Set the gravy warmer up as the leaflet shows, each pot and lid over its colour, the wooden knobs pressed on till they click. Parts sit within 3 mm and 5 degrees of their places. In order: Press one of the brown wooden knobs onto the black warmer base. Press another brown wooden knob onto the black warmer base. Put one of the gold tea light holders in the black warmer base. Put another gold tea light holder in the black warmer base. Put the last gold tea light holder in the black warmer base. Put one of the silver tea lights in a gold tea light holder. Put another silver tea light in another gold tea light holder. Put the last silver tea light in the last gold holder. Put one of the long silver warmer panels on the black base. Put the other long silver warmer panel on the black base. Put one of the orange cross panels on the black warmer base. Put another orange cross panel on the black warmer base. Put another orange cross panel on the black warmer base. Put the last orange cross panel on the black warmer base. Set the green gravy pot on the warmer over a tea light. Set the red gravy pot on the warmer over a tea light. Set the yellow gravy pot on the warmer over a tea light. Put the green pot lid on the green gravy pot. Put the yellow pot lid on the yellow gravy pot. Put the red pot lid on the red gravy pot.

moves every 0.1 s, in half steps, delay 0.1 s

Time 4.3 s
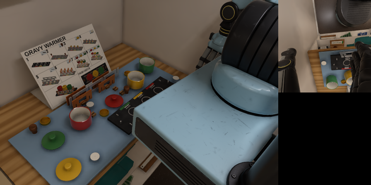C543 R603658472500600500427500432152t500408676i530590678m500590678r470590678e632488423

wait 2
R500498500
Re502502496
Re501504492
hold
Re501504488
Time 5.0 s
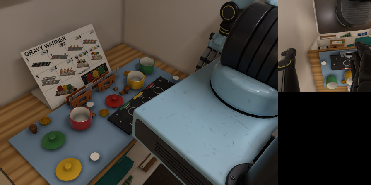C543 R603658472500600500427500432152t500408676i530590678m500590678r470590678e632488423

Re501506486
Re503510484
Re503508484
Re502510482
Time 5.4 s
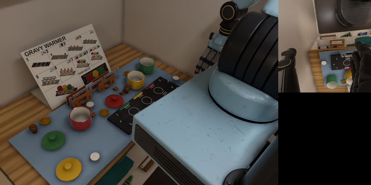C543 R603658473500600500427500432152t500408676i530590678m500590678r470590678e632489420

Re502512480
Re502512478
R500498498e502514476
R500498498e502516474
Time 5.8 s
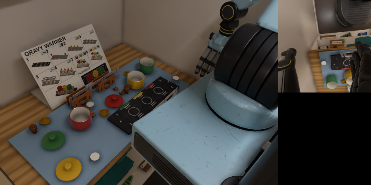C543 R603658473500600500427500432152t500408676i530590678m500590678r470590678e633491416

Re502518472
Re500520472
Re500520472
Re500520472
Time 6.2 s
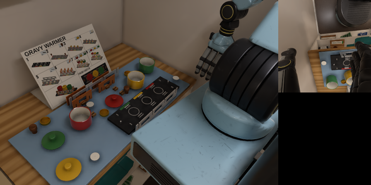C543 R603658472500600500427500432152t500408676i530590678m500590678r470590678e633494411

Re500520472
Re498522472
Re498522472
Re496522472
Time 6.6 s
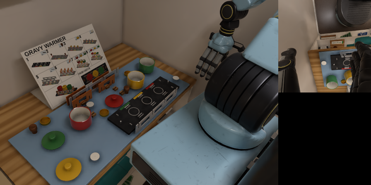C543 R603658473500600500426500432152t500408676i530590678m500590678r470590678e632498405

R500502498e496522472
Re496524472
Re496524472
Re496524472
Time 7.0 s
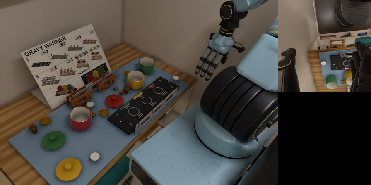C543 R603658472500600500426500432152t500408676i530590678m500590678r470590678e631502400

Re494524474
Re494524474
Re492524475
Re492526475
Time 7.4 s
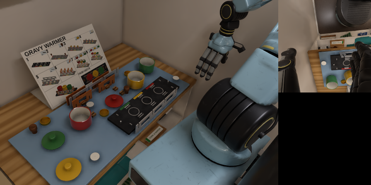C543 R603658472500600500427500432152t500408676i530590678m500590678r470590678e630507394

Re492526475
R498500500e492526475
Re492526477
Re490526477
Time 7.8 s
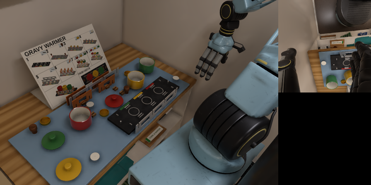C543 R603658472500600500426500432152t500408676i530590678m500590678r470590678e628512389

Re490526477
R500502498e490528477
Re490528479
Re491524483
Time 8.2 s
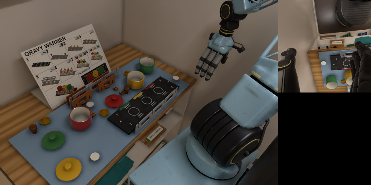C543 R603658472500600500426500432152t500408676i530590678m500590678r470590678e626517384

Re493520487
Re493518489
Re493516491
Re495514492
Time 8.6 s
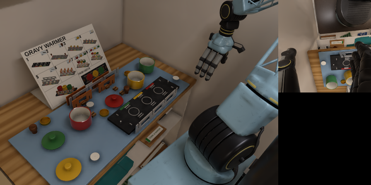C543 R603658472500600500427500432152t500408676i530590678m500590678r470590678e624521380

R500502500e498512494
Re498510496
hold
hold
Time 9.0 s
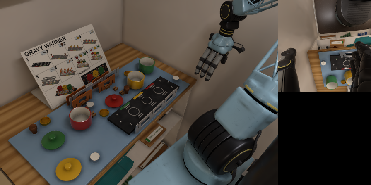C543 R603658472500600500426500432152t500408676i530590678m500590678r470590678e624523379

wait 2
Ri500501500r500501500
Ri500507497r500507497
Ri500517491r500517491
Ri500523487r500523487
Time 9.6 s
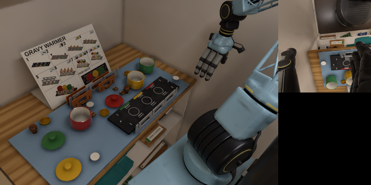C543 R603658472500600500426500432152t500408676i530592678m500590678r470592678e624523379

Ri500517490r500517490
Ri500516489r500516489
Ri500513490r500513490
hold
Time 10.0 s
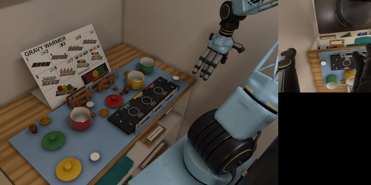C543 R603658472500600500426500432152t500407676i530615665m500590678r470615665e624523379

hold
R477500492500496500500t500502500m500498500e466488501
R450502482500494500500t500506500m500495500e434472503
R417502473500492500500t500509500m500492500e404460504
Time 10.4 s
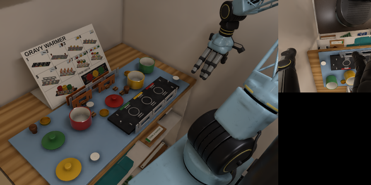C543 R602659472499600500427500432152t500408676i530624657m500590678r470624657e622523379

R401502466500490500500t500510500m500490500e406460504
R395504465500488500500t500510499m500490499e426472500
R393504463500486500500t500509499m500490499
R393506463500486500500t500507500m500490500
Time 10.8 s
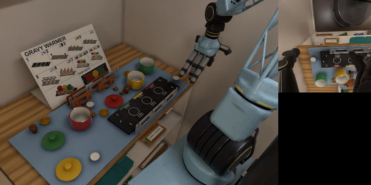C543 R584659466500600500432500427135t500419676i530624657m500577678r470624657e604515379

R390508461498488500500t500506500m500490500
R389510463498488500500t500506500m500489500
R391512463498488502500t500507500m500489500
R391512463500486502500t500508500m500489500
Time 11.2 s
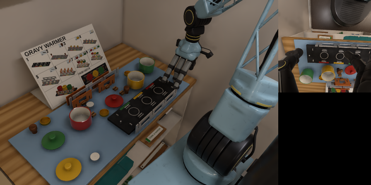C543 R562661458501600500438500421114t500428676i530624657m500565678r470624657e595513379

R391512463500486502500t500508500m500489500
R391512463500486502500t500509500m500488500
R393514465500488502500t500509500m500488500
R393514465500488502500t500509499m500488500e471510535
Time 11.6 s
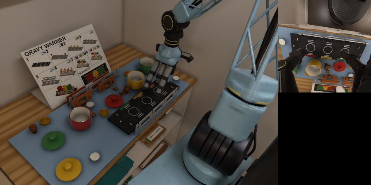C543 R540663450500600500446500416092t500436676i530624657m500551678r470624657e587512383

R391516463498488500500t500509499m500489500
R391514463498486500500t500509500m500489500
R391514463500486502500t500509500m500495500
R391514463500488502500t500510500m500495500
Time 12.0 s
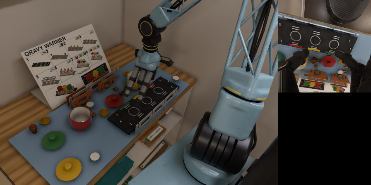C543 R518666443501600500453500412068t500446676i530624657m500537678r470625657e579514390

R391516463500488502500t500511500
R391516465500488502500t500512500
R391516465500486502500t500503500
R393516463500486502500t500506499i500499501m500489497r500499501
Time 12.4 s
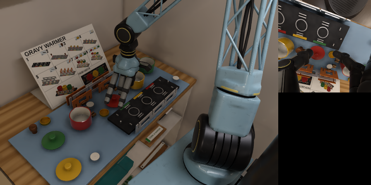C543 R496669435501600500461500408052t500458676i530625657m500533678r470625657e568517398

R391516465500488502500t500501500i500500499m500499500r500500499
R391516465500488502500t500505500m500502500
R391516463500488502500t500501500m500504501e431536544
R391516463500486502500t500507499i500501499m500491498r500501499e429538540
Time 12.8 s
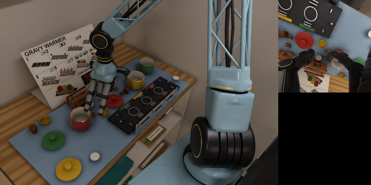C543 R474673428500600500469500405045t500461676i530622660m500530677r470622660e555523406

R391518463500486500500t500501500i500505496m500502500r500505496
R391518463500488500500t500502500m500500501
R391518463500488502500m500506502
R393518465500488502500m500503501
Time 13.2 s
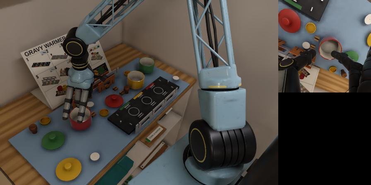C543 R452676420501600500478500402041t500465675i530622660m500529677r470622660e539531414

R393518463500488502500
R391520463500488502500
R393520465500486502500
R393522465500486502500e416554509
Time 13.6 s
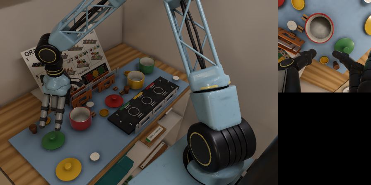C543 R431680413501600499486500401043t500465675i530623658m500532678r470623658e522540417

R393524465500488502500e416558505
R399532464500490502500e418560499
R411538469502490502500e423558494
R436538477502492502500
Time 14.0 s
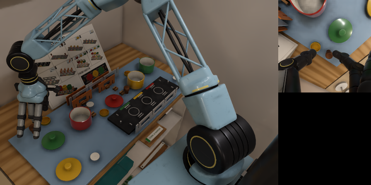C543 R409686405501600499495499400044t500465675i530623658m500532678r470623658e505551417

R459530487
R484516495500498502500
R496504498
hold
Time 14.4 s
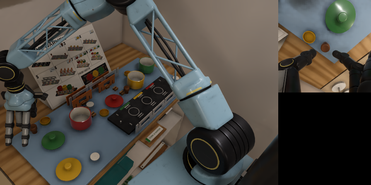C543 R400692402501600500499500400044t500465675i530623658m500532678r470623658e495559417

hold
hold
R504514498
R508528495500500502500
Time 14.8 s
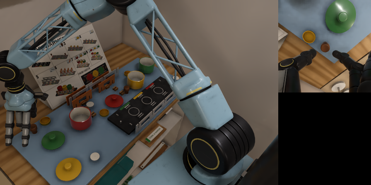C543 R400692402500600500499500400044t500465675i530623658m500532678r470623658e496559417

R506538496
R502538498
R500534502
R500528500
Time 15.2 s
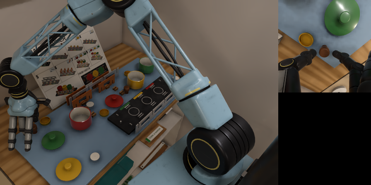C543 R401699401500600500499500400044t500465675i530623658m500532678r470623658e494561417

R500516500
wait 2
Rm500498500
Rt500504501m500494500
hold
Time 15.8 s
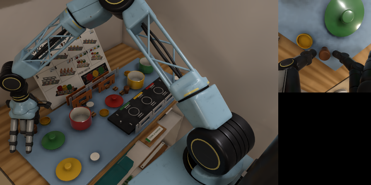C543 R401702401500600500499500400043t500465675i530623658m500532678r470623658e492563418

Rt500504501m500494500
Rt500505500m500494500
Rt500506500m500494500
Rt500506500m500494500
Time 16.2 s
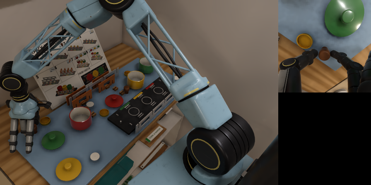C543 R401702401500600500499500400032t500470676i530623658m500525678r470623658e492563418

Rt500505498i500501499m500492497r500501499
Rt500514495i500498502m500476490r500498502
Rt500524490i500494505m500463481r500494505
R500498500t500527488i500491507m500460478r500491507
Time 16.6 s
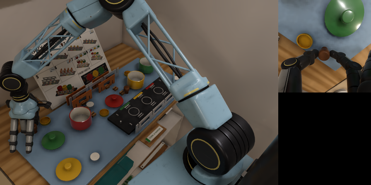C543 R401702401500600500499500400026t500473676i530622659m500522678r470622659e492563418

R500490500t500527489i500491507m500459479r500491507
R500480500i500494504r500494504
R502474500i500498502r500498502
R502476500i500499500r500499500
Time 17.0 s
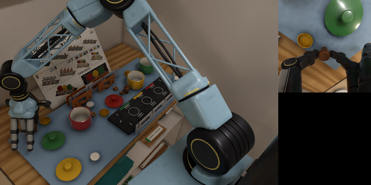C543 R401700401500600500499500400024t500474675i530609670m500522678r470609670e493562417

R500484500
Ri500498501r500498501
Ri500494503r500494503
hold
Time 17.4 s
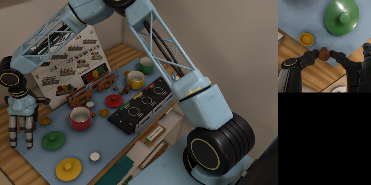C543 R401697401500600500499500400024t500474675i530607670m500522678r470607670e494560417

Ri500494503r500494503
R508490499i500494503r500494503
R520472502
R539448505500498500500i500495502r500495502
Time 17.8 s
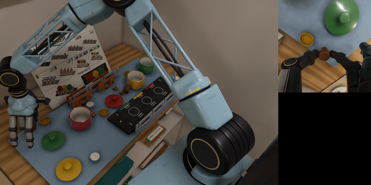C543 R401697401500600500499500400024t500474675i530600674m500522678r470600674e495560417

R555428507
R569424510500498500500e576436498
R583436511500498500500e584438499
R596456514500496500500
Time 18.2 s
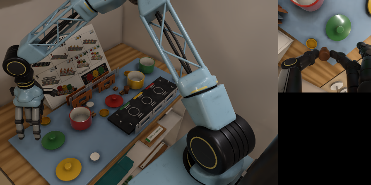C543 R411684403499600500500500400024t500474675i530595676m500522678r470595676e506549416

R604472515500496498500
R610482515500496498500
R612490517500496498500
R614494517500496498500
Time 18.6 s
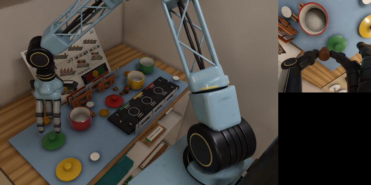C543 R431677406499600501503501400024t500474675i530595676m500522678r470595676e523537415

R614498517500496498500
R612500517500496500500e583468489
R612502517498496500500e581470487
R612508517498496498500e575472484
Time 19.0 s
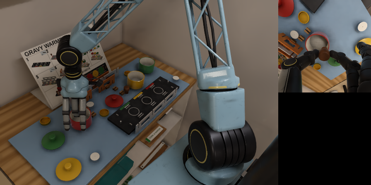C543 R453676409498600501506501400024t500474675i530595676m500522678r470595676e540529411

R610514517500496498500e569476480
R608522515500496498500
R608532515500496500500
R597542514500496500500
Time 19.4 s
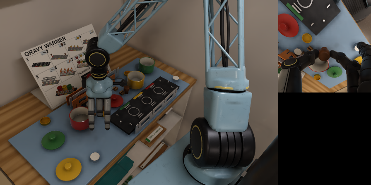C543 R475679413498600501509501400024t500474675i530595676m500522678r470595676e554524408

R585554513
R565554511500498498500
R543546506
R520528502
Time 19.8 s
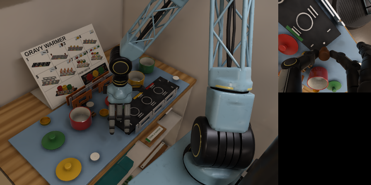C543 R493689416498600501511501401024t500474675i530595676m500522678r470595676e560524409

hold
hold
R500500500
R500500500
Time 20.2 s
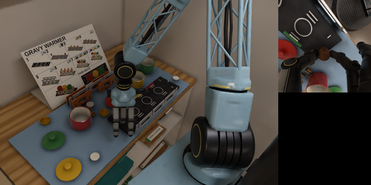C543 R495693416498600501511501401024t500474675i530595676m500522678r470595676e559525411

R500502500
R496508500498500500500
R494516500496500502500
R494522502
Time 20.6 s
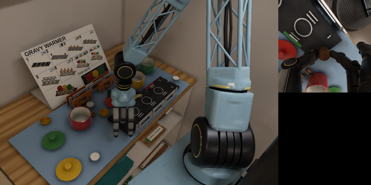C543 R495693416498600500511501401024t500474675i530595676m500522678r470595676e558526411

R498522502
R498522500
R498518500
R500518500
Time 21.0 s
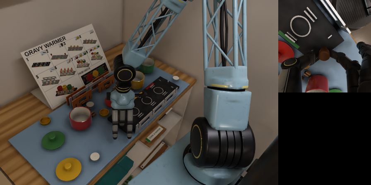C543 R494697416497600499511499401024t500474675i530595676m500522678r470595676e556529415

R500522500
R500522500
hold
hold
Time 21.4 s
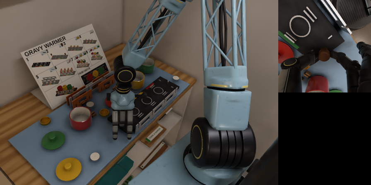C543 R494698416497600499511500401024t500474675i530595676m500521677r470595676e555529416

R500510500
R500502500
R500496500
R500492500
R500492500500498500500
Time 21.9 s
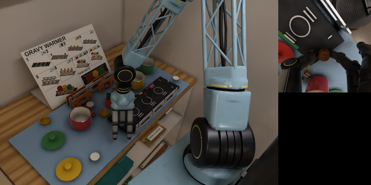C543 R494698416497600499511499401024t500473675i530595676m500521677r470595676e556529415

hold
hold
R500496502
R500498502
hold
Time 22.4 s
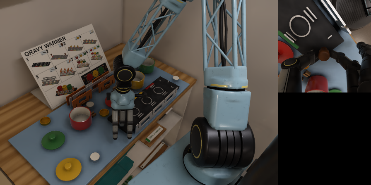C543 R494698416497600498512499401024t500473676i530595676m500521677r470595676e556529415

hold
Rt500514495m500479492
Rt500499500m500499500
Rm500501500
hold
R500500500t500499500
Rm500499500
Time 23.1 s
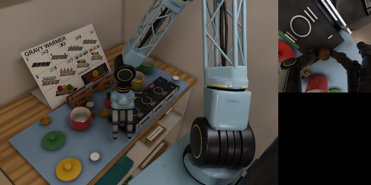C543 R494697416497600499512499401029t500472676i530595676m500524678r470595676e556529415

Rt500495500i500502499m500503500r500502499
Rt500493500i500515492m500507500r500515492
Rt500495500i500520489m500508499r500520489
Rt500499500i500520488m500504500r500520488
Ri500515489r500515489
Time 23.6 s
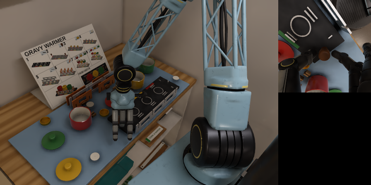C543 R494697416497600499512499401041t500466676i530611668m500531678r470611668e556529415

Ri500510492r500510492
hold
Ri500504497r500504497
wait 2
R500480500
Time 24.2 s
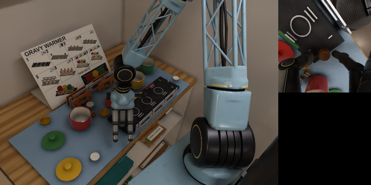C543 R494697416497600499512499401041t500467676i530623658m500531678r470623658e556529415

R500456502t500499500i500502498m500502500r500502498
R503436512e554476473
R504436530498496498500e563484483
R505452564498492498500t500499500e563506507
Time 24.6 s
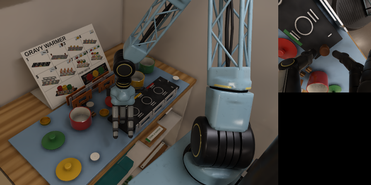C543 R494690417497600499512500401042t500466676i530623659m500532678r470623659e562525411

R508472592496488498500i500503497r500503497e557526533
R509486608496486498500e552540550
R509494612496486498500e543546553
R509498610498486498500e534548551
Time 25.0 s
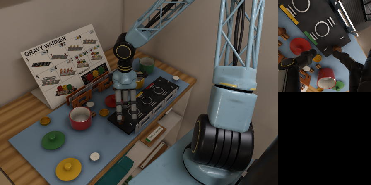C543 R496683433499600497519497402044t500466676i530623659m500533678r470623659e573529416

R509500610500486498500e528548550
R509504612500486498500
R509512608500488498500
R506526598500488498500
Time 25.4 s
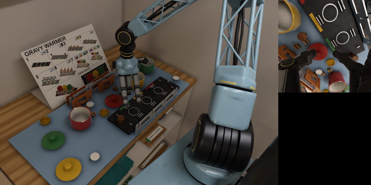C543 R498683455500600495529495404044t500466676i530622659m500533678r470622659e580539426

R507540584500490498500
R505540560500492498500
R503532536502496498500
R501516516
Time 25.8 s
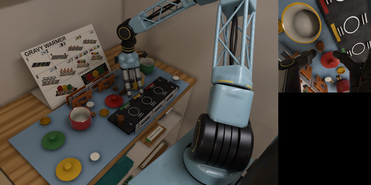C543 R499689472502600493536493407044t500466676i530622659m500533678r470622659e581550436

hold
hold
hold
hold
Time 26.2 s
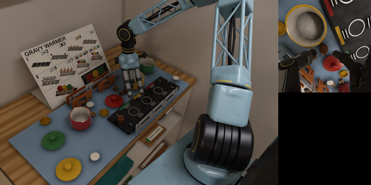C543 R499691474503600494536494407044t500466676i530622659m500533678r470622659e580552438

R496516498
R496530498
R496540498
R498538500
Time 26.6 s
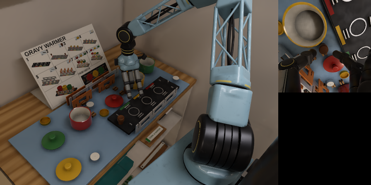C543 R499694474503600494536494407044t500466676i530622659m500533678r470622659e579553439

R500534500
R500530500
R500518500
hold
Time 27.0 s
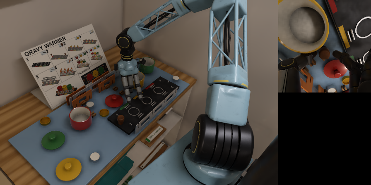C543 R498702474503600494536494407044t500466676i530622659m500533678r470622659e577557442

hold
Rt500502500i500502498m500498500r500502498
Rt500505500m500495500
Rt500505500m500495500
Rt500505500i500503497m500495500r500503497
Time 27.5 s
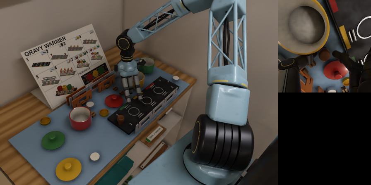C543 R498702474503600494536494407041t500467676i530622660m500531678r470622660e577557442

Rt500505500m500495500
Rt500505500m500495500
Rt500505500m500495500
Rt500501499m500498499
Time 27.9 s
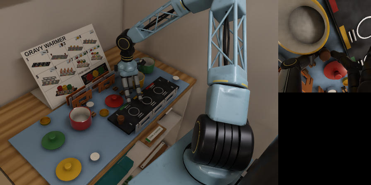C543 R498702474503600494536494407029t500473676i530621660m500525678r470621660e577557442

Rt500504499i500502498m500493498r500502498
Rt500505498i500497502m500492497r500497502
R500498500i500495504m500492497r500495504
R500490500i500495504r500495504
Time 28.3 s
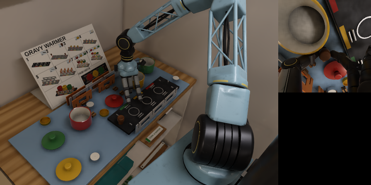C543 R498702474503600494536494407027t500473676i530616664m500524678r470616664e577557442

R500480500i500498502r500498502e512492495
R500476498i500499501r500499501
R500476498
hold
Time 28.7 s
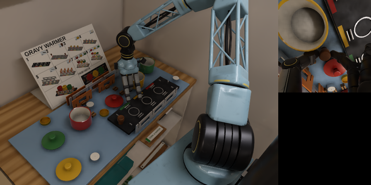C543 R498699474502600494536494407027t500473676i530612667m500524678r470612667e578556441

R500494500
hold
hold
hold
R502478502500502502500t500512496i500502499m500483494r500502499
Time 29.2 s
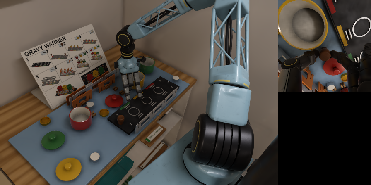C543 R498697474503600494536494407027t500473676i530611668m500524678r470611668e579555440

R506452503500506502500t500521492m500470487
R512422503500510500500t500527489i500500499m500461481r500500499
R518412504500516500500t500527489i500498501m500461481r500498501
R539428515500536500500i500494504r500494504
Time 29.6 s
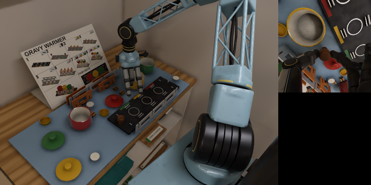C543 R500687474502600495532494405024t500475675i530611668m500523677r470611668e581550436

R564454523500556500500i500492505r500492505
R579480528498570500500e535472463
R581490529498572500500e534478469
R583496529498574500500i500496502r500496502e528480472
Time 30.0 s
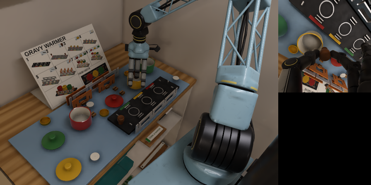C543 R512678479499600494493494400024t500476675i530603673m500523677r470603673e587541427

R583498529500572500500e522478470
R581502529500572500500i500496502r500496502
R581506527500572500500
R583510529500572500500i500497501r500497501
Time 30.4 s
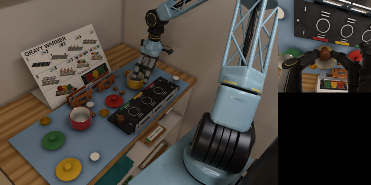C543 R529678485496600495445494417024t500476675i530600674m500523677r470600674e592537422

R583514529500572500500
R581520529500572500500i500497501r500497501
R579528528500572500500
R574540526500566500500
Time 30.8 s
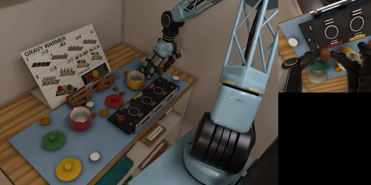C543 R545682491493600497411493454024t500476675i530596676m500523677r470596676e594535419

R564548523500558500500
R543548514500538500500
R521538506502520498500
R506522501
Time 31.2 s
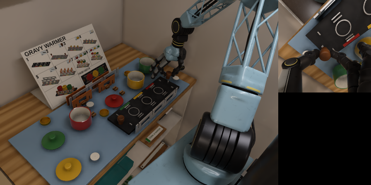C543 R556691495492600499401492487024t500476675i530596676m500523677r470596676e596538421

hold
hold
hold
hold
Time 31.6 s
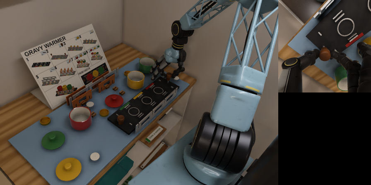C543 R557693495493600500401493489024t500476675i530596676m500523677r470596676e595539423

hold
R502508496
R503518492502500498500
R501524494
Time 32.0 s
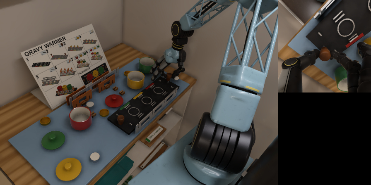C543 R557694495494600500401494489024t500476675i530596676m500523677r470596676e594539423

R500524498
R500522500
R500520500
R500518500e505512510
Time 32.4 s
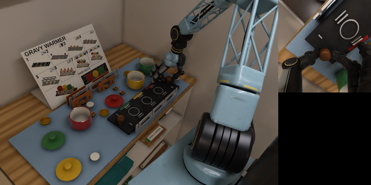C543 R557698494494600501401495489024t500476675i530596676m500523677r470596676e593541425

R500522500e507514511
R500522500
hold
hold
R500512498
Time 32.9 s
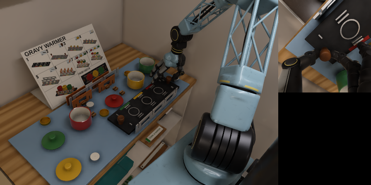C543 R557698494495600501401495488024t500476675i530596676m500524677r470596676e594541426

R500504498
R500498498
R500494498
R500494500
hold
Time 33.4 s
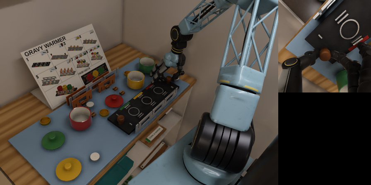C543 R557698494494600501401495488024t500476675i530596676m500523677r470596676e594541425

hold
R500496498
R500498498
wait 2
Rt500513495m500479492
Rt500499500m500499500
R500500500m500501500
R500500500
Rt500500499
Rt500499500m500500499
Rt500495500i500502499m500504500r500502499
Rt500493500i500515492m500505500r500515492
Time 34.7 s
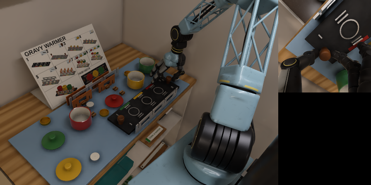C543 R557698494494600501401495488030t500473675i530596676m500526678r470596676e594541425

Ri500517491r500517491
Rt500497500i500516490r500516490
Ri500514490r500514490
Ri500512491r500512491
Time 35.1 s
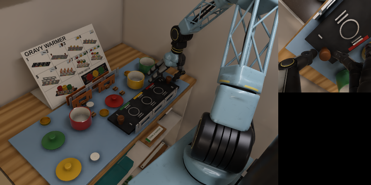C543 R557698494494600501401495488040t500467675i530613666m500531678r470613666e594541425

Ri500508493r500509493
Ri500504497
Ri500504496r500502498
R500496500i500504496
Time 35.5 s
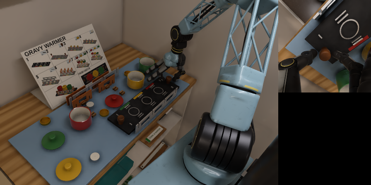C543 R557698494494600501401495488040t500467675i530622659m500531678r470624658e594541425

R500482498i500502498
R500466498
R500462498
R500468500
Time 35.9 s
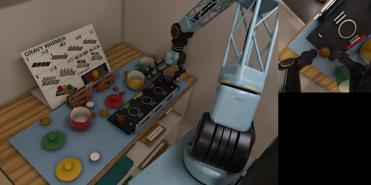C543 R557693494494600501401495488040t500467675i530625656m500531678r470624657e594539423

R500482502
hold
hold
hold
Rt500497502m500503502
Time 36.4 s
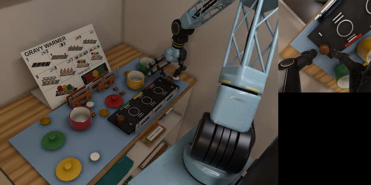C543 R557690494494600501401495488040t500467675i530625656m500531678r470624657e594537421

Rt500483506m500517505
Rt500461506m500538505
Rt500448500m500548500
Rt500455495m500542495
Rt500473493
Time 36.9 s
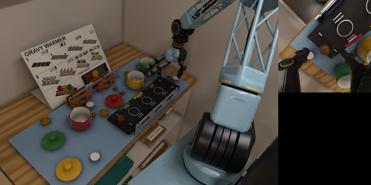C543 R557690494494600501401495489108t500434682i530625656m500566684r470624657e594537421

hold
Rt500495498
hold
R492490495t500502500m500497500
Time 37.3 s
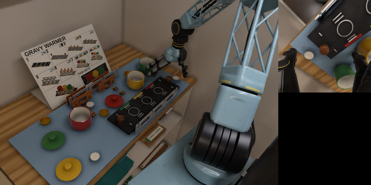C543 R557690494494600501401495489152t500409676i530625656m500590678r470624657e594537421

R477474486500498500500t500507500m500493500
R452462474500494500500t500510500m500491500
R425462462500490500500t500510499m500490499
R406472454498488500500t500509499m500490499
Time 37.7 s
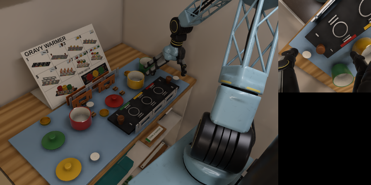C543 R553686492494600501401494487145t500414677i530625656m500583679r470624657e592534418

R397482448498486500500t500508499m500490499
R397490444498486500500t500507500m500490500
R397494446500486500500t500507500m500490500
R395496447500486500500t500507500m500489500e454492500
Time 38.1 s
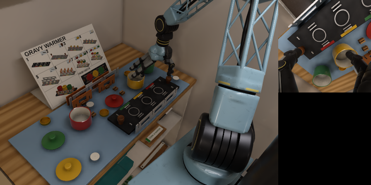C543 R533682482495600500403495478122t500425676i530625656m500570678r470624657e582529415

R393496447500484500500t500507500m500489500
R395498445498484500500t500508499m500489500
R395498447498486502500t500508499m500489500
R395498447498486502500t500509500m500488498
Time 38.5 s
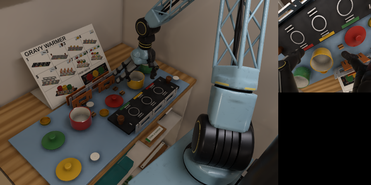C543 R512681471495600499405495468101t500433676i530625656m500557678r470624657e572528414

R395498447500486500500t500509500m500488493
R395500445500486500500t500509500m500489488
R395500445500486500500t500509500m500490485
R397500446498486502500t500509500m500496493
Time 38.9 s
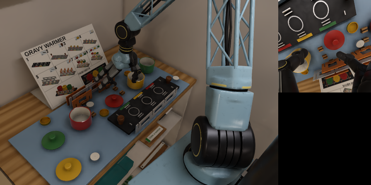C543 R491681460495600499409495459075t500442676i530625656m500541671r470624657e560528414

R395500448498486502500t500510495m500497494
R393502447500486502500t500511490e445518511
R395502447500486500500t500511485e443518509
R395500447500486500500t500510490i500499501m500497499
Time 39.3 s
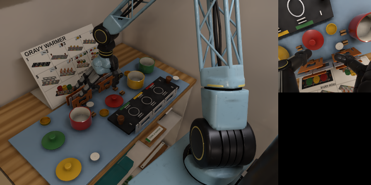C543 R470681449495600498413494451056t500455672i530625656m500534661r470624657e548530416

R395502447498486500500t500509499i500495505m500490496r500495504
R393504447500486502500t500498500i500500501m500501500r500500499
R397504446500484502500t500499496i500501499r500501499
R395506447500486502500t500498496
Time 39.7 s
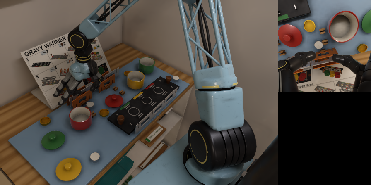C543 R449682438496600497418495442040t500465663i530623659m500529658r470621659e535534417

R395512447498486502500
R397526446500486500500t500499499i500503497
R402536450500486500500t500500499
R408548451500488502500e422554508
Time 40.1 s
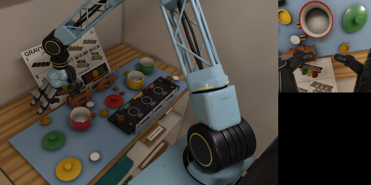C543 R428684427496600496425494434048t500463659i530622659m500534660r470625657e520541417

R416556457500490502500
R435556467500490502500
R454544476
R477528488
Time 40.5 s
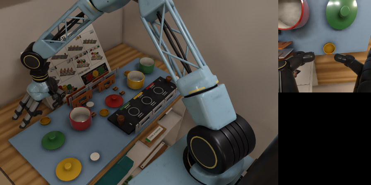C543 R412695418497600495430494429048t500463658i530622659m500535660r470625657e504552418

hold
R500502500500498502500
hold
hold
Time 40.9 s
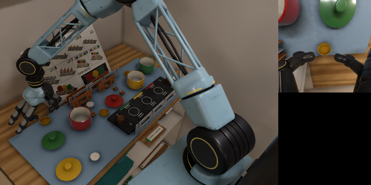C543 R408699416496600495431494428048t500463658i530622659m500535660r470625657e501555418

R498514498
R496528498
R496540498500502500500
R498540500
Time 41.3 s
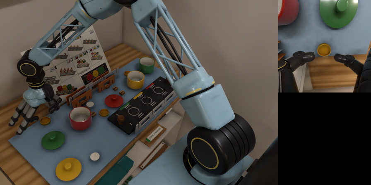C543 R408701416496600495432494427048t500463658i530622659m500535660r470625657e499557418

R500534500
R500526500
R500516500
hold
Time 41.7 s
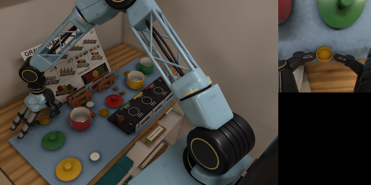C543 R408708416496600495431494428048t500463658i530622659m500535660r470625657e496561419

hold
Rt500501500i500503498m500498500
Rt500504500m500495500
hold
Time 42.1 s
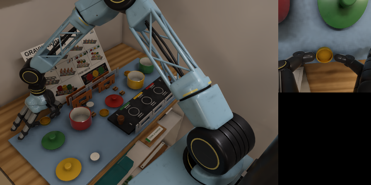C543 R408709416496600495431494428048t500463658i530623659m500534660r470625657e496561419

Rm500495500
Rt500504500m500495500
Rt500506500m500500501
Rt500501500m500499500
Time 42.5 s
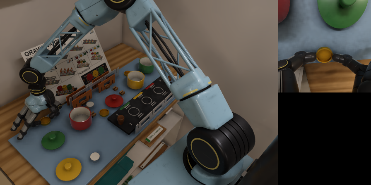C543 R408709416496600495431494428038t500467658i530624657m500529660r470625657e496561419

Rt500502499i500496504m500496498r500496504
R500500498i500493506m500495498r500493506
R500494498t500502499i500493506r500493506
R500486500i500493506r500493506
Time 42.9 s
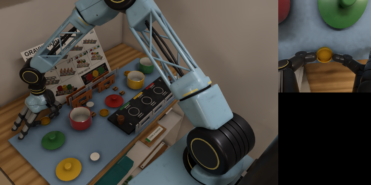C543 R408709416496600495431494428037t500468658i530620661m500529660r470620661e496561419

R500480500i500492506r500493505
R500482500i500494504
R500488500i500498501r500497502
Rt500503499i500497502r500496503
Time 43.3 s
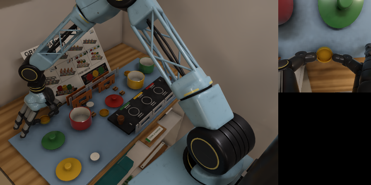C543 R408706416496600495431494428037t500468658i530611667m500529660r470612667e497559419

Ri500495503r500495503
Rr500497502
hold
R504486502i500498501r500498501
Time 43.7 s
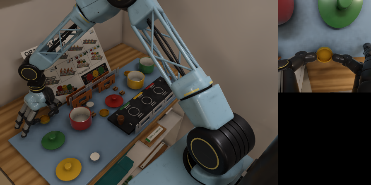C543 R408705416496600495431494428037t500468658i530607670m500529660r470608670e498559419

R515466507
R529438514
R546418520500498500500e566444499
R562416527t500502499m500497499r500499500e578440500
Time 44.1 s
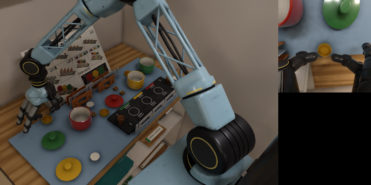C543 R411697418496600496431494428033t500470658i530606671m500526659r470606671e502554418

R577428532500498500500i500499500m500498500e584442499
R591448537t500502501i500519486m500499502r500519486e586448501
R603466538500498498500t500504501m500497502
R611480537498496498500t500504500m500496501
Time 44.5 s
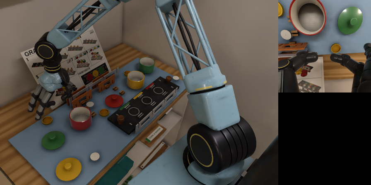C543 R427684425495600496432494427029t500472658i530615664m500524660r470615665e518542418

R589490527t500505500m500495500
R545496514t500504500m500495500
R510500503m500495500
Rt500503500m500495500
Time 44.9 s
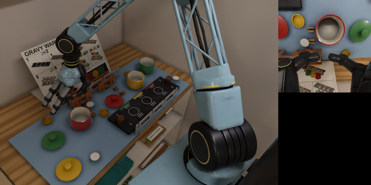C543 R442682429495600495433493426019t500477658i530624657m500519660r470624657e531536418

Rt500504500m500495500
R502500500500500500500t500504500m500495500
Rt500500499m500504500
Rt500495500m500509500
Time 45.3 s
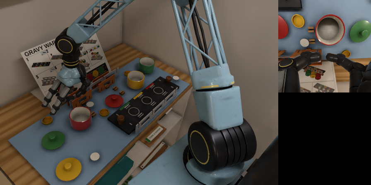C543 R442682429495600495433493426010t500480658i530625657m500513660r470624657e531536418

R500498500t500491500m500513500
Rt500489501m500512500
Rt500489500m500512500
Rt500490501m500509500
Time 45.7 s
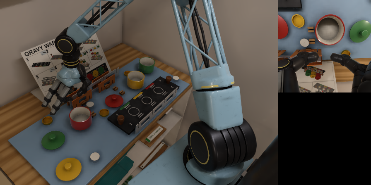C543 R442682429495600495433493426032t500471658i530625657m500527660r470624657e531536418

Rm500506500
hold
Rt500498499
hold
Rt500500499
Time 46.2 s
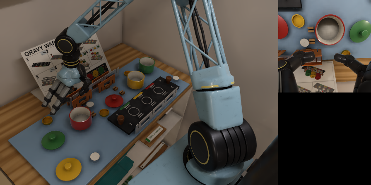C543 R442682429495600495433493426048t500463658i530625657m500534660r470624657e531536418

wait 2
R481504494
R459510485
R434520475
R421530470
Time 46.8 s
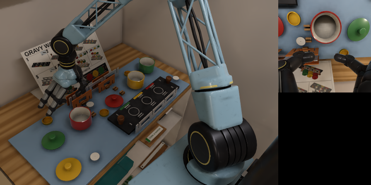C543 R436683427496600495433493426048t500463658i530625657m500534660r470624657e528538418

R413538469
R413544469
R419548471502498500500
R432548474
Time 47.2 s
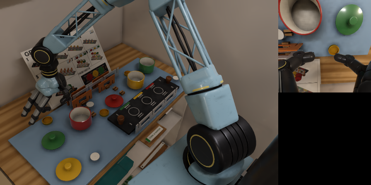C543 R419691421496600495433494426048t500463658i530625657m500534660r470624657e513546419

R450542482
R471532490
R488516497
hold
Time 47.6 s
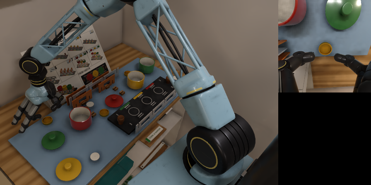C543 R411699418497600495434495425048t500463658i530625657m500534660r470624657e502554418

R500498500500500502500
hold
hold
R498514498
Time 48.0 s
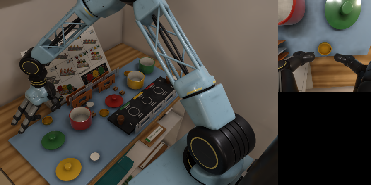C543 R410699418496600496434494425048t500463658i530625657m500534660r470624657e502554418

R498528496
R500540496
R500538498
R500534500e491522513
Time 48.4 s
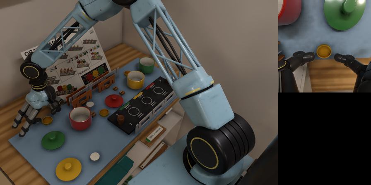C543 R410705417496600495434494425048t500463658i530625657m500534660r470624657e500557419

R498524500e495518510
R500514500e499510506
Re500502500
hold
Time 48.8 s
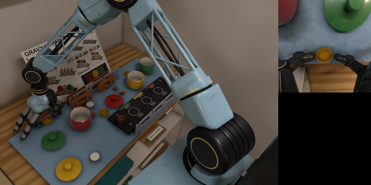C543 R410709417496600495434494425048t500463658i530625657m500534660r470624657e498561420

Rt500501500m500499500
Rt500504500m500495500
hold
Rm500495500
Rt500504500m500495500
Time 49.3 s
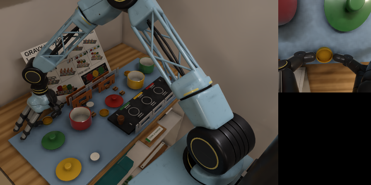C543 R410709417496600496434494425041t500466658i530625657m500530660r470624657e498561420

Rt500506500m500495500
Rt500501500m500499500
Rt500502499i500496503m500496498r500497503
Ri500493506r500493506
R500494500t500503499i500492506m500495498r500493506
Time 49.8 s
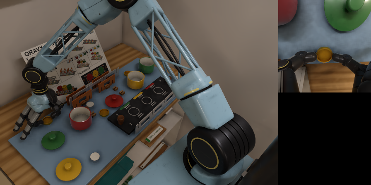C543 R410709417496600496434494425037t500468658i530624658m500529660r470624658e498560420

R500486500i500492506r500492506
R500482500i500492506r500492506
R502482500i500494505r500492505
R500488500i500493504r500493504
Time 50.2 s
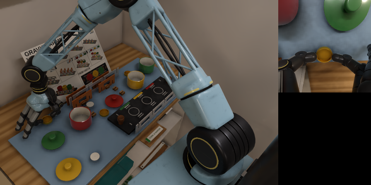C543 R410707417496600496434494425037t500468658i530614665m500528660r470614665e499559420

Ri500494504r500495503
R500498500i500495503r500496502
hold
hold
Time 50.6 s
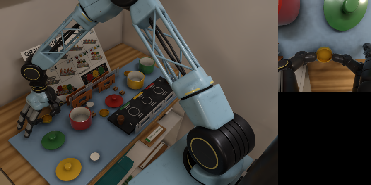C543 R410705417496600496434494425036t500468658i530607670m500528660r470607670e499558420

R510478505
R521454510
R538426517500498502500
R552416520
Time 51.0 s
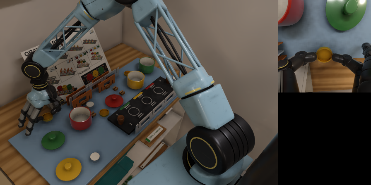C543 R412701418496600496434494425036t500468658i530605671m500528660r470605671e502555419

R567418529
R581432533
R595456536498498498500
R605474535
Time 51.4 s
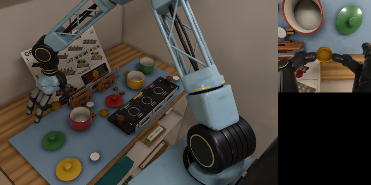C543 R424686423495600496435494425036t500468658i530605671m500528660r470605671e517543418

R611484535
R611488533500498498500e582466497
R613492527e580470495
R614498525e578472492
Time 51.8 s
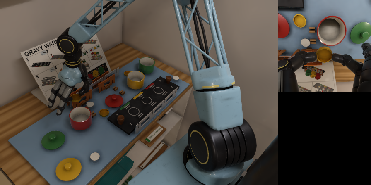C543 R445681430495600495436493424036t500468658i530605671m500528660r470605671e534535417

R616500520500498498500e575472486
R616502516
R615502512
R615506508
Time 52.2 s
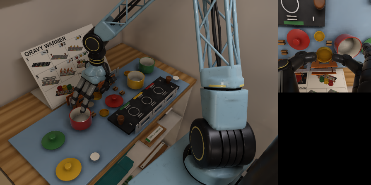C543 R468681435495600496437494423036t500468658i530605671m500528660r470605671e550529415

R615510504500498498500
R614516501
R614524497
R608534495
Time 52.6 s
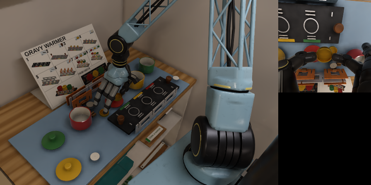C543 R491683436495600496438494422036t500468658i530605671m500528660r470605671e563524410

R580556495500498498500
R548576496
R522574498
R510554499
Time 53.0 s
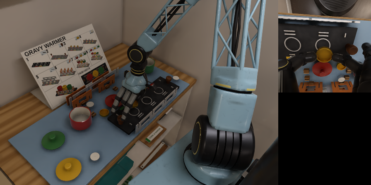C543 R508693435496600495438494422036t500468658i530605671m500528660r470605671e567526413

R504526500
hold
R498498500500500500500
hold
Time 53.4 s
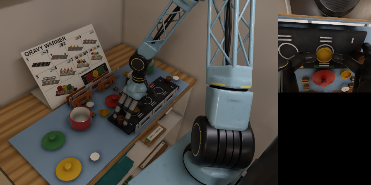C543 R510701435496600495438494422036t500468658i530605671m500528660r470605671e564530417

hold
R498506498
R498512498
R498514498
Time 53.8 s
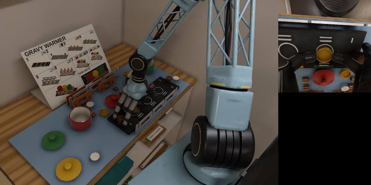C543 R510701435496600495438494422036t500468658i530605671m500528660r470605671e564530417

R498512500
hold
hold
R500500500
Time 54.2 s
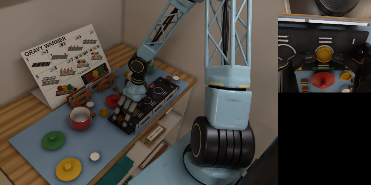C543 R509703435496600495438494422036t500468658i530605671m500528660r470605671e562531419

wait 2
Rt500502499m500498499
Rt500500501m500499500
Rt500499500m500501500
hold
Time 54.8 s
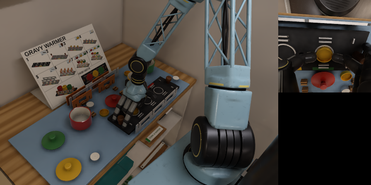C543 R509703435496600495438494422037t500468658i530605671m500528660r470605671e562531419

Rt500498500m500502500
Rt500497500i500503498m500503500r500504498
Rt500497500i500511493m500504500r500511493
Ri500514490r500512492
Ri500513490r500512492
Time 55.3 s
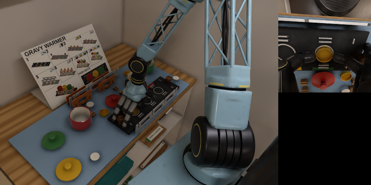C543 R509704435496600495438494422042t500466658i530609669m500531660r470609668e562531419

Ri500509493r500509493
Ri500506495r500506495
hold
Rr500503497
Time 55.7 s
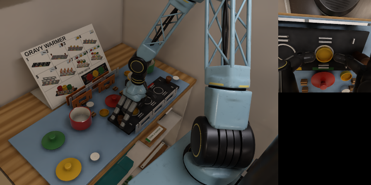C543 R509703435496600495438494422045t500465658i530623658m500533660r470620661e562531419

Ri500501499r500503497
hold
R500496500t500499500m500502500r500503497
R498480498500498500500r500506494
R492458499500492500500m500501500
R474440498500480498500r500507494e532482477
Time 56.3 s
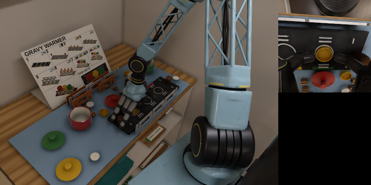C543 R509702435496600495439494421047t500464658i530624657m500534660r470618663e563531418

R452434500498466498500e527488486
R428448502498450496500r500504497e505508510
R412468501498436494500r500503497e481526534
R402494502498428494500r500501499e458546556
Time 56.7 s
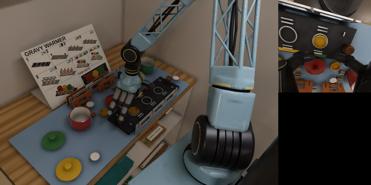C543 R501690435499600494457494410047t500464658i530624657m500535660r470623658e567528415

R400512502498428494500
R410530499498434496500
R420542499500444496500
R444540499502460498500
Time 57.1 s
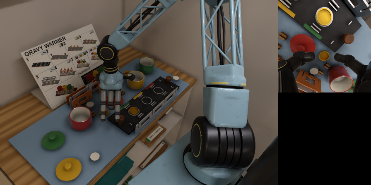C543 R482692435506600494504493400047t500464658i530624657m500535660r470625657e557538427

R464532499502476498500
R486516499502490500500
hold
hold
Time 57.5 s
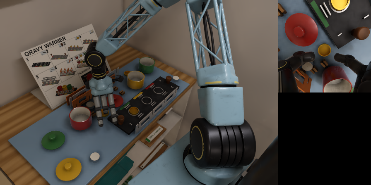C543 R473698434509600496524494403047t500464658i530624657m500535660r470625657e548546433

hold
R500514498
R498528496500500502500
R498538496
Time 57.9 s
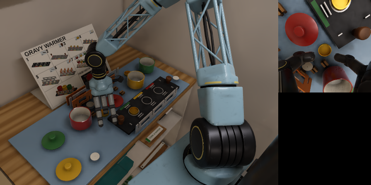C543 R474699434508600496524494403047t500464658i530624657m500535660r470625657e548546433

R498538498
R500534500
R500528500
R500516500
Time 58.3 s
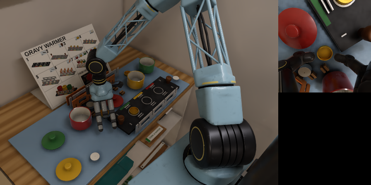C543 R473707434508600496525494403047t500464658i530624657m500535660r470625657e544550435

hold
R500500500
Rt500501500m500499500
Rt500504500m500495500
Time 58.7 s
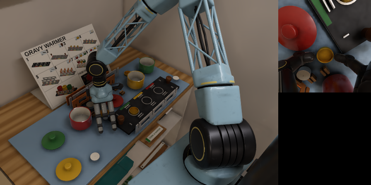C543 R473709434508600496524494403047t500464658i530624657m500534660r470625657e543551436

hold
Rm500495500
Rt500504500m500499500
Rt500506500
Rt500500499m500499499
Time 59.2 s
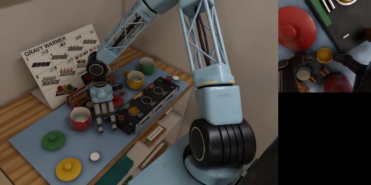C543 R473709434508600496524494403038t500469659i530624657m500531661r470625657e543551436

Rt500501499i500497502m500495498r500498502
R500498498i500493506m500494498r500494505
R500492500i500492506r500493506
R500486500t500502499i500493506r500493506
R500482500i500492506r500493506
R500482500t500503499i500493505r500495504e512496499
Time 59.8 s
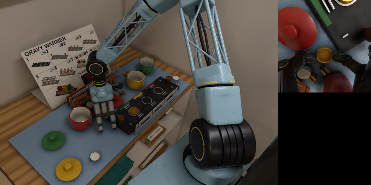C543 R473707434508600496525494403037t500468658i530617663m500529660r470618663e544550435

R500488500i500492505m500496499r500498501
hold
Ri500496503r500499500
Rr500496503
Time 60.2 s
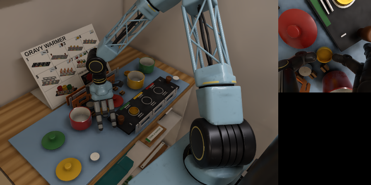C543 R473705434508600496525494403037t500468658i530608669m500529660r470613666e545549435

Ri500498501r500494504
R502486500500502500500
R506464501500504500500
R512434505500510500500
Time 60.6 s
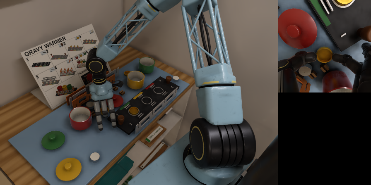C543 R473704434508600496524494403037t500468658i530605671m500529660r470608670e546549435

R523412508500516500500r500498501
R537414513500530500500
R558436521498552500500
R575464530498572498500
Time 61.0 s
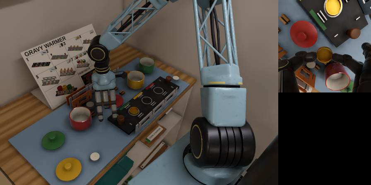C543 R477689436507600496513495401037t500468658i530605671m500529660r470606671e554538427

R583484535498578498500
R585492533500578500500e548472468
R587496535500578500500e546476470
R587498535500578500500
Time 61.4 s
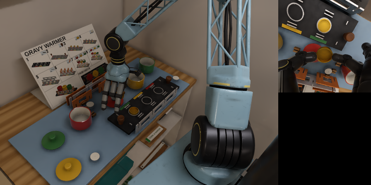C543 R493684442504600492462494408037t500468658i530605671m500529660r470606671e564531419

R585502533498576498500
R583512533500576498500
R583528533500576500500
R579548532500572500500
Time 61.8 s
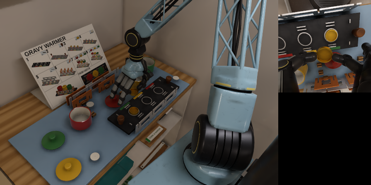C543 R510685449499600491420494441037t500468658i530605671m500529660r470606671e571527413

R573564528500566500500
R556566521500550500500
R535554513502530498500
R517534507502514498500
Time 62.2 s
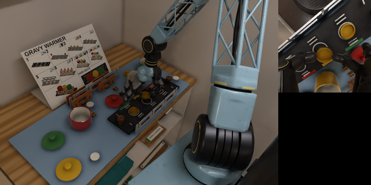C543 R524696455495599491402493483037t500468658i530605671m500529660r470606671e574530417

hold
hold
hold
hold
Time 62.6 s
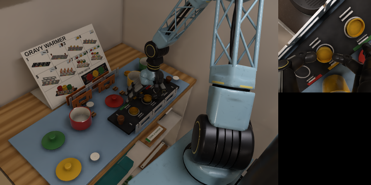C543 R526701456495600492401494489037t500468658i530605671m500529660r470606671e573532420

hold
hold
R498506498500500502500
R496512498
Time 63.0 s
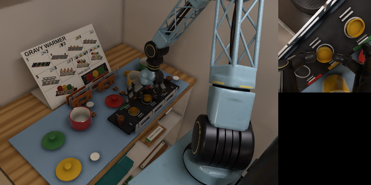C543 R526701456495600492401494489037t500468658i530605671m500529660r470606671e572532420

R496516500
R498514500
hold
hold
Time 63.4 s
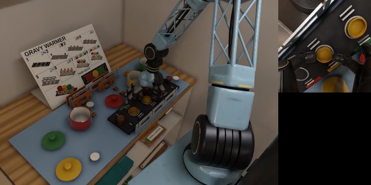C543 R526704456494600492401494489037t500468658i530605671m500529660r470606671e572533422

hold
Rt500501499m500498499
Rt500500499m500499500
Rt500499500m500501500
hold
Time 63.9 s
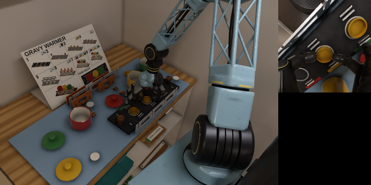C543 R526704455494600492401493489037t500468658i530605671m500529660r470606671e572534422

Rt500498500m500502500
Rt500498500m500502500
Rt500496500m500504500
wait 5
R497480506500506500500t500499500m500501500
R493458515502516500500
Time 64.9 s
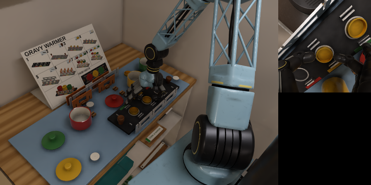C543 R526704455494600492401493489046t500464658i530605671m500534660r470606671e572534422

R485438535504536500500i500505497r500505497
R476432554504554500500i500512492r500512492
R468438571504568500500i500513491r500514490
R466450573504572500500i500512491r500512491
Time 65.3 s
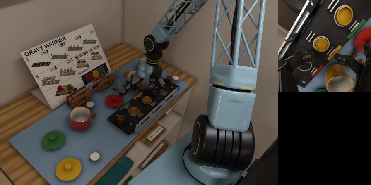C543 R523693462493600496401494511047t500464658i530610668m500534660r470610668e570528415

R466468575504572498500i500508493r500508493
R466482575504572496500i500506495r500505496
R464492577504574496500e437514513
R464494575506574496500e435518515
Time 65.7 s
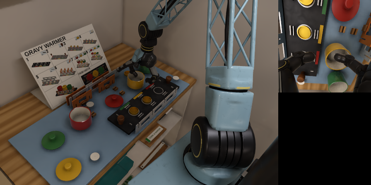C543 R516686477494600501419494558048t500463658i530622658m500534660r470623658e560527414

R466496575506572496500
R466500575504572496500
R466504575503572494500r500500499
R466506577503574494500
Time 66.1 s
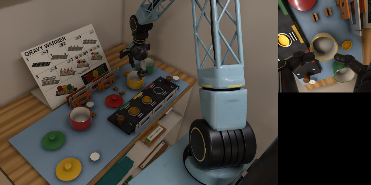C543 R509685492499600505458494591048t500463658i530624657m500534660r470624657e547531417

R464508577503572494500r500501498
R466516573501570494500r500503497
R473540560501556494500r500503497
R482560544502540496500
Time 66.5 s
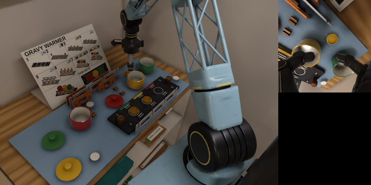C543 R502687508506600505507495600048t500463658i530624657m500534660r470620661e532541423

R490562525502524498500r500503497
R495546512502512500500r500503497
R498524502r500503497
R500508500r500503497
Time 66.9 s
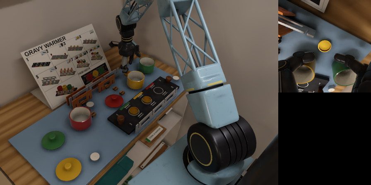C543 R500697514509600503528494596048t500463658i530624657m500534660r470618663e524551430

R502502500500500500500r500504497
hold
R500500500
Rr500505496
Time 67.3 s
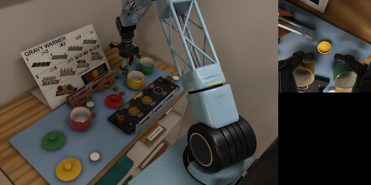C543 R500699514509600504528494596048t500463658i530624657m500534660r470618663e524552430

Rr500505496
R500502500
R498514502500496500500
R496528502500494500500r500502498
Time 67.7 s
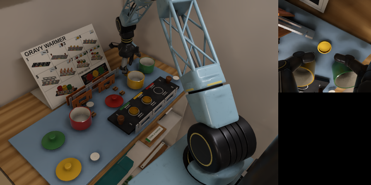C543 R500699514509600504528494596048t500463658i530624657m500534660r470623658e524552430

R496538502500494500500
R498538502500494502500
R500534502
R500526502r500503497
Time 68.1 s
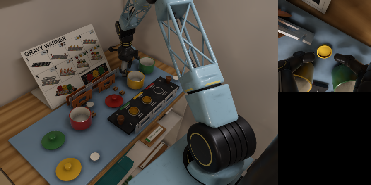C543 R499705514508600504524494597048t500463658i530624657m500534660r470623659e523556433

R500514500
hold
hold
Rt500501500m500499499r500502498
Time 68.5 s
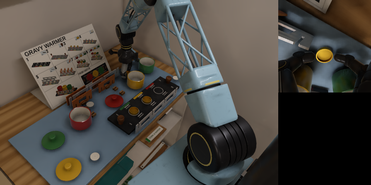C543 R499709514508600504524494597048t500463658i530624657m500534660r470622659e523558434

Rt500504500m500495499
Rm500495500
Rm500495500
Rt500504500m500495500
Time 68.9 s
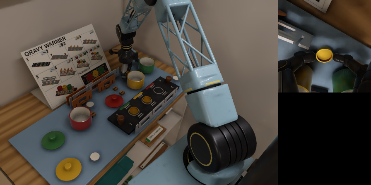C543 R499709515508600504524494597041t500466658i530624657m500530660r470621660e523558434

Rt500506500m500495500
Rt500501500m500499500
Rt500502499i500497503m500496498r500501499
Ri500494505r500498502
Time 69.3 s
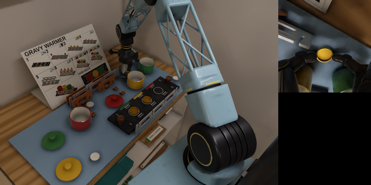C543 R499708514508600504524494597037t500468658i530624657m500529661r470621660e523558434

R500494500t500503499i500493506m500495498r500496503
R500486500i500492506r500496503
R500480500i500492506r500496503
R500480500i500492506r500494504
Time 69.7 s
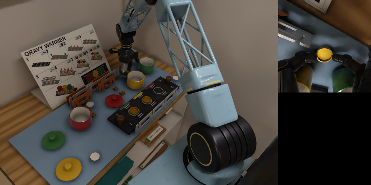C543 R499707515508600504524494597037t500468658i530616664m500529660r470617664e523557434

Ri500492505r500494504
R500494500
Ri500495503r500495503
Rr500495503
hold
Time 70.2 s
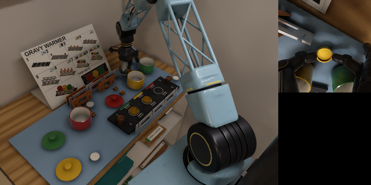C543 R499705515508600504524494597037t500468658i530607670m500529660r470610668e524556433

R502488500
R504466498
R508438495
R511414493500498500500
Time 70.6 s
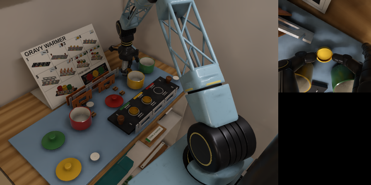C543 R499702514508600504524494597037t500468658i530605671m500529660r470606670e524554432

R527410486500496498500e533440461
R548424472500494498500
R571448456500492500500
R582468445500490500500
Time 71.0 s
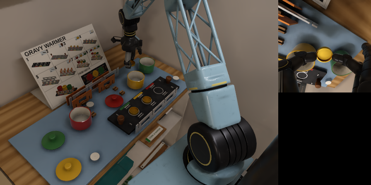C543 R504686512508600505521493597037t500468658i530605671m500529660r470606670e530543424

R587484437498488500500
R585494431498488498500
R584500427498488498500
R578502423500488500500
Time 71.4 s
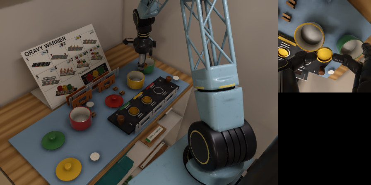C543 R521682500507600506514494599037t500468658i530605671m500529660r470606670e540532416

R574516422498488500500
R566536424498490498500
R551560434498492498500
R536574449500494500500
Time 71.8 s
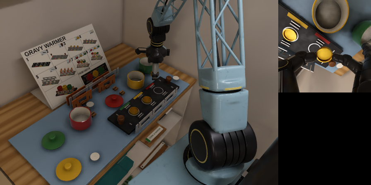C543 R536685484507600506505494600037t500468658i530605671m500529660r470606670e548525410

R523572466500496500500
R513558483
R503534494
R502514498
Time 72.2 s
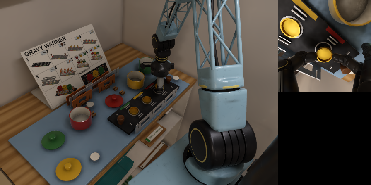C543 R542699477507600506502494600037t500468658i530605671m500529660r470606670e547529415

R502502500500498500500
hold
R500498500500500500500
R498500500
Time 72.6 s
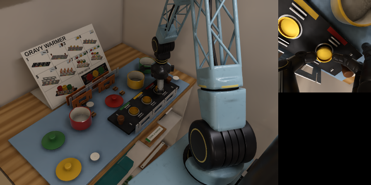C543 R542701476507600506501494600037t500468658i530605671m500529660r470606670e547530416

R498506500
R498512500498500502500
R498514500
R500512500
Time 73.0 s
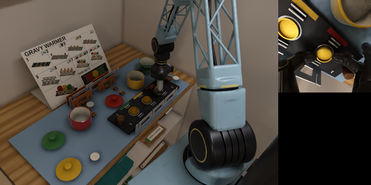C543 R542702476506600505502494600037t500468658i530605671m500529660r470606670e547531417

hold
hold
R500500500
hold
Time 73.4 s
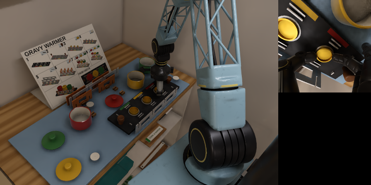C543 R542704476506600505502495600037t500468658i530605671m500529660r470606670e548532418

hold
Rt500501499m500498499
Rt500501500m500499500
Rt500499500m500501500
hold
Rt500498500m500502500
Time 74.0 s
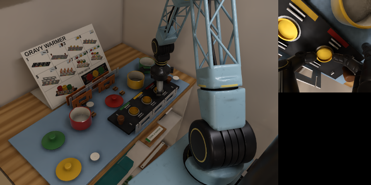C543 R542704477506600505502495600037t500468658i530605671m500529660r470606670e548532419

Rt500497500i500504498m500503500r500503498
Rt500497500i500511493m500504500r500510493
Ri500514490r500514490
Ri500513490r500512491
Ri500509493r500509493
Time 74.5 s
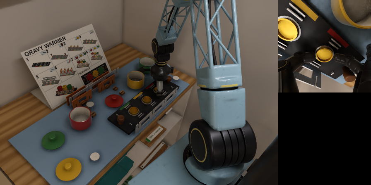C543 R542704476506600505502495600045t500465658i530617664m500533660r470617663e547532419

Ri500505495
Ri500503498r500503497
Ri500501499
Ri500503497r500501499
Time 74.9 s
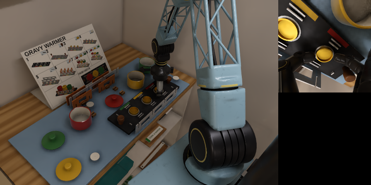C543 R542704476506600505502495600045t500465658i530623659m500534660r470623658e547532419

hold
R500496500t500501500m500498500
R502478502500498500500
R509456509500496500500
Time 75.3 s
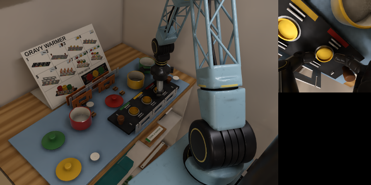C543 R542703477506600505502495600044t500465658i530625657m500533660r470624657e548532418

R526436526500490502500t500501500e548472470
R544430545500484502500e566476476
R563446563500478504500
R571466576500474504500
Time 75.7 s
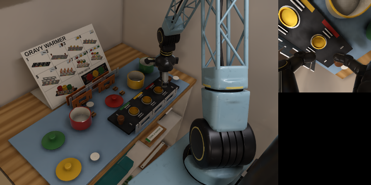C543 R548691483505600506493494600042t500466658i530625656m500532660r470624657e555527413

R577492582499472506500
R577506582499470506500
R574526574500474506500
R561540563500478504500
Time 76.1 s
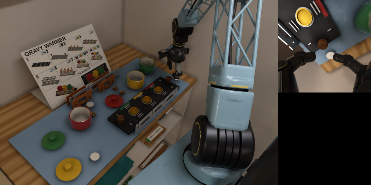C543 R562689499500600505474495596042t500466658i530625656m500532660r470624657e571531419

R544544545500484502500
R526534528502490502500
R511518511
hold
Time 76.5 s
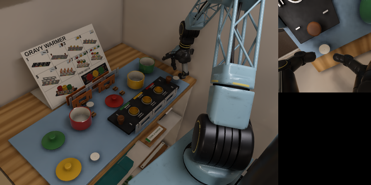C543 R570697507498600505464494593042t500466658i530625656m500532660r470624657e580540427

hold
hold
hold
R500500500
R500502500
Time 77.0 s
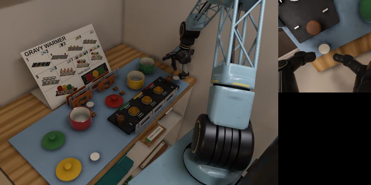C543 R571697507498600506464494593042t500466658i530625656m500532660r470624657e581540428

R498514500
R498528500498498500500
R496538502
R498538502
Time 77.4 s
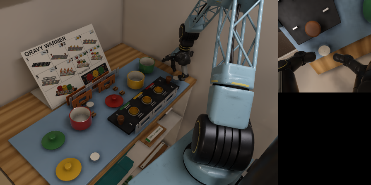C543 R570701507498600505464494593042t500466658i530625656m500532660r470624657e581542429

R498532500
R500522500
R500512500
hold
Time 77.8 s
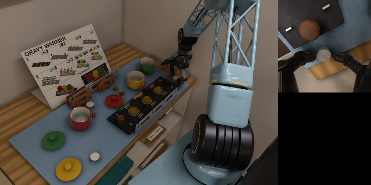C543 R570707508498600505464495593042t500466658i530625656m500532660r470624657e581546433

hold
Rt500503500m500498500
Rt500506500m500495500
Rm500495500
Rt500504500m500495500
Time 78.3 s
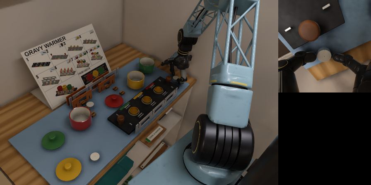C543 R570707508498600505464494593038t500468658i530625656m500530660r470624657e581546433

Rt500503500m500495500
Rm500495500
Rt500499499i500499501m500498499
Rt500500499i500493506m500496498r500495504
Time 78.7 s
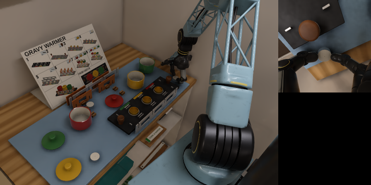C543 R570707508498600505464494593030t500472658i530625656m500525661r470624657e581546433

Rm500497498r500493506
R500494498t500502499i500493506m500496498r500492506
R500488498i500492506m500496499r500493506
R500482500t500503499i500492506r500492505
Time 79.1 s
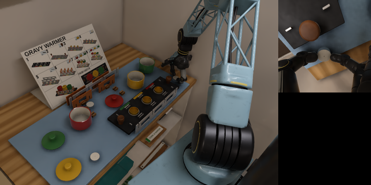C543 R570706507498600505464494593030t500471658i530618663m500524660r470617663e581546433

R500482500i500493505r500493505
R500486500i500494504r500492505
hold
hold
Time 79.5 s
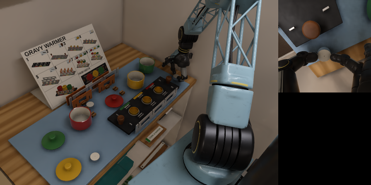C543 R570704507498600505464494593029t500471658i530609669m500524660r470608669e581544431

Ri500497501r500498502
R500500500
R498488498
R496470494
R491442491
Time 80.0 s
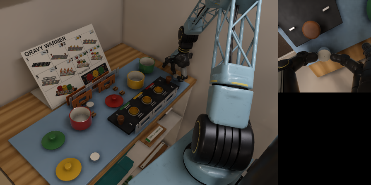C543 R570703507498600505464494593029t500471658i530605670m500524660r470606671e581543431

R489422485i500500501r500501499
R476420472
R456442451e479450446
R438468433r500499500e470458452
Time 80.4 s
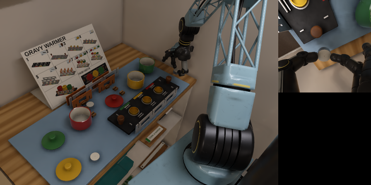C543 R567690504498600506464494593029t500471658i530606671m500524660r470606671e579535422

R432488425e464464459
R429502422e459470467
R429516424e460480477
R436530431500500500500e461492491
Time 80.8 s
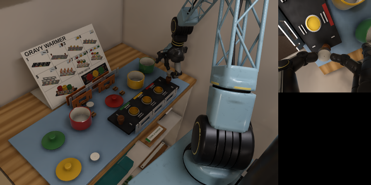C543 R555686490498600506464494593029t500471658i530606671m500524660r470605671e572527413

R447548442e464504507
R462552457e471514518
R478546476
R489528489
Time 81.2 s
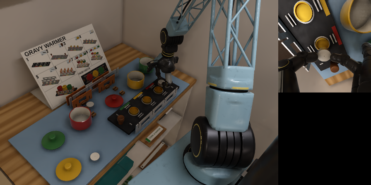C543 R544694478498600506464494593029t500471658i530606671m500524660r470605671e564527414

R498512496
hold
hold
hold
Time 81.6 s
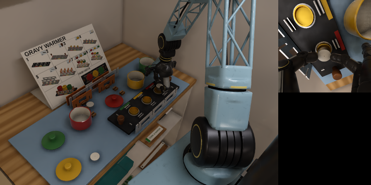C543 R542697477498600506464494593029t500471658i530606671m500524660r470605671e563529416

R498510498
R496518498
R496524498
R498520500
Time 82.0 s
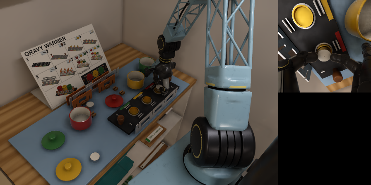C543 R542700477498600506464494593029t500471658i530606671m500524660r470605671e563530417

R500512500
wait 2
Rt500501500m500498499
Rt500500501m500499500
Rt500499500m500501500
hold
Rt500498500m500502500
Rt500498500m500502500
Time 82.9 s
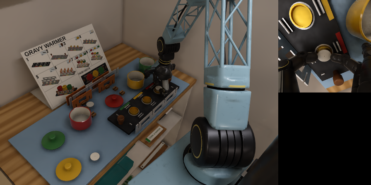C543 R542702477498600506464494593031t500471657i530606671m500525660r470605671e562531419

Rt500495500m500505500
Rm500504500
Rt500498500i500509494m500504500r500509495
Ri500513490m500502500r500513492
Ri500513490r500514490
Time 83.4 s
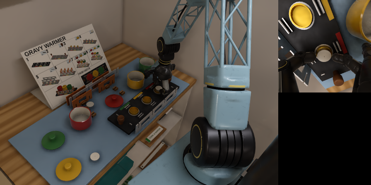C543 R542702477498600506464494593040t500466657i530607670m500530660r470607670e562531419

Ri500511492r500510492
Ri500507494r500507494
Ri500504496
Ri500502498r500503498
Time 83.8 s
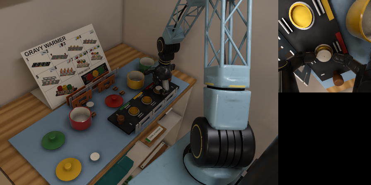C543 R542702477498600506464494593041t500467657i530622659m500531660r470622659e562531419

R500496498m500501500
R498476496
R493452489
R479434470r500502498
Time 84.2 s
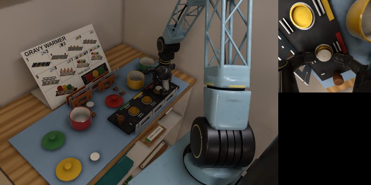C543 R542701476498600506464494593041t500467657i530624657m500531660r470623658e562530418

R465432447
R448450426
R438472411
R434490403
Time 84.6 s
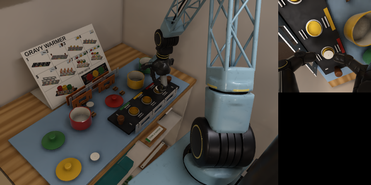C543 R536688467497600506464493593042t500467657i530624657m500532660r470623659e560521404

R434494401
R434494401
R434496403
R434498403
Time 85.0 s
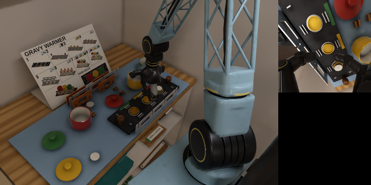C543 R522686447498600506464493593042t500467657i530624657m500532660r470623659e551516393

R434498403
R432498403498500500500
R434500403
R436502405e469492462
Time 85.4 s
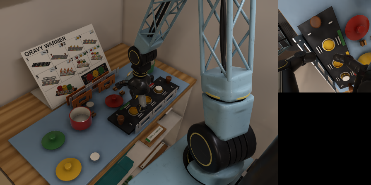C543 R509686428498600506464493593042t500467657i530624657m500532660r470623659e543513383

R438502409e471494466
R440502411e469496466
R439504413500500500500e465498465
R441504413e463500465
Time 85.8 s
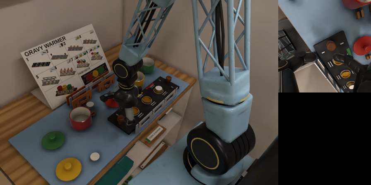C543 R496686409498600506464494593042t500467657i530624657m500532660r470623659e536511374

R441504413e463502465
R441506415e463502465
R441508415e459506465
R443514416
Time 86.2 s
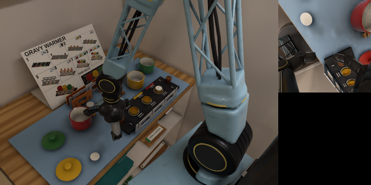C543 R484687391498600507464493593042t500467657i530624657m500532660r470623659e528511366

R447528422
R452542430
R466546451
R482540473
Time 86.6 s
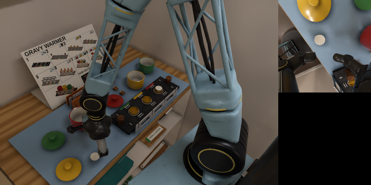C543 R474692376499600506464494593042t500467657i530624657m500532660r470623659e516515360

R495524492
hold
hold
hold
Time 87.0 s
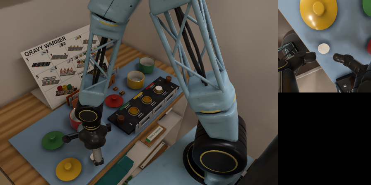C543 R471698372498600506464494593042t500467657i530624657m500532660r470623659e508518358

R498522498
R496542496498502502500
R496550496
R498540500
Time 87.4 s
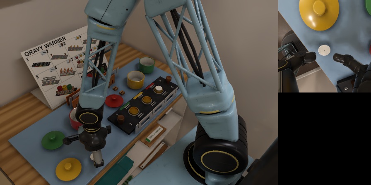C543 R471702372498600506464494593042t500467657i530624657m500532660r470623659e504521359

R500522500
hold
hold
Rt500502501m500498500r500502498
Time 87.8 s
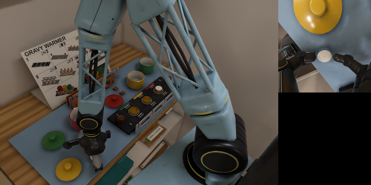C543 R470707372497600505465494593042t500467657i530624657m500532660r470623659e498525359

Rt500506501m500495500
Rm500495500
Rm500495500
Rt500503500m500495500
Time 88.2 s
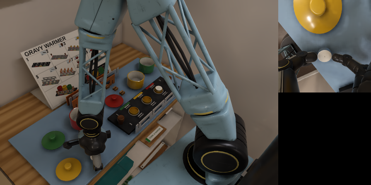C543 R471707372497600505465494593034t500471658i530624657m500528660r470622659e498525359

Rt500499500m500499500
Rt500499499i500499502m500497499r500502498
Rt500500498i500495505m500496498r500498502
Rt500502498i500493506m500495498r500496503
R500494500i500493506r500495504
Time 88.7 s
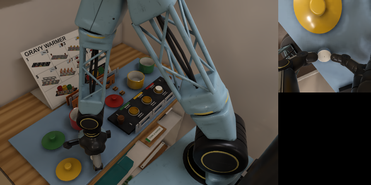C543 R471707372497600505465494593030t500471658i530622659m500525660r470620661e498524359

R500486500t500502500i500494505r500496503
R502480500i500493505
R502482500i500496503r500501499
R500488500t500503499
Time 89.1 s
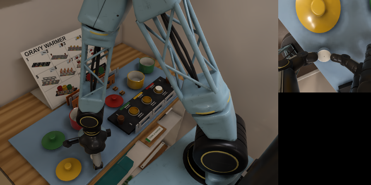C543 R471704372497600505465494593030t500471658i530613667m500524660r470612668e500523359

Ri500498501r500502498
hold
hold
R504476506i500496502
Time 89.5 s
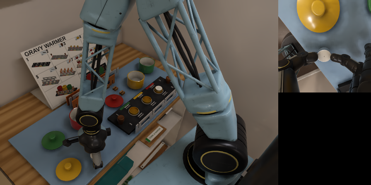C543 R471703372497600505465494593030t500471658i530610668m500524660r470608670e502522359

R509450513
R518424529i500496502
R528418544
R540430565e595462502
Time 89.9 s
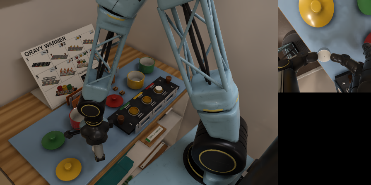C543 R473693375497600505465494593030t500471658i530606670m500524660r470608670e513516360

R551452580500498498500e571474504
R556474590e550488518
R558488598
R563496601
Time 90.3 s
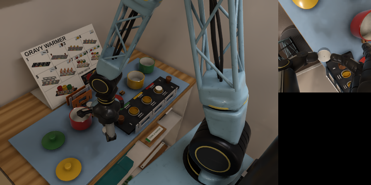C543 R483684391497600505464494593030t500471658i530605671m500524660r470608670e529510362

R562500599
R562502599
R562504599
R560510599
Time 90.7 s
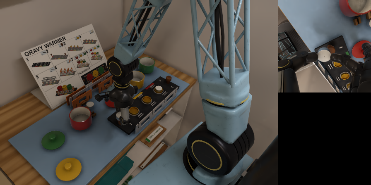C543 R495684412497600505464494593030t500471658i530605671m500524660r470608670e535511371

R558520598
R551540586
R544558571
R530560546502498500500
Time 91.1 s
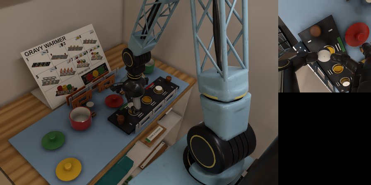C543 R506689430497600505464495593030t500471658i530605671m500525660r470608670e538514384

R516546527
R507524509
hold
Rt500502499i500501500m500497499r500507495
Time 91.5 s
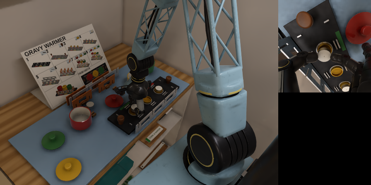C543 R509697435497600505463494593030t500471658i530605671m500525660r470608670e536520396

R500500500i500503499
Ri500503498r500508494
R498504500i500502498
R494512500500500498500
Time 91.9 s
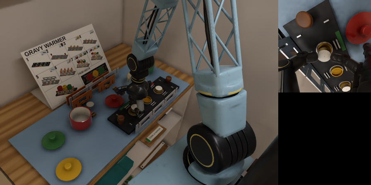C543 R509698435497600506463494593030t500471658i530608669m500525660r470611668e535520396

R494520502
R494522502
R500516500
hold
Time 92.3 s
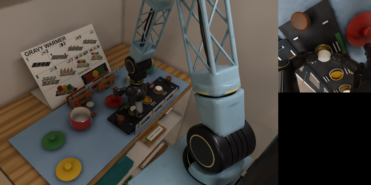C543 R508701436498600505463494593030t500471658i530609668m500525660r470612668e532522398

hold
hold
R500502500t500501500i500501500m500498500r500503498
Rt500501500i500501500m500499500r500501500
Rt500499500i500499500m500501500
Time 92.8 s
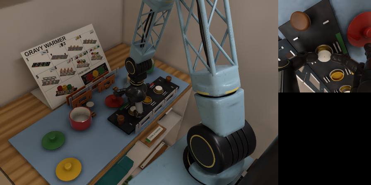C543 R509702435498600506463494593030t500472657i530610668m500525660r470613667e531523399

Ri500499500
Rt500498500m500502500
Rt500498500m500502500
Rt500495500m500504500
Rt500497500
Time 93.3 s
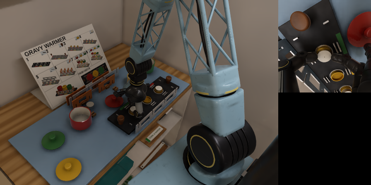C543 R509702435498600506463494593033t500470657i530609668m500527660r470612667e531523399

Ri500507496m500503500r500505497
Ri500511493r500509493
Ri500511492r500510492
Ri500508494r500507494
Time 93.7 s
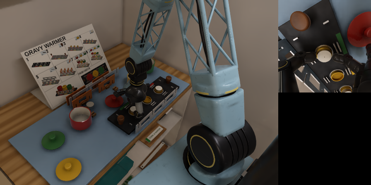C543 R509702435498600506463494593039t500467657i530615664m500530660r470616664e531523399

Ri500505496r500505496
Ri500503497
hold
R500498500t500499500i500501499m500501500
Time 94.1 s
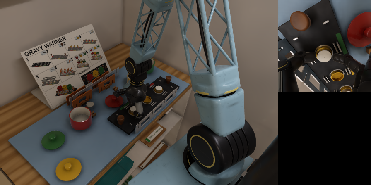C543 R509702435498600506463494593040t500467657i530624658m500531660r470624658e531523399

R494480500500494500500t500496501i500503497m500505501
R484458503500486500500t500495502i500503497
R460440505500464500500t500496502i500505496
R437440509500442500500
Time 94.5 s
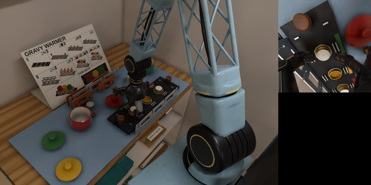C543 R507698436498600506459494591046t500464658i530620661m500534661r470624657e533521396

R419452515500428500500m500501501
R413466515500424500500e520504518
R413482515498422500500e511516537
R415492515498422500500e504524546
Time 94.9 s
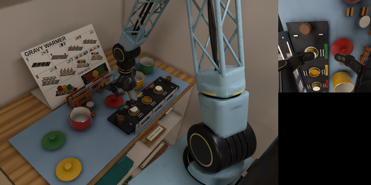C543 R492688438496600505423494564050t500462660i530623658m500536662r470624657e538519394

R413498515498422502500
R413502513500424502500
R413508515500424502500
R413514515500424502500
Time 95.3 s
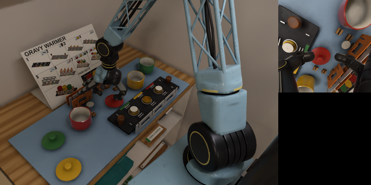C543 R475687440495600501401494514050t500462660i530624658m500536662r470624657e537524403

R417526515498426502500
R425536512500432502500
R443542509500450500500
R464538505500470500500
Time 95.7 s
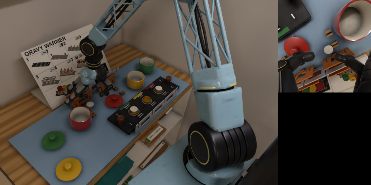C543 R459692443495600498407494464050t500462660i530624658m500536662r470624657e533535416

R486524503500488502500
R496510500
hold
hold
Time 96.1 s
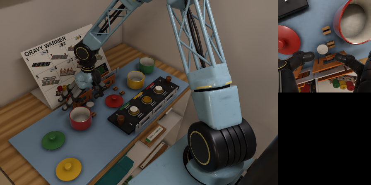C543 R454697444495600497413494451050t500462660i530624658m500536662r470624657e529540421

hold
R500512502
R498526504
R498538502
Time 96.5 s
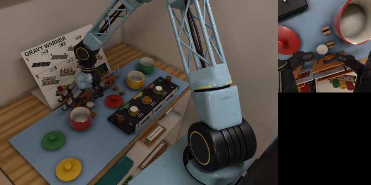C543 R454698443494600497413494451050t500462660i530624658m500536662r470624657e529540421

R498538500
R500532498
R500526500502500500500
R500516500
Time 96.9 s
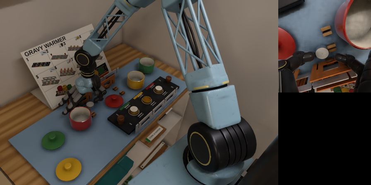C543 R453705444495600497413494451050t500462660i530624658m500536662r470624657e525545424

hold
R500500500
Rt500502498i500501499m500498498
Rt500505498m500495498
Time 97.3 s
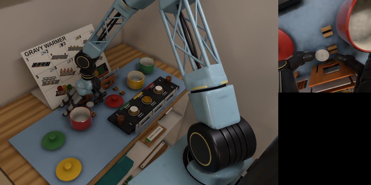C543 R453707444495600497413494451050t500462660i530624658m500536662r470624657e524546424

Rm500495499
Rm500495500
Rt500498501m500495500
Rt500496501m500495500
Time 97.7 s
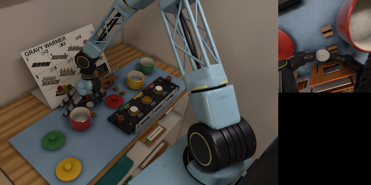C543 R453707444495600498413494451042t500466658i530623659m500532660r470624657e524546424

Rt500497501m500494499
Rm500494499
Rm500494499
Rm500494499
Rm500494499
Rm500493499
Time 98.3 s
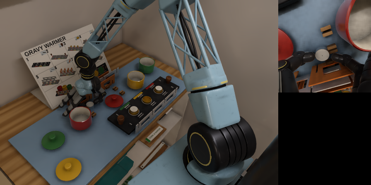C543 R453707444495600498413494451040t500463659i530623659m500527661r470624657e524546424

hold
Rm500493498
Rm500493498
Rm500493498
Rm500493498
Rm500493498
Rm500492498
hold
Rm500492498
Rm500492498
Rm500492498
Rm500492498
Rm500491497
hold
Rm500491497
hold
Rm500491497
Rm500491497
hold
Rm500491497
hold
Rm500490497
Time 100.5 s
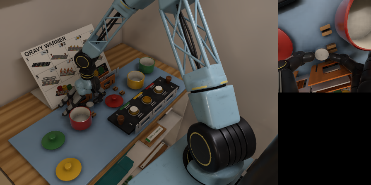C543 R452707444494600498413494452035t500463659i530623659m500522664r470624657e524546424

hold
hold
Rm500490497
hold
Rm500490496
Rm500489496
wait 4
Rm500489496
hold
hold
Rm500489496
hold
hold
R510502497m500489496
R510496497
R510490497
R508480497t500501499m500491494
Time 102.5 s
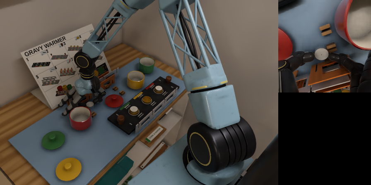C543 R452707444494600498413494452034t500463659i530623659m500520665r470624657e524545424

R508468495t500503498i500498501m500488492r500497503
R506462496i500495504r500494505
R502464500i500495504r500492506
R500474502t500499500i500507494m500501501r500503497
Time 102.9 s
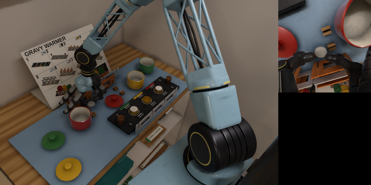C543 R453701444494600498413494451021t500465657i530618663m500510659r470622660e527542422

R500482500t500502501m500498502
R498490500
Rt500502500
hold
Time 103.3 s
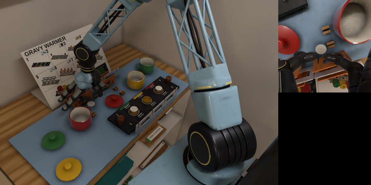C543 R453697444495600498413494451019t500466658i530623659m500508660r470624657e528540420

hold
Rt500495502
Rt500497502i500499501m500497498r500497503
Rt500496502i500499500m500499500r500500501
Rt500501498i500501499
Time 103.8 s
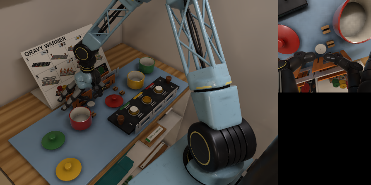C543 R453697444495600497413494451019t500464659i530624658m500506660r470624657e528540421

Rt500503498m500501501r500501499
hold
hold
hold
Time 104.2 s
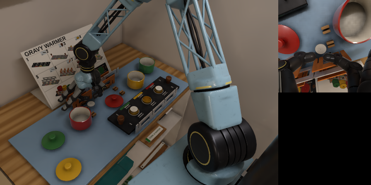C543 R453697444495600497413494451016t500466658i530623659m500506660r470623659e528540421

hold
Rt500497502i500501499m500498499r500501499
Rt500498502i500497502m500496498r500498502
Ri500495504r500495504
Rt500498500i500504497m500502501r500503497
Rt500501498
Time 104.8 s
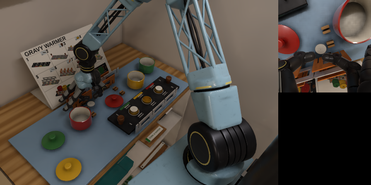C543 R453697444495600497413494451015t500465660i530616664m500503659r470618663e528540421

Rt500502498
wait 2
Rt500501500
Rt500498502
Ri500500499m500497498r500503497
Ri500496503m500496498r500499501
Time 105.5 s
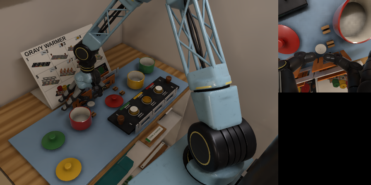C543 R453697444495600497413494451017t500466658i530623658m500506660r470621661e528540421

Ri500495504r500497503
Ri500496503r500496503
Rt500501499i500499501r500496503
Rr500497502
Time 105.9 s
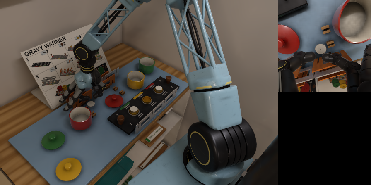C543 R453697444495600497413494451015t500464660i530614666m500503658r470617664e528540421

Ri500502499r500496503
Rr500496503
Rr500496503
Ri500499500r500498501
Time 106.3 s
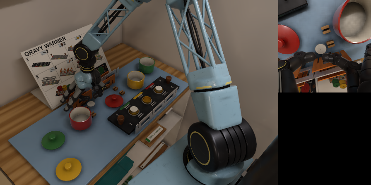C543 R453697444495600497413494451014t500465659i530614666m500503658r470613667e528540421

Ri500499501
Ri500497502r500499500
Ri500496502r500497502
Ri500500499r500496502
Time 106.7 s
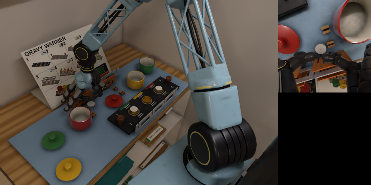C543 R453697444495600497413494451014t500466659i530612668m500503658r470610668e528540421

Rr500496502
Ri500507495
hold
hold
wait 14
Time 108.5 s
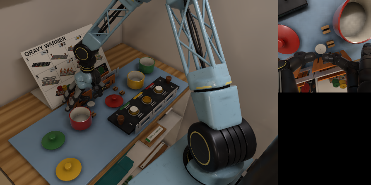C543 R453697444495600497413494451014t500466659i530609669m500503658r470605671e528540421

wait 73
R500492500t500501500i500505496m500498499r500501499
R500484500t500504499m500495497r500502499
R500478500t500498505m500508506r500507496
R498474498500502502500t500483514i500513490m500534517r500512492
R494470499502502504500t500473516i500512491m500550518r500514490
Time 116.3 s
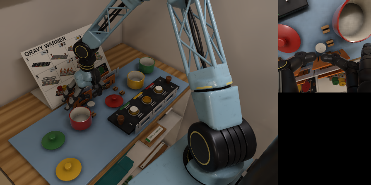C543 R453695444495600498413494451011t500467659i530609669m500501658r470608669e529539419

R490464499504504506500t500476512m500549513r500513490
R486468499505504508500t500486505i500505495m500531505
R482476498507506507500i500505496
R480488498509506509500
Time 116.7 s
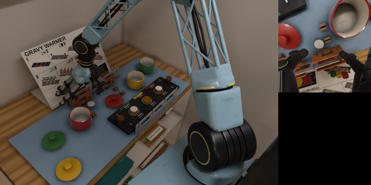C543 R451688444491600500412492453092t500440676i530621661m500556678r470623658e532534416

R476494496509508511500t500500499
R476498498509508511500
R478498500509508511500
R478500496511508511500t500499500
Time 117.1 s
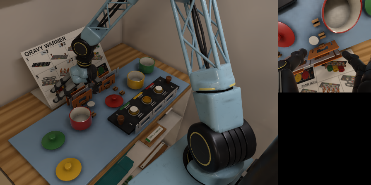C543 R447687444484599506410488457098t500438676i530624657m500560678r470624657e530532411

R478500496511508511500
R476502498511506511500
R478504498509506509500
R482508498509506507500
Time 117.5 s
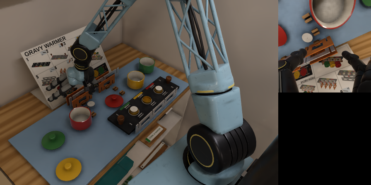C543 R442687443477596514409484461099t500438676i530625657m500560678r470624657e524529405

R484510497509506507500
R486510497507504507500
R490510499506504505500
R496508500
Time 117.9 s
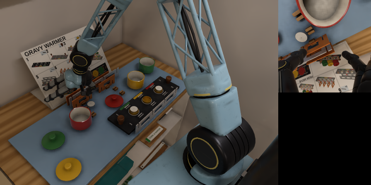C543 R438689443473594520409481464099t500438676i530625657m500560678r470624657e517529399

R498508498
hold
hold
hold
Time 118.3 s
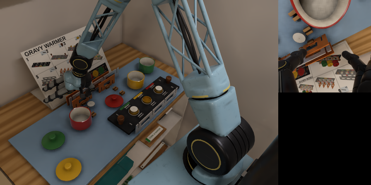C543 R437690443472594522409481464099t500438676i530625657m500560678r470624657e514529396

hold
hold
R498516500
R498532498
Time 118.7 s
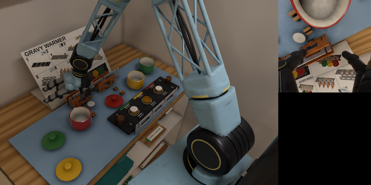C543 R437690443472594522409481464099t500438676i530625657m500560678r470624657e514529396

R498540498
R500534500
R502524500
R502520500
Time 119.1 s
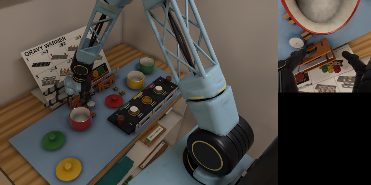C543 R437697443472594521409481464099t500438676i530625657m500560678r470624657e508532396

R502514498
R506514496
R509514491
R515514487t500498501
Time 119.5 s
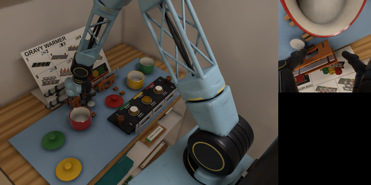C543 R438698442474594523408483464097t500439675i530625657m500560678r470624657e505533395

R523514482t500497501
R527514482t500496501
R528514480t500494501
R530514479t500493500
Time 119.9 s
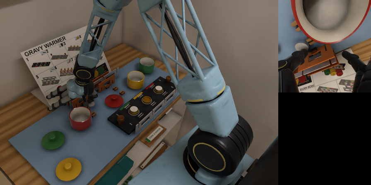C543 R441698440474594523409484463095t500442676i530625657m500560678r470624657e505532392

R530514477t500491500
R530516479t500490500
R527516482t500490500
R519510488
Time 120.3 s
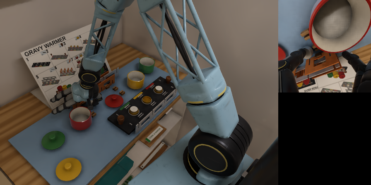C543 R447700436474594523408483464102t500435676i530625657m500560678r470624657e504530388

R513504491t500499500
R510500495t500501500
R504492500498500502500t500504500
R500482500t500504500
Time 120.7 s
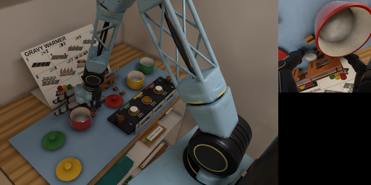C543 R449700434472594522409481464103t500433676i530625657m500560678r470624657e504530387

R500470500
R500460500
R500460500
R500468500t500501500
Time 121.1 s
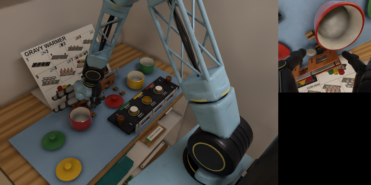C543 R449694434472594522409481464100t500436676i530625657m500560678r470624657e511526388

R500482500
hold
hold
hold
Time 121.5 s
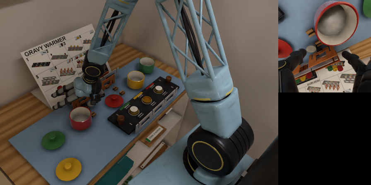C543 R450691434472594521409481464100t500437676i530625657m500560678r470624657e516524388

hold
R480500504496496498500
R463500509494494497500
R443504515490492497500
R429512514488488495500
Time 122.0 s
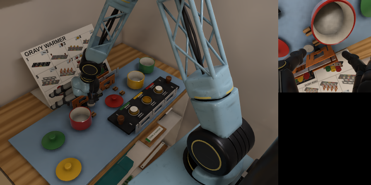C543 R446691435473594519409481463100t500437676i530625657m500560678r470624657e518526393

R437522513488488497500
R465538509
R490542503
R500534496
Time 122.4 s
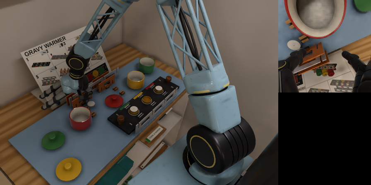C543 R435695437475596510411481458100t500437676i530625657m500560678r470624657e518535408

R502522500
R506510501
R508502501
R512498501
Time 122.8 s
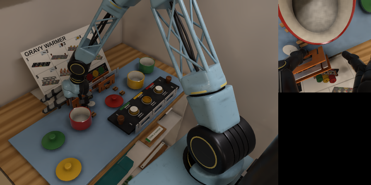C543 R435700437474596510411481458100t500437676i530625657m500560678r470624657e515537409

R516500503
R518500502
R514500505
R507500507
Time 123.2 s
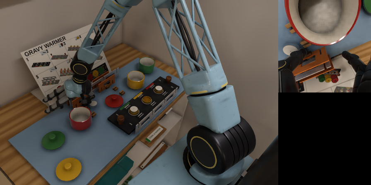C543 R438700437474596511411481458100t500437676i530625657m500560678r470624657e516536409

R499500512
R498500520
R500500520
R501500512
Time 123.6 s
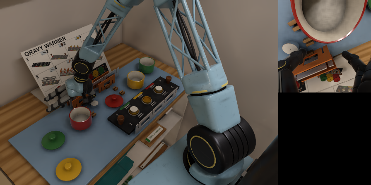C543 R438700440474596511411481458100t500437676i530625657m500560678r470624657e517537411

hold
hold
hold
R507498509
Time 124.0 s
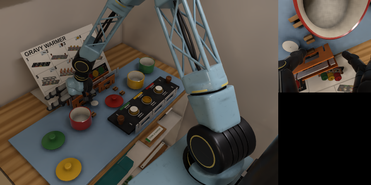C543 R438700441474596510411481458100t500437676i530625657m500560678r470624657e518538412

R512498519
R518498523
R517500517
R513500507
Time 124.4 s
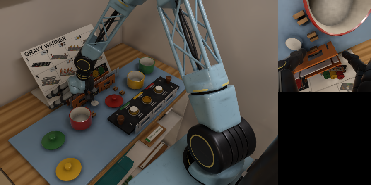C543 R441700444474596511411481458100t500437676i530625657m500560678r470624657e520538414

R508500497
R509500489
R515500483
R520500476
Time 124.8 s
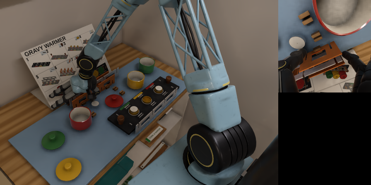C543 R443700444474596511411480458100t500437676i530625657m500560678r470624657e522537414

R522500474
R522500472
R522500474
R520500476
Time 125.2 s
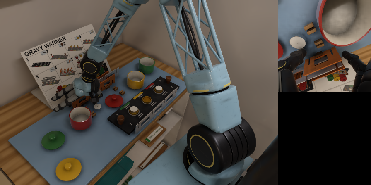C543 R447700440474596511411480458100t500437676i530625657m500560678r470624657e522534410

R518500480
R513500485
R507498491
R502492498
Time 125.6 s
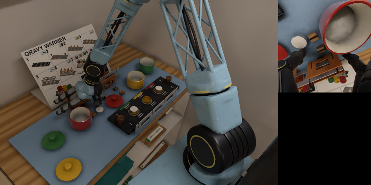C543 R450700435474596511411480458100t500437676i530625657m500560678r470624657e521532407

R500484502
R500472502
R500462500
R500460500
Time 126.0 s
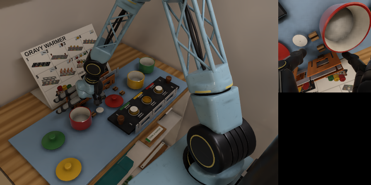C543 R451697435474596511411481458100t500437676i530625657m500560678r470624657e524530406

R500468500
R500484500
hold
R500498500
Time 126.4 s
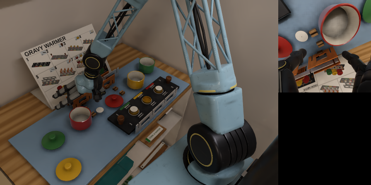C543 R451691435474596511411481458100t500437676i530625657m500560678r470624657e529528405

hold
hold
R506488501498488498500t500503500m500497500e525500514
R512476501498474496500t500507500m500493500
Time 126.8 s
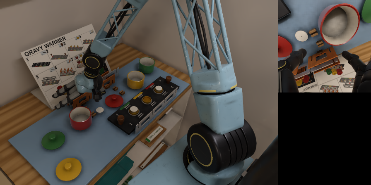C543 R451690435474596510411481458100t500437676i530625657m500560678r470624657e529527405

R520470502497458492500t500510500m500490500e565506537
R522478502495448490500t500510500m500489500e562512543
R522486504495440490500t500508500m500489494e558522549
R524492504495438490500t500506500m500488489e555528554
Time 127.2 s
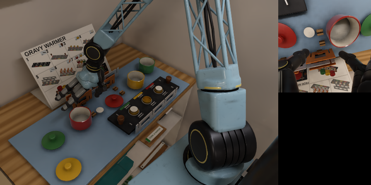C543 R454685435478597501427484434079t500447676i530625657m500549678r470624657e540528411

R526496504497436490500t500507495m500489485e548532552
R526498502499436488500t500509490m500490487e538532547
R526502502501436488500t500510486m500496493
R526508502503438488500t500511486m500497497
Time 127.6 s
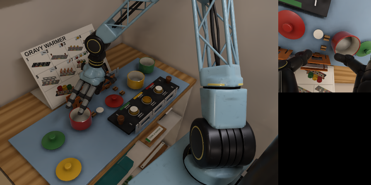C543 R460685436486599493462488408054t500456670i530625657m500534661r470624657e549534420

R526524502503438490500t500509494m500498499
R524538500503438490500t500505502i500496503m500489496r500496504
R524548502505442492500t500495503i500500499m500499500r500500499
R520548500505450492500t500497497i500501499r500501499
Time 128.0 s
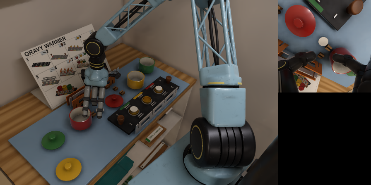C543 R465690436497600491504491400038t500466662i530622659m500527658r470623659e551540427

R514540499506464496500t500500496
R508530499504478496500m500501500
Rt500504500i500496504m500491497r500496504
R502504500t500499500i500500501m500501500r500499500
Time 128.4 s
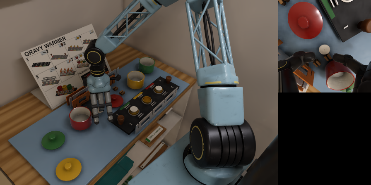C543 R468697436502600494527494404042t500465658i530625657m500530660r470625657e548545432

Rt500502499m500501500
Rt500500499m500505502r500502498
Ri500501499r500503497
R498508498500498500500r500503497
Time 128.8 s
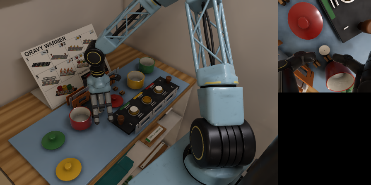C543 R468698436502600494527494404041t500466658i530623658m500530660r470621660e547545432

R498522498500496502500r500505496
R496534496500494502500i500502498r500505496
R496540496500494500500
R498536496500496500500
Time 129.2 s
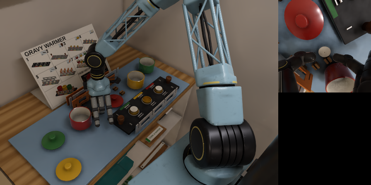C543 R468702436501600494530494405041t500466657i530623659m500531660r470623658e546547433

R500530500
R500518500
R498508500
R500502500
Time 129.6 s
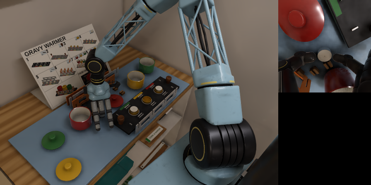C543 R467708435502600494531494405041t500466657i530623659m500531660r470625657e543551436

hold
Rt500504501i500502498m500496500
Rt500506501m500495500
Rm500495500
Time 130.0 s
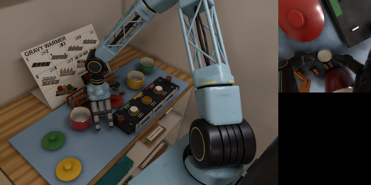C543 R468708435501600494531494405038t500468658i530622659m500529660r470625657e543551436

Rt500504500m500495500
Rt500499499m500498499r500499500
Rt500500499i500499500m500496498r500496503
R500496500i500497503r500493506
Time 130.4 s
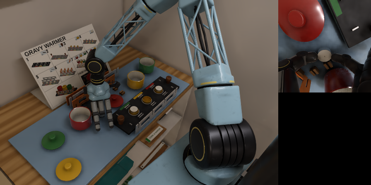C543 R468708435501600494531494405033t500470658i530622660m500527660r470624658e543551436

R500490500t500503499i500496504m500496499r500493506
R500484500i500497502r500492506
R500480500i500497503m500497499r500492506
R500484498r500492505
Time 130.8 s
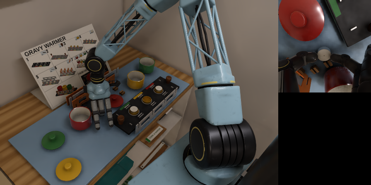C543 R468706436501600494531494405030t500471658i530615666m500524660r470615665e543550435

Rm500496499r500492505
Rt500503499i500498501
Ri500496503
Ri500495503r500498501
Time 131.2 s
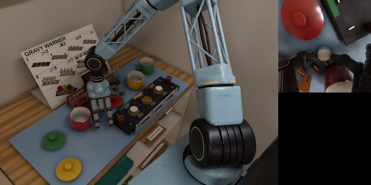C543 R468704435501600494531494405029t500471658i530613666m500524660r470607670e544549434

R500496500
R504478502500504500500
R510454503500508500500i500497502
R523428508500516500500e546454468
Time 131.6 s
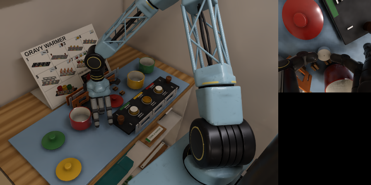C543 R468702436501600494529494405029t500471658i530608669m500524660r470605671e545548434

R535418511500526500500e557446457
R558428519500546500500e562440449
R576448526500562500500
R591470531498572500500
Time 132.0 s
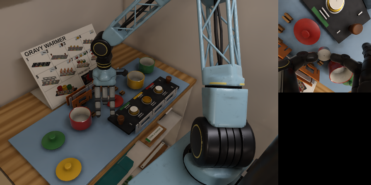C543 R476687438500600495506495400029t500471658i530606671m500524660r470605671e555537425

R593486532498574500500
R593496530498574498500
R591500531500572498500
R591502531500572498500
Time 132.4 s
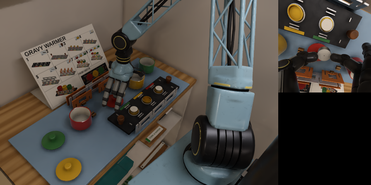C543 R495684445497600495456494410029t500471658i530606671m500524660r470605671e565528416

R591504531500572500500
R591514531500572500500
R587526531500570498500
R581544527500564498500
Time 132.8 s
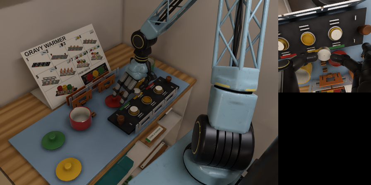C543 R513686451494600497418494443029t500471658i530606671m500524660r470605671e570524410

R568554522500554498500
R547550514500536500500
R525538510502520500500
R510520503
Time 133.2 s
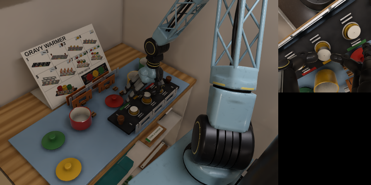C543 R525696456494600498404493474029t500471658i530606671m500524660r470605671e571527413

R502506500502502498500
hold
R500500500
hold
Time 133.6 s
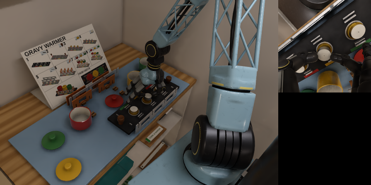C543 R526697456495600499403494476029t500471658i530606671m500524660r470605671e569527414

hold
R496508500500500502500
R494516500
R496522500
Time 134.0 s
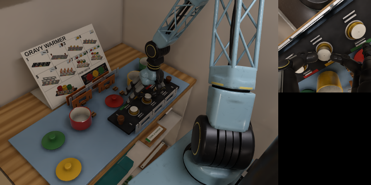C543 R525699456494600499403494476029t500471658i530606671m500524660r470605671e569528415

R498520498
R500512498
hold
hold
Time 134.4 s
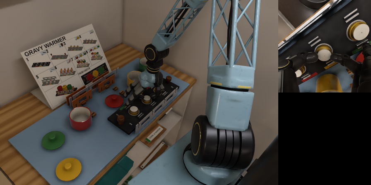C543 R525702456494600499403494476029t500472658i530606671m500524660r470605671e568530418

R500502500t500501500m500497499
Rt500500499m500499500
Rt500499500m500501500
hold
Rt500498500m500502500
Rt500498500m500502500
Rt500495500m500505500
Rt500497500i500503498m500505500r500504498
Ri500511493m500503500r500511493
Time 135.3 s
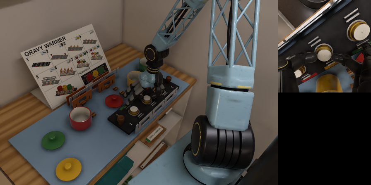C543 R525702456494600499403494476037t500468657i530606671m500528660r470605671e568530418

Ri500514490r500513491
Ri500512491r500513491
Rt500500501r500509493
Ri500505496r500506495
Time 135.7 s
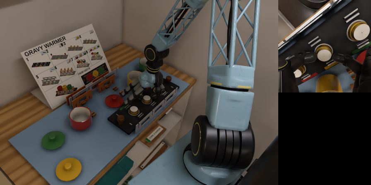C543 R525702456494600499403494476040t500467657i530619662m500530660r470621660e568530418

Ri500504496
Ri500503497r500505496
R500498500i500504496
R500484500i500503497r500502498
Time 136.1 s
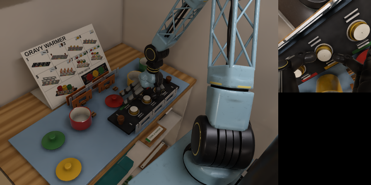C543 R525702456494600499403494476040t500467658i530621661m500530660r470623658e568530418

R500466500i500505496
R502450500i500503497
R502446498i500504496
R500454500i500502498
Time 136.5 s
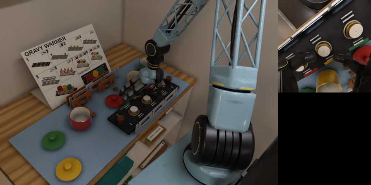C543 R525695456494600499403494476040t500467658i530623658m500530660r470624657e570527414

R498468498
R500484500
hold
hold
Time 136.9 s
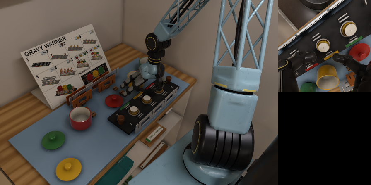C543 R525689456494600499403494476040t500467658i530625657m500530660r470624657e572523408

hold
Rt500498503m500503503
Rt500487512m500515512
Rt500467520m500537519
Rt500449515m500545515
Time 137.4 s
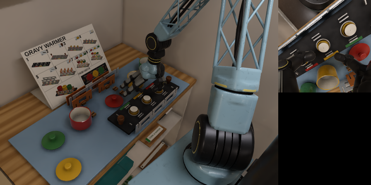C543 R525689456494600499403494476057t500460666i530625657m500540669r470624657e572523408

Rt500455506m500538506
Rt500471499m500523500
Rt500487497m500512498
hold
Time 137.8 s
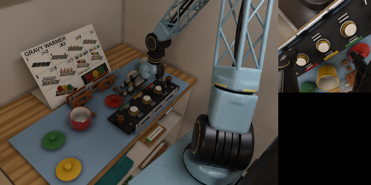C543 R525689456494600499403494476152t500410677i530625657m500587679r470624657e572523408

hold
R492496503500512500500t500502500m500497500
R484490503500526500500t500506500m500493500
R474484506500540500500t500509500m500491500
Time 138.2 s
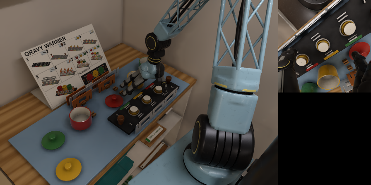C543 R524689456494600499402493481152t500410676i530625657m500587679r470624657e571523408

R470480506500552500500t500510499m500490499
R465480509500558500500t500509499m500490499
R462478507500562500500t500508500m500490500
R460478507500562500500t500507500m500490500
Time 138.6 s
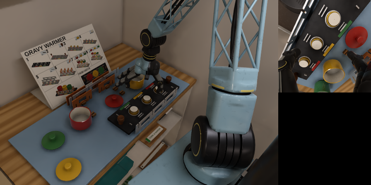C543 R518685458494600501402493517129t500422676i530625657m500574678r470624657e564521404

R462480507500562500500t500507500m500490500
R461488509500562500500t500507500m500489500
R461494509500562500500t500507499m500489500
R460498507500562500500t500508499m500488500
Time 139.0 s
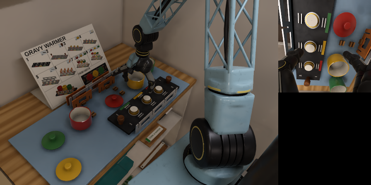C543 R510681459495600504419494558108t500430676i530625657m500561678r470624657e555519400

R462498507502562500500t500508500m500488500
R462498507502562500500t500508500m500489500
R462498507502562500500t500509500m500489500e457504492
R461498509500562500500t500509500m500489500e457506494
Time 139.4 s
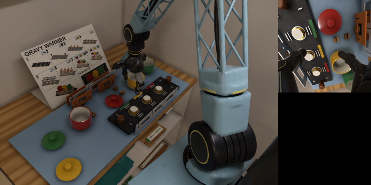C543 R503681461497600506451493587086t500438676i530625657m500548678r470624657e545519398

R463498509500562500500t500510500m500488500
R461498509500562500500t500509500m500488500
R461498509502562500500t500510500m500488500
R461500509500562500500t500511500m500488500
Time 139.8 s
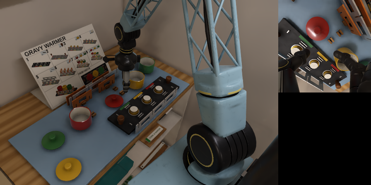C543 R495681463499600507493493600061t500449676i530625657m500534678r470624657e536521397

R460500507500562500500t500512500m500488500
R460500507500562500500t500512500m500495500
R463500509502562500500t500512500m500495500
R463502509502562500500t500512500
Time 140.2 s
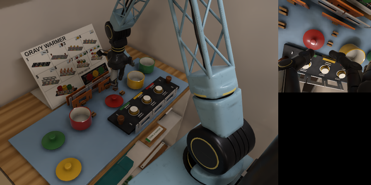C543 R487681464502600506536494593037t500462676i530625657m500522678r470624657e525523395

R463502509500562498500t500512500
R461502509500562498500
R461502509500562500500t500506498i500497502m500489496r500498502
R461502509500562500500t500501500i500500501m500499500r500500499
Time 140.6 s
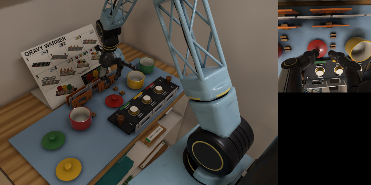C543 R480681466505600505572493569022t500474676i530625657m500520678r470624657e515527393

R463502509500562500500t500503500m500502501r500501499
R463504509500562498500t500505499i500500501m500496499r500499500
R463504509500562498500t500512496i500494505m500485493r500494505
R463504509500562500500t500501500i500501500m500503500r500501500
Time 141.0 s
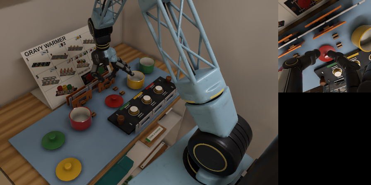C543 R472682468507600502595493531013t500478675i530624658m500515677r470623658e506531392

R463504509502562500500m500508503
R463506509502562500500t500496502
R461508509500562500500
R463510511500562500500
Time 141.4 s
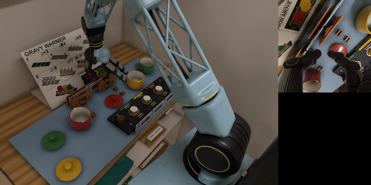C543 R465682470508600499599492488016t500479675i530624657m500518678r470625657e497537390

R463510511500562500500m500501500e466530505
R467510509500558500500
R471510508500550500500
R480512506500534500500
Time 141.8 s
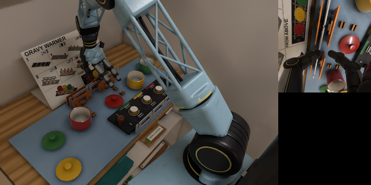C543 R457685472507600496585492448018t500478676i530624657m500519678r470625657e489543390

R486510503500520500500
R496506500500508500500
R498502500
hold
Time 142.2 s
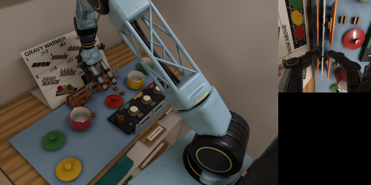C543 R455686472506600495577492437018t500478676i530624657m500519678r470625657e486546390

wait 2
R500514502
R498528504500500502500
R498538502
R500536502
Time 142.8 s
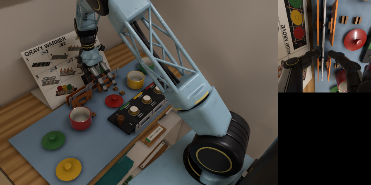C543 R455689472506600495578492437018t500478676i530624657m500520678r470625657e485547392

R502532498
R500528500
R500516500
hold
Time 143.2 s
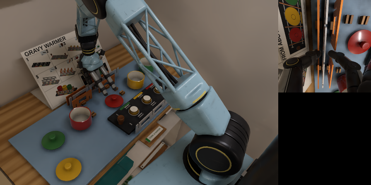C543 R455696473506600495578493438018t500478676i530624657m500520678r470625657e483551394

hold
Rt500501500m500498500
Rt500504500m500495500
hold
Rt500504500m500495500
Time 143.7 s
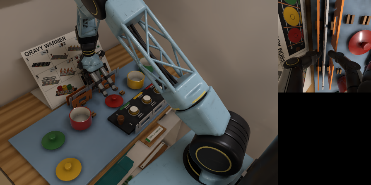C543 R455696473505600495578493438015t500479676i530624657m500518678r470625657e483551394

Rt500504500m500495500
Rt500504500m500495500
Rt500504500m500495500
Rt500504501m500495500
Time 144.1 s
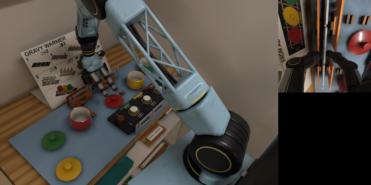C543 R455696473505600495578493438004t500484675i530624657m500512678r470625657e483551394

Rt500501501m500499500
R500492500t500507497i500497502m500487494r500497503
R500482500t500515492i500493506m500475486r500493506
R500474500t500521488i500492506m500467480r500493506
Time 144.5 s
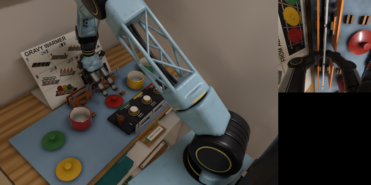C543 R455696473505600495578493438000t500486676i530624657m500509678r470624657e483551394

R500474500i500492506r500492506
R500482500t500521489i500492506m500468481r500492506
Rt500520490i500492505r500492506
Ri500492505r500492505
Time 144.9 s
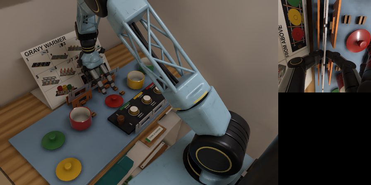C543 R455692473505600495578493437000t500488675i530614665m500508677r470615665e485548392

Ri500492505r500492505
Ri500492504r500492505
R500486500i500492504r500492505
R500464500i500493504r500494503
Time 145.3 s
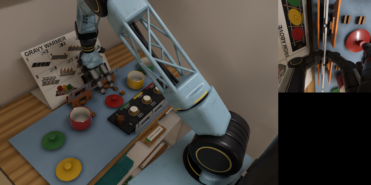C543 R455691472505600495578493437000t500488675i530604671m500508677r470605671e485548392

R502442500
R506430500i500496503
R522428496i500496502r500497501
R549430488498500498500
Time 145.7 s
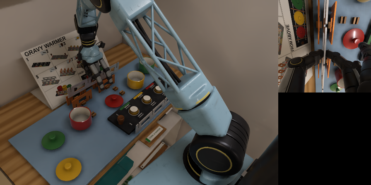C543 R455682473505600496578493437000t500488675i530598675m500508677r470599675e488544389

R579442479r500496501
R600460476498500498500
R610478473
R612490471498500496500
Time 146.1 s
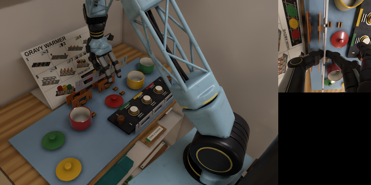C543 R469670469506600495578493437000t500488675i530594676m500508677r470594676e497533384

R612496471
R612502471498500496500
R614506472498500496500
R614508472
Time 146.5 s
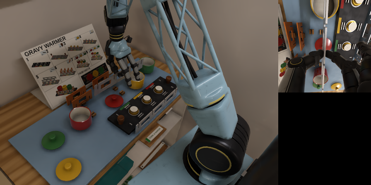C543 R491669463507600494578491438000t500488675i530594676m500508677r470594676e507525382

R598526476498500496500
R575554480
R545568488
R522560494
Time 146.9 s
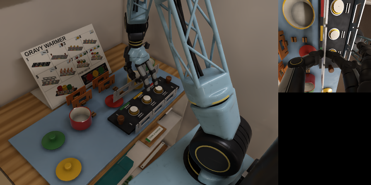C543 R511675459508599493578489438000t500488675i530594676m500508677r470594676e513523383

R510536497
R504516498
hold
hold
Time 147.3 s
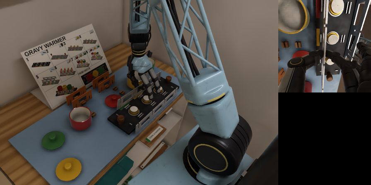C543 R514684458509599492577488438000t500488675i530594676m500508677r470594676e511526388

hold
R498508502
R498518502
R498526504502500498500
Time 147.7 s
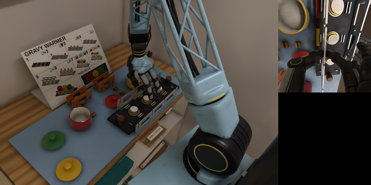C543 R514684458509599492577488438000t500488675i530594676m500508677r470594676e511527388

R500524504e493512517
R500522500
R502518500
hold
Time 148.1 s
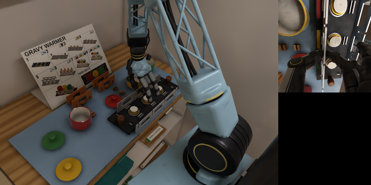C543 R514689459510599493577488438000t500488675i530594676m500508677r470594676e509529392

R498502500
hold
hold
hold
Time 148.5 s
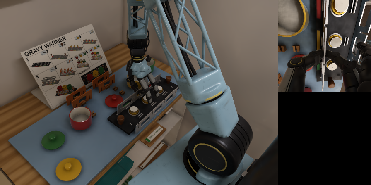C543 R514691459510599493577488438000t500488675i530594676m500508677r470594676e508530393

hold
hold
R500498500
R500492500
R500484500
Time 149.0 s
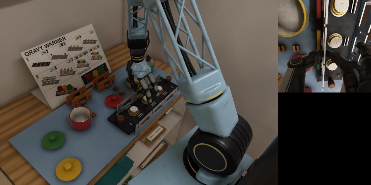C543 R514691459510599493577488438000t500488675i530594676m500508677r470594676e508530393

R500480500
R500482500
hold
hold
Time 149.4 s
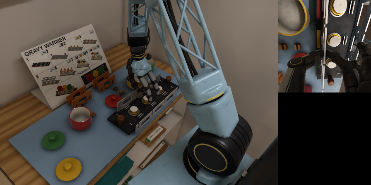C543 R514688459510599493577488438000t500488675i530594676m500508677r470594676e509528391

hold
hold
R502502498502500498500
R502504498506500496500
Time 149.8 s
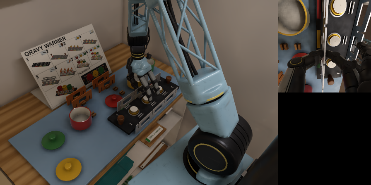C543 R514687459510599493577488438000t500488675i530594676m500508677r470594676e509528391

R502506496506500496500
R500504498506500496500
hold
hold
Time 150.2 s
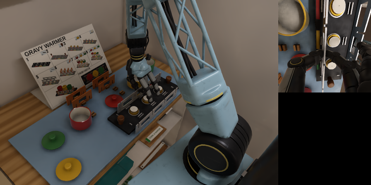C543 R514689458512599496577488437000t500488675i530594676m500508677r470594676e507528389

hold
R500506498
R500512498
R500516500
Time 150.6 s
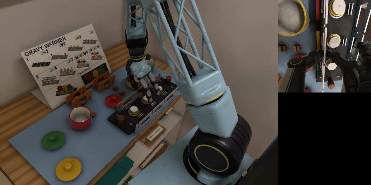C543 R514689458513599497577488437000t500488675i530594676m500508677r470594676e507529389

R500514500
hold
hold
hold
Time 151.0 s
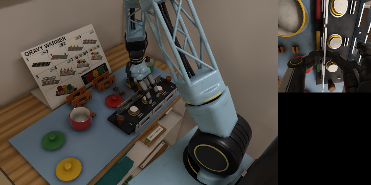C543 R514692458513599497577488437000t500488675i530594676m500508677r470594676e506530390

hold
Rt500511495m500483492
Rt500501500m500499500
Rt500499500m500501500
R502502500
Rt500499499m500500499
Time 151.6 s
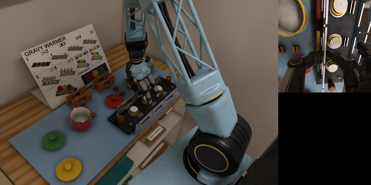C543 R514692458513599497577488437000t500486675i530594676m500510678r470594676e506530390

Rt500499500i500502499m500500499r500502499
Rt500496500m500503500
Rt500495500m500504500
Rt500496500m500503500
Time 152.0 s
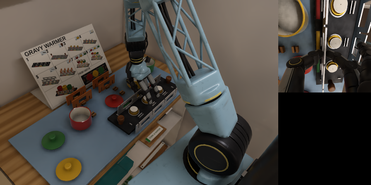C543 R514692458513599497577488437003t500485675i530595676m500511677r470595675e506530390

Rt500498500i500512494m500503500r500512494
Rt500500501i500517491r500516491
Ri500516490r500521488
Ri500516489r500517489
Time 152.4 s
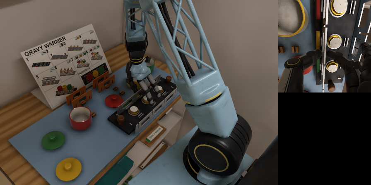C543 R514692458513599497577488437011t500481675i530606671m500515678r470605671e506530390

Ri500513490m500501500r500511491
Rr500505495
Ri500503497r500504496
R500496500i500504497r500505496
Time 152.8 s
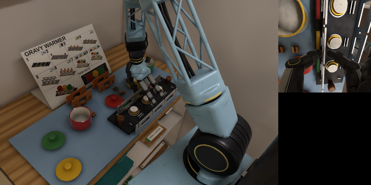C543 R514692458513599497577488437011t500481676i530622660m500516678r470620661e506530390

R500484500
R500474500i500503497r500505496
R500472500r500502498
R500478500498498500500
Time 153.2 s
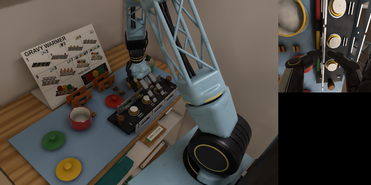C543 R514689458513599497577488437012t500481676i530624657m500516678r470624657e507529389

Rr500501499
hold
hold
hold
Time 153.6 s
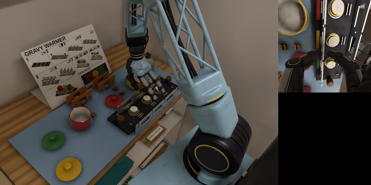C543 R514686458513599497578488438012t500481676i530625657m500516678r470623659e508528387

Rt500494502i500497502m500506502r500499500
Rt500477506i500488509m500526506r500492506
Rt500450507i500477516m500548506r500480514
Rt500439500i500473516m500553501r500474514
Rt500446494i500477513m500546496r500481509
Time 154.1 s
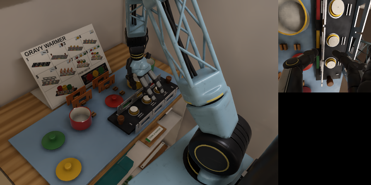C543 R514687458513599496578488438056t500461682i530613665m500541684r470610669e508528387

Rt500468492m500531493
Rt500483494
Rr500499500
Rt500497499i500499500m500501499r500499500
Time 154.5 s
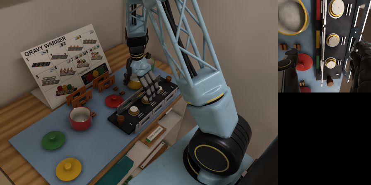C543 R514686458513599496578488438152t500411677i530591678m500588679r470591678e508528387

R500498500t500502499i500496500m500496500r500496500
R502494498t500507500i500492500m500493500r500493500
R504492498t500510500i500490500m500491500r500490500
R506490496t500510500i500490500m500490500r500490500
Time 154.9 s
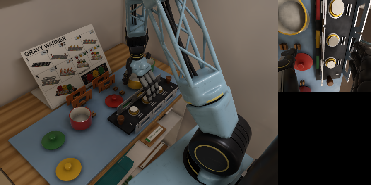C543 R514686458513599497578488438150t500412676i530586679m500585678r470586678e508527387

R506490496t500509500i500490500m500490500r500490500
R506488496t500507500i500490500m500489500r500490500
R508488495t500506500i500490500m500489500r500489500
R509488493t500506500i500489500m500489500r500489500
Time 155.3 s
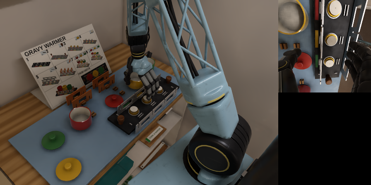C543 R516684457513599497578488438126t500423677i530573679m500572678r470573678e509526386

R509486493500502502500t500507499i500489500m500489500r500489500
R509484493t500508499i500489500m500489500r500489500
R511482493t500508499i500489500m500489500r500489500
R513484491t500509500i500489500m500489500r500489500
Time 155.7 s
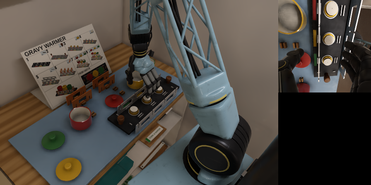C543 R517681456512599497577489437105t500431676i530559678m500559678r470559678e512523384

R517486489498500500500t500510500i500489500m500489500r500488500
R519488486t500510500i500489500m500488500r500488500
R521492486t500511500i500489500m500488500r500488500
R519494486500500502500t500510500i500488500m500488500r500489500
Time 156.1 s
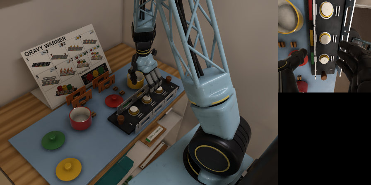C543 R521678454511599496577489437081t500441676i530546679m500545678r470545678e515521381

R521496486t500510500i500488500m500488500r500489500
R523496484t500510500i500488500m500488500r500488500
R521498484498500500500t500511500i500488500m500488500r500488500
R521500484t500512500i500489500m500489500r500488500
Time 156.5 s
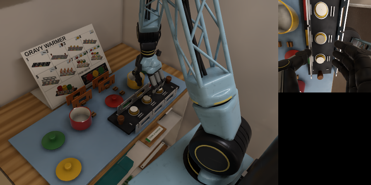C543 R525677451510599496577490437055t500452676i530532679m500531678r470532678e519519380

R521502486498500502500t500512500i500494500m500494500r500494500
R521502486t500512500i500494500m500496500r500495500
R521504486t500512500
R521508484t500513500
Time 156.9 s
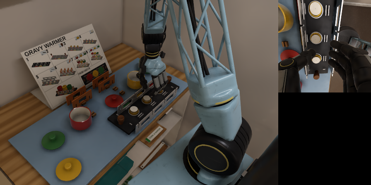C543 R529677448509599495577490438033t500465676i530522679m500521678r470521678e522517379

R519510486500500502500t500504499i500497499m500497499r500497499
R519510486t500501500i500500499m500499500r500500499
R519510486t500503500
R517512489t500504499i500499500m500499500r500499500
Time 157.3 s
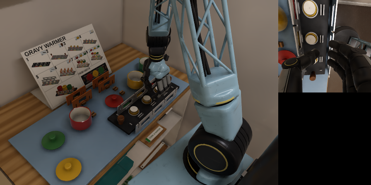C543 R533679445508600495578491438021t500474676i530518678m500519678r470519678e524517380

R515512489498500500500t500510497i500496499m500495498r500496499
R515512491t500502500i500501501m500501500r500500501
R513510491i500502500m500502500
R511510491500500502500
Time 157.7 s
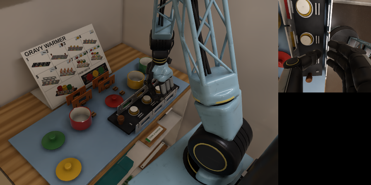C543 R536682443508600494578490438013t500480675i530517678m500517677r470517677e525517381

R509508491i500501500
R511508493r500501500
R509508493
R508508495
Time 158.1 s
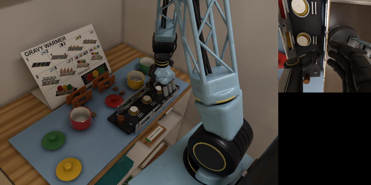C543 R538684441507600494578491438018t500478676i530520678m500520678r470519678e526517382

R504506498
R502506498
R502506498
hold
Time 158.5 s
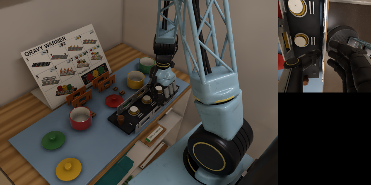C543 R539685441507600494578491438018t500478676i530520678m500520678r470520678e526517384

R500502500
hold
hold
hold
R502514500
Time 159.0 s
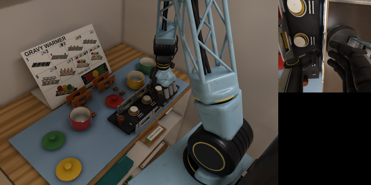C543 R539686440507600494578491438018t500478676i530520678m500520678r470520678e526518384

R502528498500500502500
R502538498
R502536498
R500532498
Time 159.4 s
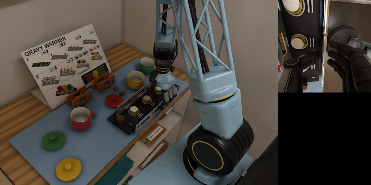C543 R540691440507600494578491438018t500478676i530520678m500520678r470520678e525520388

R498528500
R500516500
hold
hold
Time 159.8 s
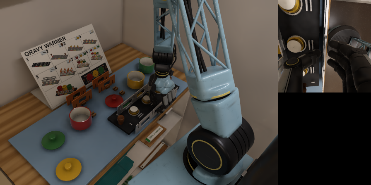C543 R540696440507600494578491438018t500478676i530520678m500520678r470520678e523523393

Rt500502500i500498500m500499500r500498500
Rt500505500i500495500m500495500r500494500
hold
Rt500505500i500495500m500495500r500494500
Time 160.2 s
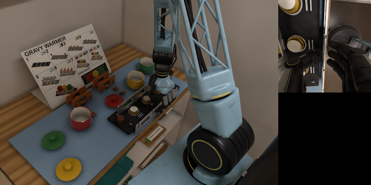C543 R540696440507600494578491438013t500481676i530517678m500517678r470516678e523523393

Rt500505500i500495500m500495500r500494500
Rt500505500i500495500m500495500r500494500
Rt500505500i500495500m500495500r500494499
Rt500499500i500495500m500495500r500499499
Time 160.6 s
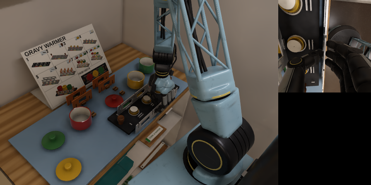C543 R540696440507600494578491438002t500486676i530511678m500511678r470511679e523523393

Rt500503498i500499499m500499499r500497498
Rt500511495i500496498m500496498r500493497
Rt500519491i500493496m500494496r500490496
Rt500519491i500492496m500492496r500489496
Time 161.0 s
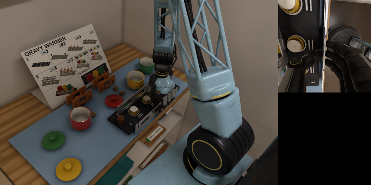C543 R540696440507600494578491438000t500487675i530510678m500510678r470509678e523523393

Ri500491496
R500492500
R500484500
R500472500
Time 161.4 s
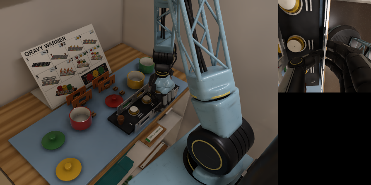C543 R540695440506600494578491438000t500487675i530510678m500509677r470509678e523523393

R500468500e514482471
R502470502
R502476500
hold
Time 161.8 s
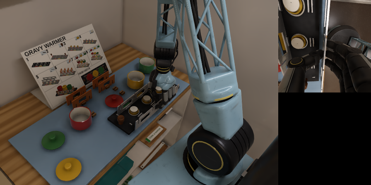C543 R540689440506600495578492438000t500487675i530510678m500509677r470509678e526520388

hold
hold
hold
R500498500
R497492506
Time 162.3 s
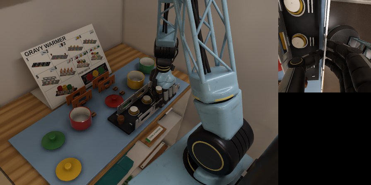C543 R540688440506600494578491438000t500487675i530510678m500509677r470509678e526519387

R492484519498498500500
R483480534
R476484548498498498500
R478496546498498498500
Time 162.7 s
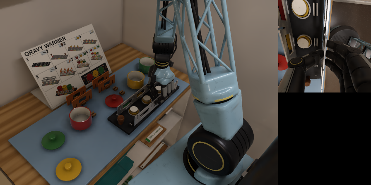C543 R538686445506600494578491438000t500487675i530510678m500509677r470509678e526519386

R484510529
R495514512
hold
hold
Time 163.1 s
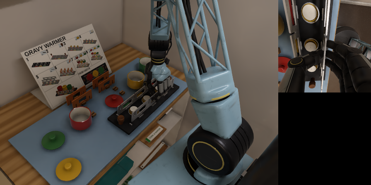C543 R535687450507599493579490439000t500487675i530510678m500509677r470509678e522522390

hold
R498508500
R496518498500498500500
R498522498
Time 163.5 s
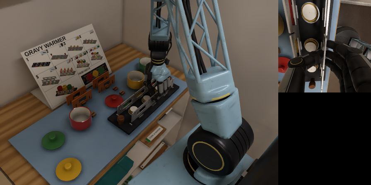C543 R535688450507599493579490439000t500487675i530510678m500509677r470509678e521522390

R500518500
R500510500
hold
hold
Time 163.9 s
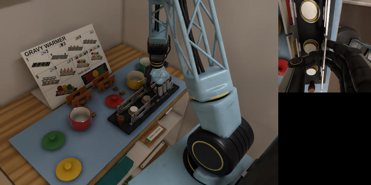C543 R534691450507599493579490440000t500487675i530510678m500509677r470509678e520524393

hold
hold
R502500500t500509496i500495498m500496498r500495498
Rt500501500i500499500m500499500r500499500
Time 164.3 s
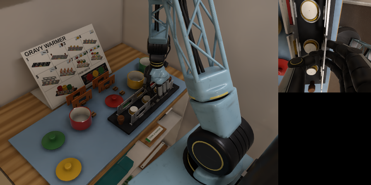C543 R534691450507599493579490440000t500487675i530510678m500509677r470508678e520524393

Rt500499500i500501500m500501500r500501500
hold
Rt500499500i500501500m500501500r500501500
Ri500501500m500501500r500501500
Rt500496500i500504500m500504500r500504500
hold
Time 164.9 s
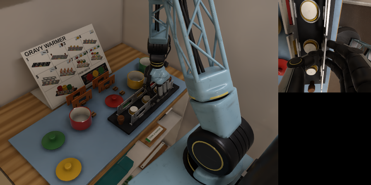C543 R535691450507599493579490440003t500485676i530512678m500511678r470510678e520524393

Rr500504500
Rt500499500i500502500m500502500r500504500
hold
Rm500501500
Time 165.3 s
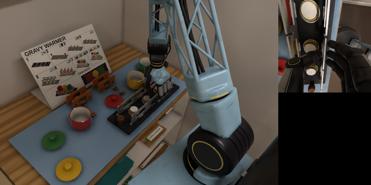C543 R535691450507599493579490440010t500482676i530515678m500515678r470515678e520524393

hold
hold
R498480500
R494458502
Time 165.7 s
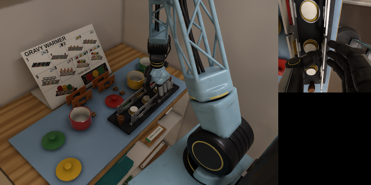C543 R535691450507599493579490440011t500482676i530516678m500516678r470517678e520524393

R479440510
R462438521
R437452535m500501500
R417468545500502500500
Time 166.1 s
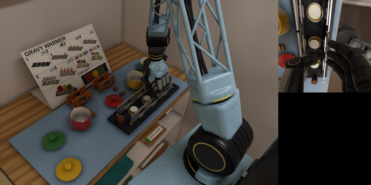C543 R531681452507600493579490440011t500482676i530516678m500516678r470517678e521520386

R408486550
R404496552
R406502550
R406506550
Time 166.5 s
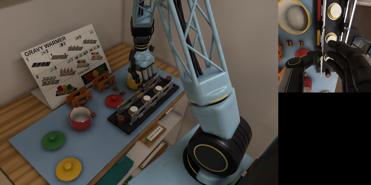C543 R513677461507599493579490439011t500482676i530516678m500517678r470517678e514524386

R408510550502502500500e456536526
R408512552e458540528
R408516550502502502500e456544528
R410520550
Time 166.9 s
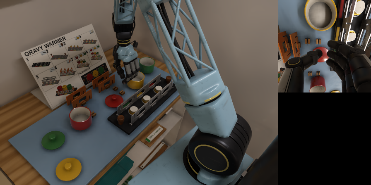C543 R494679471508599493578489438012t500482676i530516678m500517678r470517678e504532391

R415524545
R423526541
R444524531
R465520519
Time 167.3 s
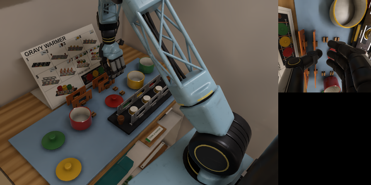C543 R477683480508599493578490438012t500482676i530516678m500517678r470517678e494542396

R487512509
R496504502
hold
hold
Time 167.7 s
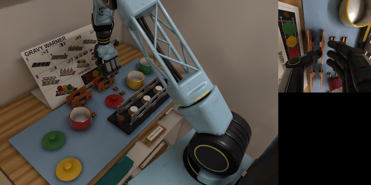C543 R472686483507600494578490438012t500482676i530516678m500517678r470517678e491546398

hold
R500514498502502500500
R500528498
R498536498
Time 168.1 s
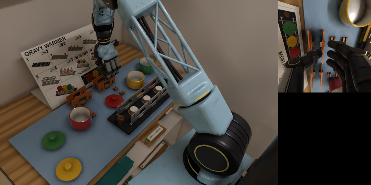C543 R472687483507600494578491438012t500482676i530516678m500517678r470517678e491546398

R498536500
R500532500
R502526500
R502514500
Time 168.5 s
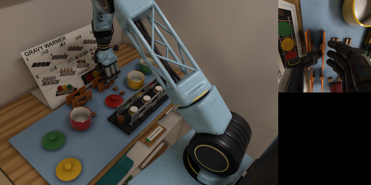C543 R472694482507600494577491437012t500482676i530516678m500517678r470517678e489550400

hold
R500500500
Rt500502500i500499500m500499500r500498499
Rt500505500i500495500m500496500r500494499
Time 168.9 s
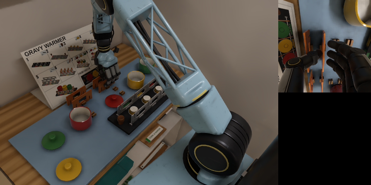C543 R472696482507600495577491437012t500482676i530516678m500517678r470517678e489550401

Rr500495500
Rt500505500i500495500m500496500r500496500
Rt500505500i500495500m500496500r500496500
Rt500500499i500495500m500496500r500495500
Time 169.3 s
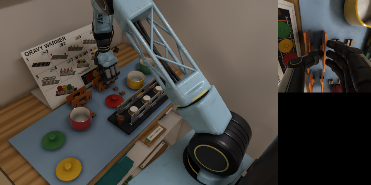C543 R472696482507600495577491437004t500486676i530512678m500513678r470512678e489550401

Rt500499500i500500499m500496500r500501500
Rt500504499i500498499m500499500r500499499
Rt500511496i500496498m500499499r500497498
Rt500516494i500493498m500496498r500493498
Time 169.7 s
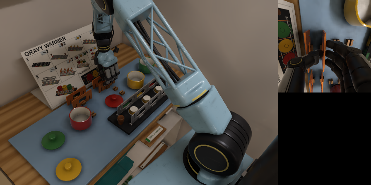C543 R472696482507600495577491437001t500485676i530510678m500510678r470511678e489550401

Rt500515493i500492497m500494497r500492497
R500492500
R500484500m500493497
R500472500
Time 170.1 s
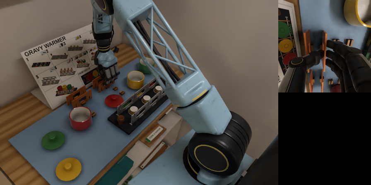C543 R472696482507600495577491437000t500488676i530510678m500511678r470511678e489550401

R500468500r500492497
R500468500
R500476500
R500488500
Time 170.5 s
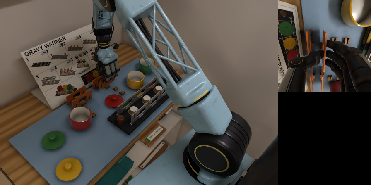C543 R472690482507600495577491437000t500488676i530510678m500510678r470511678e490547399

hold
hold
R514482495500490500500
R531462491500478500500
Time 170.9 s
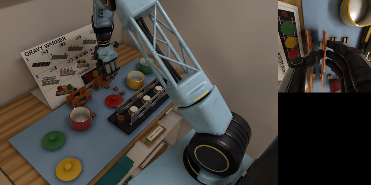C543 R472688482507600495577491437000t500488676i530510678m500510678r470511678e491547398

R551438486500464500500
R565430483500454498500
R579436479500442498500
R590450474498434498500
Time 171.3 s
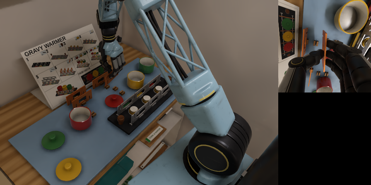C543 R481678480508600497589491456000t500488676i530510678m500510678r470510678e499537394

R600462474498428498500
R600470474500426496500
R602480471502426496500
R602488471502426496500
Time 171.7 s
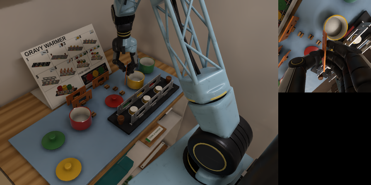C543 R500670475510599501599490503000t500488676i530510678m500510678r470510678e514525389

R604496471500426498500
R602502471500428498500
R598510472502430498500
R586516475502436498500
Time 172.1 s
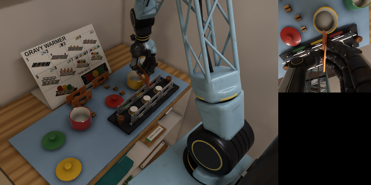C543 R521669470510599507585488551000t500488676i530510678m500510678r470510678e530517385

R561524483502456498500
R533526491500476498500
R512520497500490498500
hold
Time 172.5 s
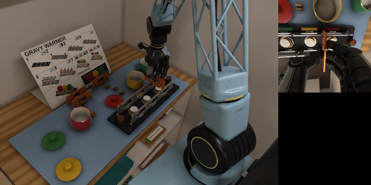C543 R533673466508599511564486576000t500488676i530510678m500510678r470510678e539515386

hold
hold
hold
R498510500
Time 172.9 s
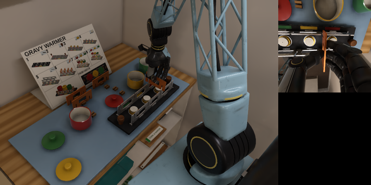C543 R534674466508599511562486577000t500488676i530510678m500510678r470510678e539515386

R494520499498500498500
R494528499
R496528500
R502528500
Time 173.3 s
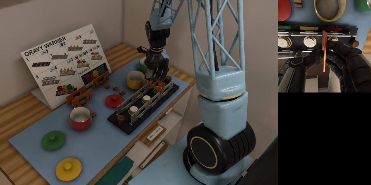C543 R533677466509599510562486577000t500488676i530510678m500510678r470510678e536516389

R502530500
R500530500
R500530500
R500528500
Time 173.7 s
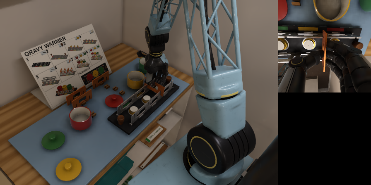C543 R533684466509599510562486577000t500488676i530510678m500510678r470510678e534519393

R500528500
R500528500
R500524500
R500516500
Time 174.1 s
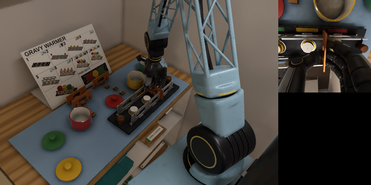C543 R533689466509599510562486577000t500488676i530510678m500510678r470510678e532522398

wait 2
Rt500510496i500494498m500495498r500493497
Rt500503499i500498499m500498499r500498499
Rt500499500i500501500m500501500r500501500
hold
Rt500499500i500501500m500501500r500501500
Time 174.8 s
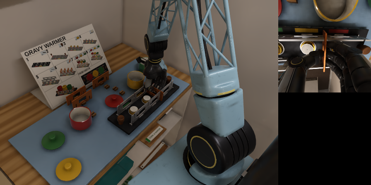C543 R533691466509599510562486577002t500487676i530511678m500512678r470512678e532523399

Ri500501500m500501500r500501500
Rt500497500i500503500m500503500r500503500
Rt500495500i500506500m500505500r500504500
Ri500506500m500504500
Ri500506500m500502500
hold
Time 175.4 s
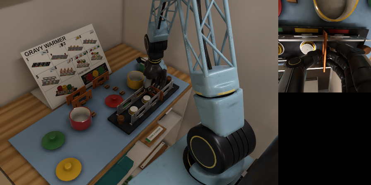C543 R533691466509599510562486577011t500482676i530517678m500516678r470516678e532523399

Ri500502499
hold
Ri500500499
Ri500499500
hold
R500488500t500497500i500502501m500503500r500503500e513492493
R498468500500498500500e518482478
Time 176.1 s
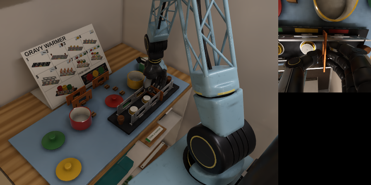C543 R533691466509599510562486577012t500481676i530519678m500516678r470516678e532523399

R486446503500490500500
R465432511500478502500
R439440519500460502500i500499500
R418460529498446500500
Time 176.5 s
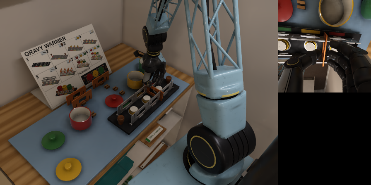C543 R529680468507599512554486583017t500479676i530521678m500519678r470519678e536519393

R402484532498436500500
R395498537498432500500
R397504535498432502500
R397506535498432502500
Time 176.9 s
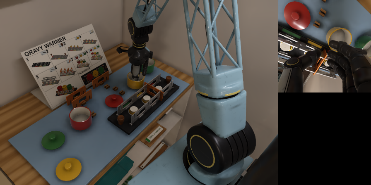C543 R509677474503599512513488598017t500478676i530520678m500519678r470519678e536519394

R397508535498432502500
R397510535498432500500
R397514537498432500500
R397518535498432500500
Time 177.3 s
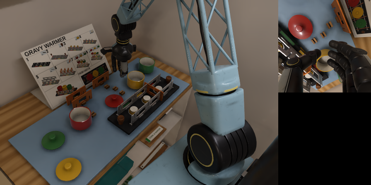C543 R488679481497599510467490594017t500478676i530520678m500519678r470519678e533525403

R401520534498436502500
R406524532498440502500
R424526526500452502500
R447524518500466500500
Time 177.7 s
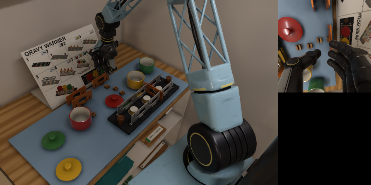C543 R468683487494600506430491571017t500478676i530520678m500519678r470519678e529535415

R473516508500482502500
R490506503500492502500
hold
hold
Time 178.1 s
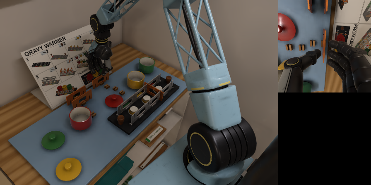C543 R463686489493600505422491562017t500478676i530520678m500519678r470519678e527540420

R500500500
R500504500
R498514500
R496528500502502500500
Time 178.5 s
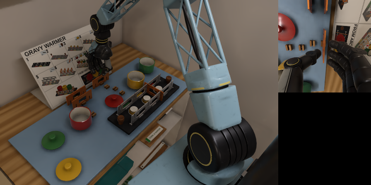C543 R463687489493600505422491562017t500478676i530520678m500519678r470519678e527540420

R496536502
R496536500
R498532498
R500526498
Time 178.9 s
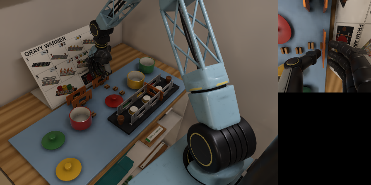C543 R462693489493600506422491562017t500478676i530520678m500519678r470519678e524543422

R500516500
hold
hold
Rt500503500i500498500m500499500r500498500
Rt500506500i500495500m500495500r500494500
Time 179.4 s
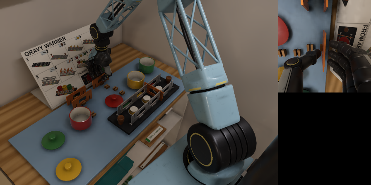C543 R462696489493600506422491562017t500478676i530520678m500519678r470519678e523545424

hold
Rt500506500i500495500m500495500r500494500
Rt500506500i500495500m500495500r500494500
Rt500506500i500495500m500495500r500494500
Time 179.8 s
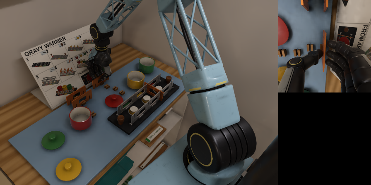C543 R462696489493600506423491562006t500485676i530514678m500514678r470513678e523545424

Rt500506500i500495500m500495500r500495500
Rt500500499i500499500m500495500r500499499
Rt500505498i500498499m500498499r500496498
Rt500511495i500495498m500496498r500494497
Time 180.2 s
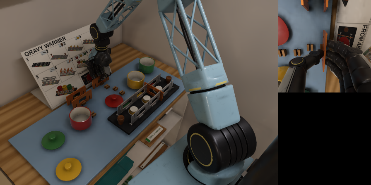C543 R462696489493600506422490562001t500486677i530511679m500510679r470510679e523545424

Rt500516493i500493497m500495497r500492497
Rt500516493i500493497m500493497r500491497
R500498500i500492497
R500492500t500515493
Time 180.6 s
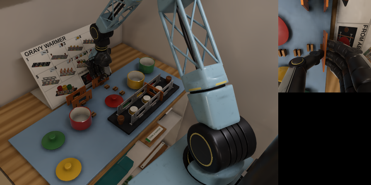C543 R462696489493600506423491562000t500488676i530511678m500510678r470510679e523545424

R500484500
R502474500r500491496e516488497
R502466500e517486493
R500468500e513486491
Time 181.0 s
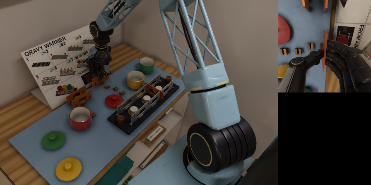C543 R462693489493600506423491563000t500488676i530511678m500510678r470509679e524544423

R498476498e505490492
R500488498e502494498
Re500498500
hold
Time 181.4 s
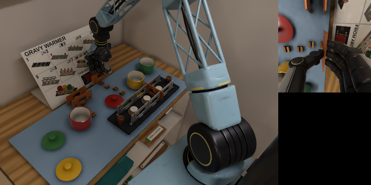C543 R462689489493600506423491563000t500488676i530511678m500510678r470509678e526542421

hold
hold
R511480491500510500500
R526460480500520500500
R543434464500532500500
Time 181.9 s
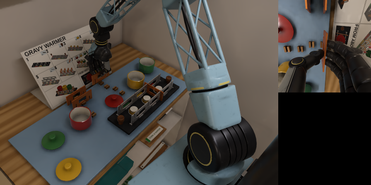C543 R463688488493600506424491564000t500488676i530511678m500510678r470509678e527541421

R556426453500542500500
R568434444500556500500
R579450435500566500500
R587466431500572500500
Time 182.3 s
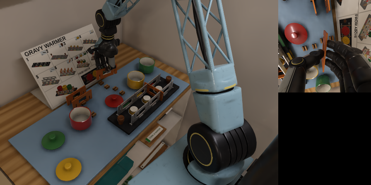C543 R474675480494599509445490583000t500488676i530511678m500510678r470509678e531528407

R588474428500572500500
R590480426500572498500
R590486426500574498500
R590496426500574498500
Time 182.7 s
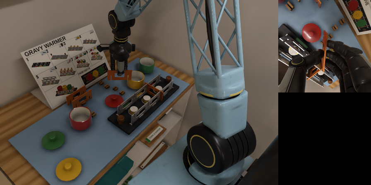C543 R491669466498599511491489599000t500488676i530511678m500510678r470509678e535517389

R590504428500574498500
R587512433500570498500
R579518439500564498500
R556526455500544496500
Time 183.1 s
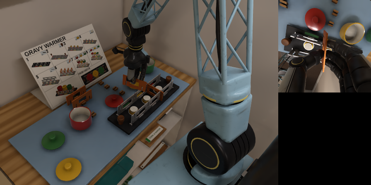C543 R509669452504599511541488591000t500488676i530511678m500510678r470509678e539511377

R532530475500526496500i500491496r500492497
R511522491
hold
R500500498500500500500
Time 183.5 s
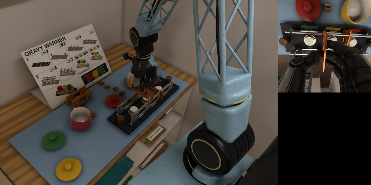C543 R518674446508599510560487579000t500488676i530511678m500510678r470509679e538511376

hold
hold
hold
R496508502498500500500
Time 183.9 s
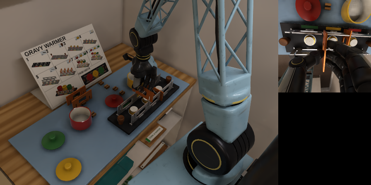C543 R518674446508599510560487579000t500488676i530511678m500510678r470509679e538511376

R494518502496500498500
R494528502
R496530500
R500528500
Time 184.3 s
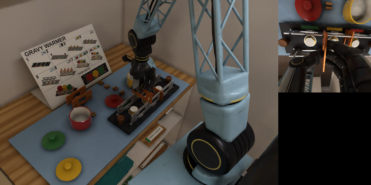C543 R517677446509599508560488579000t500488676i530511678m500510678r470509679e535513379

R502528500
R500530500
R500530500
R500530500
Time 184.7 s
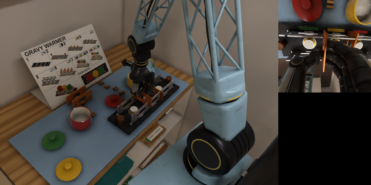C543 R517683446509599508560488579000t500488676i530511678m500510678r470509679e532515383

R500528500
R500528500
R500524500
R502516500
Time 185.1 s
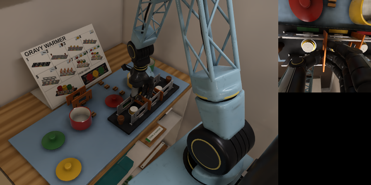C543 R517689446509599508560488579000t500488676i530511678m500510678r470509679e528518388

R500506500
hold
hold
hold
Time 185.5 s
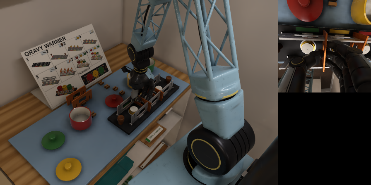C543 R517691446508599508560488579000t500488676i530510678m500510678r470510679e527519389

Rt500508497i500496499m500496499r500496499
Rt500501500i500499500m500499500r500499500
Rt500499500i500501500m500501500r500501500
hold
Rt500499499i500501499m500501499r500501499
Ri500502500m500501500r500501500
Rt500495500i500506500m500505500r500505500
Rt500494499i500508500m500505500r500506499
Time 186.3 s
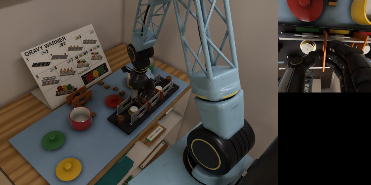C543 R517691446509599508560488579003t500486676i530512678m500512678r470511679e527519389

Rt500495500i500508500
Rt500498500i500506501r500502500
Ri500504501
Ri500503501
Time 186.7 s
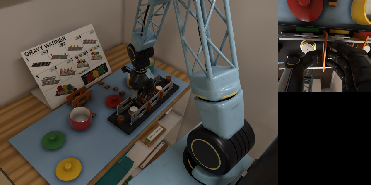C543 R517691446509599508560488579013t500481676i530519678m500517678r470517678e527519389

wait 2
R498478500i500501501
R492452501500496500500
R468432505500482502500
R442432507500466500500i500499500
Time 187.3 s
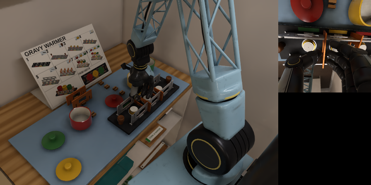C543 R516685446508599509558488580013t500481676i530521679m500517678r470517678e529517386

R413452511500450500500i500497500
R393474513498440500500i500496499
R385492516498434500500
R383500518498434502500e483520536
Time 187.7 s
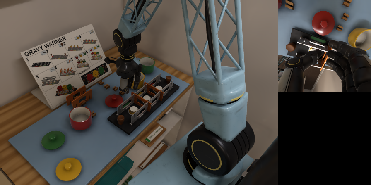C543 R497677448505599510527489596013t500481676i530518678m500517678r470517678e531515381

R383504516498434502500
R383506516498434502500i500499500
R383510516498434502500
R385512516498434502500
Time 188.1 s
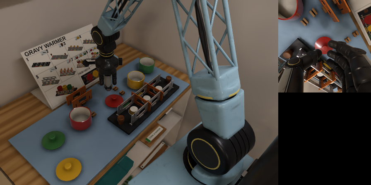C543 R474678451500600510481490598013t500481676i530517678m500517678r470517678e526519388

R387514515498434504500
R387516515500434504500
R389522515500438502500
R399528514500444502500
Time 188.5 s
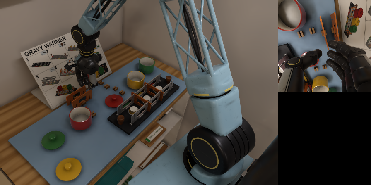C543 R451681454495600508439491579013t500481676i530517678m500517678r470517678e520527398

R425528512498458502500
R454524508500474502500
R478512504500488502500
hold
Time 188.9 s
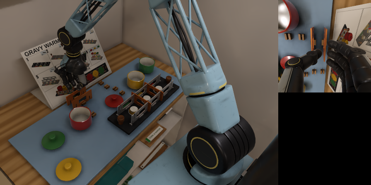C543 R437686456494600506421491561013t500481676i530517678m500517678r470517678e513536407

hold
hold
hold
R496512498500502500500
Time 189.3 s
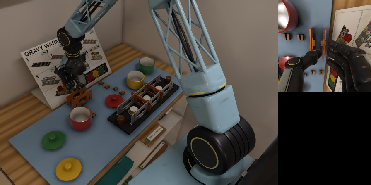C543 R437686456493600505421491560013t500481676i530517678m500517678r470517678e513537407

R492526499500506502500
R494536500
R498536502
R500530500
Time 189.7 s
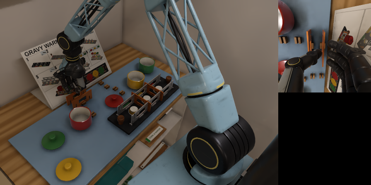C543 R435691456492600506422491562013t500481676i530517678m500517678r470517678e511539409

R500526498
R500516498
hold
hold
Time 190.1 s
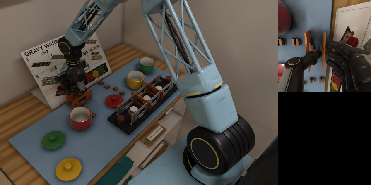C543 R436696456492600506422490562013t500481676i530517678m500517678r470517678e509542410

Rt500502500i500499500m500498500r500497500
Rt500506500i500495500m500495500r500494500
hold
Rt500506500i500495500m500495500r500494500
Rt500506500i500495500m500495500r500494500
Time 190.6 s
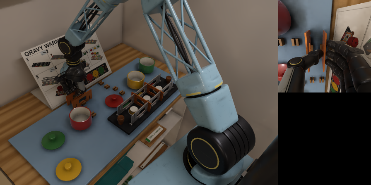C543 R436696456492600506422490562004t500485676i530513678m500513678r470512679e509542410

Rt500501500i500495500m500495500r500498499
Rt500503498i500499499m500499499r500497498
Rt500509496i500497498m500497498r500494497
Rt500515493i500495497m500495497r500492497
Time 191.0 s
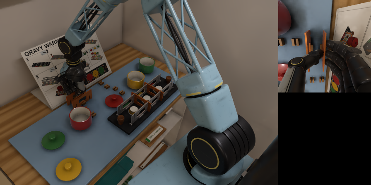C543 R436696456492600506422490562001t500486676i530510678m500510678r470510678e509542410

Rt500516493i500493497m500494497
R500498500
R500492500r500492497
R500484500m500493498
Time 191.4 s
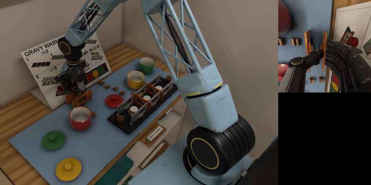C543 R436696456492600506422490562000t500488676i530511678m500510678r470509678e509542410

R500472500
R500466500
R500470500
R500478500e512492499
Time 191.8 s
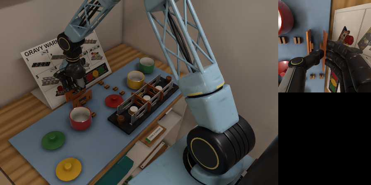C543 R435690456492600506422490562000t500488676i530511678m500510678r470509678e510539409

R500488500
hold
hold
hold
hold
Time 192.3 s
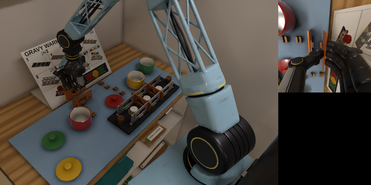C543 R435688456492600506422490562000t500488676i530511678m500510678r470509678e512538408

R506476500500504500500
R512452495500508500500
R523428488500516500500
R537424481500524500500
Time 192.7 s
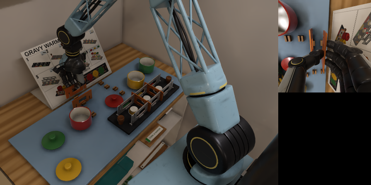C543 R437682455492600506425490565000t500488676i530511678m500510678r470509678e514535406

R562438471500540500500
R585458459500556500500
R598476452500566498500
R598482452500568498500
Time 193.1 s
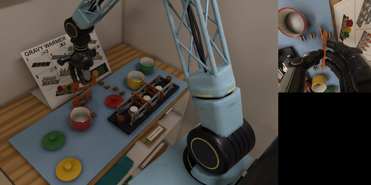C543 R450671449494599509448489585000t500488676i530511678m500510678r470509678e522524394

R598484452500568498500
R598486454502568498500
R598490452502568498500
R598496452502568498500
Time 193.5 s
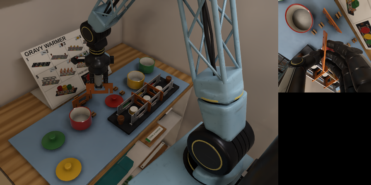C543 R470668440499599511493489599000t500488676i530511678m500510678r470509678e528515379

R600502454500568498500
R600506454500568498500
R595514456500564498500
R583518459500558496500
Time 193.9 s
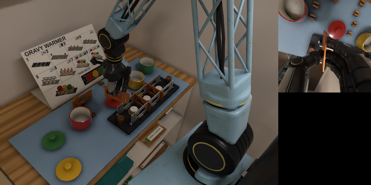C543 R490668430504599511539488591000t500488676i530511678m500510678r470509678e535510368

R558526473500540496500
R531528485500522498500
R512520495500508498500
hold
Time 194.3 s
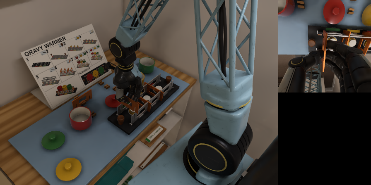C543 R501673426507599510560488579000t500488676i530511678m500510678r470509678e536509366

R500500500
hold
hold
R496508500
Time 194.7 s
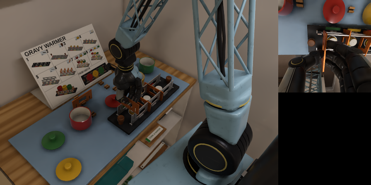C543 R501674425508599510560487579000t500488676i530511678m500510678r470509678e535509366

R492518501
R492528501
R496528500
R502530500
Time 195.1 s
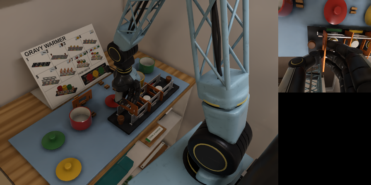C543 R500678426508599510560487579000t500488676i530511678m500510678r470509678e532511368

R500530500
R500530500
R500528500t500514494i500492497m500493497r500493498
R502530500
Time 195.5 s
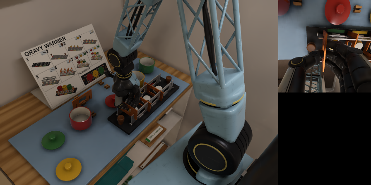C543 R500684426508599510560487579000t500488676i530511678m500510678r470509678e527513372

R500530500
R498528500
R500524500
R500516500
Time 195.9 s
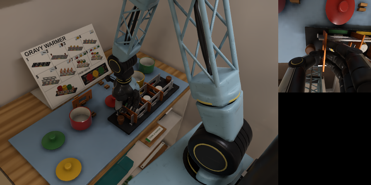C543 R500690425508599510560487579000t500488676i530510678m500510678r470509679e523516376

hold
hold
hold
Rt500507497i500496499m500496499r500496499
Rt500499500i500499500m500499500r500499500
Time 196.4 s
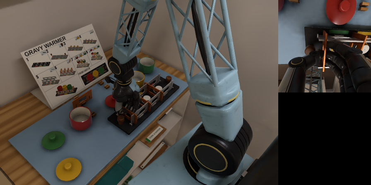C543 R500691425508599510560487579000t500487676i530510678m500510678r470510679e521517377

Ri500501500m500501500r500501500
hold
Rt500499500i500502500m500501500r500501500
Rm500501500r500501500
Rt500495500i500506500m500505500r500506500
Rt500495499i500507500r500506499
Ri500508500
Rt500499500i500507501r500502499
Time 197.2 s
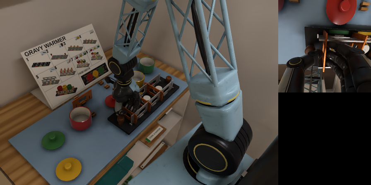C543 R500691425508599510560487579009t500483676i530515677m500515678r470515679e521517377

hold
hold
R498478502t500497500i500506501m500503500r500503500e523490492
R492456505500494500500i500506501
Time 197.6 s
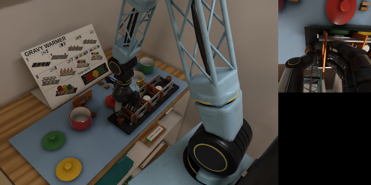C543 R500691425508599510560487579012t500481676i530520678m500516678r470517678e521517377

R475438512500478500500
R452438522498460500500
R428458532498442500500i500498500
R417480537498430500500i500495500
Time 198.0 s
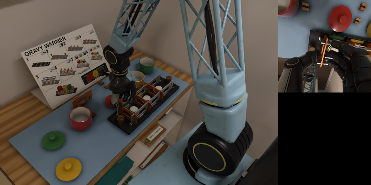C543 R493679428506599511544488589017t500478676i530525679m500519678r470519678e529513373

R409498540498426500500
R407502540498424502500
R409506540498424502500
R409508540498424502500
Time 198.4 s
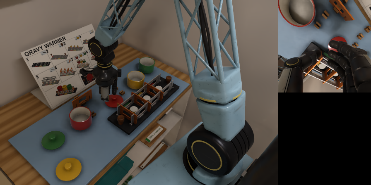C543 R475679436500599511494489599017t500478676i530520679m500519678r470520678e527516380

R409512542498426502500
R409514542498426502500e490542577
R413518539498428502500e489546579
R421522535498434500500e486550575
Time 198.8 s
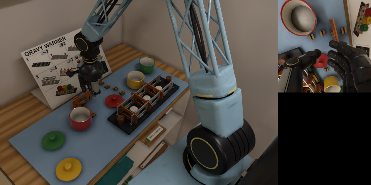C543 R457681444495600508445491583017t500478676i530520679m500519678r470520678e523523393

R440524527500452500500
R461522517500470502500
R485512507500486502500
hold
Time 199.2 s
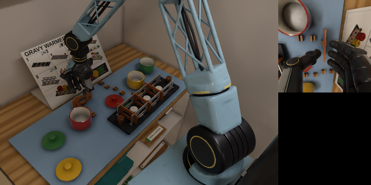C543 R445686448493600506423491563017t500478676i530520679m500519678r470520678e520532405

hold
hold
R500500500
R498502500
R496514500
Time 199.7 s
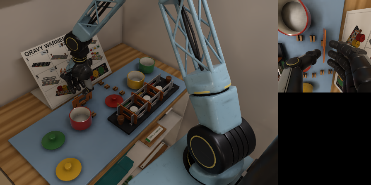C543 R445686448493600506422491562017t500478676i530520679m500519678r470520678e520532406

R494528500
R496538502
R496538502500500502500
R500534500
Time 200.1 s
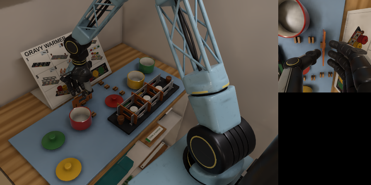C543 R444691449493600506422491562017t500478676i530520679m500519678r470520678e517535408

R500526500
R502516500
hold
hold
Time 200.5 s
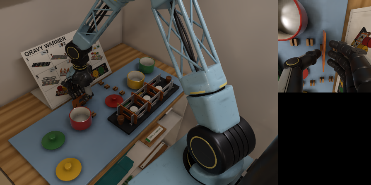C543 R444696449493600506422491562017t500478676i530520679m500519678r470520678e515538410

Rt500502500i500497500m500498500r500498500
Rt500505500i500494500m500494500r500495500
Ri500494500
Rt500505500i500494500m500494500r500495500
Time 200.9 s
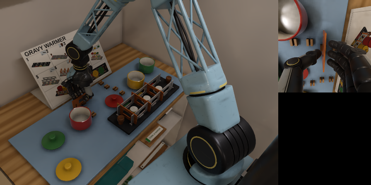C543 R445696449492600506422491562014t500480676i530517679m500517678r470518678e515538410

Rt500505500i500494500m500494500r500495500
Rt500505500i500494500m500494500r500495500
Rt500505500i500494499m500495499r500495500
Rt500500499i500498499m500499499r500495500
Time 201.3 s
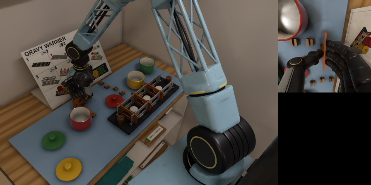C543 R445696449492600506422491562002t500485676i530510679m500510679r470512678e515538410

Rt500505498i500496498m500496498r500498499
Rt500511495i500494497m500494497r500496497
R500498500t500516493i500492497m500492497r500495497
R500492500r500494497
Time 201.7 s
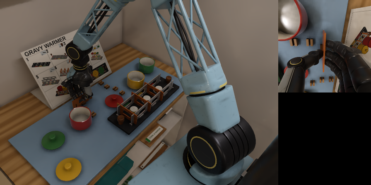C543 R445696449492600506422491562000t500486676i530509678m500509678r470510678e515538410

R500484500t500514494
R500474500
R500468500
R500470500
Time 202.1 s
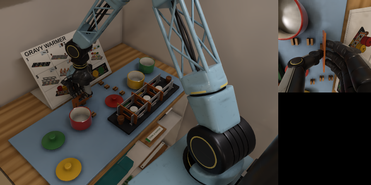C543 R444694449492600506422490562000t500487676i530508678m500509678r470510678e516536409

R500476500
R502488500
hold
hold
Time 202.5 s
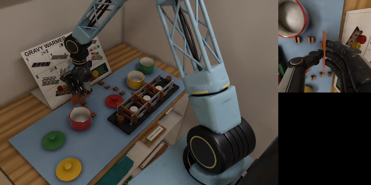C543 R444689449492600506423490562000t500487676i530508678m500509678r470510678e518534407

hold
R514480505500506500500
R531458511500514500500
R552434518500522500500
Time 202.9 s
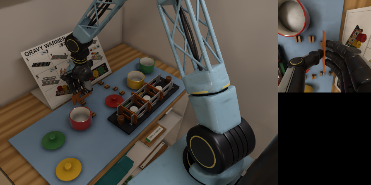C543 R446687449493600506424490564000t500487676i530508678m500509678r470510678e519533407

R566426521500526500500
R579438528500532500500
R589458531500538500500
R593478532500540498500
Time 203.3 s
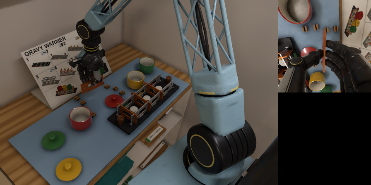C543 R460674454493599508438490578000t500487676i530508678m500509678r470510678e529524399

R591482533500540498500
R593484532500540500500
R595486534500542500500e537484489
R595488534500540500500
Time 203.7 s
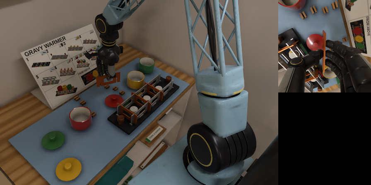C543 R478670461495599509462490592000t500487676i530508678m500509678r470510678e537519395

R595488532500540498500
R593488530500540498500
R593488532500540498500
R593492534500540500500
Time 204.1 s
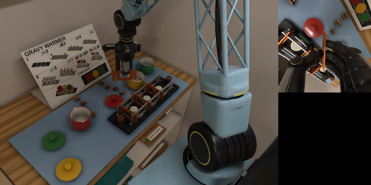C543 R497668468498599510490490599000t500487676i530508678m500509678r470510678e543517393

R595496534500540500500
R593500532500542500500
R593502532502540498500
R593506534502540498500
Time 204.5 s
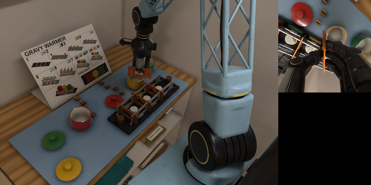C543 R516667474501600510518490598000t500487676i530508678m500509678r470510678e548516392

R593506532500540498500
R593508532500540500500
R593508534502540500500
R591512533502540498500
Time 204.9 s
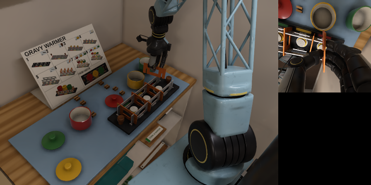C543 R535669481504599510544490589000t500487676i530508678m500509678r470510678e551516395

R583516529500536498500
R558524521500524498500e512514529
R535526513500514500500
R512520505
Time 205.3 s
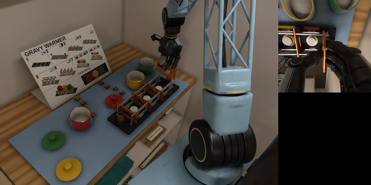C543 R550673487506599508562490577000t500487676i530508678m500509678r470510678e553519400

hold
R500500498502500498500
hold
hold
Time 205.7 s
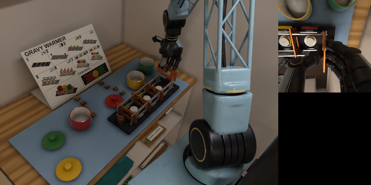C543 R551674487507599509564489576000t500487676i530508678m500509678r470510678e554520402

hold
R496510500
R492520501
R494528500
R498528498
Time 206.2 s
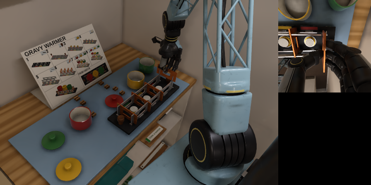C543 R550676487507599509564489576000t500487676i530508678m500509678r470510678e553521403

R500528498
R500530500
R500532500
R500530500
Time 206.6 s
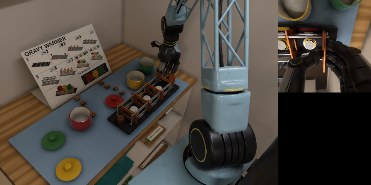C543 R550682487507599509564489576000t500487676i530508678m500509678r470510678e552523407

R500528500
R500530500
R500528500
R500524500
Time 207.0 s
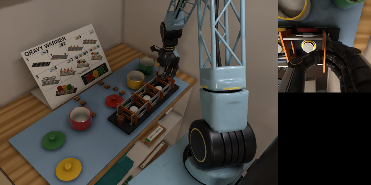C543 R550688487507599509564489576000t500487676i530508678m500509678r470510678e551526411

R500514498
R500506500
hold
hold
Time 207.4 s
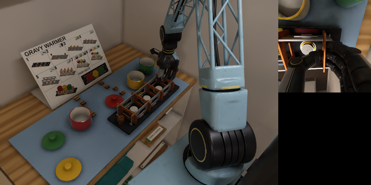C543 R550692487507599509564489576000t500487676i530508678m500509678r470510678e550528414

Rt500507497i500496499m500496499r500497499
Rt500499500i500499500m500499500r500499500
Ri500501500m500501500r500501500
hold
Rt500499500i500501500m500501500r500501500
Ri500502500m500501500r500501500
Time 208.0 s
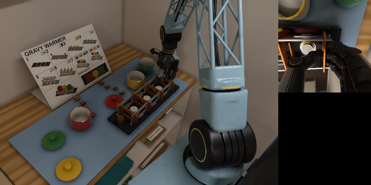C543 R550692487507599509564489576002t500485676i530510679m500510678r470511678e550528414

Rt500495500i500506500m500505500r500505500
Rt500495500i500509500m500506500
Rt500497500i500508499
Ri500506499
Ri500501500
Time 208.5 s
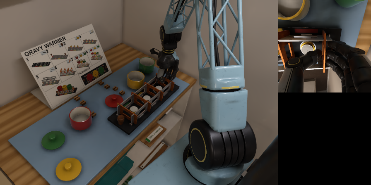C543 R550692487507599509564489576012t500481676i530517678m500516678r470516678e550528414

Rt500501500i500498501
hold
Ri500498500
hold
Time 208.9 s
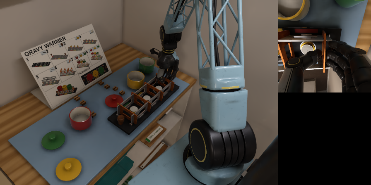C543 R550692487507599509564489576012t500481676i530517679m500517679r470516678e550528414

R500498500
R500488500
R498476500500498502500t500498500i500501500m500501500r500502500
R496464502t500495500i500505500m500505500r500505500
R497458506500494500500t500492500i500509500m500508500r500508500
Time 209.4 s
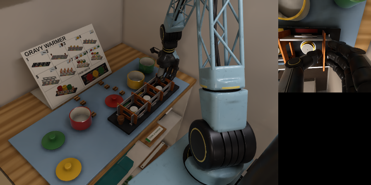C543 R550690487507599509563489577012t500481676i530517678m500517679r470517678e551527412

R491452517498490500500t500489500i500511500m500510500r500510500
R488454523498484500500t500488500i500511500m500511500r500511500
R485466531498480502500t500488500i500511500m500512500r500512500
R481480536496478502500t500488500i500511500m500512500r500512500
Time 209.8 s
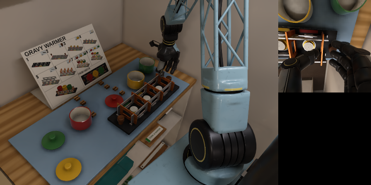C543 R548681490506599509558489581033t500471676i530528678m500527679r470527678e553524408

R479490538496478502500t500488500i500511500m500512500r500512500
R479494538498476502500t500488500i500511500m500511500r500512500
R481496538498476500500t500488500i500512500m500511500r500511500
R479496538498476500500t500487500i500512500m500512500r500511500
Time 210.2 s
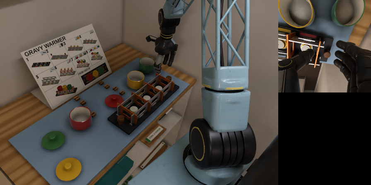C543 R544678497503600508545492589060t500458676i530541678m500541679r470541678e555526411

R477498540498476502500t500487500i500512500m500512500r500511500
R479500538496476502500t500487500i500511500m500512500r500512500
R481502538498476502500t500488500i500511500m500511500r500512500
R479506538498476500500t500489500i500510500m500510500r500511500e513524531
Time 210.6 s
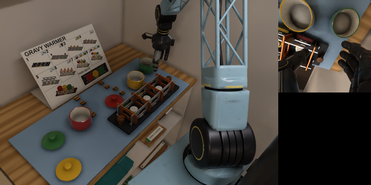C543 R540677505501600506529494595089t500443676i530555679m500555679r470555678e556529417

R477506538498476500500m500507499e511526531
R481506538498476500500i500504499
R479508538498476500500
R479510538498476500500
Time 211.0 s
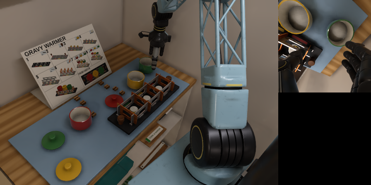C543 R536678512501600504513496599108t500433676i530565679m500565678r470565678e558535423

R479512538498476500500
R481514538496476500500
R479514536498478500500
R481514536498478500500
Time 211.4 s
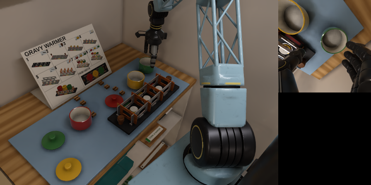C543 R531681520500600502495498600110t500433676i530566678m500566678r470566678e558541430

R484514529498480500500
R486512525498484500500
R491512515500490500500
R495510508
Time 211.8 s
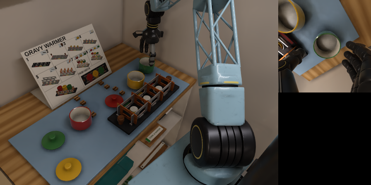C543 R528684526500600500482500598110t500433676i530566678m500566678r470566678e557548435

hold
hold
R500500500
hold
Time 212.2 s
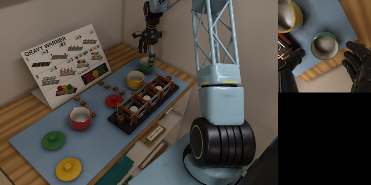C543 R527685527500600500480500598110t500433676i530566678m500566678r470566678e557549436

hold
R498518500
R494534500
R494548500
R496544502500498502500
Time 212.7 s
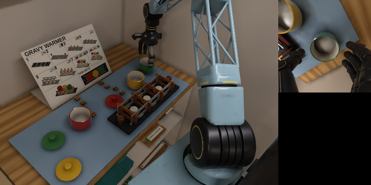C543 R527688527500600500480500598110t500433676i530566678m500566678r470566678e556551438

R500542500
R500534500
R500522500
hold
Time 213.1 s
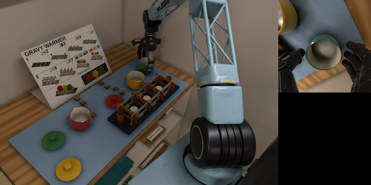C543 R526697528499600500479500598110t500433676i530566678m500566678r470566678e556555441

hold
Rt500502499i500497500m500498500r500499499
Rt500506499i500494500m500495500r500496499
Rt500505500m500494500r500495500
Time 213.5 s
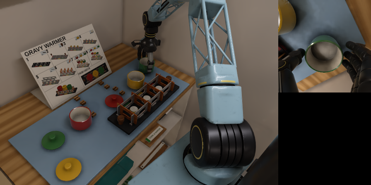C543 R526698527499600500479500598108t500434676i530564678m500565678r470565678e556556441

Rt500503500i500494500m500494500r500494500
Ri500494500m500494500r500494500
Rt500502500i500494500m500494500r500494500
Rt500503500i500494500m500495500r500494500
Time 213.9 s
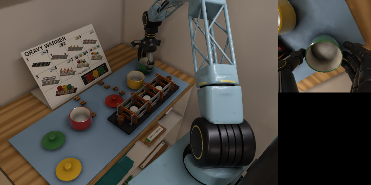C543 R526698527499600500479500598097t500437676i530557678m500558678r470558678e556556441

Rt500504500i500494500m500495500r500494500
Rt500504500i500495500m500499500r500494500
Rt500499500i500495500r500495500
Rt500499500i500495500r500495500
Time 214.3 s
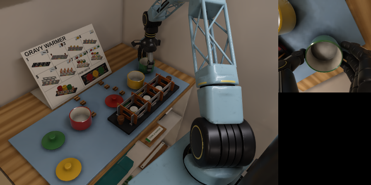C543 R526698527499600500479500598092t500440676i530551678m500555678r470551678e556556441

Ri500495500r500495500
Ri500495500r500495500
Ri500495500r500500501
Rt500502500i500500501
Rt500512500i500496500m500495500r500495500
Rt500522499i500491499m500490500r500489499
Rt500528497i500486498m500485499r500485498
R500498500
R500490500t500527497i500485498m500484499r500485498
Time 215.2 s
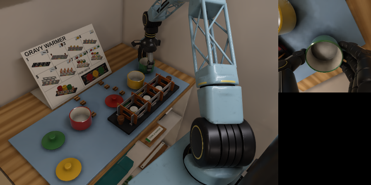C543 R526698527499600500479500598089t500442676i530545678m500555678r470547678e556556441

R500480500
R500472500
R500472498
R500480500
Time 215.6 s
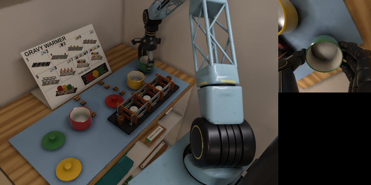C543 R526694527499600500479500598089t500442676i530545678m500554678r470547678e556554440

hold
hold
hold
hold
R497478486500498500500
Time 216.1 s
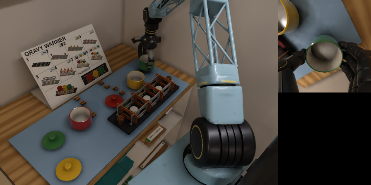C543 R526693527499600500479500598089t500442676i530545678m500554678r470547678e556553439

R496458474500496500500
R493432458500492500500e510446457
R492420447500488498500e512438447
R489418435500486498500
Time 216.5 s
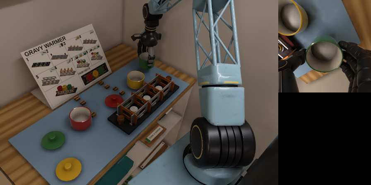C543 R525684522499600500475499597089t500442676i530545678m500554678r470547678e557547435

R484426423498484500500
R480446409498480500500
R480466399498478500500
R481480391498478498500
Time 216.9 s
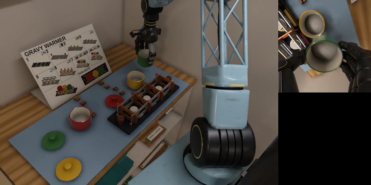C543 R522671506500600501463499593089t500442676i530545678m500554678r470547678e559533421

R479482391498478500500
R479488393498476500500
R479492393498476500500
R479496391498476500500
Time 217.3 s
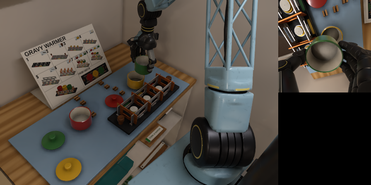C543 R518669484500600501449499586088t500442676i530545678m500554678r470547678e559523408

R479498391498478500500
R479500391498478500500
R479504391498478498500
R481506391498476498500
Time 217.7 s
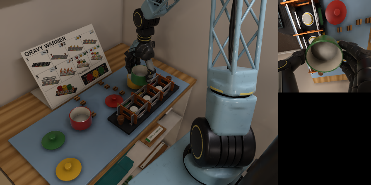C543 R514669462500600500436499577088t500442676i530545678m500554678r470547678e558516396

R479508393500476500500
R482512401500478500500e499484462
R483518411498482500500e498490474
R491524441498488500500
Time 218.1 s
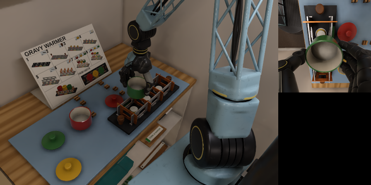C543 R510671442500600501424499565088t500442676i530545678m500554678r470547678e557512385

R495528466498492500500
R499518488
hold
hold
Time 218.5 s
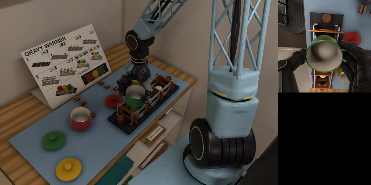C543 R509676435500600500421500562088t500442676i530545678m500554678r470547678e555512385

hold
hold
R496506500
R492512499
R494516500
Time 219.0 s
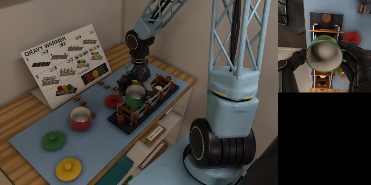C543 R509676435500600500421500562088t500442676i530545678m500554678r470547678e555512386

R498516500
R500516500
R498514500
hold
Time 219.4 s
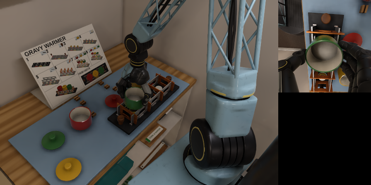C543 R508680435500600500421500562088t500442676i530545678m500554678r470547678e554514390

R502500500
hold
hold
hold
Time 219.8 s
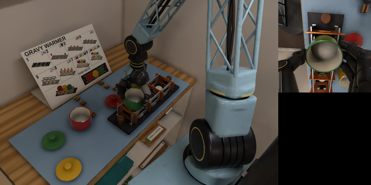C543 R508681435500600500421500562088t500442676i530545678m500554678r470547678e553514390

R500500498t500514499i500493499m500492500r500493499
Rt500499500i500499500m500499500r500499500
Ri500501500m500501500r500501500
R500500500
Rt500501500i500501500m500501500r500501500
Rt500499500i500501500m500501500r500501500
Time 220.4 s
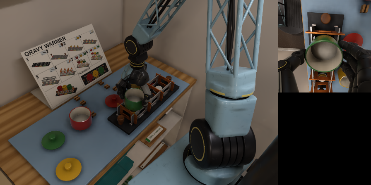C543 R508681435500600500421500562092t500440676i530546678m500556678r470548678e553514390

Rt500496500i500506500m500505500r500506500
Rt500491500i500514500m500509500r500514500
Ri500516500r500515500
Rt500496500i500511500m500503500r500509500
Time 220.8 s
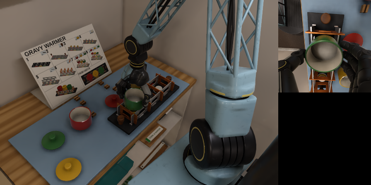C543 R508681435500600500421500562100t500437676i530552678m500560678r470554679e553514390

Rt500501500m500499500r500503499
Ri500501500
Rt500502500r500499500
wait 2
R500480500
R500458498t500498500i500502500m500502500r500503500
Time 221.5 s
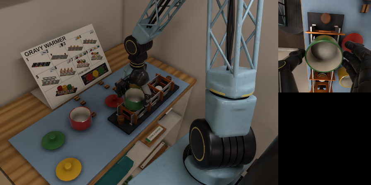C543 R508681435500600500421500562105t500435676i530563678m500563678r470562678e553514390

R494438497i500503500m500503500
R481436494t500498500
R453444488
R426458478t500499500
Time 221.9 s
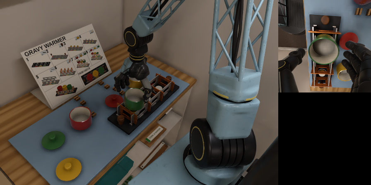C543 R507671435500600500421500562108t500433676i530565678m500565678r470565678e556510381

R407482470
R401502470
R403520470
R403530470
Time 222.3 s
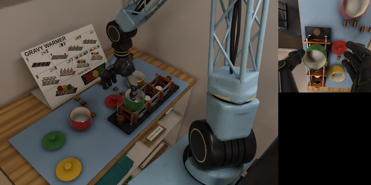C543 R490666429500600500421500562109t500433676i530565678m500565678r470565678e550510380

R405534470
R405538470e441530543
R405540472
R409542471
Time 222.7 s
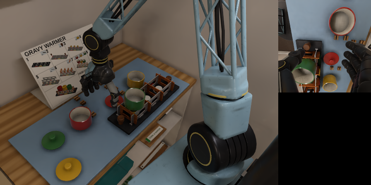C543 R471672423501600500421501562109t500433676i530565678m500565678r470565678e538516388

R415544473
R426544474
R446538482
R467528491
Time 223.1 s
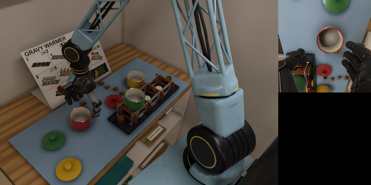C543 R454681417501600500421501562109t500433676i530565678m500565678r470565678e524523394

R486514495
R496504498
hold
hold
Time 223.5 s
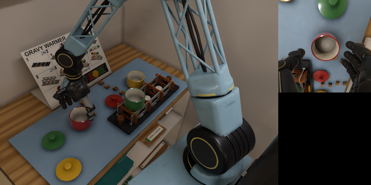C543 R449685416500600500421500562109t500433676i530565678m500565678r470565678e520526395

hold
R496518502
R494534502
R494546502
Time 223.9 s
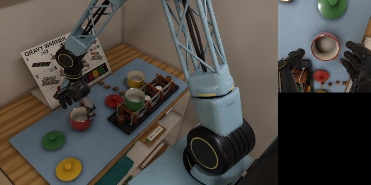C543 R449686416500600500421500562109t500433676i530565678m500565678r470565678e519526396

R498544500500502502500
R500540498
R502536500
R500522502
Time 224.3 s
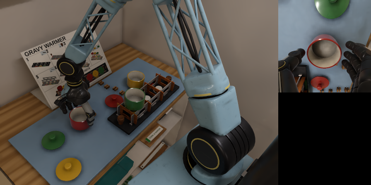C543 R449695416500600500422500562109t500433676i530565678m500565678r470565678e514531399

hold
hold
Rt500502500i500499500m500498500r500499500
Rt500505500i500496500m500495500r500496500
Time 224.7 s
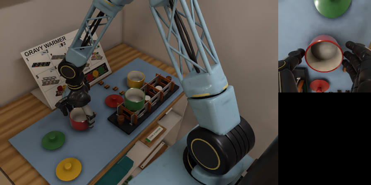C543 R449698417499600500422500562109t500433676i530565678m500565678r470565678e512532400

Rt500505500m500495500
Ri500496500m500495500r500496500
Ri500496500m500495500r500496500
Rt500502500i500496500m500495500r500496500
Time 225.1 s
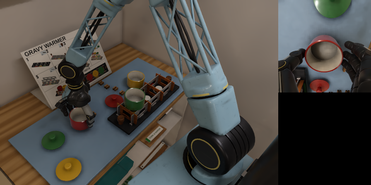C543 R449698417499600500422499562100t500437676i530562678m500561678r470561678e512532400

Rt500503500i500496500m500495500r500495500
Rt500503500i500495500m500495500r500495500
Rt500504500m500499500r500495500
Rt500499500i500495500r500495500
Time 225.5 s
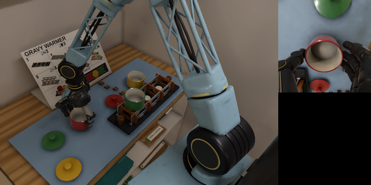C543 R449698417499600500422499562094t500439676i530557678m500556678r470556678e512532400

Ri500495500r500495500
Ri500495500r500495500
Ri500495500r500495500
Ri500495500r500495500
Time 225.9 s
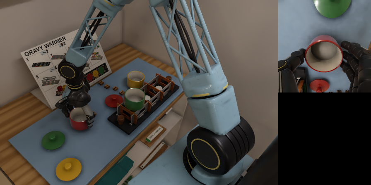C543 R449698417499600500422499562095t500438676i530551678m500556678r470550678e512532400

Ri500495500r500495500
Ri500495500r500495500
Ri500495500r500500499
Ri500495500r500501500
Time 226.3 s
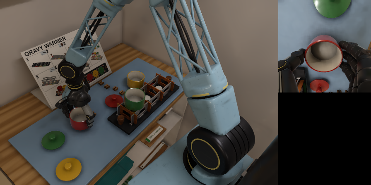C543 R448698417499600500422499562095t500438676i530545678m500556678r470547678e512532400

Rt500511500i500496499m500495500r500495499
Rt500522499i500492499m500490500r500490499
R502498498t500529497i500487497m500486499r500486498
R500490500r500486498
R500480500t500527497i500485497m500484499r500484498
R500472500i500485498
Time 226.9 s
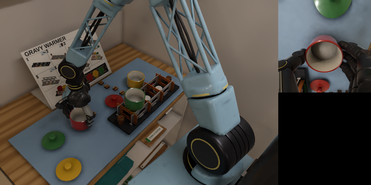C543 R449697416499600500422500562090t500442676i530544678m500555678r470546678e512532399

R500474500
R500480500
hold
hold
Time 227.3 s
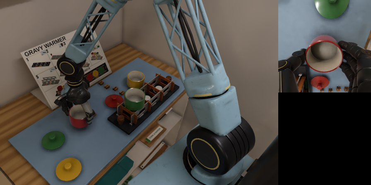C543 R449693416499600500422499562090t500442676i530544678m500555678r470545678e515529398

hold
hold
R513480507
R525458516
R540432525e563464487
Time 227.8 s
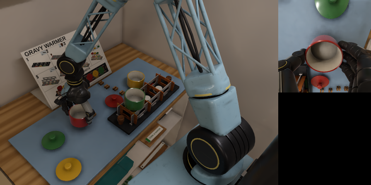C543 R449692417499600500422500562090t500442676i530544678m500555678r470545678e516529398

R551420530e577458480
R559418537e580458473
R568422543500500498500e578460469
R574426546
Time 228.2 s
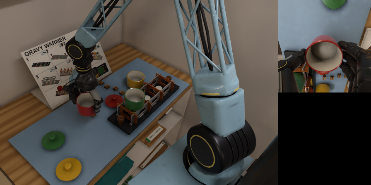C543 R459677423499600500422499562089t500442676i530544678m500555678r470545678e530521393

R578432550
R578434550
R580438550
R581446551
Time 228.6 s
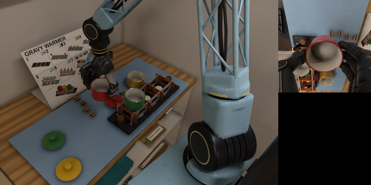C543 R474663432499600500422499562089t500442676i530544678m500555678r470545678e544514386

R587458553
R589476557
R593490558
R595500560
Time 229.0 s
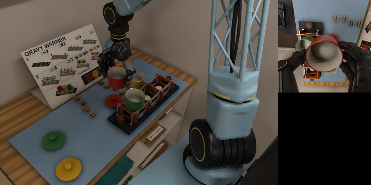C543 R491655443499600500422499562089t500442676i530544678m500555678r470545678e553510381

R595500560
R595502560e534506519
R593508558
R591524557
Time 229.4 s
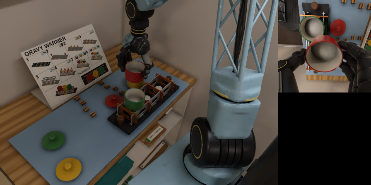C543 R509655456499600500422499562089t500442676i530544678m500555678r470545678e560510383

R585538555
R581550553
R583554551
R578554548
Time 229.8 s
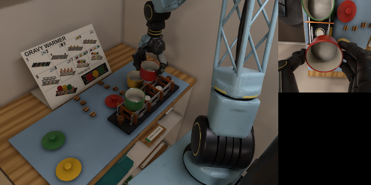C543 R527662467499600500422500562089t500442676i530544678m500555678r470545678e566514391

R570552542
R547544532
R528534518
R508516505
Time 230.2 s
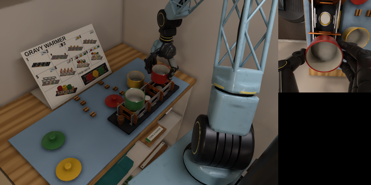C543 R541673476500600500422500562089t500442676i530544678m500555678r470545678e571519402

R502504500
hold
hold
R496504498
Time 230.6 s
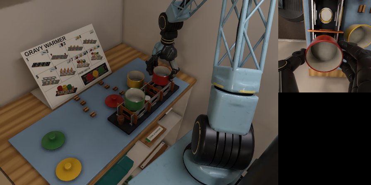C543 R542676477500600500422500562089t500442676i530544678m500555678r470545678e571520404

R496512498
R496516500
R498516500
R500514500
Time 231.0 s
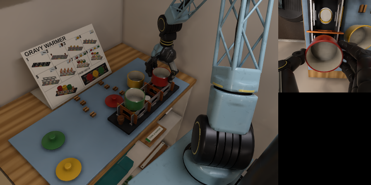C543 R541679477500600500422500562089t500442676i530544678m500555678r470545678e570521405

R500512498
R500506500
hold
hold
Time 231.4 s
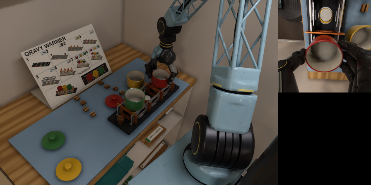C543 R541681476500600500422500562089t500442676i530544678m500555678r470545678e570522407

R500500500t500520499i500489499m500489500r500489499
Rt500507500i500496500m500496500r500496500
Rt500499500i500501500m500501500r500501500
R500498500498500500500
Ri500501500m500501500r500501500
Rt500499500i500501500m500501500r500501500
Rt500498500i500503500m500503500r500503500
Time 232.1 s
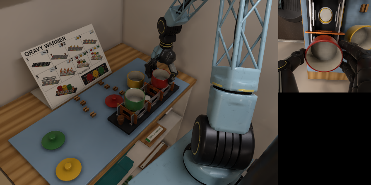C543 R541681477500600500422500562093t500440676i530546678m500556678r470547678e570523407

Rt500494500i500509500m500506500r500509500
Rt500491500i500515500m500508500r500515500
Rt500494500i500514500m500505500
Rt500498500m500502500r500507500
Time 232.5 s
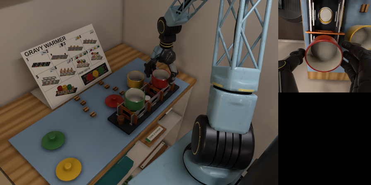C543 R541681477500600500422500562106t500433676i530557678m500563678r470558678e570523407

Rt500501500m500499500
Rt500502500
Rt500502500
Rt500502500
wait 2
R500480500
R500458500t500498500i500502500m500502500r500502500
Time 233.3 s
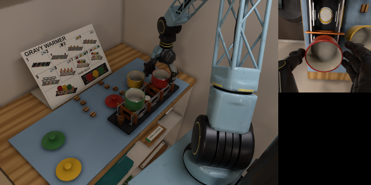C543 R541681476500600500422500562105t500435676i530563678m500563678r470562678e570523407

R492438503500504500500t500497500i500503500r500503500
R482434505500508500500e497480464
R463448517500520500500e486488481
R448464524500530500500m500501500e476500500
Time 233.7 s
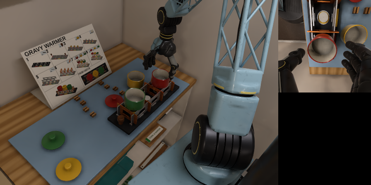C543 R539669477500600500424500565108t500433676i530565678m500565678r470565678e570519401

R436484529500534500500
R433494534500536500500
R432498532500538500500
R432504532500538500500
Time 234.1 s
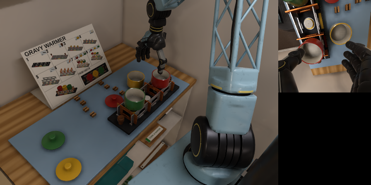C543 R527666483500600500443500582109t500432676i530565678m500565678r470565678e564520403

R436526529500534500500
R442550527500532500500
R456574522502524500500
R467580515502516500500
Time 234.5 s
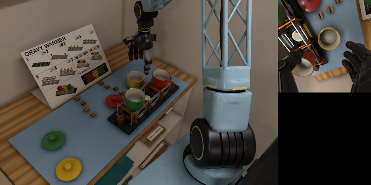C543 R514672489500600499464501593109t500432676i530565678m500565678r470565678e555525410

R483568507502508500500
R492546505502504502500
R498522502502502502500
hold
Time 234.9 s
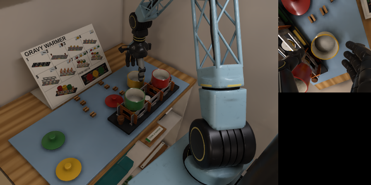C543 R511685491500600500469500595109t500432676i530565678m500565678r470565678e550532418

hold
hold
hold
R498518500
R496536500
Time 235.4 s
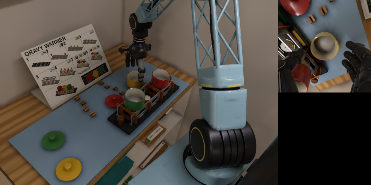C543 R511685491500600500470500595109t500432676i530565678m500565678r470565678e549532419

R496548500
R498546500
R500540500
R500534500500500500500
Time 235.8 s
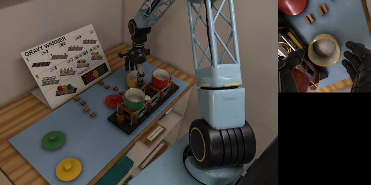C543 R510693491500600500469500595109t500432676i530565678m500565678r470565678e547536423

R502522500
hold
hold
Rt500503500i500499500m500498500r500499500
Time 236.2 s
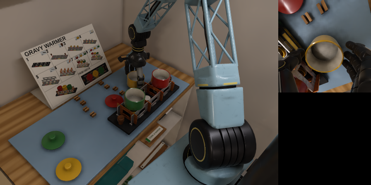C543 R510698491500600500469500595109t500432676i530565678m500565678r470565678e546539426

Rt500506500i500496500m500495500r500496500
hold
Ri500496500m500495500r500496500
Ri500496500m500495500r500496500
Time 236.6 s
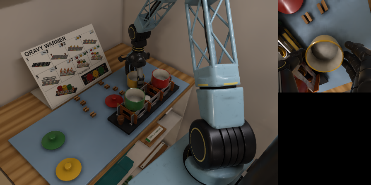C543 R510698491500600500469500595100t500437676i530562678m500560678r470561678e546539426

Ri500496500m500495500r500496500
Rt500502500i500495500m500495500r500496500
Rt500503500i500495500m500495500r500495500
Rt500504500i500495500m500499500r500495500
Rt500504500i500495500m500501500r500495500
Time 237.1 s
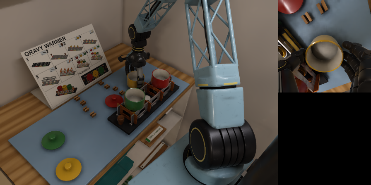C543 R510698491500600500469500595093t500439676i530556678m500556678r470556678e546539426

Rt500504500i500495500r500495500
Rt500499500i500495500r500495500
Ri500495500r500495500
Ri500495500r500495500
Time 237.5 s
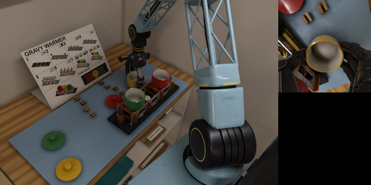C543 R510698491500600500469500595093t500440676i530549678m500557678r470550678e546539426

Ri500495500r500495500
Rt500501500i500500499r500500499
Rt500511500i500496499m500495500r500496499
Rt500521499i500491499m500490500r500491499
R500498500t500527497i500486498m500486499r500486498
R500490500
R500480500t500527496i500485498m500485499r500484498e511490493
R500472500
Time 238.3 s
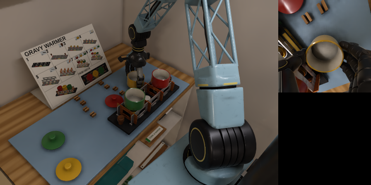C543 R510697491500600500469500595088t500444676i530547678m500555678r470548678e547539425

R500472500
R498480500
hold
hold
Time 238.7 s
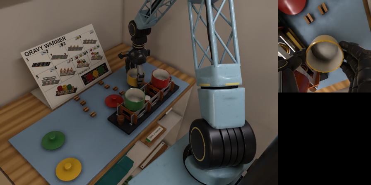C543 R510693491500600500469500595088t500444676i530547678m500555678r470548678e548536423

hold
hold
R501472494500498500500
R503446490500496500500
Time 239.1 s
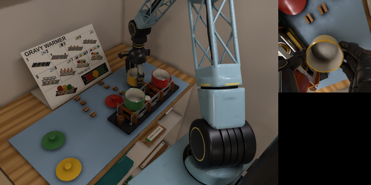C543 R510693491500600500469500595088t500444676i530547678m500555678r470548678e548536423

R507412483500494500500
R510396479500492500500
R516386471500486500500
R520390456500478500500
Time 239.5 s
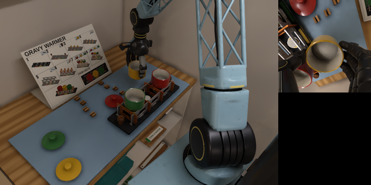C543 R512675488500600501465499594088t500444676i530547678m500555678r470548678e552528414

R527410440498470498500
R532434427498466498500
R535464419498462500500
R537486415498460500500
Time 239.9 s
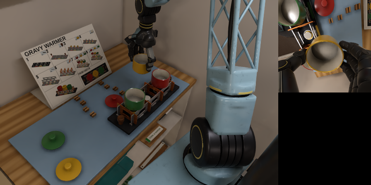C543 R517659475500600501446500584088t500444676i530547678m500555678r470548678e558517397

R537506417498460500500
R536522423498464498500
R525554444498472500500e514500501
R515580465498484500500e507518540
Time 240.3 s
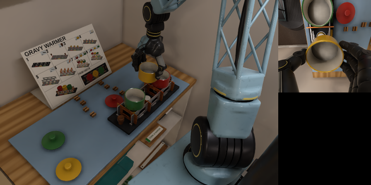C543 R524661459500600501426500567088t500444676i530547678m500555678r470548678e562511385

R507580485498492500500e502524554
R503554492
R502522496
R502508498
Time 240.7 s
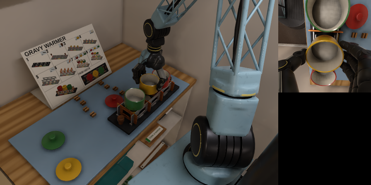C543 R526675456500600500422500563088t500444676i530547678m500555678r470548678e563515393

hold
hold
hold
R498504498
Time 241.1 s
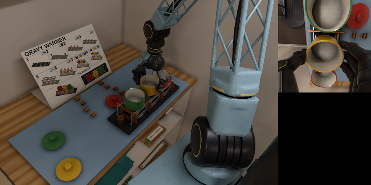C543 R526676456500600500422500563088t500444676i530547678m500555678r470548678e563515394

R494510499502500500500
R496516498
R498514500
R500514500
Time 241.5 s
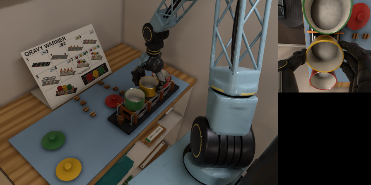C543 R525678456500600500422500563088t500444676i530547678m500555678r470548678e562516395

R500512500
R500508500
hold
R500498500
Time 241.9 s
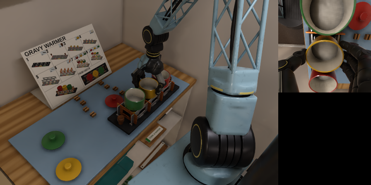C543 R525681456500600500422500563088t500444676i530547678m500555678r470548678e561517398

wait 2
R500498500t500513499i500492499m500492500r500492499
Rt500501500i500499500m500499500r500499500
Rt500499500i500501500m500501500r500501500
hold
Rt500501500i500501500m500501500r500501500
Rt500499500i500501500m500501500r500501500
Rt500496500i500506500m500505500r500506500
Rt500492500i500514500m500508500r500513500
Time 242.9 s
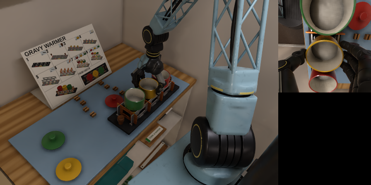C543 R525681456500600501422499563093t500441676i530549678m500557678r470550678e561517398

Rt500491500
Rt500496500
Rt500500501m500501500
Rt500502500m500498500
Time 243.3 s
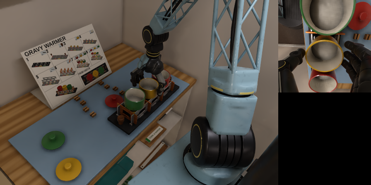C543 R525681456500600501422499563105t500435676i530562678m500563678r470562678e561517398

Rt500501500
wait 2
R500484500
R500466500
R500446500
R500442498
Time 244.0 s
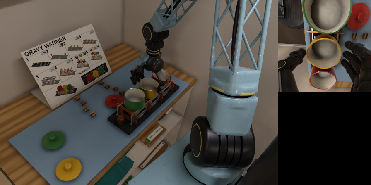C543 R525676456500600501422499563104t500435676i530562678m500563678r470562678e562516395

R500450500
R500466498
R500482500
hold
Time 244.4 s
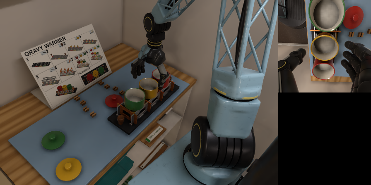C543 R525667455500600501422499563104t500435676i530562678m500563678r470562678e563512387

hold
hold
Rt500498500i500504500m500501500r500504500
Rt500491502i500514500m500508502r500514500
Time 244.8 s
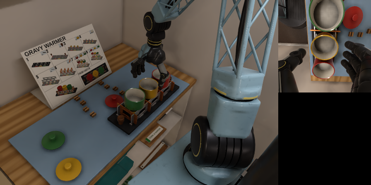C543 R525667456500600501422499563104t500435676i530563678m500563678r470562678e563512387

Rt500482502i500540493m500518502r500540493
Rt500479501i500549486m500523500r500549486
Rt500481499i500538485m500518499r500539484
Rt500488498i500521488m500510498r500521487
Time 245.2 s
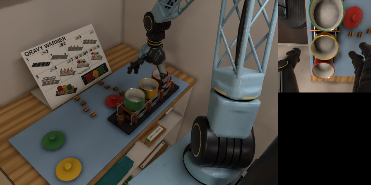C543 R525667456500600501422499563145t500416678i530607669m500584679r470607670e563512387

Rt500493498i500513490r500513490
Rt500497499
hold
R494498497t500503500m500496500
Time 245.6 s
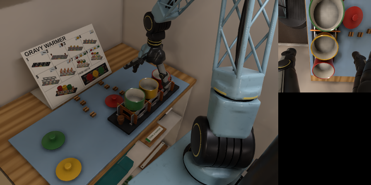C543 R525667456500600501422499563152t500407676i530624658m500590678r470625657e563512387

R483496487t500507500m500493500
R466494479t500510500m500490500
R453492470t500511500m500490500
R443490463t500510500m500490500
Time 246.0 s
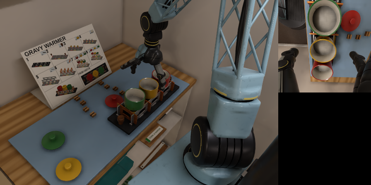C543 R521666453500600501422499563142t500416676i530625657m500581678r470625657e562511385

R436488457500498500500t500508500m500490500
R432486455t500506500m500490500
R430490456t500506499m500489500
R430494456500500502500t500506499m500489500
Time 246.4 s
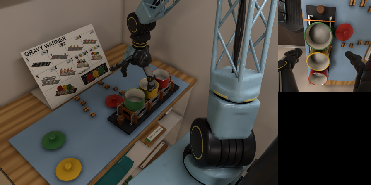C543 R508664444500600501422499562120t500425677i530625657m500568678r470625657e557510381

R430496456t500507499m500489500
R432496455t500508500m500489500
R432498455t500509500m500488500
R430504458500498502500t500509500m500488500
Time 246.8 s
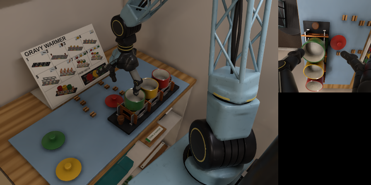C543 R494663435500600501422499562098t500433676i530625657m500555678r470625657e553510379

R430512458t500509500m500488500e477508514
R432518457t500509500m500489500
R434522457t500509500m500489500
R434522457t500509500m500488500
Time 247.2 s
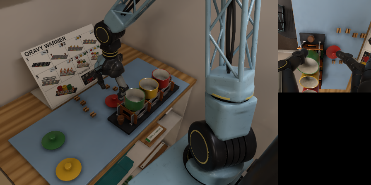C543 R480665427499600501421498562074t500443676i530625657m500541678r470625657e547511380

R434524457t500510500m500495500
R434524459t500511500m500495500
R432524457500500502500t500511500
R432524457t500512500
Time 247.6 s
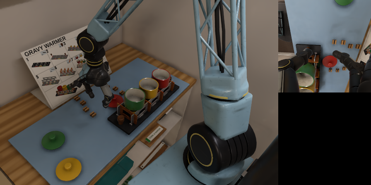C543 R467670418499600501421498562055t500454676i530625657m500532678r470625657e539514384

R434524457500498502500t500508500
R434524459t500506498i500498501m500489497r500498502
R434526457t500501500i500500499m500499500r500499500
R434526457502500502500t500504500i500501499m500502500
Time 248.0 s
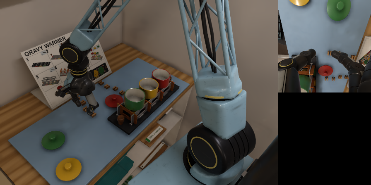C543 R454675409499600501421498561039t500464675i530623658m500526677r470624657e528517386

R434526457r500502498
R436526459r500503497
R434528459500500504500r500503497
R437532461r500505496e446528504
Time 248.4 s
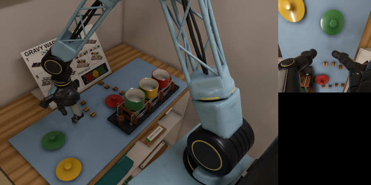C543 R441681401498600502421497561040t500467676i530625656m500530678r470621660e517522385

R439536461
R445538464r500505496
R451534470500498502500
R466528475
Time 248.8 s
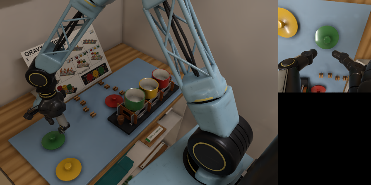C543 R429688393497600502421497561040t500467676i530625656m500531678r470624658e505528386

R479522486
R489514493
R496506498
hold
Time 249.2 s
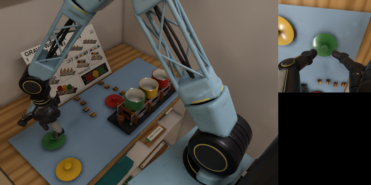C543 R424692390497600502421496561040t500467676i530625657m500531678r470625657e499532385

hold
R500514502
R498526502
R496536502
R496534500
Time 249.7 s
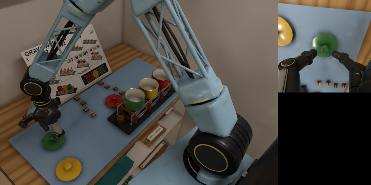C543 R424695391497600502420496561040t500467676i530625657m500531678r470625657e498533386

R500530500
R502524500
hold
R500506500
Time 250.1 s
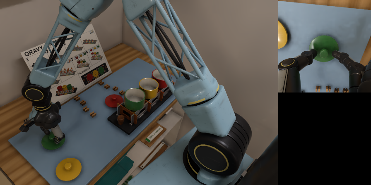C543 R424701391497600502421496561040t500467676i530625657m500531678r470625657e494537387

hold
Rt500502500m500499500
Rt500505500m500496500
hold
Rt500505500m500496500
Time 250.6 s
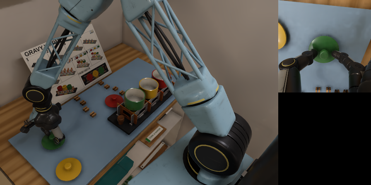C543 R424702391497600502421496561035t500470676i530625657m500529678r470625657e493537387

Rt500505500m500496500
Rt500505500m500496500
Rt500505500m500496500
R500500500t500505500m500496500
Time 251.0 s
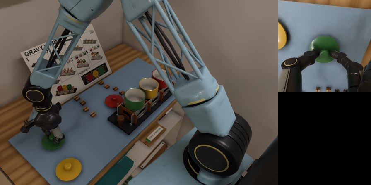C543 R424702391497600502420496561026t500474676i530625657m500524678r470625657e493537387

Rt500502500m500496500
Rt500500499m500496500
Rt500505498i500499501m500495498r500499501
Rt500513496i500494505m500484494r500495504
Rt500519493i500493506m500475489r500493506
Rt500520492i500493506m500473488r500493506
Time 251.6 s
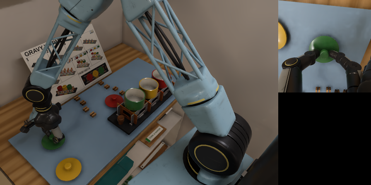C543 R424702391497600502421496561021t500476676i530624658m500520678r470624658e493537387

Ri500492506r500492506
R500492502i500492506m500473488r500492506
R500486502i500492506r500492506
R500480500t500519493i500492505r500492505
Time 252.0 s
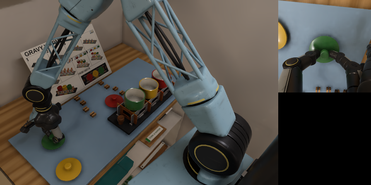C543 R424701391497600502420496561019t500477675i530614666m500520677r470614666e493537387

R500482498i500492505r500492505
R500486500
Ri500493504r500494503
hold
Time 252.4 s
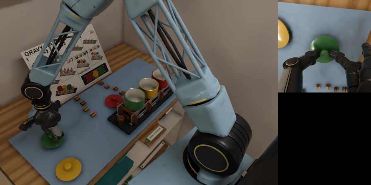C543 R424698391497600502420496560019t500478675i530605672m500520677r470605672e495535386

Rr500495502
Ri500497501r500495502
R506488501
R515468507i500498501r500496502
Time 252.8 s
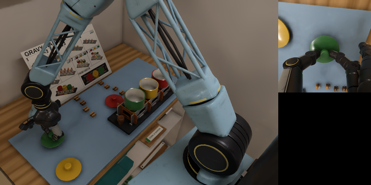C543 R424698391497600502420496561019t500478675i530598675m500520677r470598675e495535386

R529442514i500497501
R546422522e574452496
R559416531e588446495
R571422536e592448492
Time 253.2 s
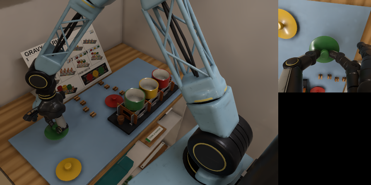C543 R430686394496600503421495561019t500478675i530595676m500520677r470595676e505528385

R582436541e590454491
R590450545500502498500e585460489
R596456548
R596458548
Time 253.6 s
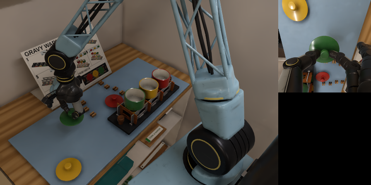C543 R447674403496600503421495561019t500478675i530595676m500520677r470594677e523519383

R596460550
R596462550
R596464548
R596464548
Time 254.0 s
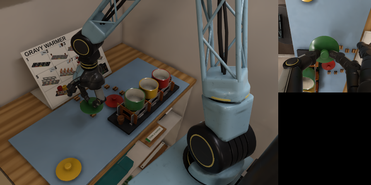C543 R466666413496600503421495561019t500478675i530595676m500520677r470594677e539512378

R598468550500502498500
R600472550
R601482552
R601496552
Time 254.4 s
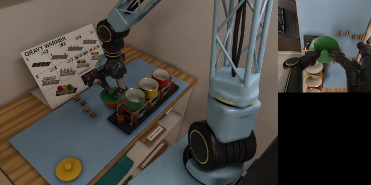C543 R486660423496600503421495562019t500478675i530595676m500520677r470594677e550507370

R596510550
R592520547
R575524538
R548528524
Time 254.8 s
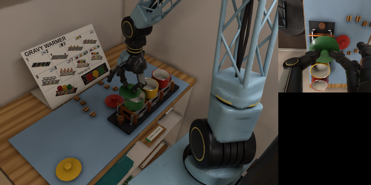C543 R505662433496600503422495562019t500478675i530595676m500520677r470594677e556507369

R521522512e506506528
R506512503e505504518
Re502502506
hold
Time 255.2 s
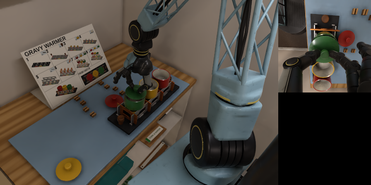C543 R510666435497600503422496562019t500478675i530595676m500520677r470594677e558508374

hold
hold
hold
R498508500
R494516500498500500500
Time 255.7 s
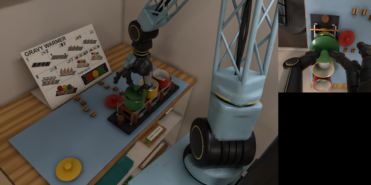C543 R509666435497600503422496562019t500478675i530595676m500520677r470594677e558508374

R496520500
R498516500
R502510498
hold
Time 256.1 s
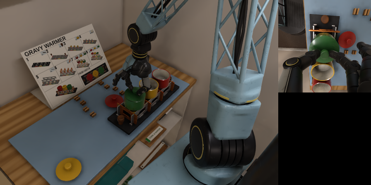C543 R509669435497600502421496562019t500478675i530595676m500520677r470594677e557509378

hold
hold
R500500500t500514495m500479491
Rt500505499m500492498
Rt500499500m500501500
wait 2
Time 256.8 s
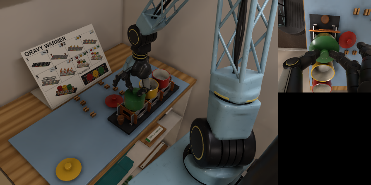C543 R509670435497600502422496562022t500476676i530595676m500522678r470594677e557509379

Rt500499500m500500499
Rt500497500m500502500
Rt500495500m500504500
Rt500496499m500504500
Ri500512494r500513494
Rt500499500i500517491r500517491
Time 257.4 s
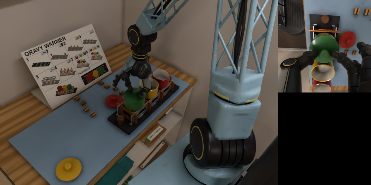C543 R509670435497600502422496562031t500472676i530595676m500526678r470595676e557509379

Ri500517490r500517490
Ri500516489r500513491
Ri500513490r500512491
Ri500510492r500510491
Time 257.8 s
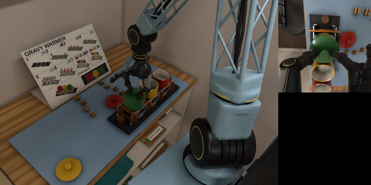C543 R509670435497600502422496562032t500471676i530617664m500527678r470615665e557509379

Rr500507494
R500488498t500496500m500504500
R498466498
R486452481t500497500i500501499
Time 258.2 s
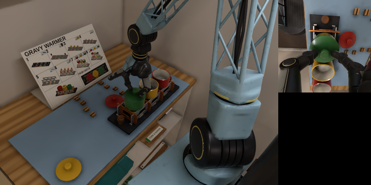C543 R509669435497600502422496562036t500469676i530624658m500528678r470624657e557509378

R466454457
R444474432500500500500
R433498419
R431518413
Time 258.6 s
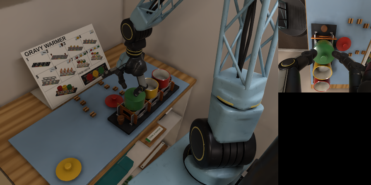C543 R501661425497600503422496562040t500467676i530624657m500530678r470624657e557506367

R431526413
R432528411
R431528413500502500500
R431530413
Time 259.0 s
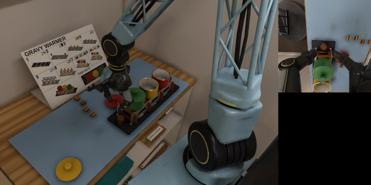C543 R487666408497600503422496562040t500467676i530625657m500530678r470624657e551506366

R431532413
R433532415
R435532417
R435534419e443518519
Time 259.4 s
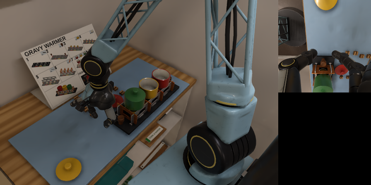C543 R474672390498600503422496563040t500467676i530625657m500530678r470624657e541508368

R437534421e439522519
R437534423
R437536423500500502500
R437542423
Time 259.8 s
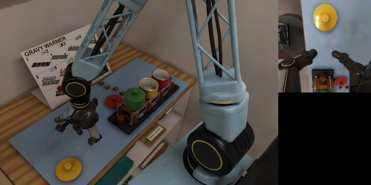C543 R461679374498600503422497563040t500467676i530625657m500530678r470624657e528513371

R440548427
R449550436
R462544453
R479532470
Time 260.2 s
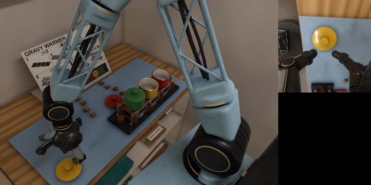C543 R450689360498600503422497563040t500467676i530625657m500530678r470624657e511519369

R491516487
hold
hold
hold
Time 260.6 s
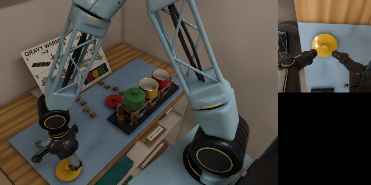C543 R448692357497600503422496563040t500467676i530625657m500530678r470624657e505522367

R500512502500500502500
R498524504498500502500
R498534504
R498532502
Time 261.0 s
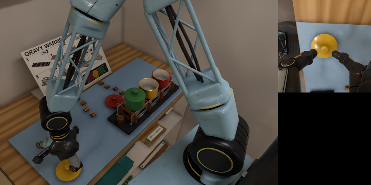C543 R448695358496600502422496563040t500467676i530625657m500530678r470624657e504523367

R500528500
R500524500
R500514500
hold
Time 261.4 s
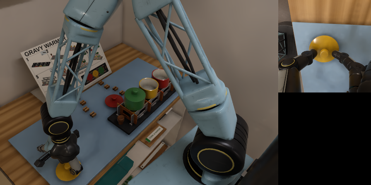C543 R448701358497600502422496563040t500467676i530625657m500530678r470624657e498526367

hold
Rt500502500m500499500
Rt500505500m500496500
hold
Rt500505500m500496500
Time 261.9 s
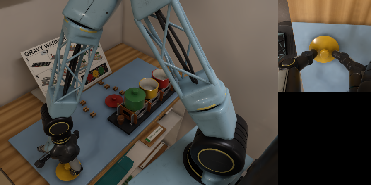C543 R448701358496600502422496563037t500469676i530625657m500529678r470624657e498526367

Rt500505500m500496500
Rt500505500m500496500
Rt500505500m500496500
Rt500505500m500496500
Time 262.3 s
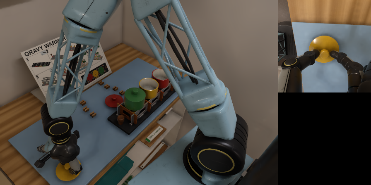C543 R448701358496600502422496563026t500475676i530625657m500524678r470624657e498526367

Rt500499500m500496501
Rt500501500m500500501
Rt500508497i500497503m500490496r500498501
Rt500516494i500493506m500480491r500495504
Rt500520492i500493506m500473487r500493506
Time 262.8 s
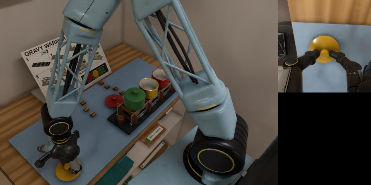C543 R448701358496600502422496563022t500476676i530624657m500521678r470624658e498526367

R500492500i500492506r500492506
R500484500i500492506m500473488r500492506
R500480500i500492506r500492506
R502482502t500519493i500492505r500492505
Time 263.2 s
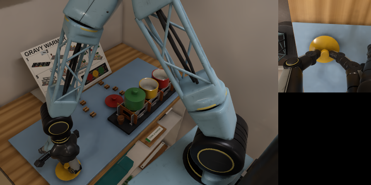C543 R447700358496600502422496563019t500478675i530615665m500520677r470614665e499526367

R500488500i500492505r500492505
R500494500i500492505r500492505
R500498500i500492505r500492505
Ri500494503r500492504
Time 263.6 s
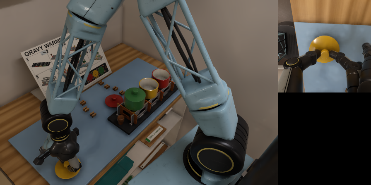C543 R448697358496600502422496563019t500479675i530605671m500520677r470605671e501524367

hold
R504488506
R511468513i500497501r500497501
R522444526e565468515
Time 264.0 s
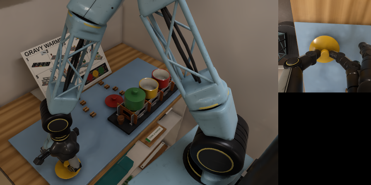C543 R448697358496600502422496563019t500479676i530599675m500520677r470597675e502524368

R533424537i500496501e587458513
R542420549e598452496
R551424560e596454474
R558434567
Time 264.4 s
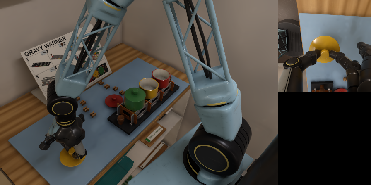C543 R453684365496600502422495563019t500479676i530594676m500520677r470595676e518516369

R563444577
R565452581
R567454583
R567454581
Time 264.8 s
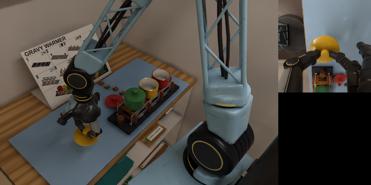C543 R465672380495600502422495563018t500479676i530594676m500520677r470595676e536509365

R567456583
R567458583
R567458583
R567456581
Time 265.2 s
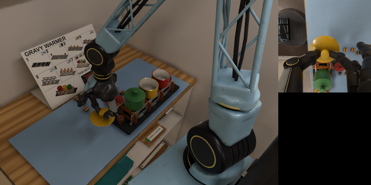C543 R479663397495600502422495563018t500479676i530594676m500520677r470595676e548505360

R567456583
R567460583
R569464585
R569472585502498498500
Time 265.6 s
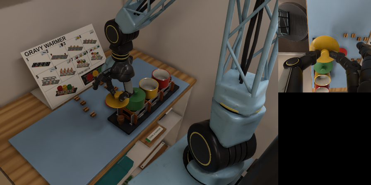C543 R492655414495600502422495563018t500479676i530594676m500520677r470595676e555504355

R570486589
R572500588
R572506590
R572508588
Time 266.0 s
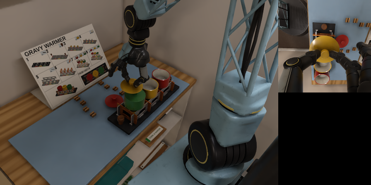C543 R506651431496600502422495562018t500479676i530594676m500520677r470595676e557504358

R571510586
R567526581
R556550568
R538564549
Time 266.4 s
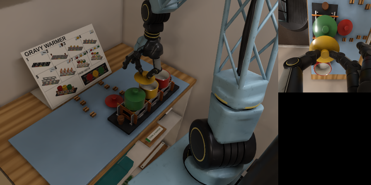C543 R520654449496600502422496562018t500479676i530594676m500520677r470595676e558506369

R522556528e503518560
R509536511
R502516502
hold
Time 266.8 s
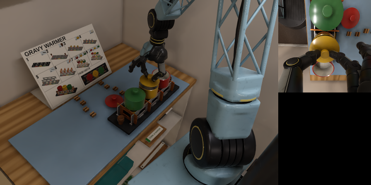C543 R526665456496600502422496562018t500479676i530594676m500520677r470595676e559510382

hold
hold
R496508498
R494516497
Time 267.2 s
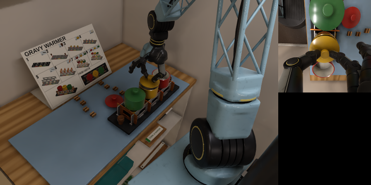C543 R526666456497600503422496562018t500479676i530594676m500520677r470595676e558510382

R496520498
R500516500
R500508500
hold
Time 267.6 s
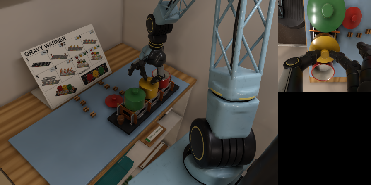C543 R525669455497600503422496562018t500479676i530594676m500520677r470595676e558511385

hold
hold
R502500500t500514495m500479492
Rt500505499m500493498
Rt500499500m500501500
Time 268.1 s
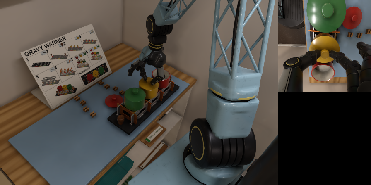C543 R525670455497600503422496562019t500478676i530594676m500521678r470595676e557511385

hold
Rt500499499
Rm500500499
Rt500497500i500502499m500502500r500502499
Rt500494500i500511495m500505500r500511494
Ri500520489r500517491
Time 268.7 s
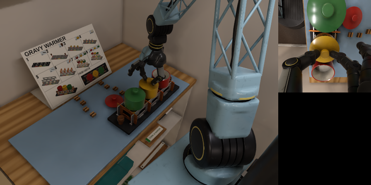C543 R525670455497600503422496562024t500476675i530594676m500523678r470595676e558511385

Rm500502500r500517490
Rt500499500i500515490r500515490
Ri500511492r500513490
Ri500510493r500510492
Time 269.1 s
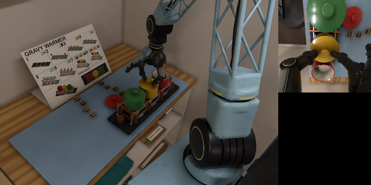C543 R525670455497600503422496562033t500471676i530614665m500527678r470614665e558511385

Ri500506495
hold
Ri500501499
R498490500i500504496r500501499
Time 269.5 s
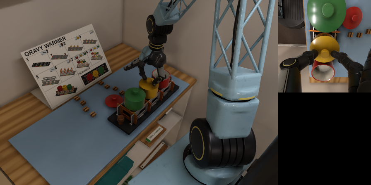C543 R525670455497600503422496562033t500471676i530622660m500527678r470624658e558511385

R498470500
R484450499500504500500t500496500m500503500
R464440499500510500500
R434456499498518498500t500497500m500503500
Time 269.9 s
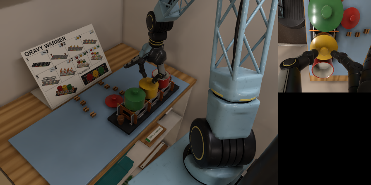C543 R525664455497600503422495563034t500470676i530622660m500527678r470624657e558510381

R410484499498526498500
R398510498500528500500
R394524499500530500500
R400536498500528502500
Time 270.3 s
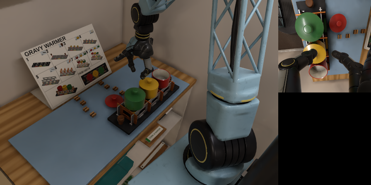C543 R508660455498600503433496574039t500468676i530622660m500530678r470625657e552510380

R404548500500526502500
R422566498500522502500
R446582498502514500500
R468596501502508502500
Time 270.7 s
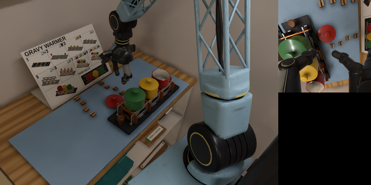C543 R489669455498600503448497586039t500468676i530622660m500530678r470625657e540516389

R480596500502506502500
R488582499
R492560499
R498534500
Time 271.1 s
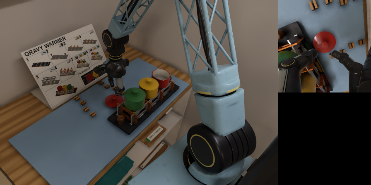C543 R484687454499600503453496588039t500468676i530622660m500530678r470625657e530524400

R502514500
hold
R500500500
hold
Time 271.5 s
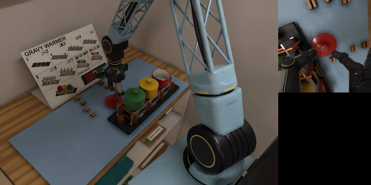C543 R484692454498600504452496588039t500468676i530622660m500530678r470625657e528526402

R500502500
R498514502498502500500
R496526504
R497536506
R498534504
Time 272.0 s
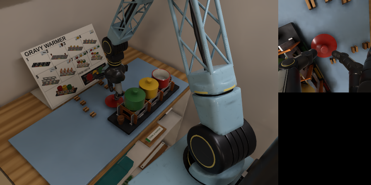C543 R483695455498600503453496588039t500468676i530622660m500530678r470625657e526528405

R500530500
R500524500
R500514500
R500506500
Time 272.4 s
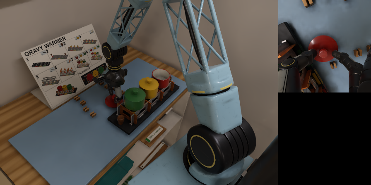C543 R483701455498600503453497588039t500468676i530622660m500530678r470625657e524532408

hold
Rt500501500i500503497m500499500
Rt500505500m500495500
hold
Rt500505500m500495500
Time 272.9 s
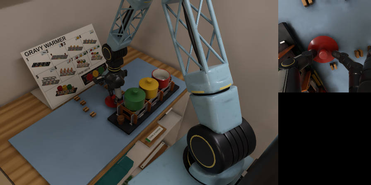C543 R483702455498600503453496588037t500469676i530621660m500529678r470625657e523532409

Rt500505500m500495500
Rt500505500m500495500
Rt500500501m500495500
Rt500499500m500495500
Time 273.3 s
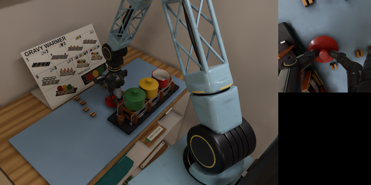C543 R483701455498600503453496588026t500473676i530621660m500523678r470625657e523532408

Rm500495500
Rm500495500
Rt500505498m500496498r500499501
Rt500513496i500500499m500486494r500494505
Rt500520493i500497503m500476488r500493506
Rt500520493i500494505m500473487r500492506
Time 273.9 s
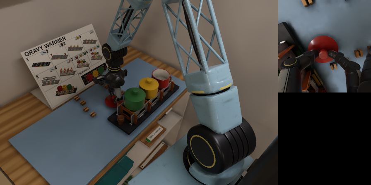C543 R483701455498600503453496588021t500473676i530620661m500518678r470623658e523532408

Ri500494505r500492506
R500492500i500493505r500492506
R500486500i500494504r500492505
R500480500i500496503r500492505
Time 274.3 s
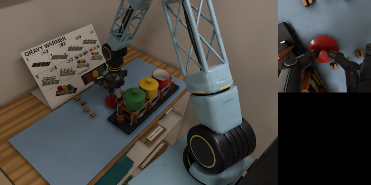C543 R483701455498600503453497588019t500475675i530612667m500517677r470613666e523532408

R500482500i500495503r500492505
R500486500r500492505
Ri500498501r500492504
Ri500497501m500473487r500492504
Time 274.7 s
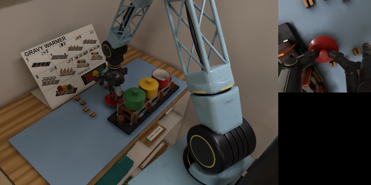C543 R483698455498600503453496588019t500475675i530606671m500518677r470603672e525530406

hold
Ri500496502r500496502
R502486502i500494503
R506466501
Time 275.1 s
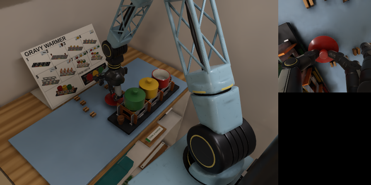C543 R483698455498600503453496588019t500475675i530602673m500517677r470596676e525530406

R510438503
R516414505i500497501
R521398508
R529394510
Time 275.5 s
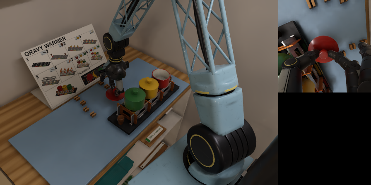C543 R485687456498600503453496588019t500475675i530597675m500517677r470595676e530524401

R535396513e560458447
R546402516i500499500
R562414523
R576430526
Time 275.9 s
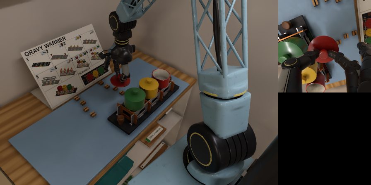C543 R492666459498600504453496588019t500475675i530595676m500517677r470595676e542515389

R589444531500498498500
R595456534
R599468536
R601486536
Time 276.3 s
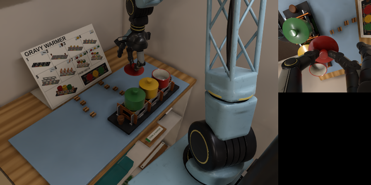C543 R509654465498600504452496588019t500475675i530594676m500517677r470595676e551511382

R601504538
R601518536500500498500
R591534535
R579550528
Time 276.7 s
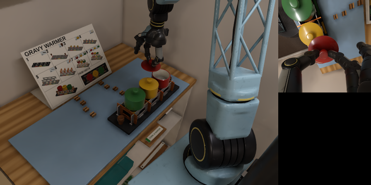C543 R529654472498600504452496588019t500475675i530594676m500517677r470595676e557511384

R558556521
R535548513
R516530505
hold
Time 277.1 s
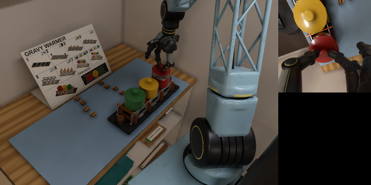C543 R541664477499600503452497588019t500475675i530594676m500517677r470595676e560514392

R500502500
hold
R500500500
hold
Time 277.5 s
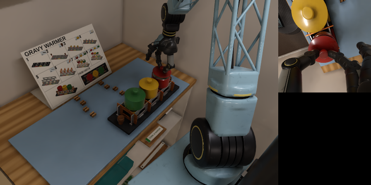C543 R542666477499600504452496588019t500475675i530594676m500517677r470595676e560515393

R500508498
R498518500500498502500
R498522500
R500518500
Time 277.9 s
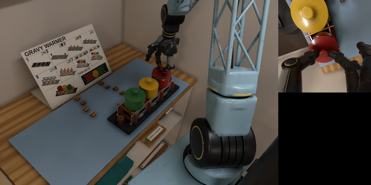C543 R542668477499600504452496588019t500475675i530594676m500517677r470595676e560515395

hold
R498504498
R500502500
hold
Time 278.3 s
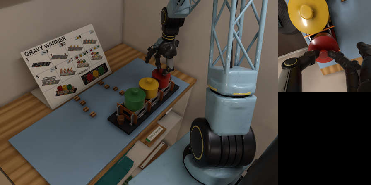C543 R542670477498600504451496587019t500475675i530594676m500518677r470595676e560516396

hold
Rt500509497m500485494
Rt500499500m500499500
Rm500501500
hold
Rt500499500m500501500
Ri500502499m500501500r500502499
Rt500496500m500504500
Rt500495500
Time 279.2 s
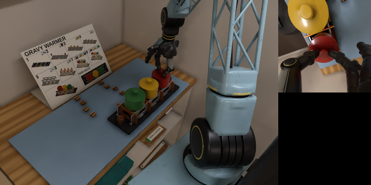C543 R542670477498600504451496587024t500473675i530595676m500521678r470595676e560516396

Rt500495500
Rt500496500m500501500
hold
hold
Rt500501500
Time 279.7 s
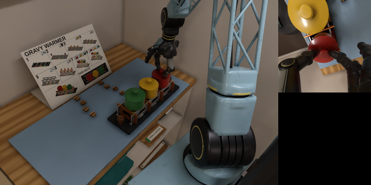C543 R542670477498600504451496587032t500468675i530596675m500524678r470596675e560516396

Rt500502500
hold
R500496500
R500480500t500501500
R500460500t500498500i500508496m500504500r500508496
R504442498t500494500i500518490m500508500r500518490
R509434491t500490500i500518490m500511500r500519488
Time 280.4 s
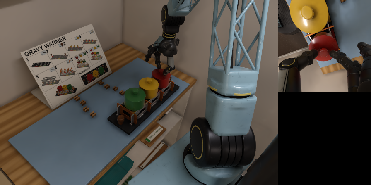C543 R542667477498600504451496587032t500469675i530598674m500524678r470598675e560515394

R522430480t500488500i500514491m500512500r500516489
R536426469t500488500i500512491m500512500r500512491
R543424464t500489500i500509493m500511500r500508494
R543428466i500507495r500504496
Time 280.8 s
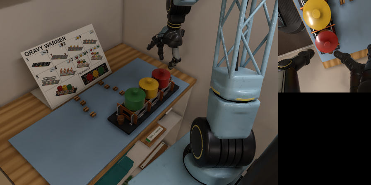C543 R546653473498600504451495587057t500458675i530618663m500538678r470620661e562510382

R534446473t500497500
R524464480m500502500r500502498
R511484491i500501499r500503497
R504494498r500503497
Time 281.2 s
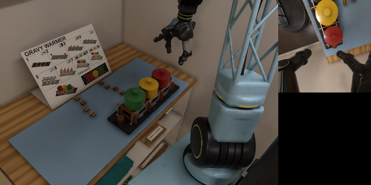C543 R553641468498600504451495587070t500451675i530623658m500545678r470620661e564506369

Rr500505496
Rr500505496
hold
hold
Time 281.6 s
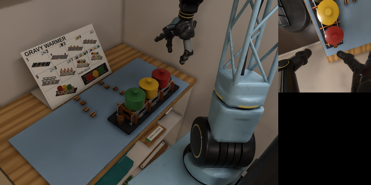C543 R554640467498600504452496587070t500452675i530623658m500545678r470622659e564506369

hold
hold
hold
hold
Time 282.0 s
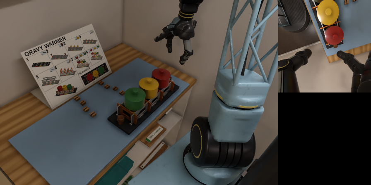C543 R553640467498600504452496587070t500452675i530623658m500545678r470625657e564506369

hold
hold
hold
hold
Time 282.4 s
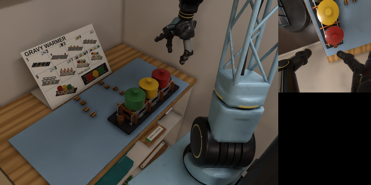C543 R553640467498600504452496587070t500452675i530623658m500545678r470625657e564506369

done
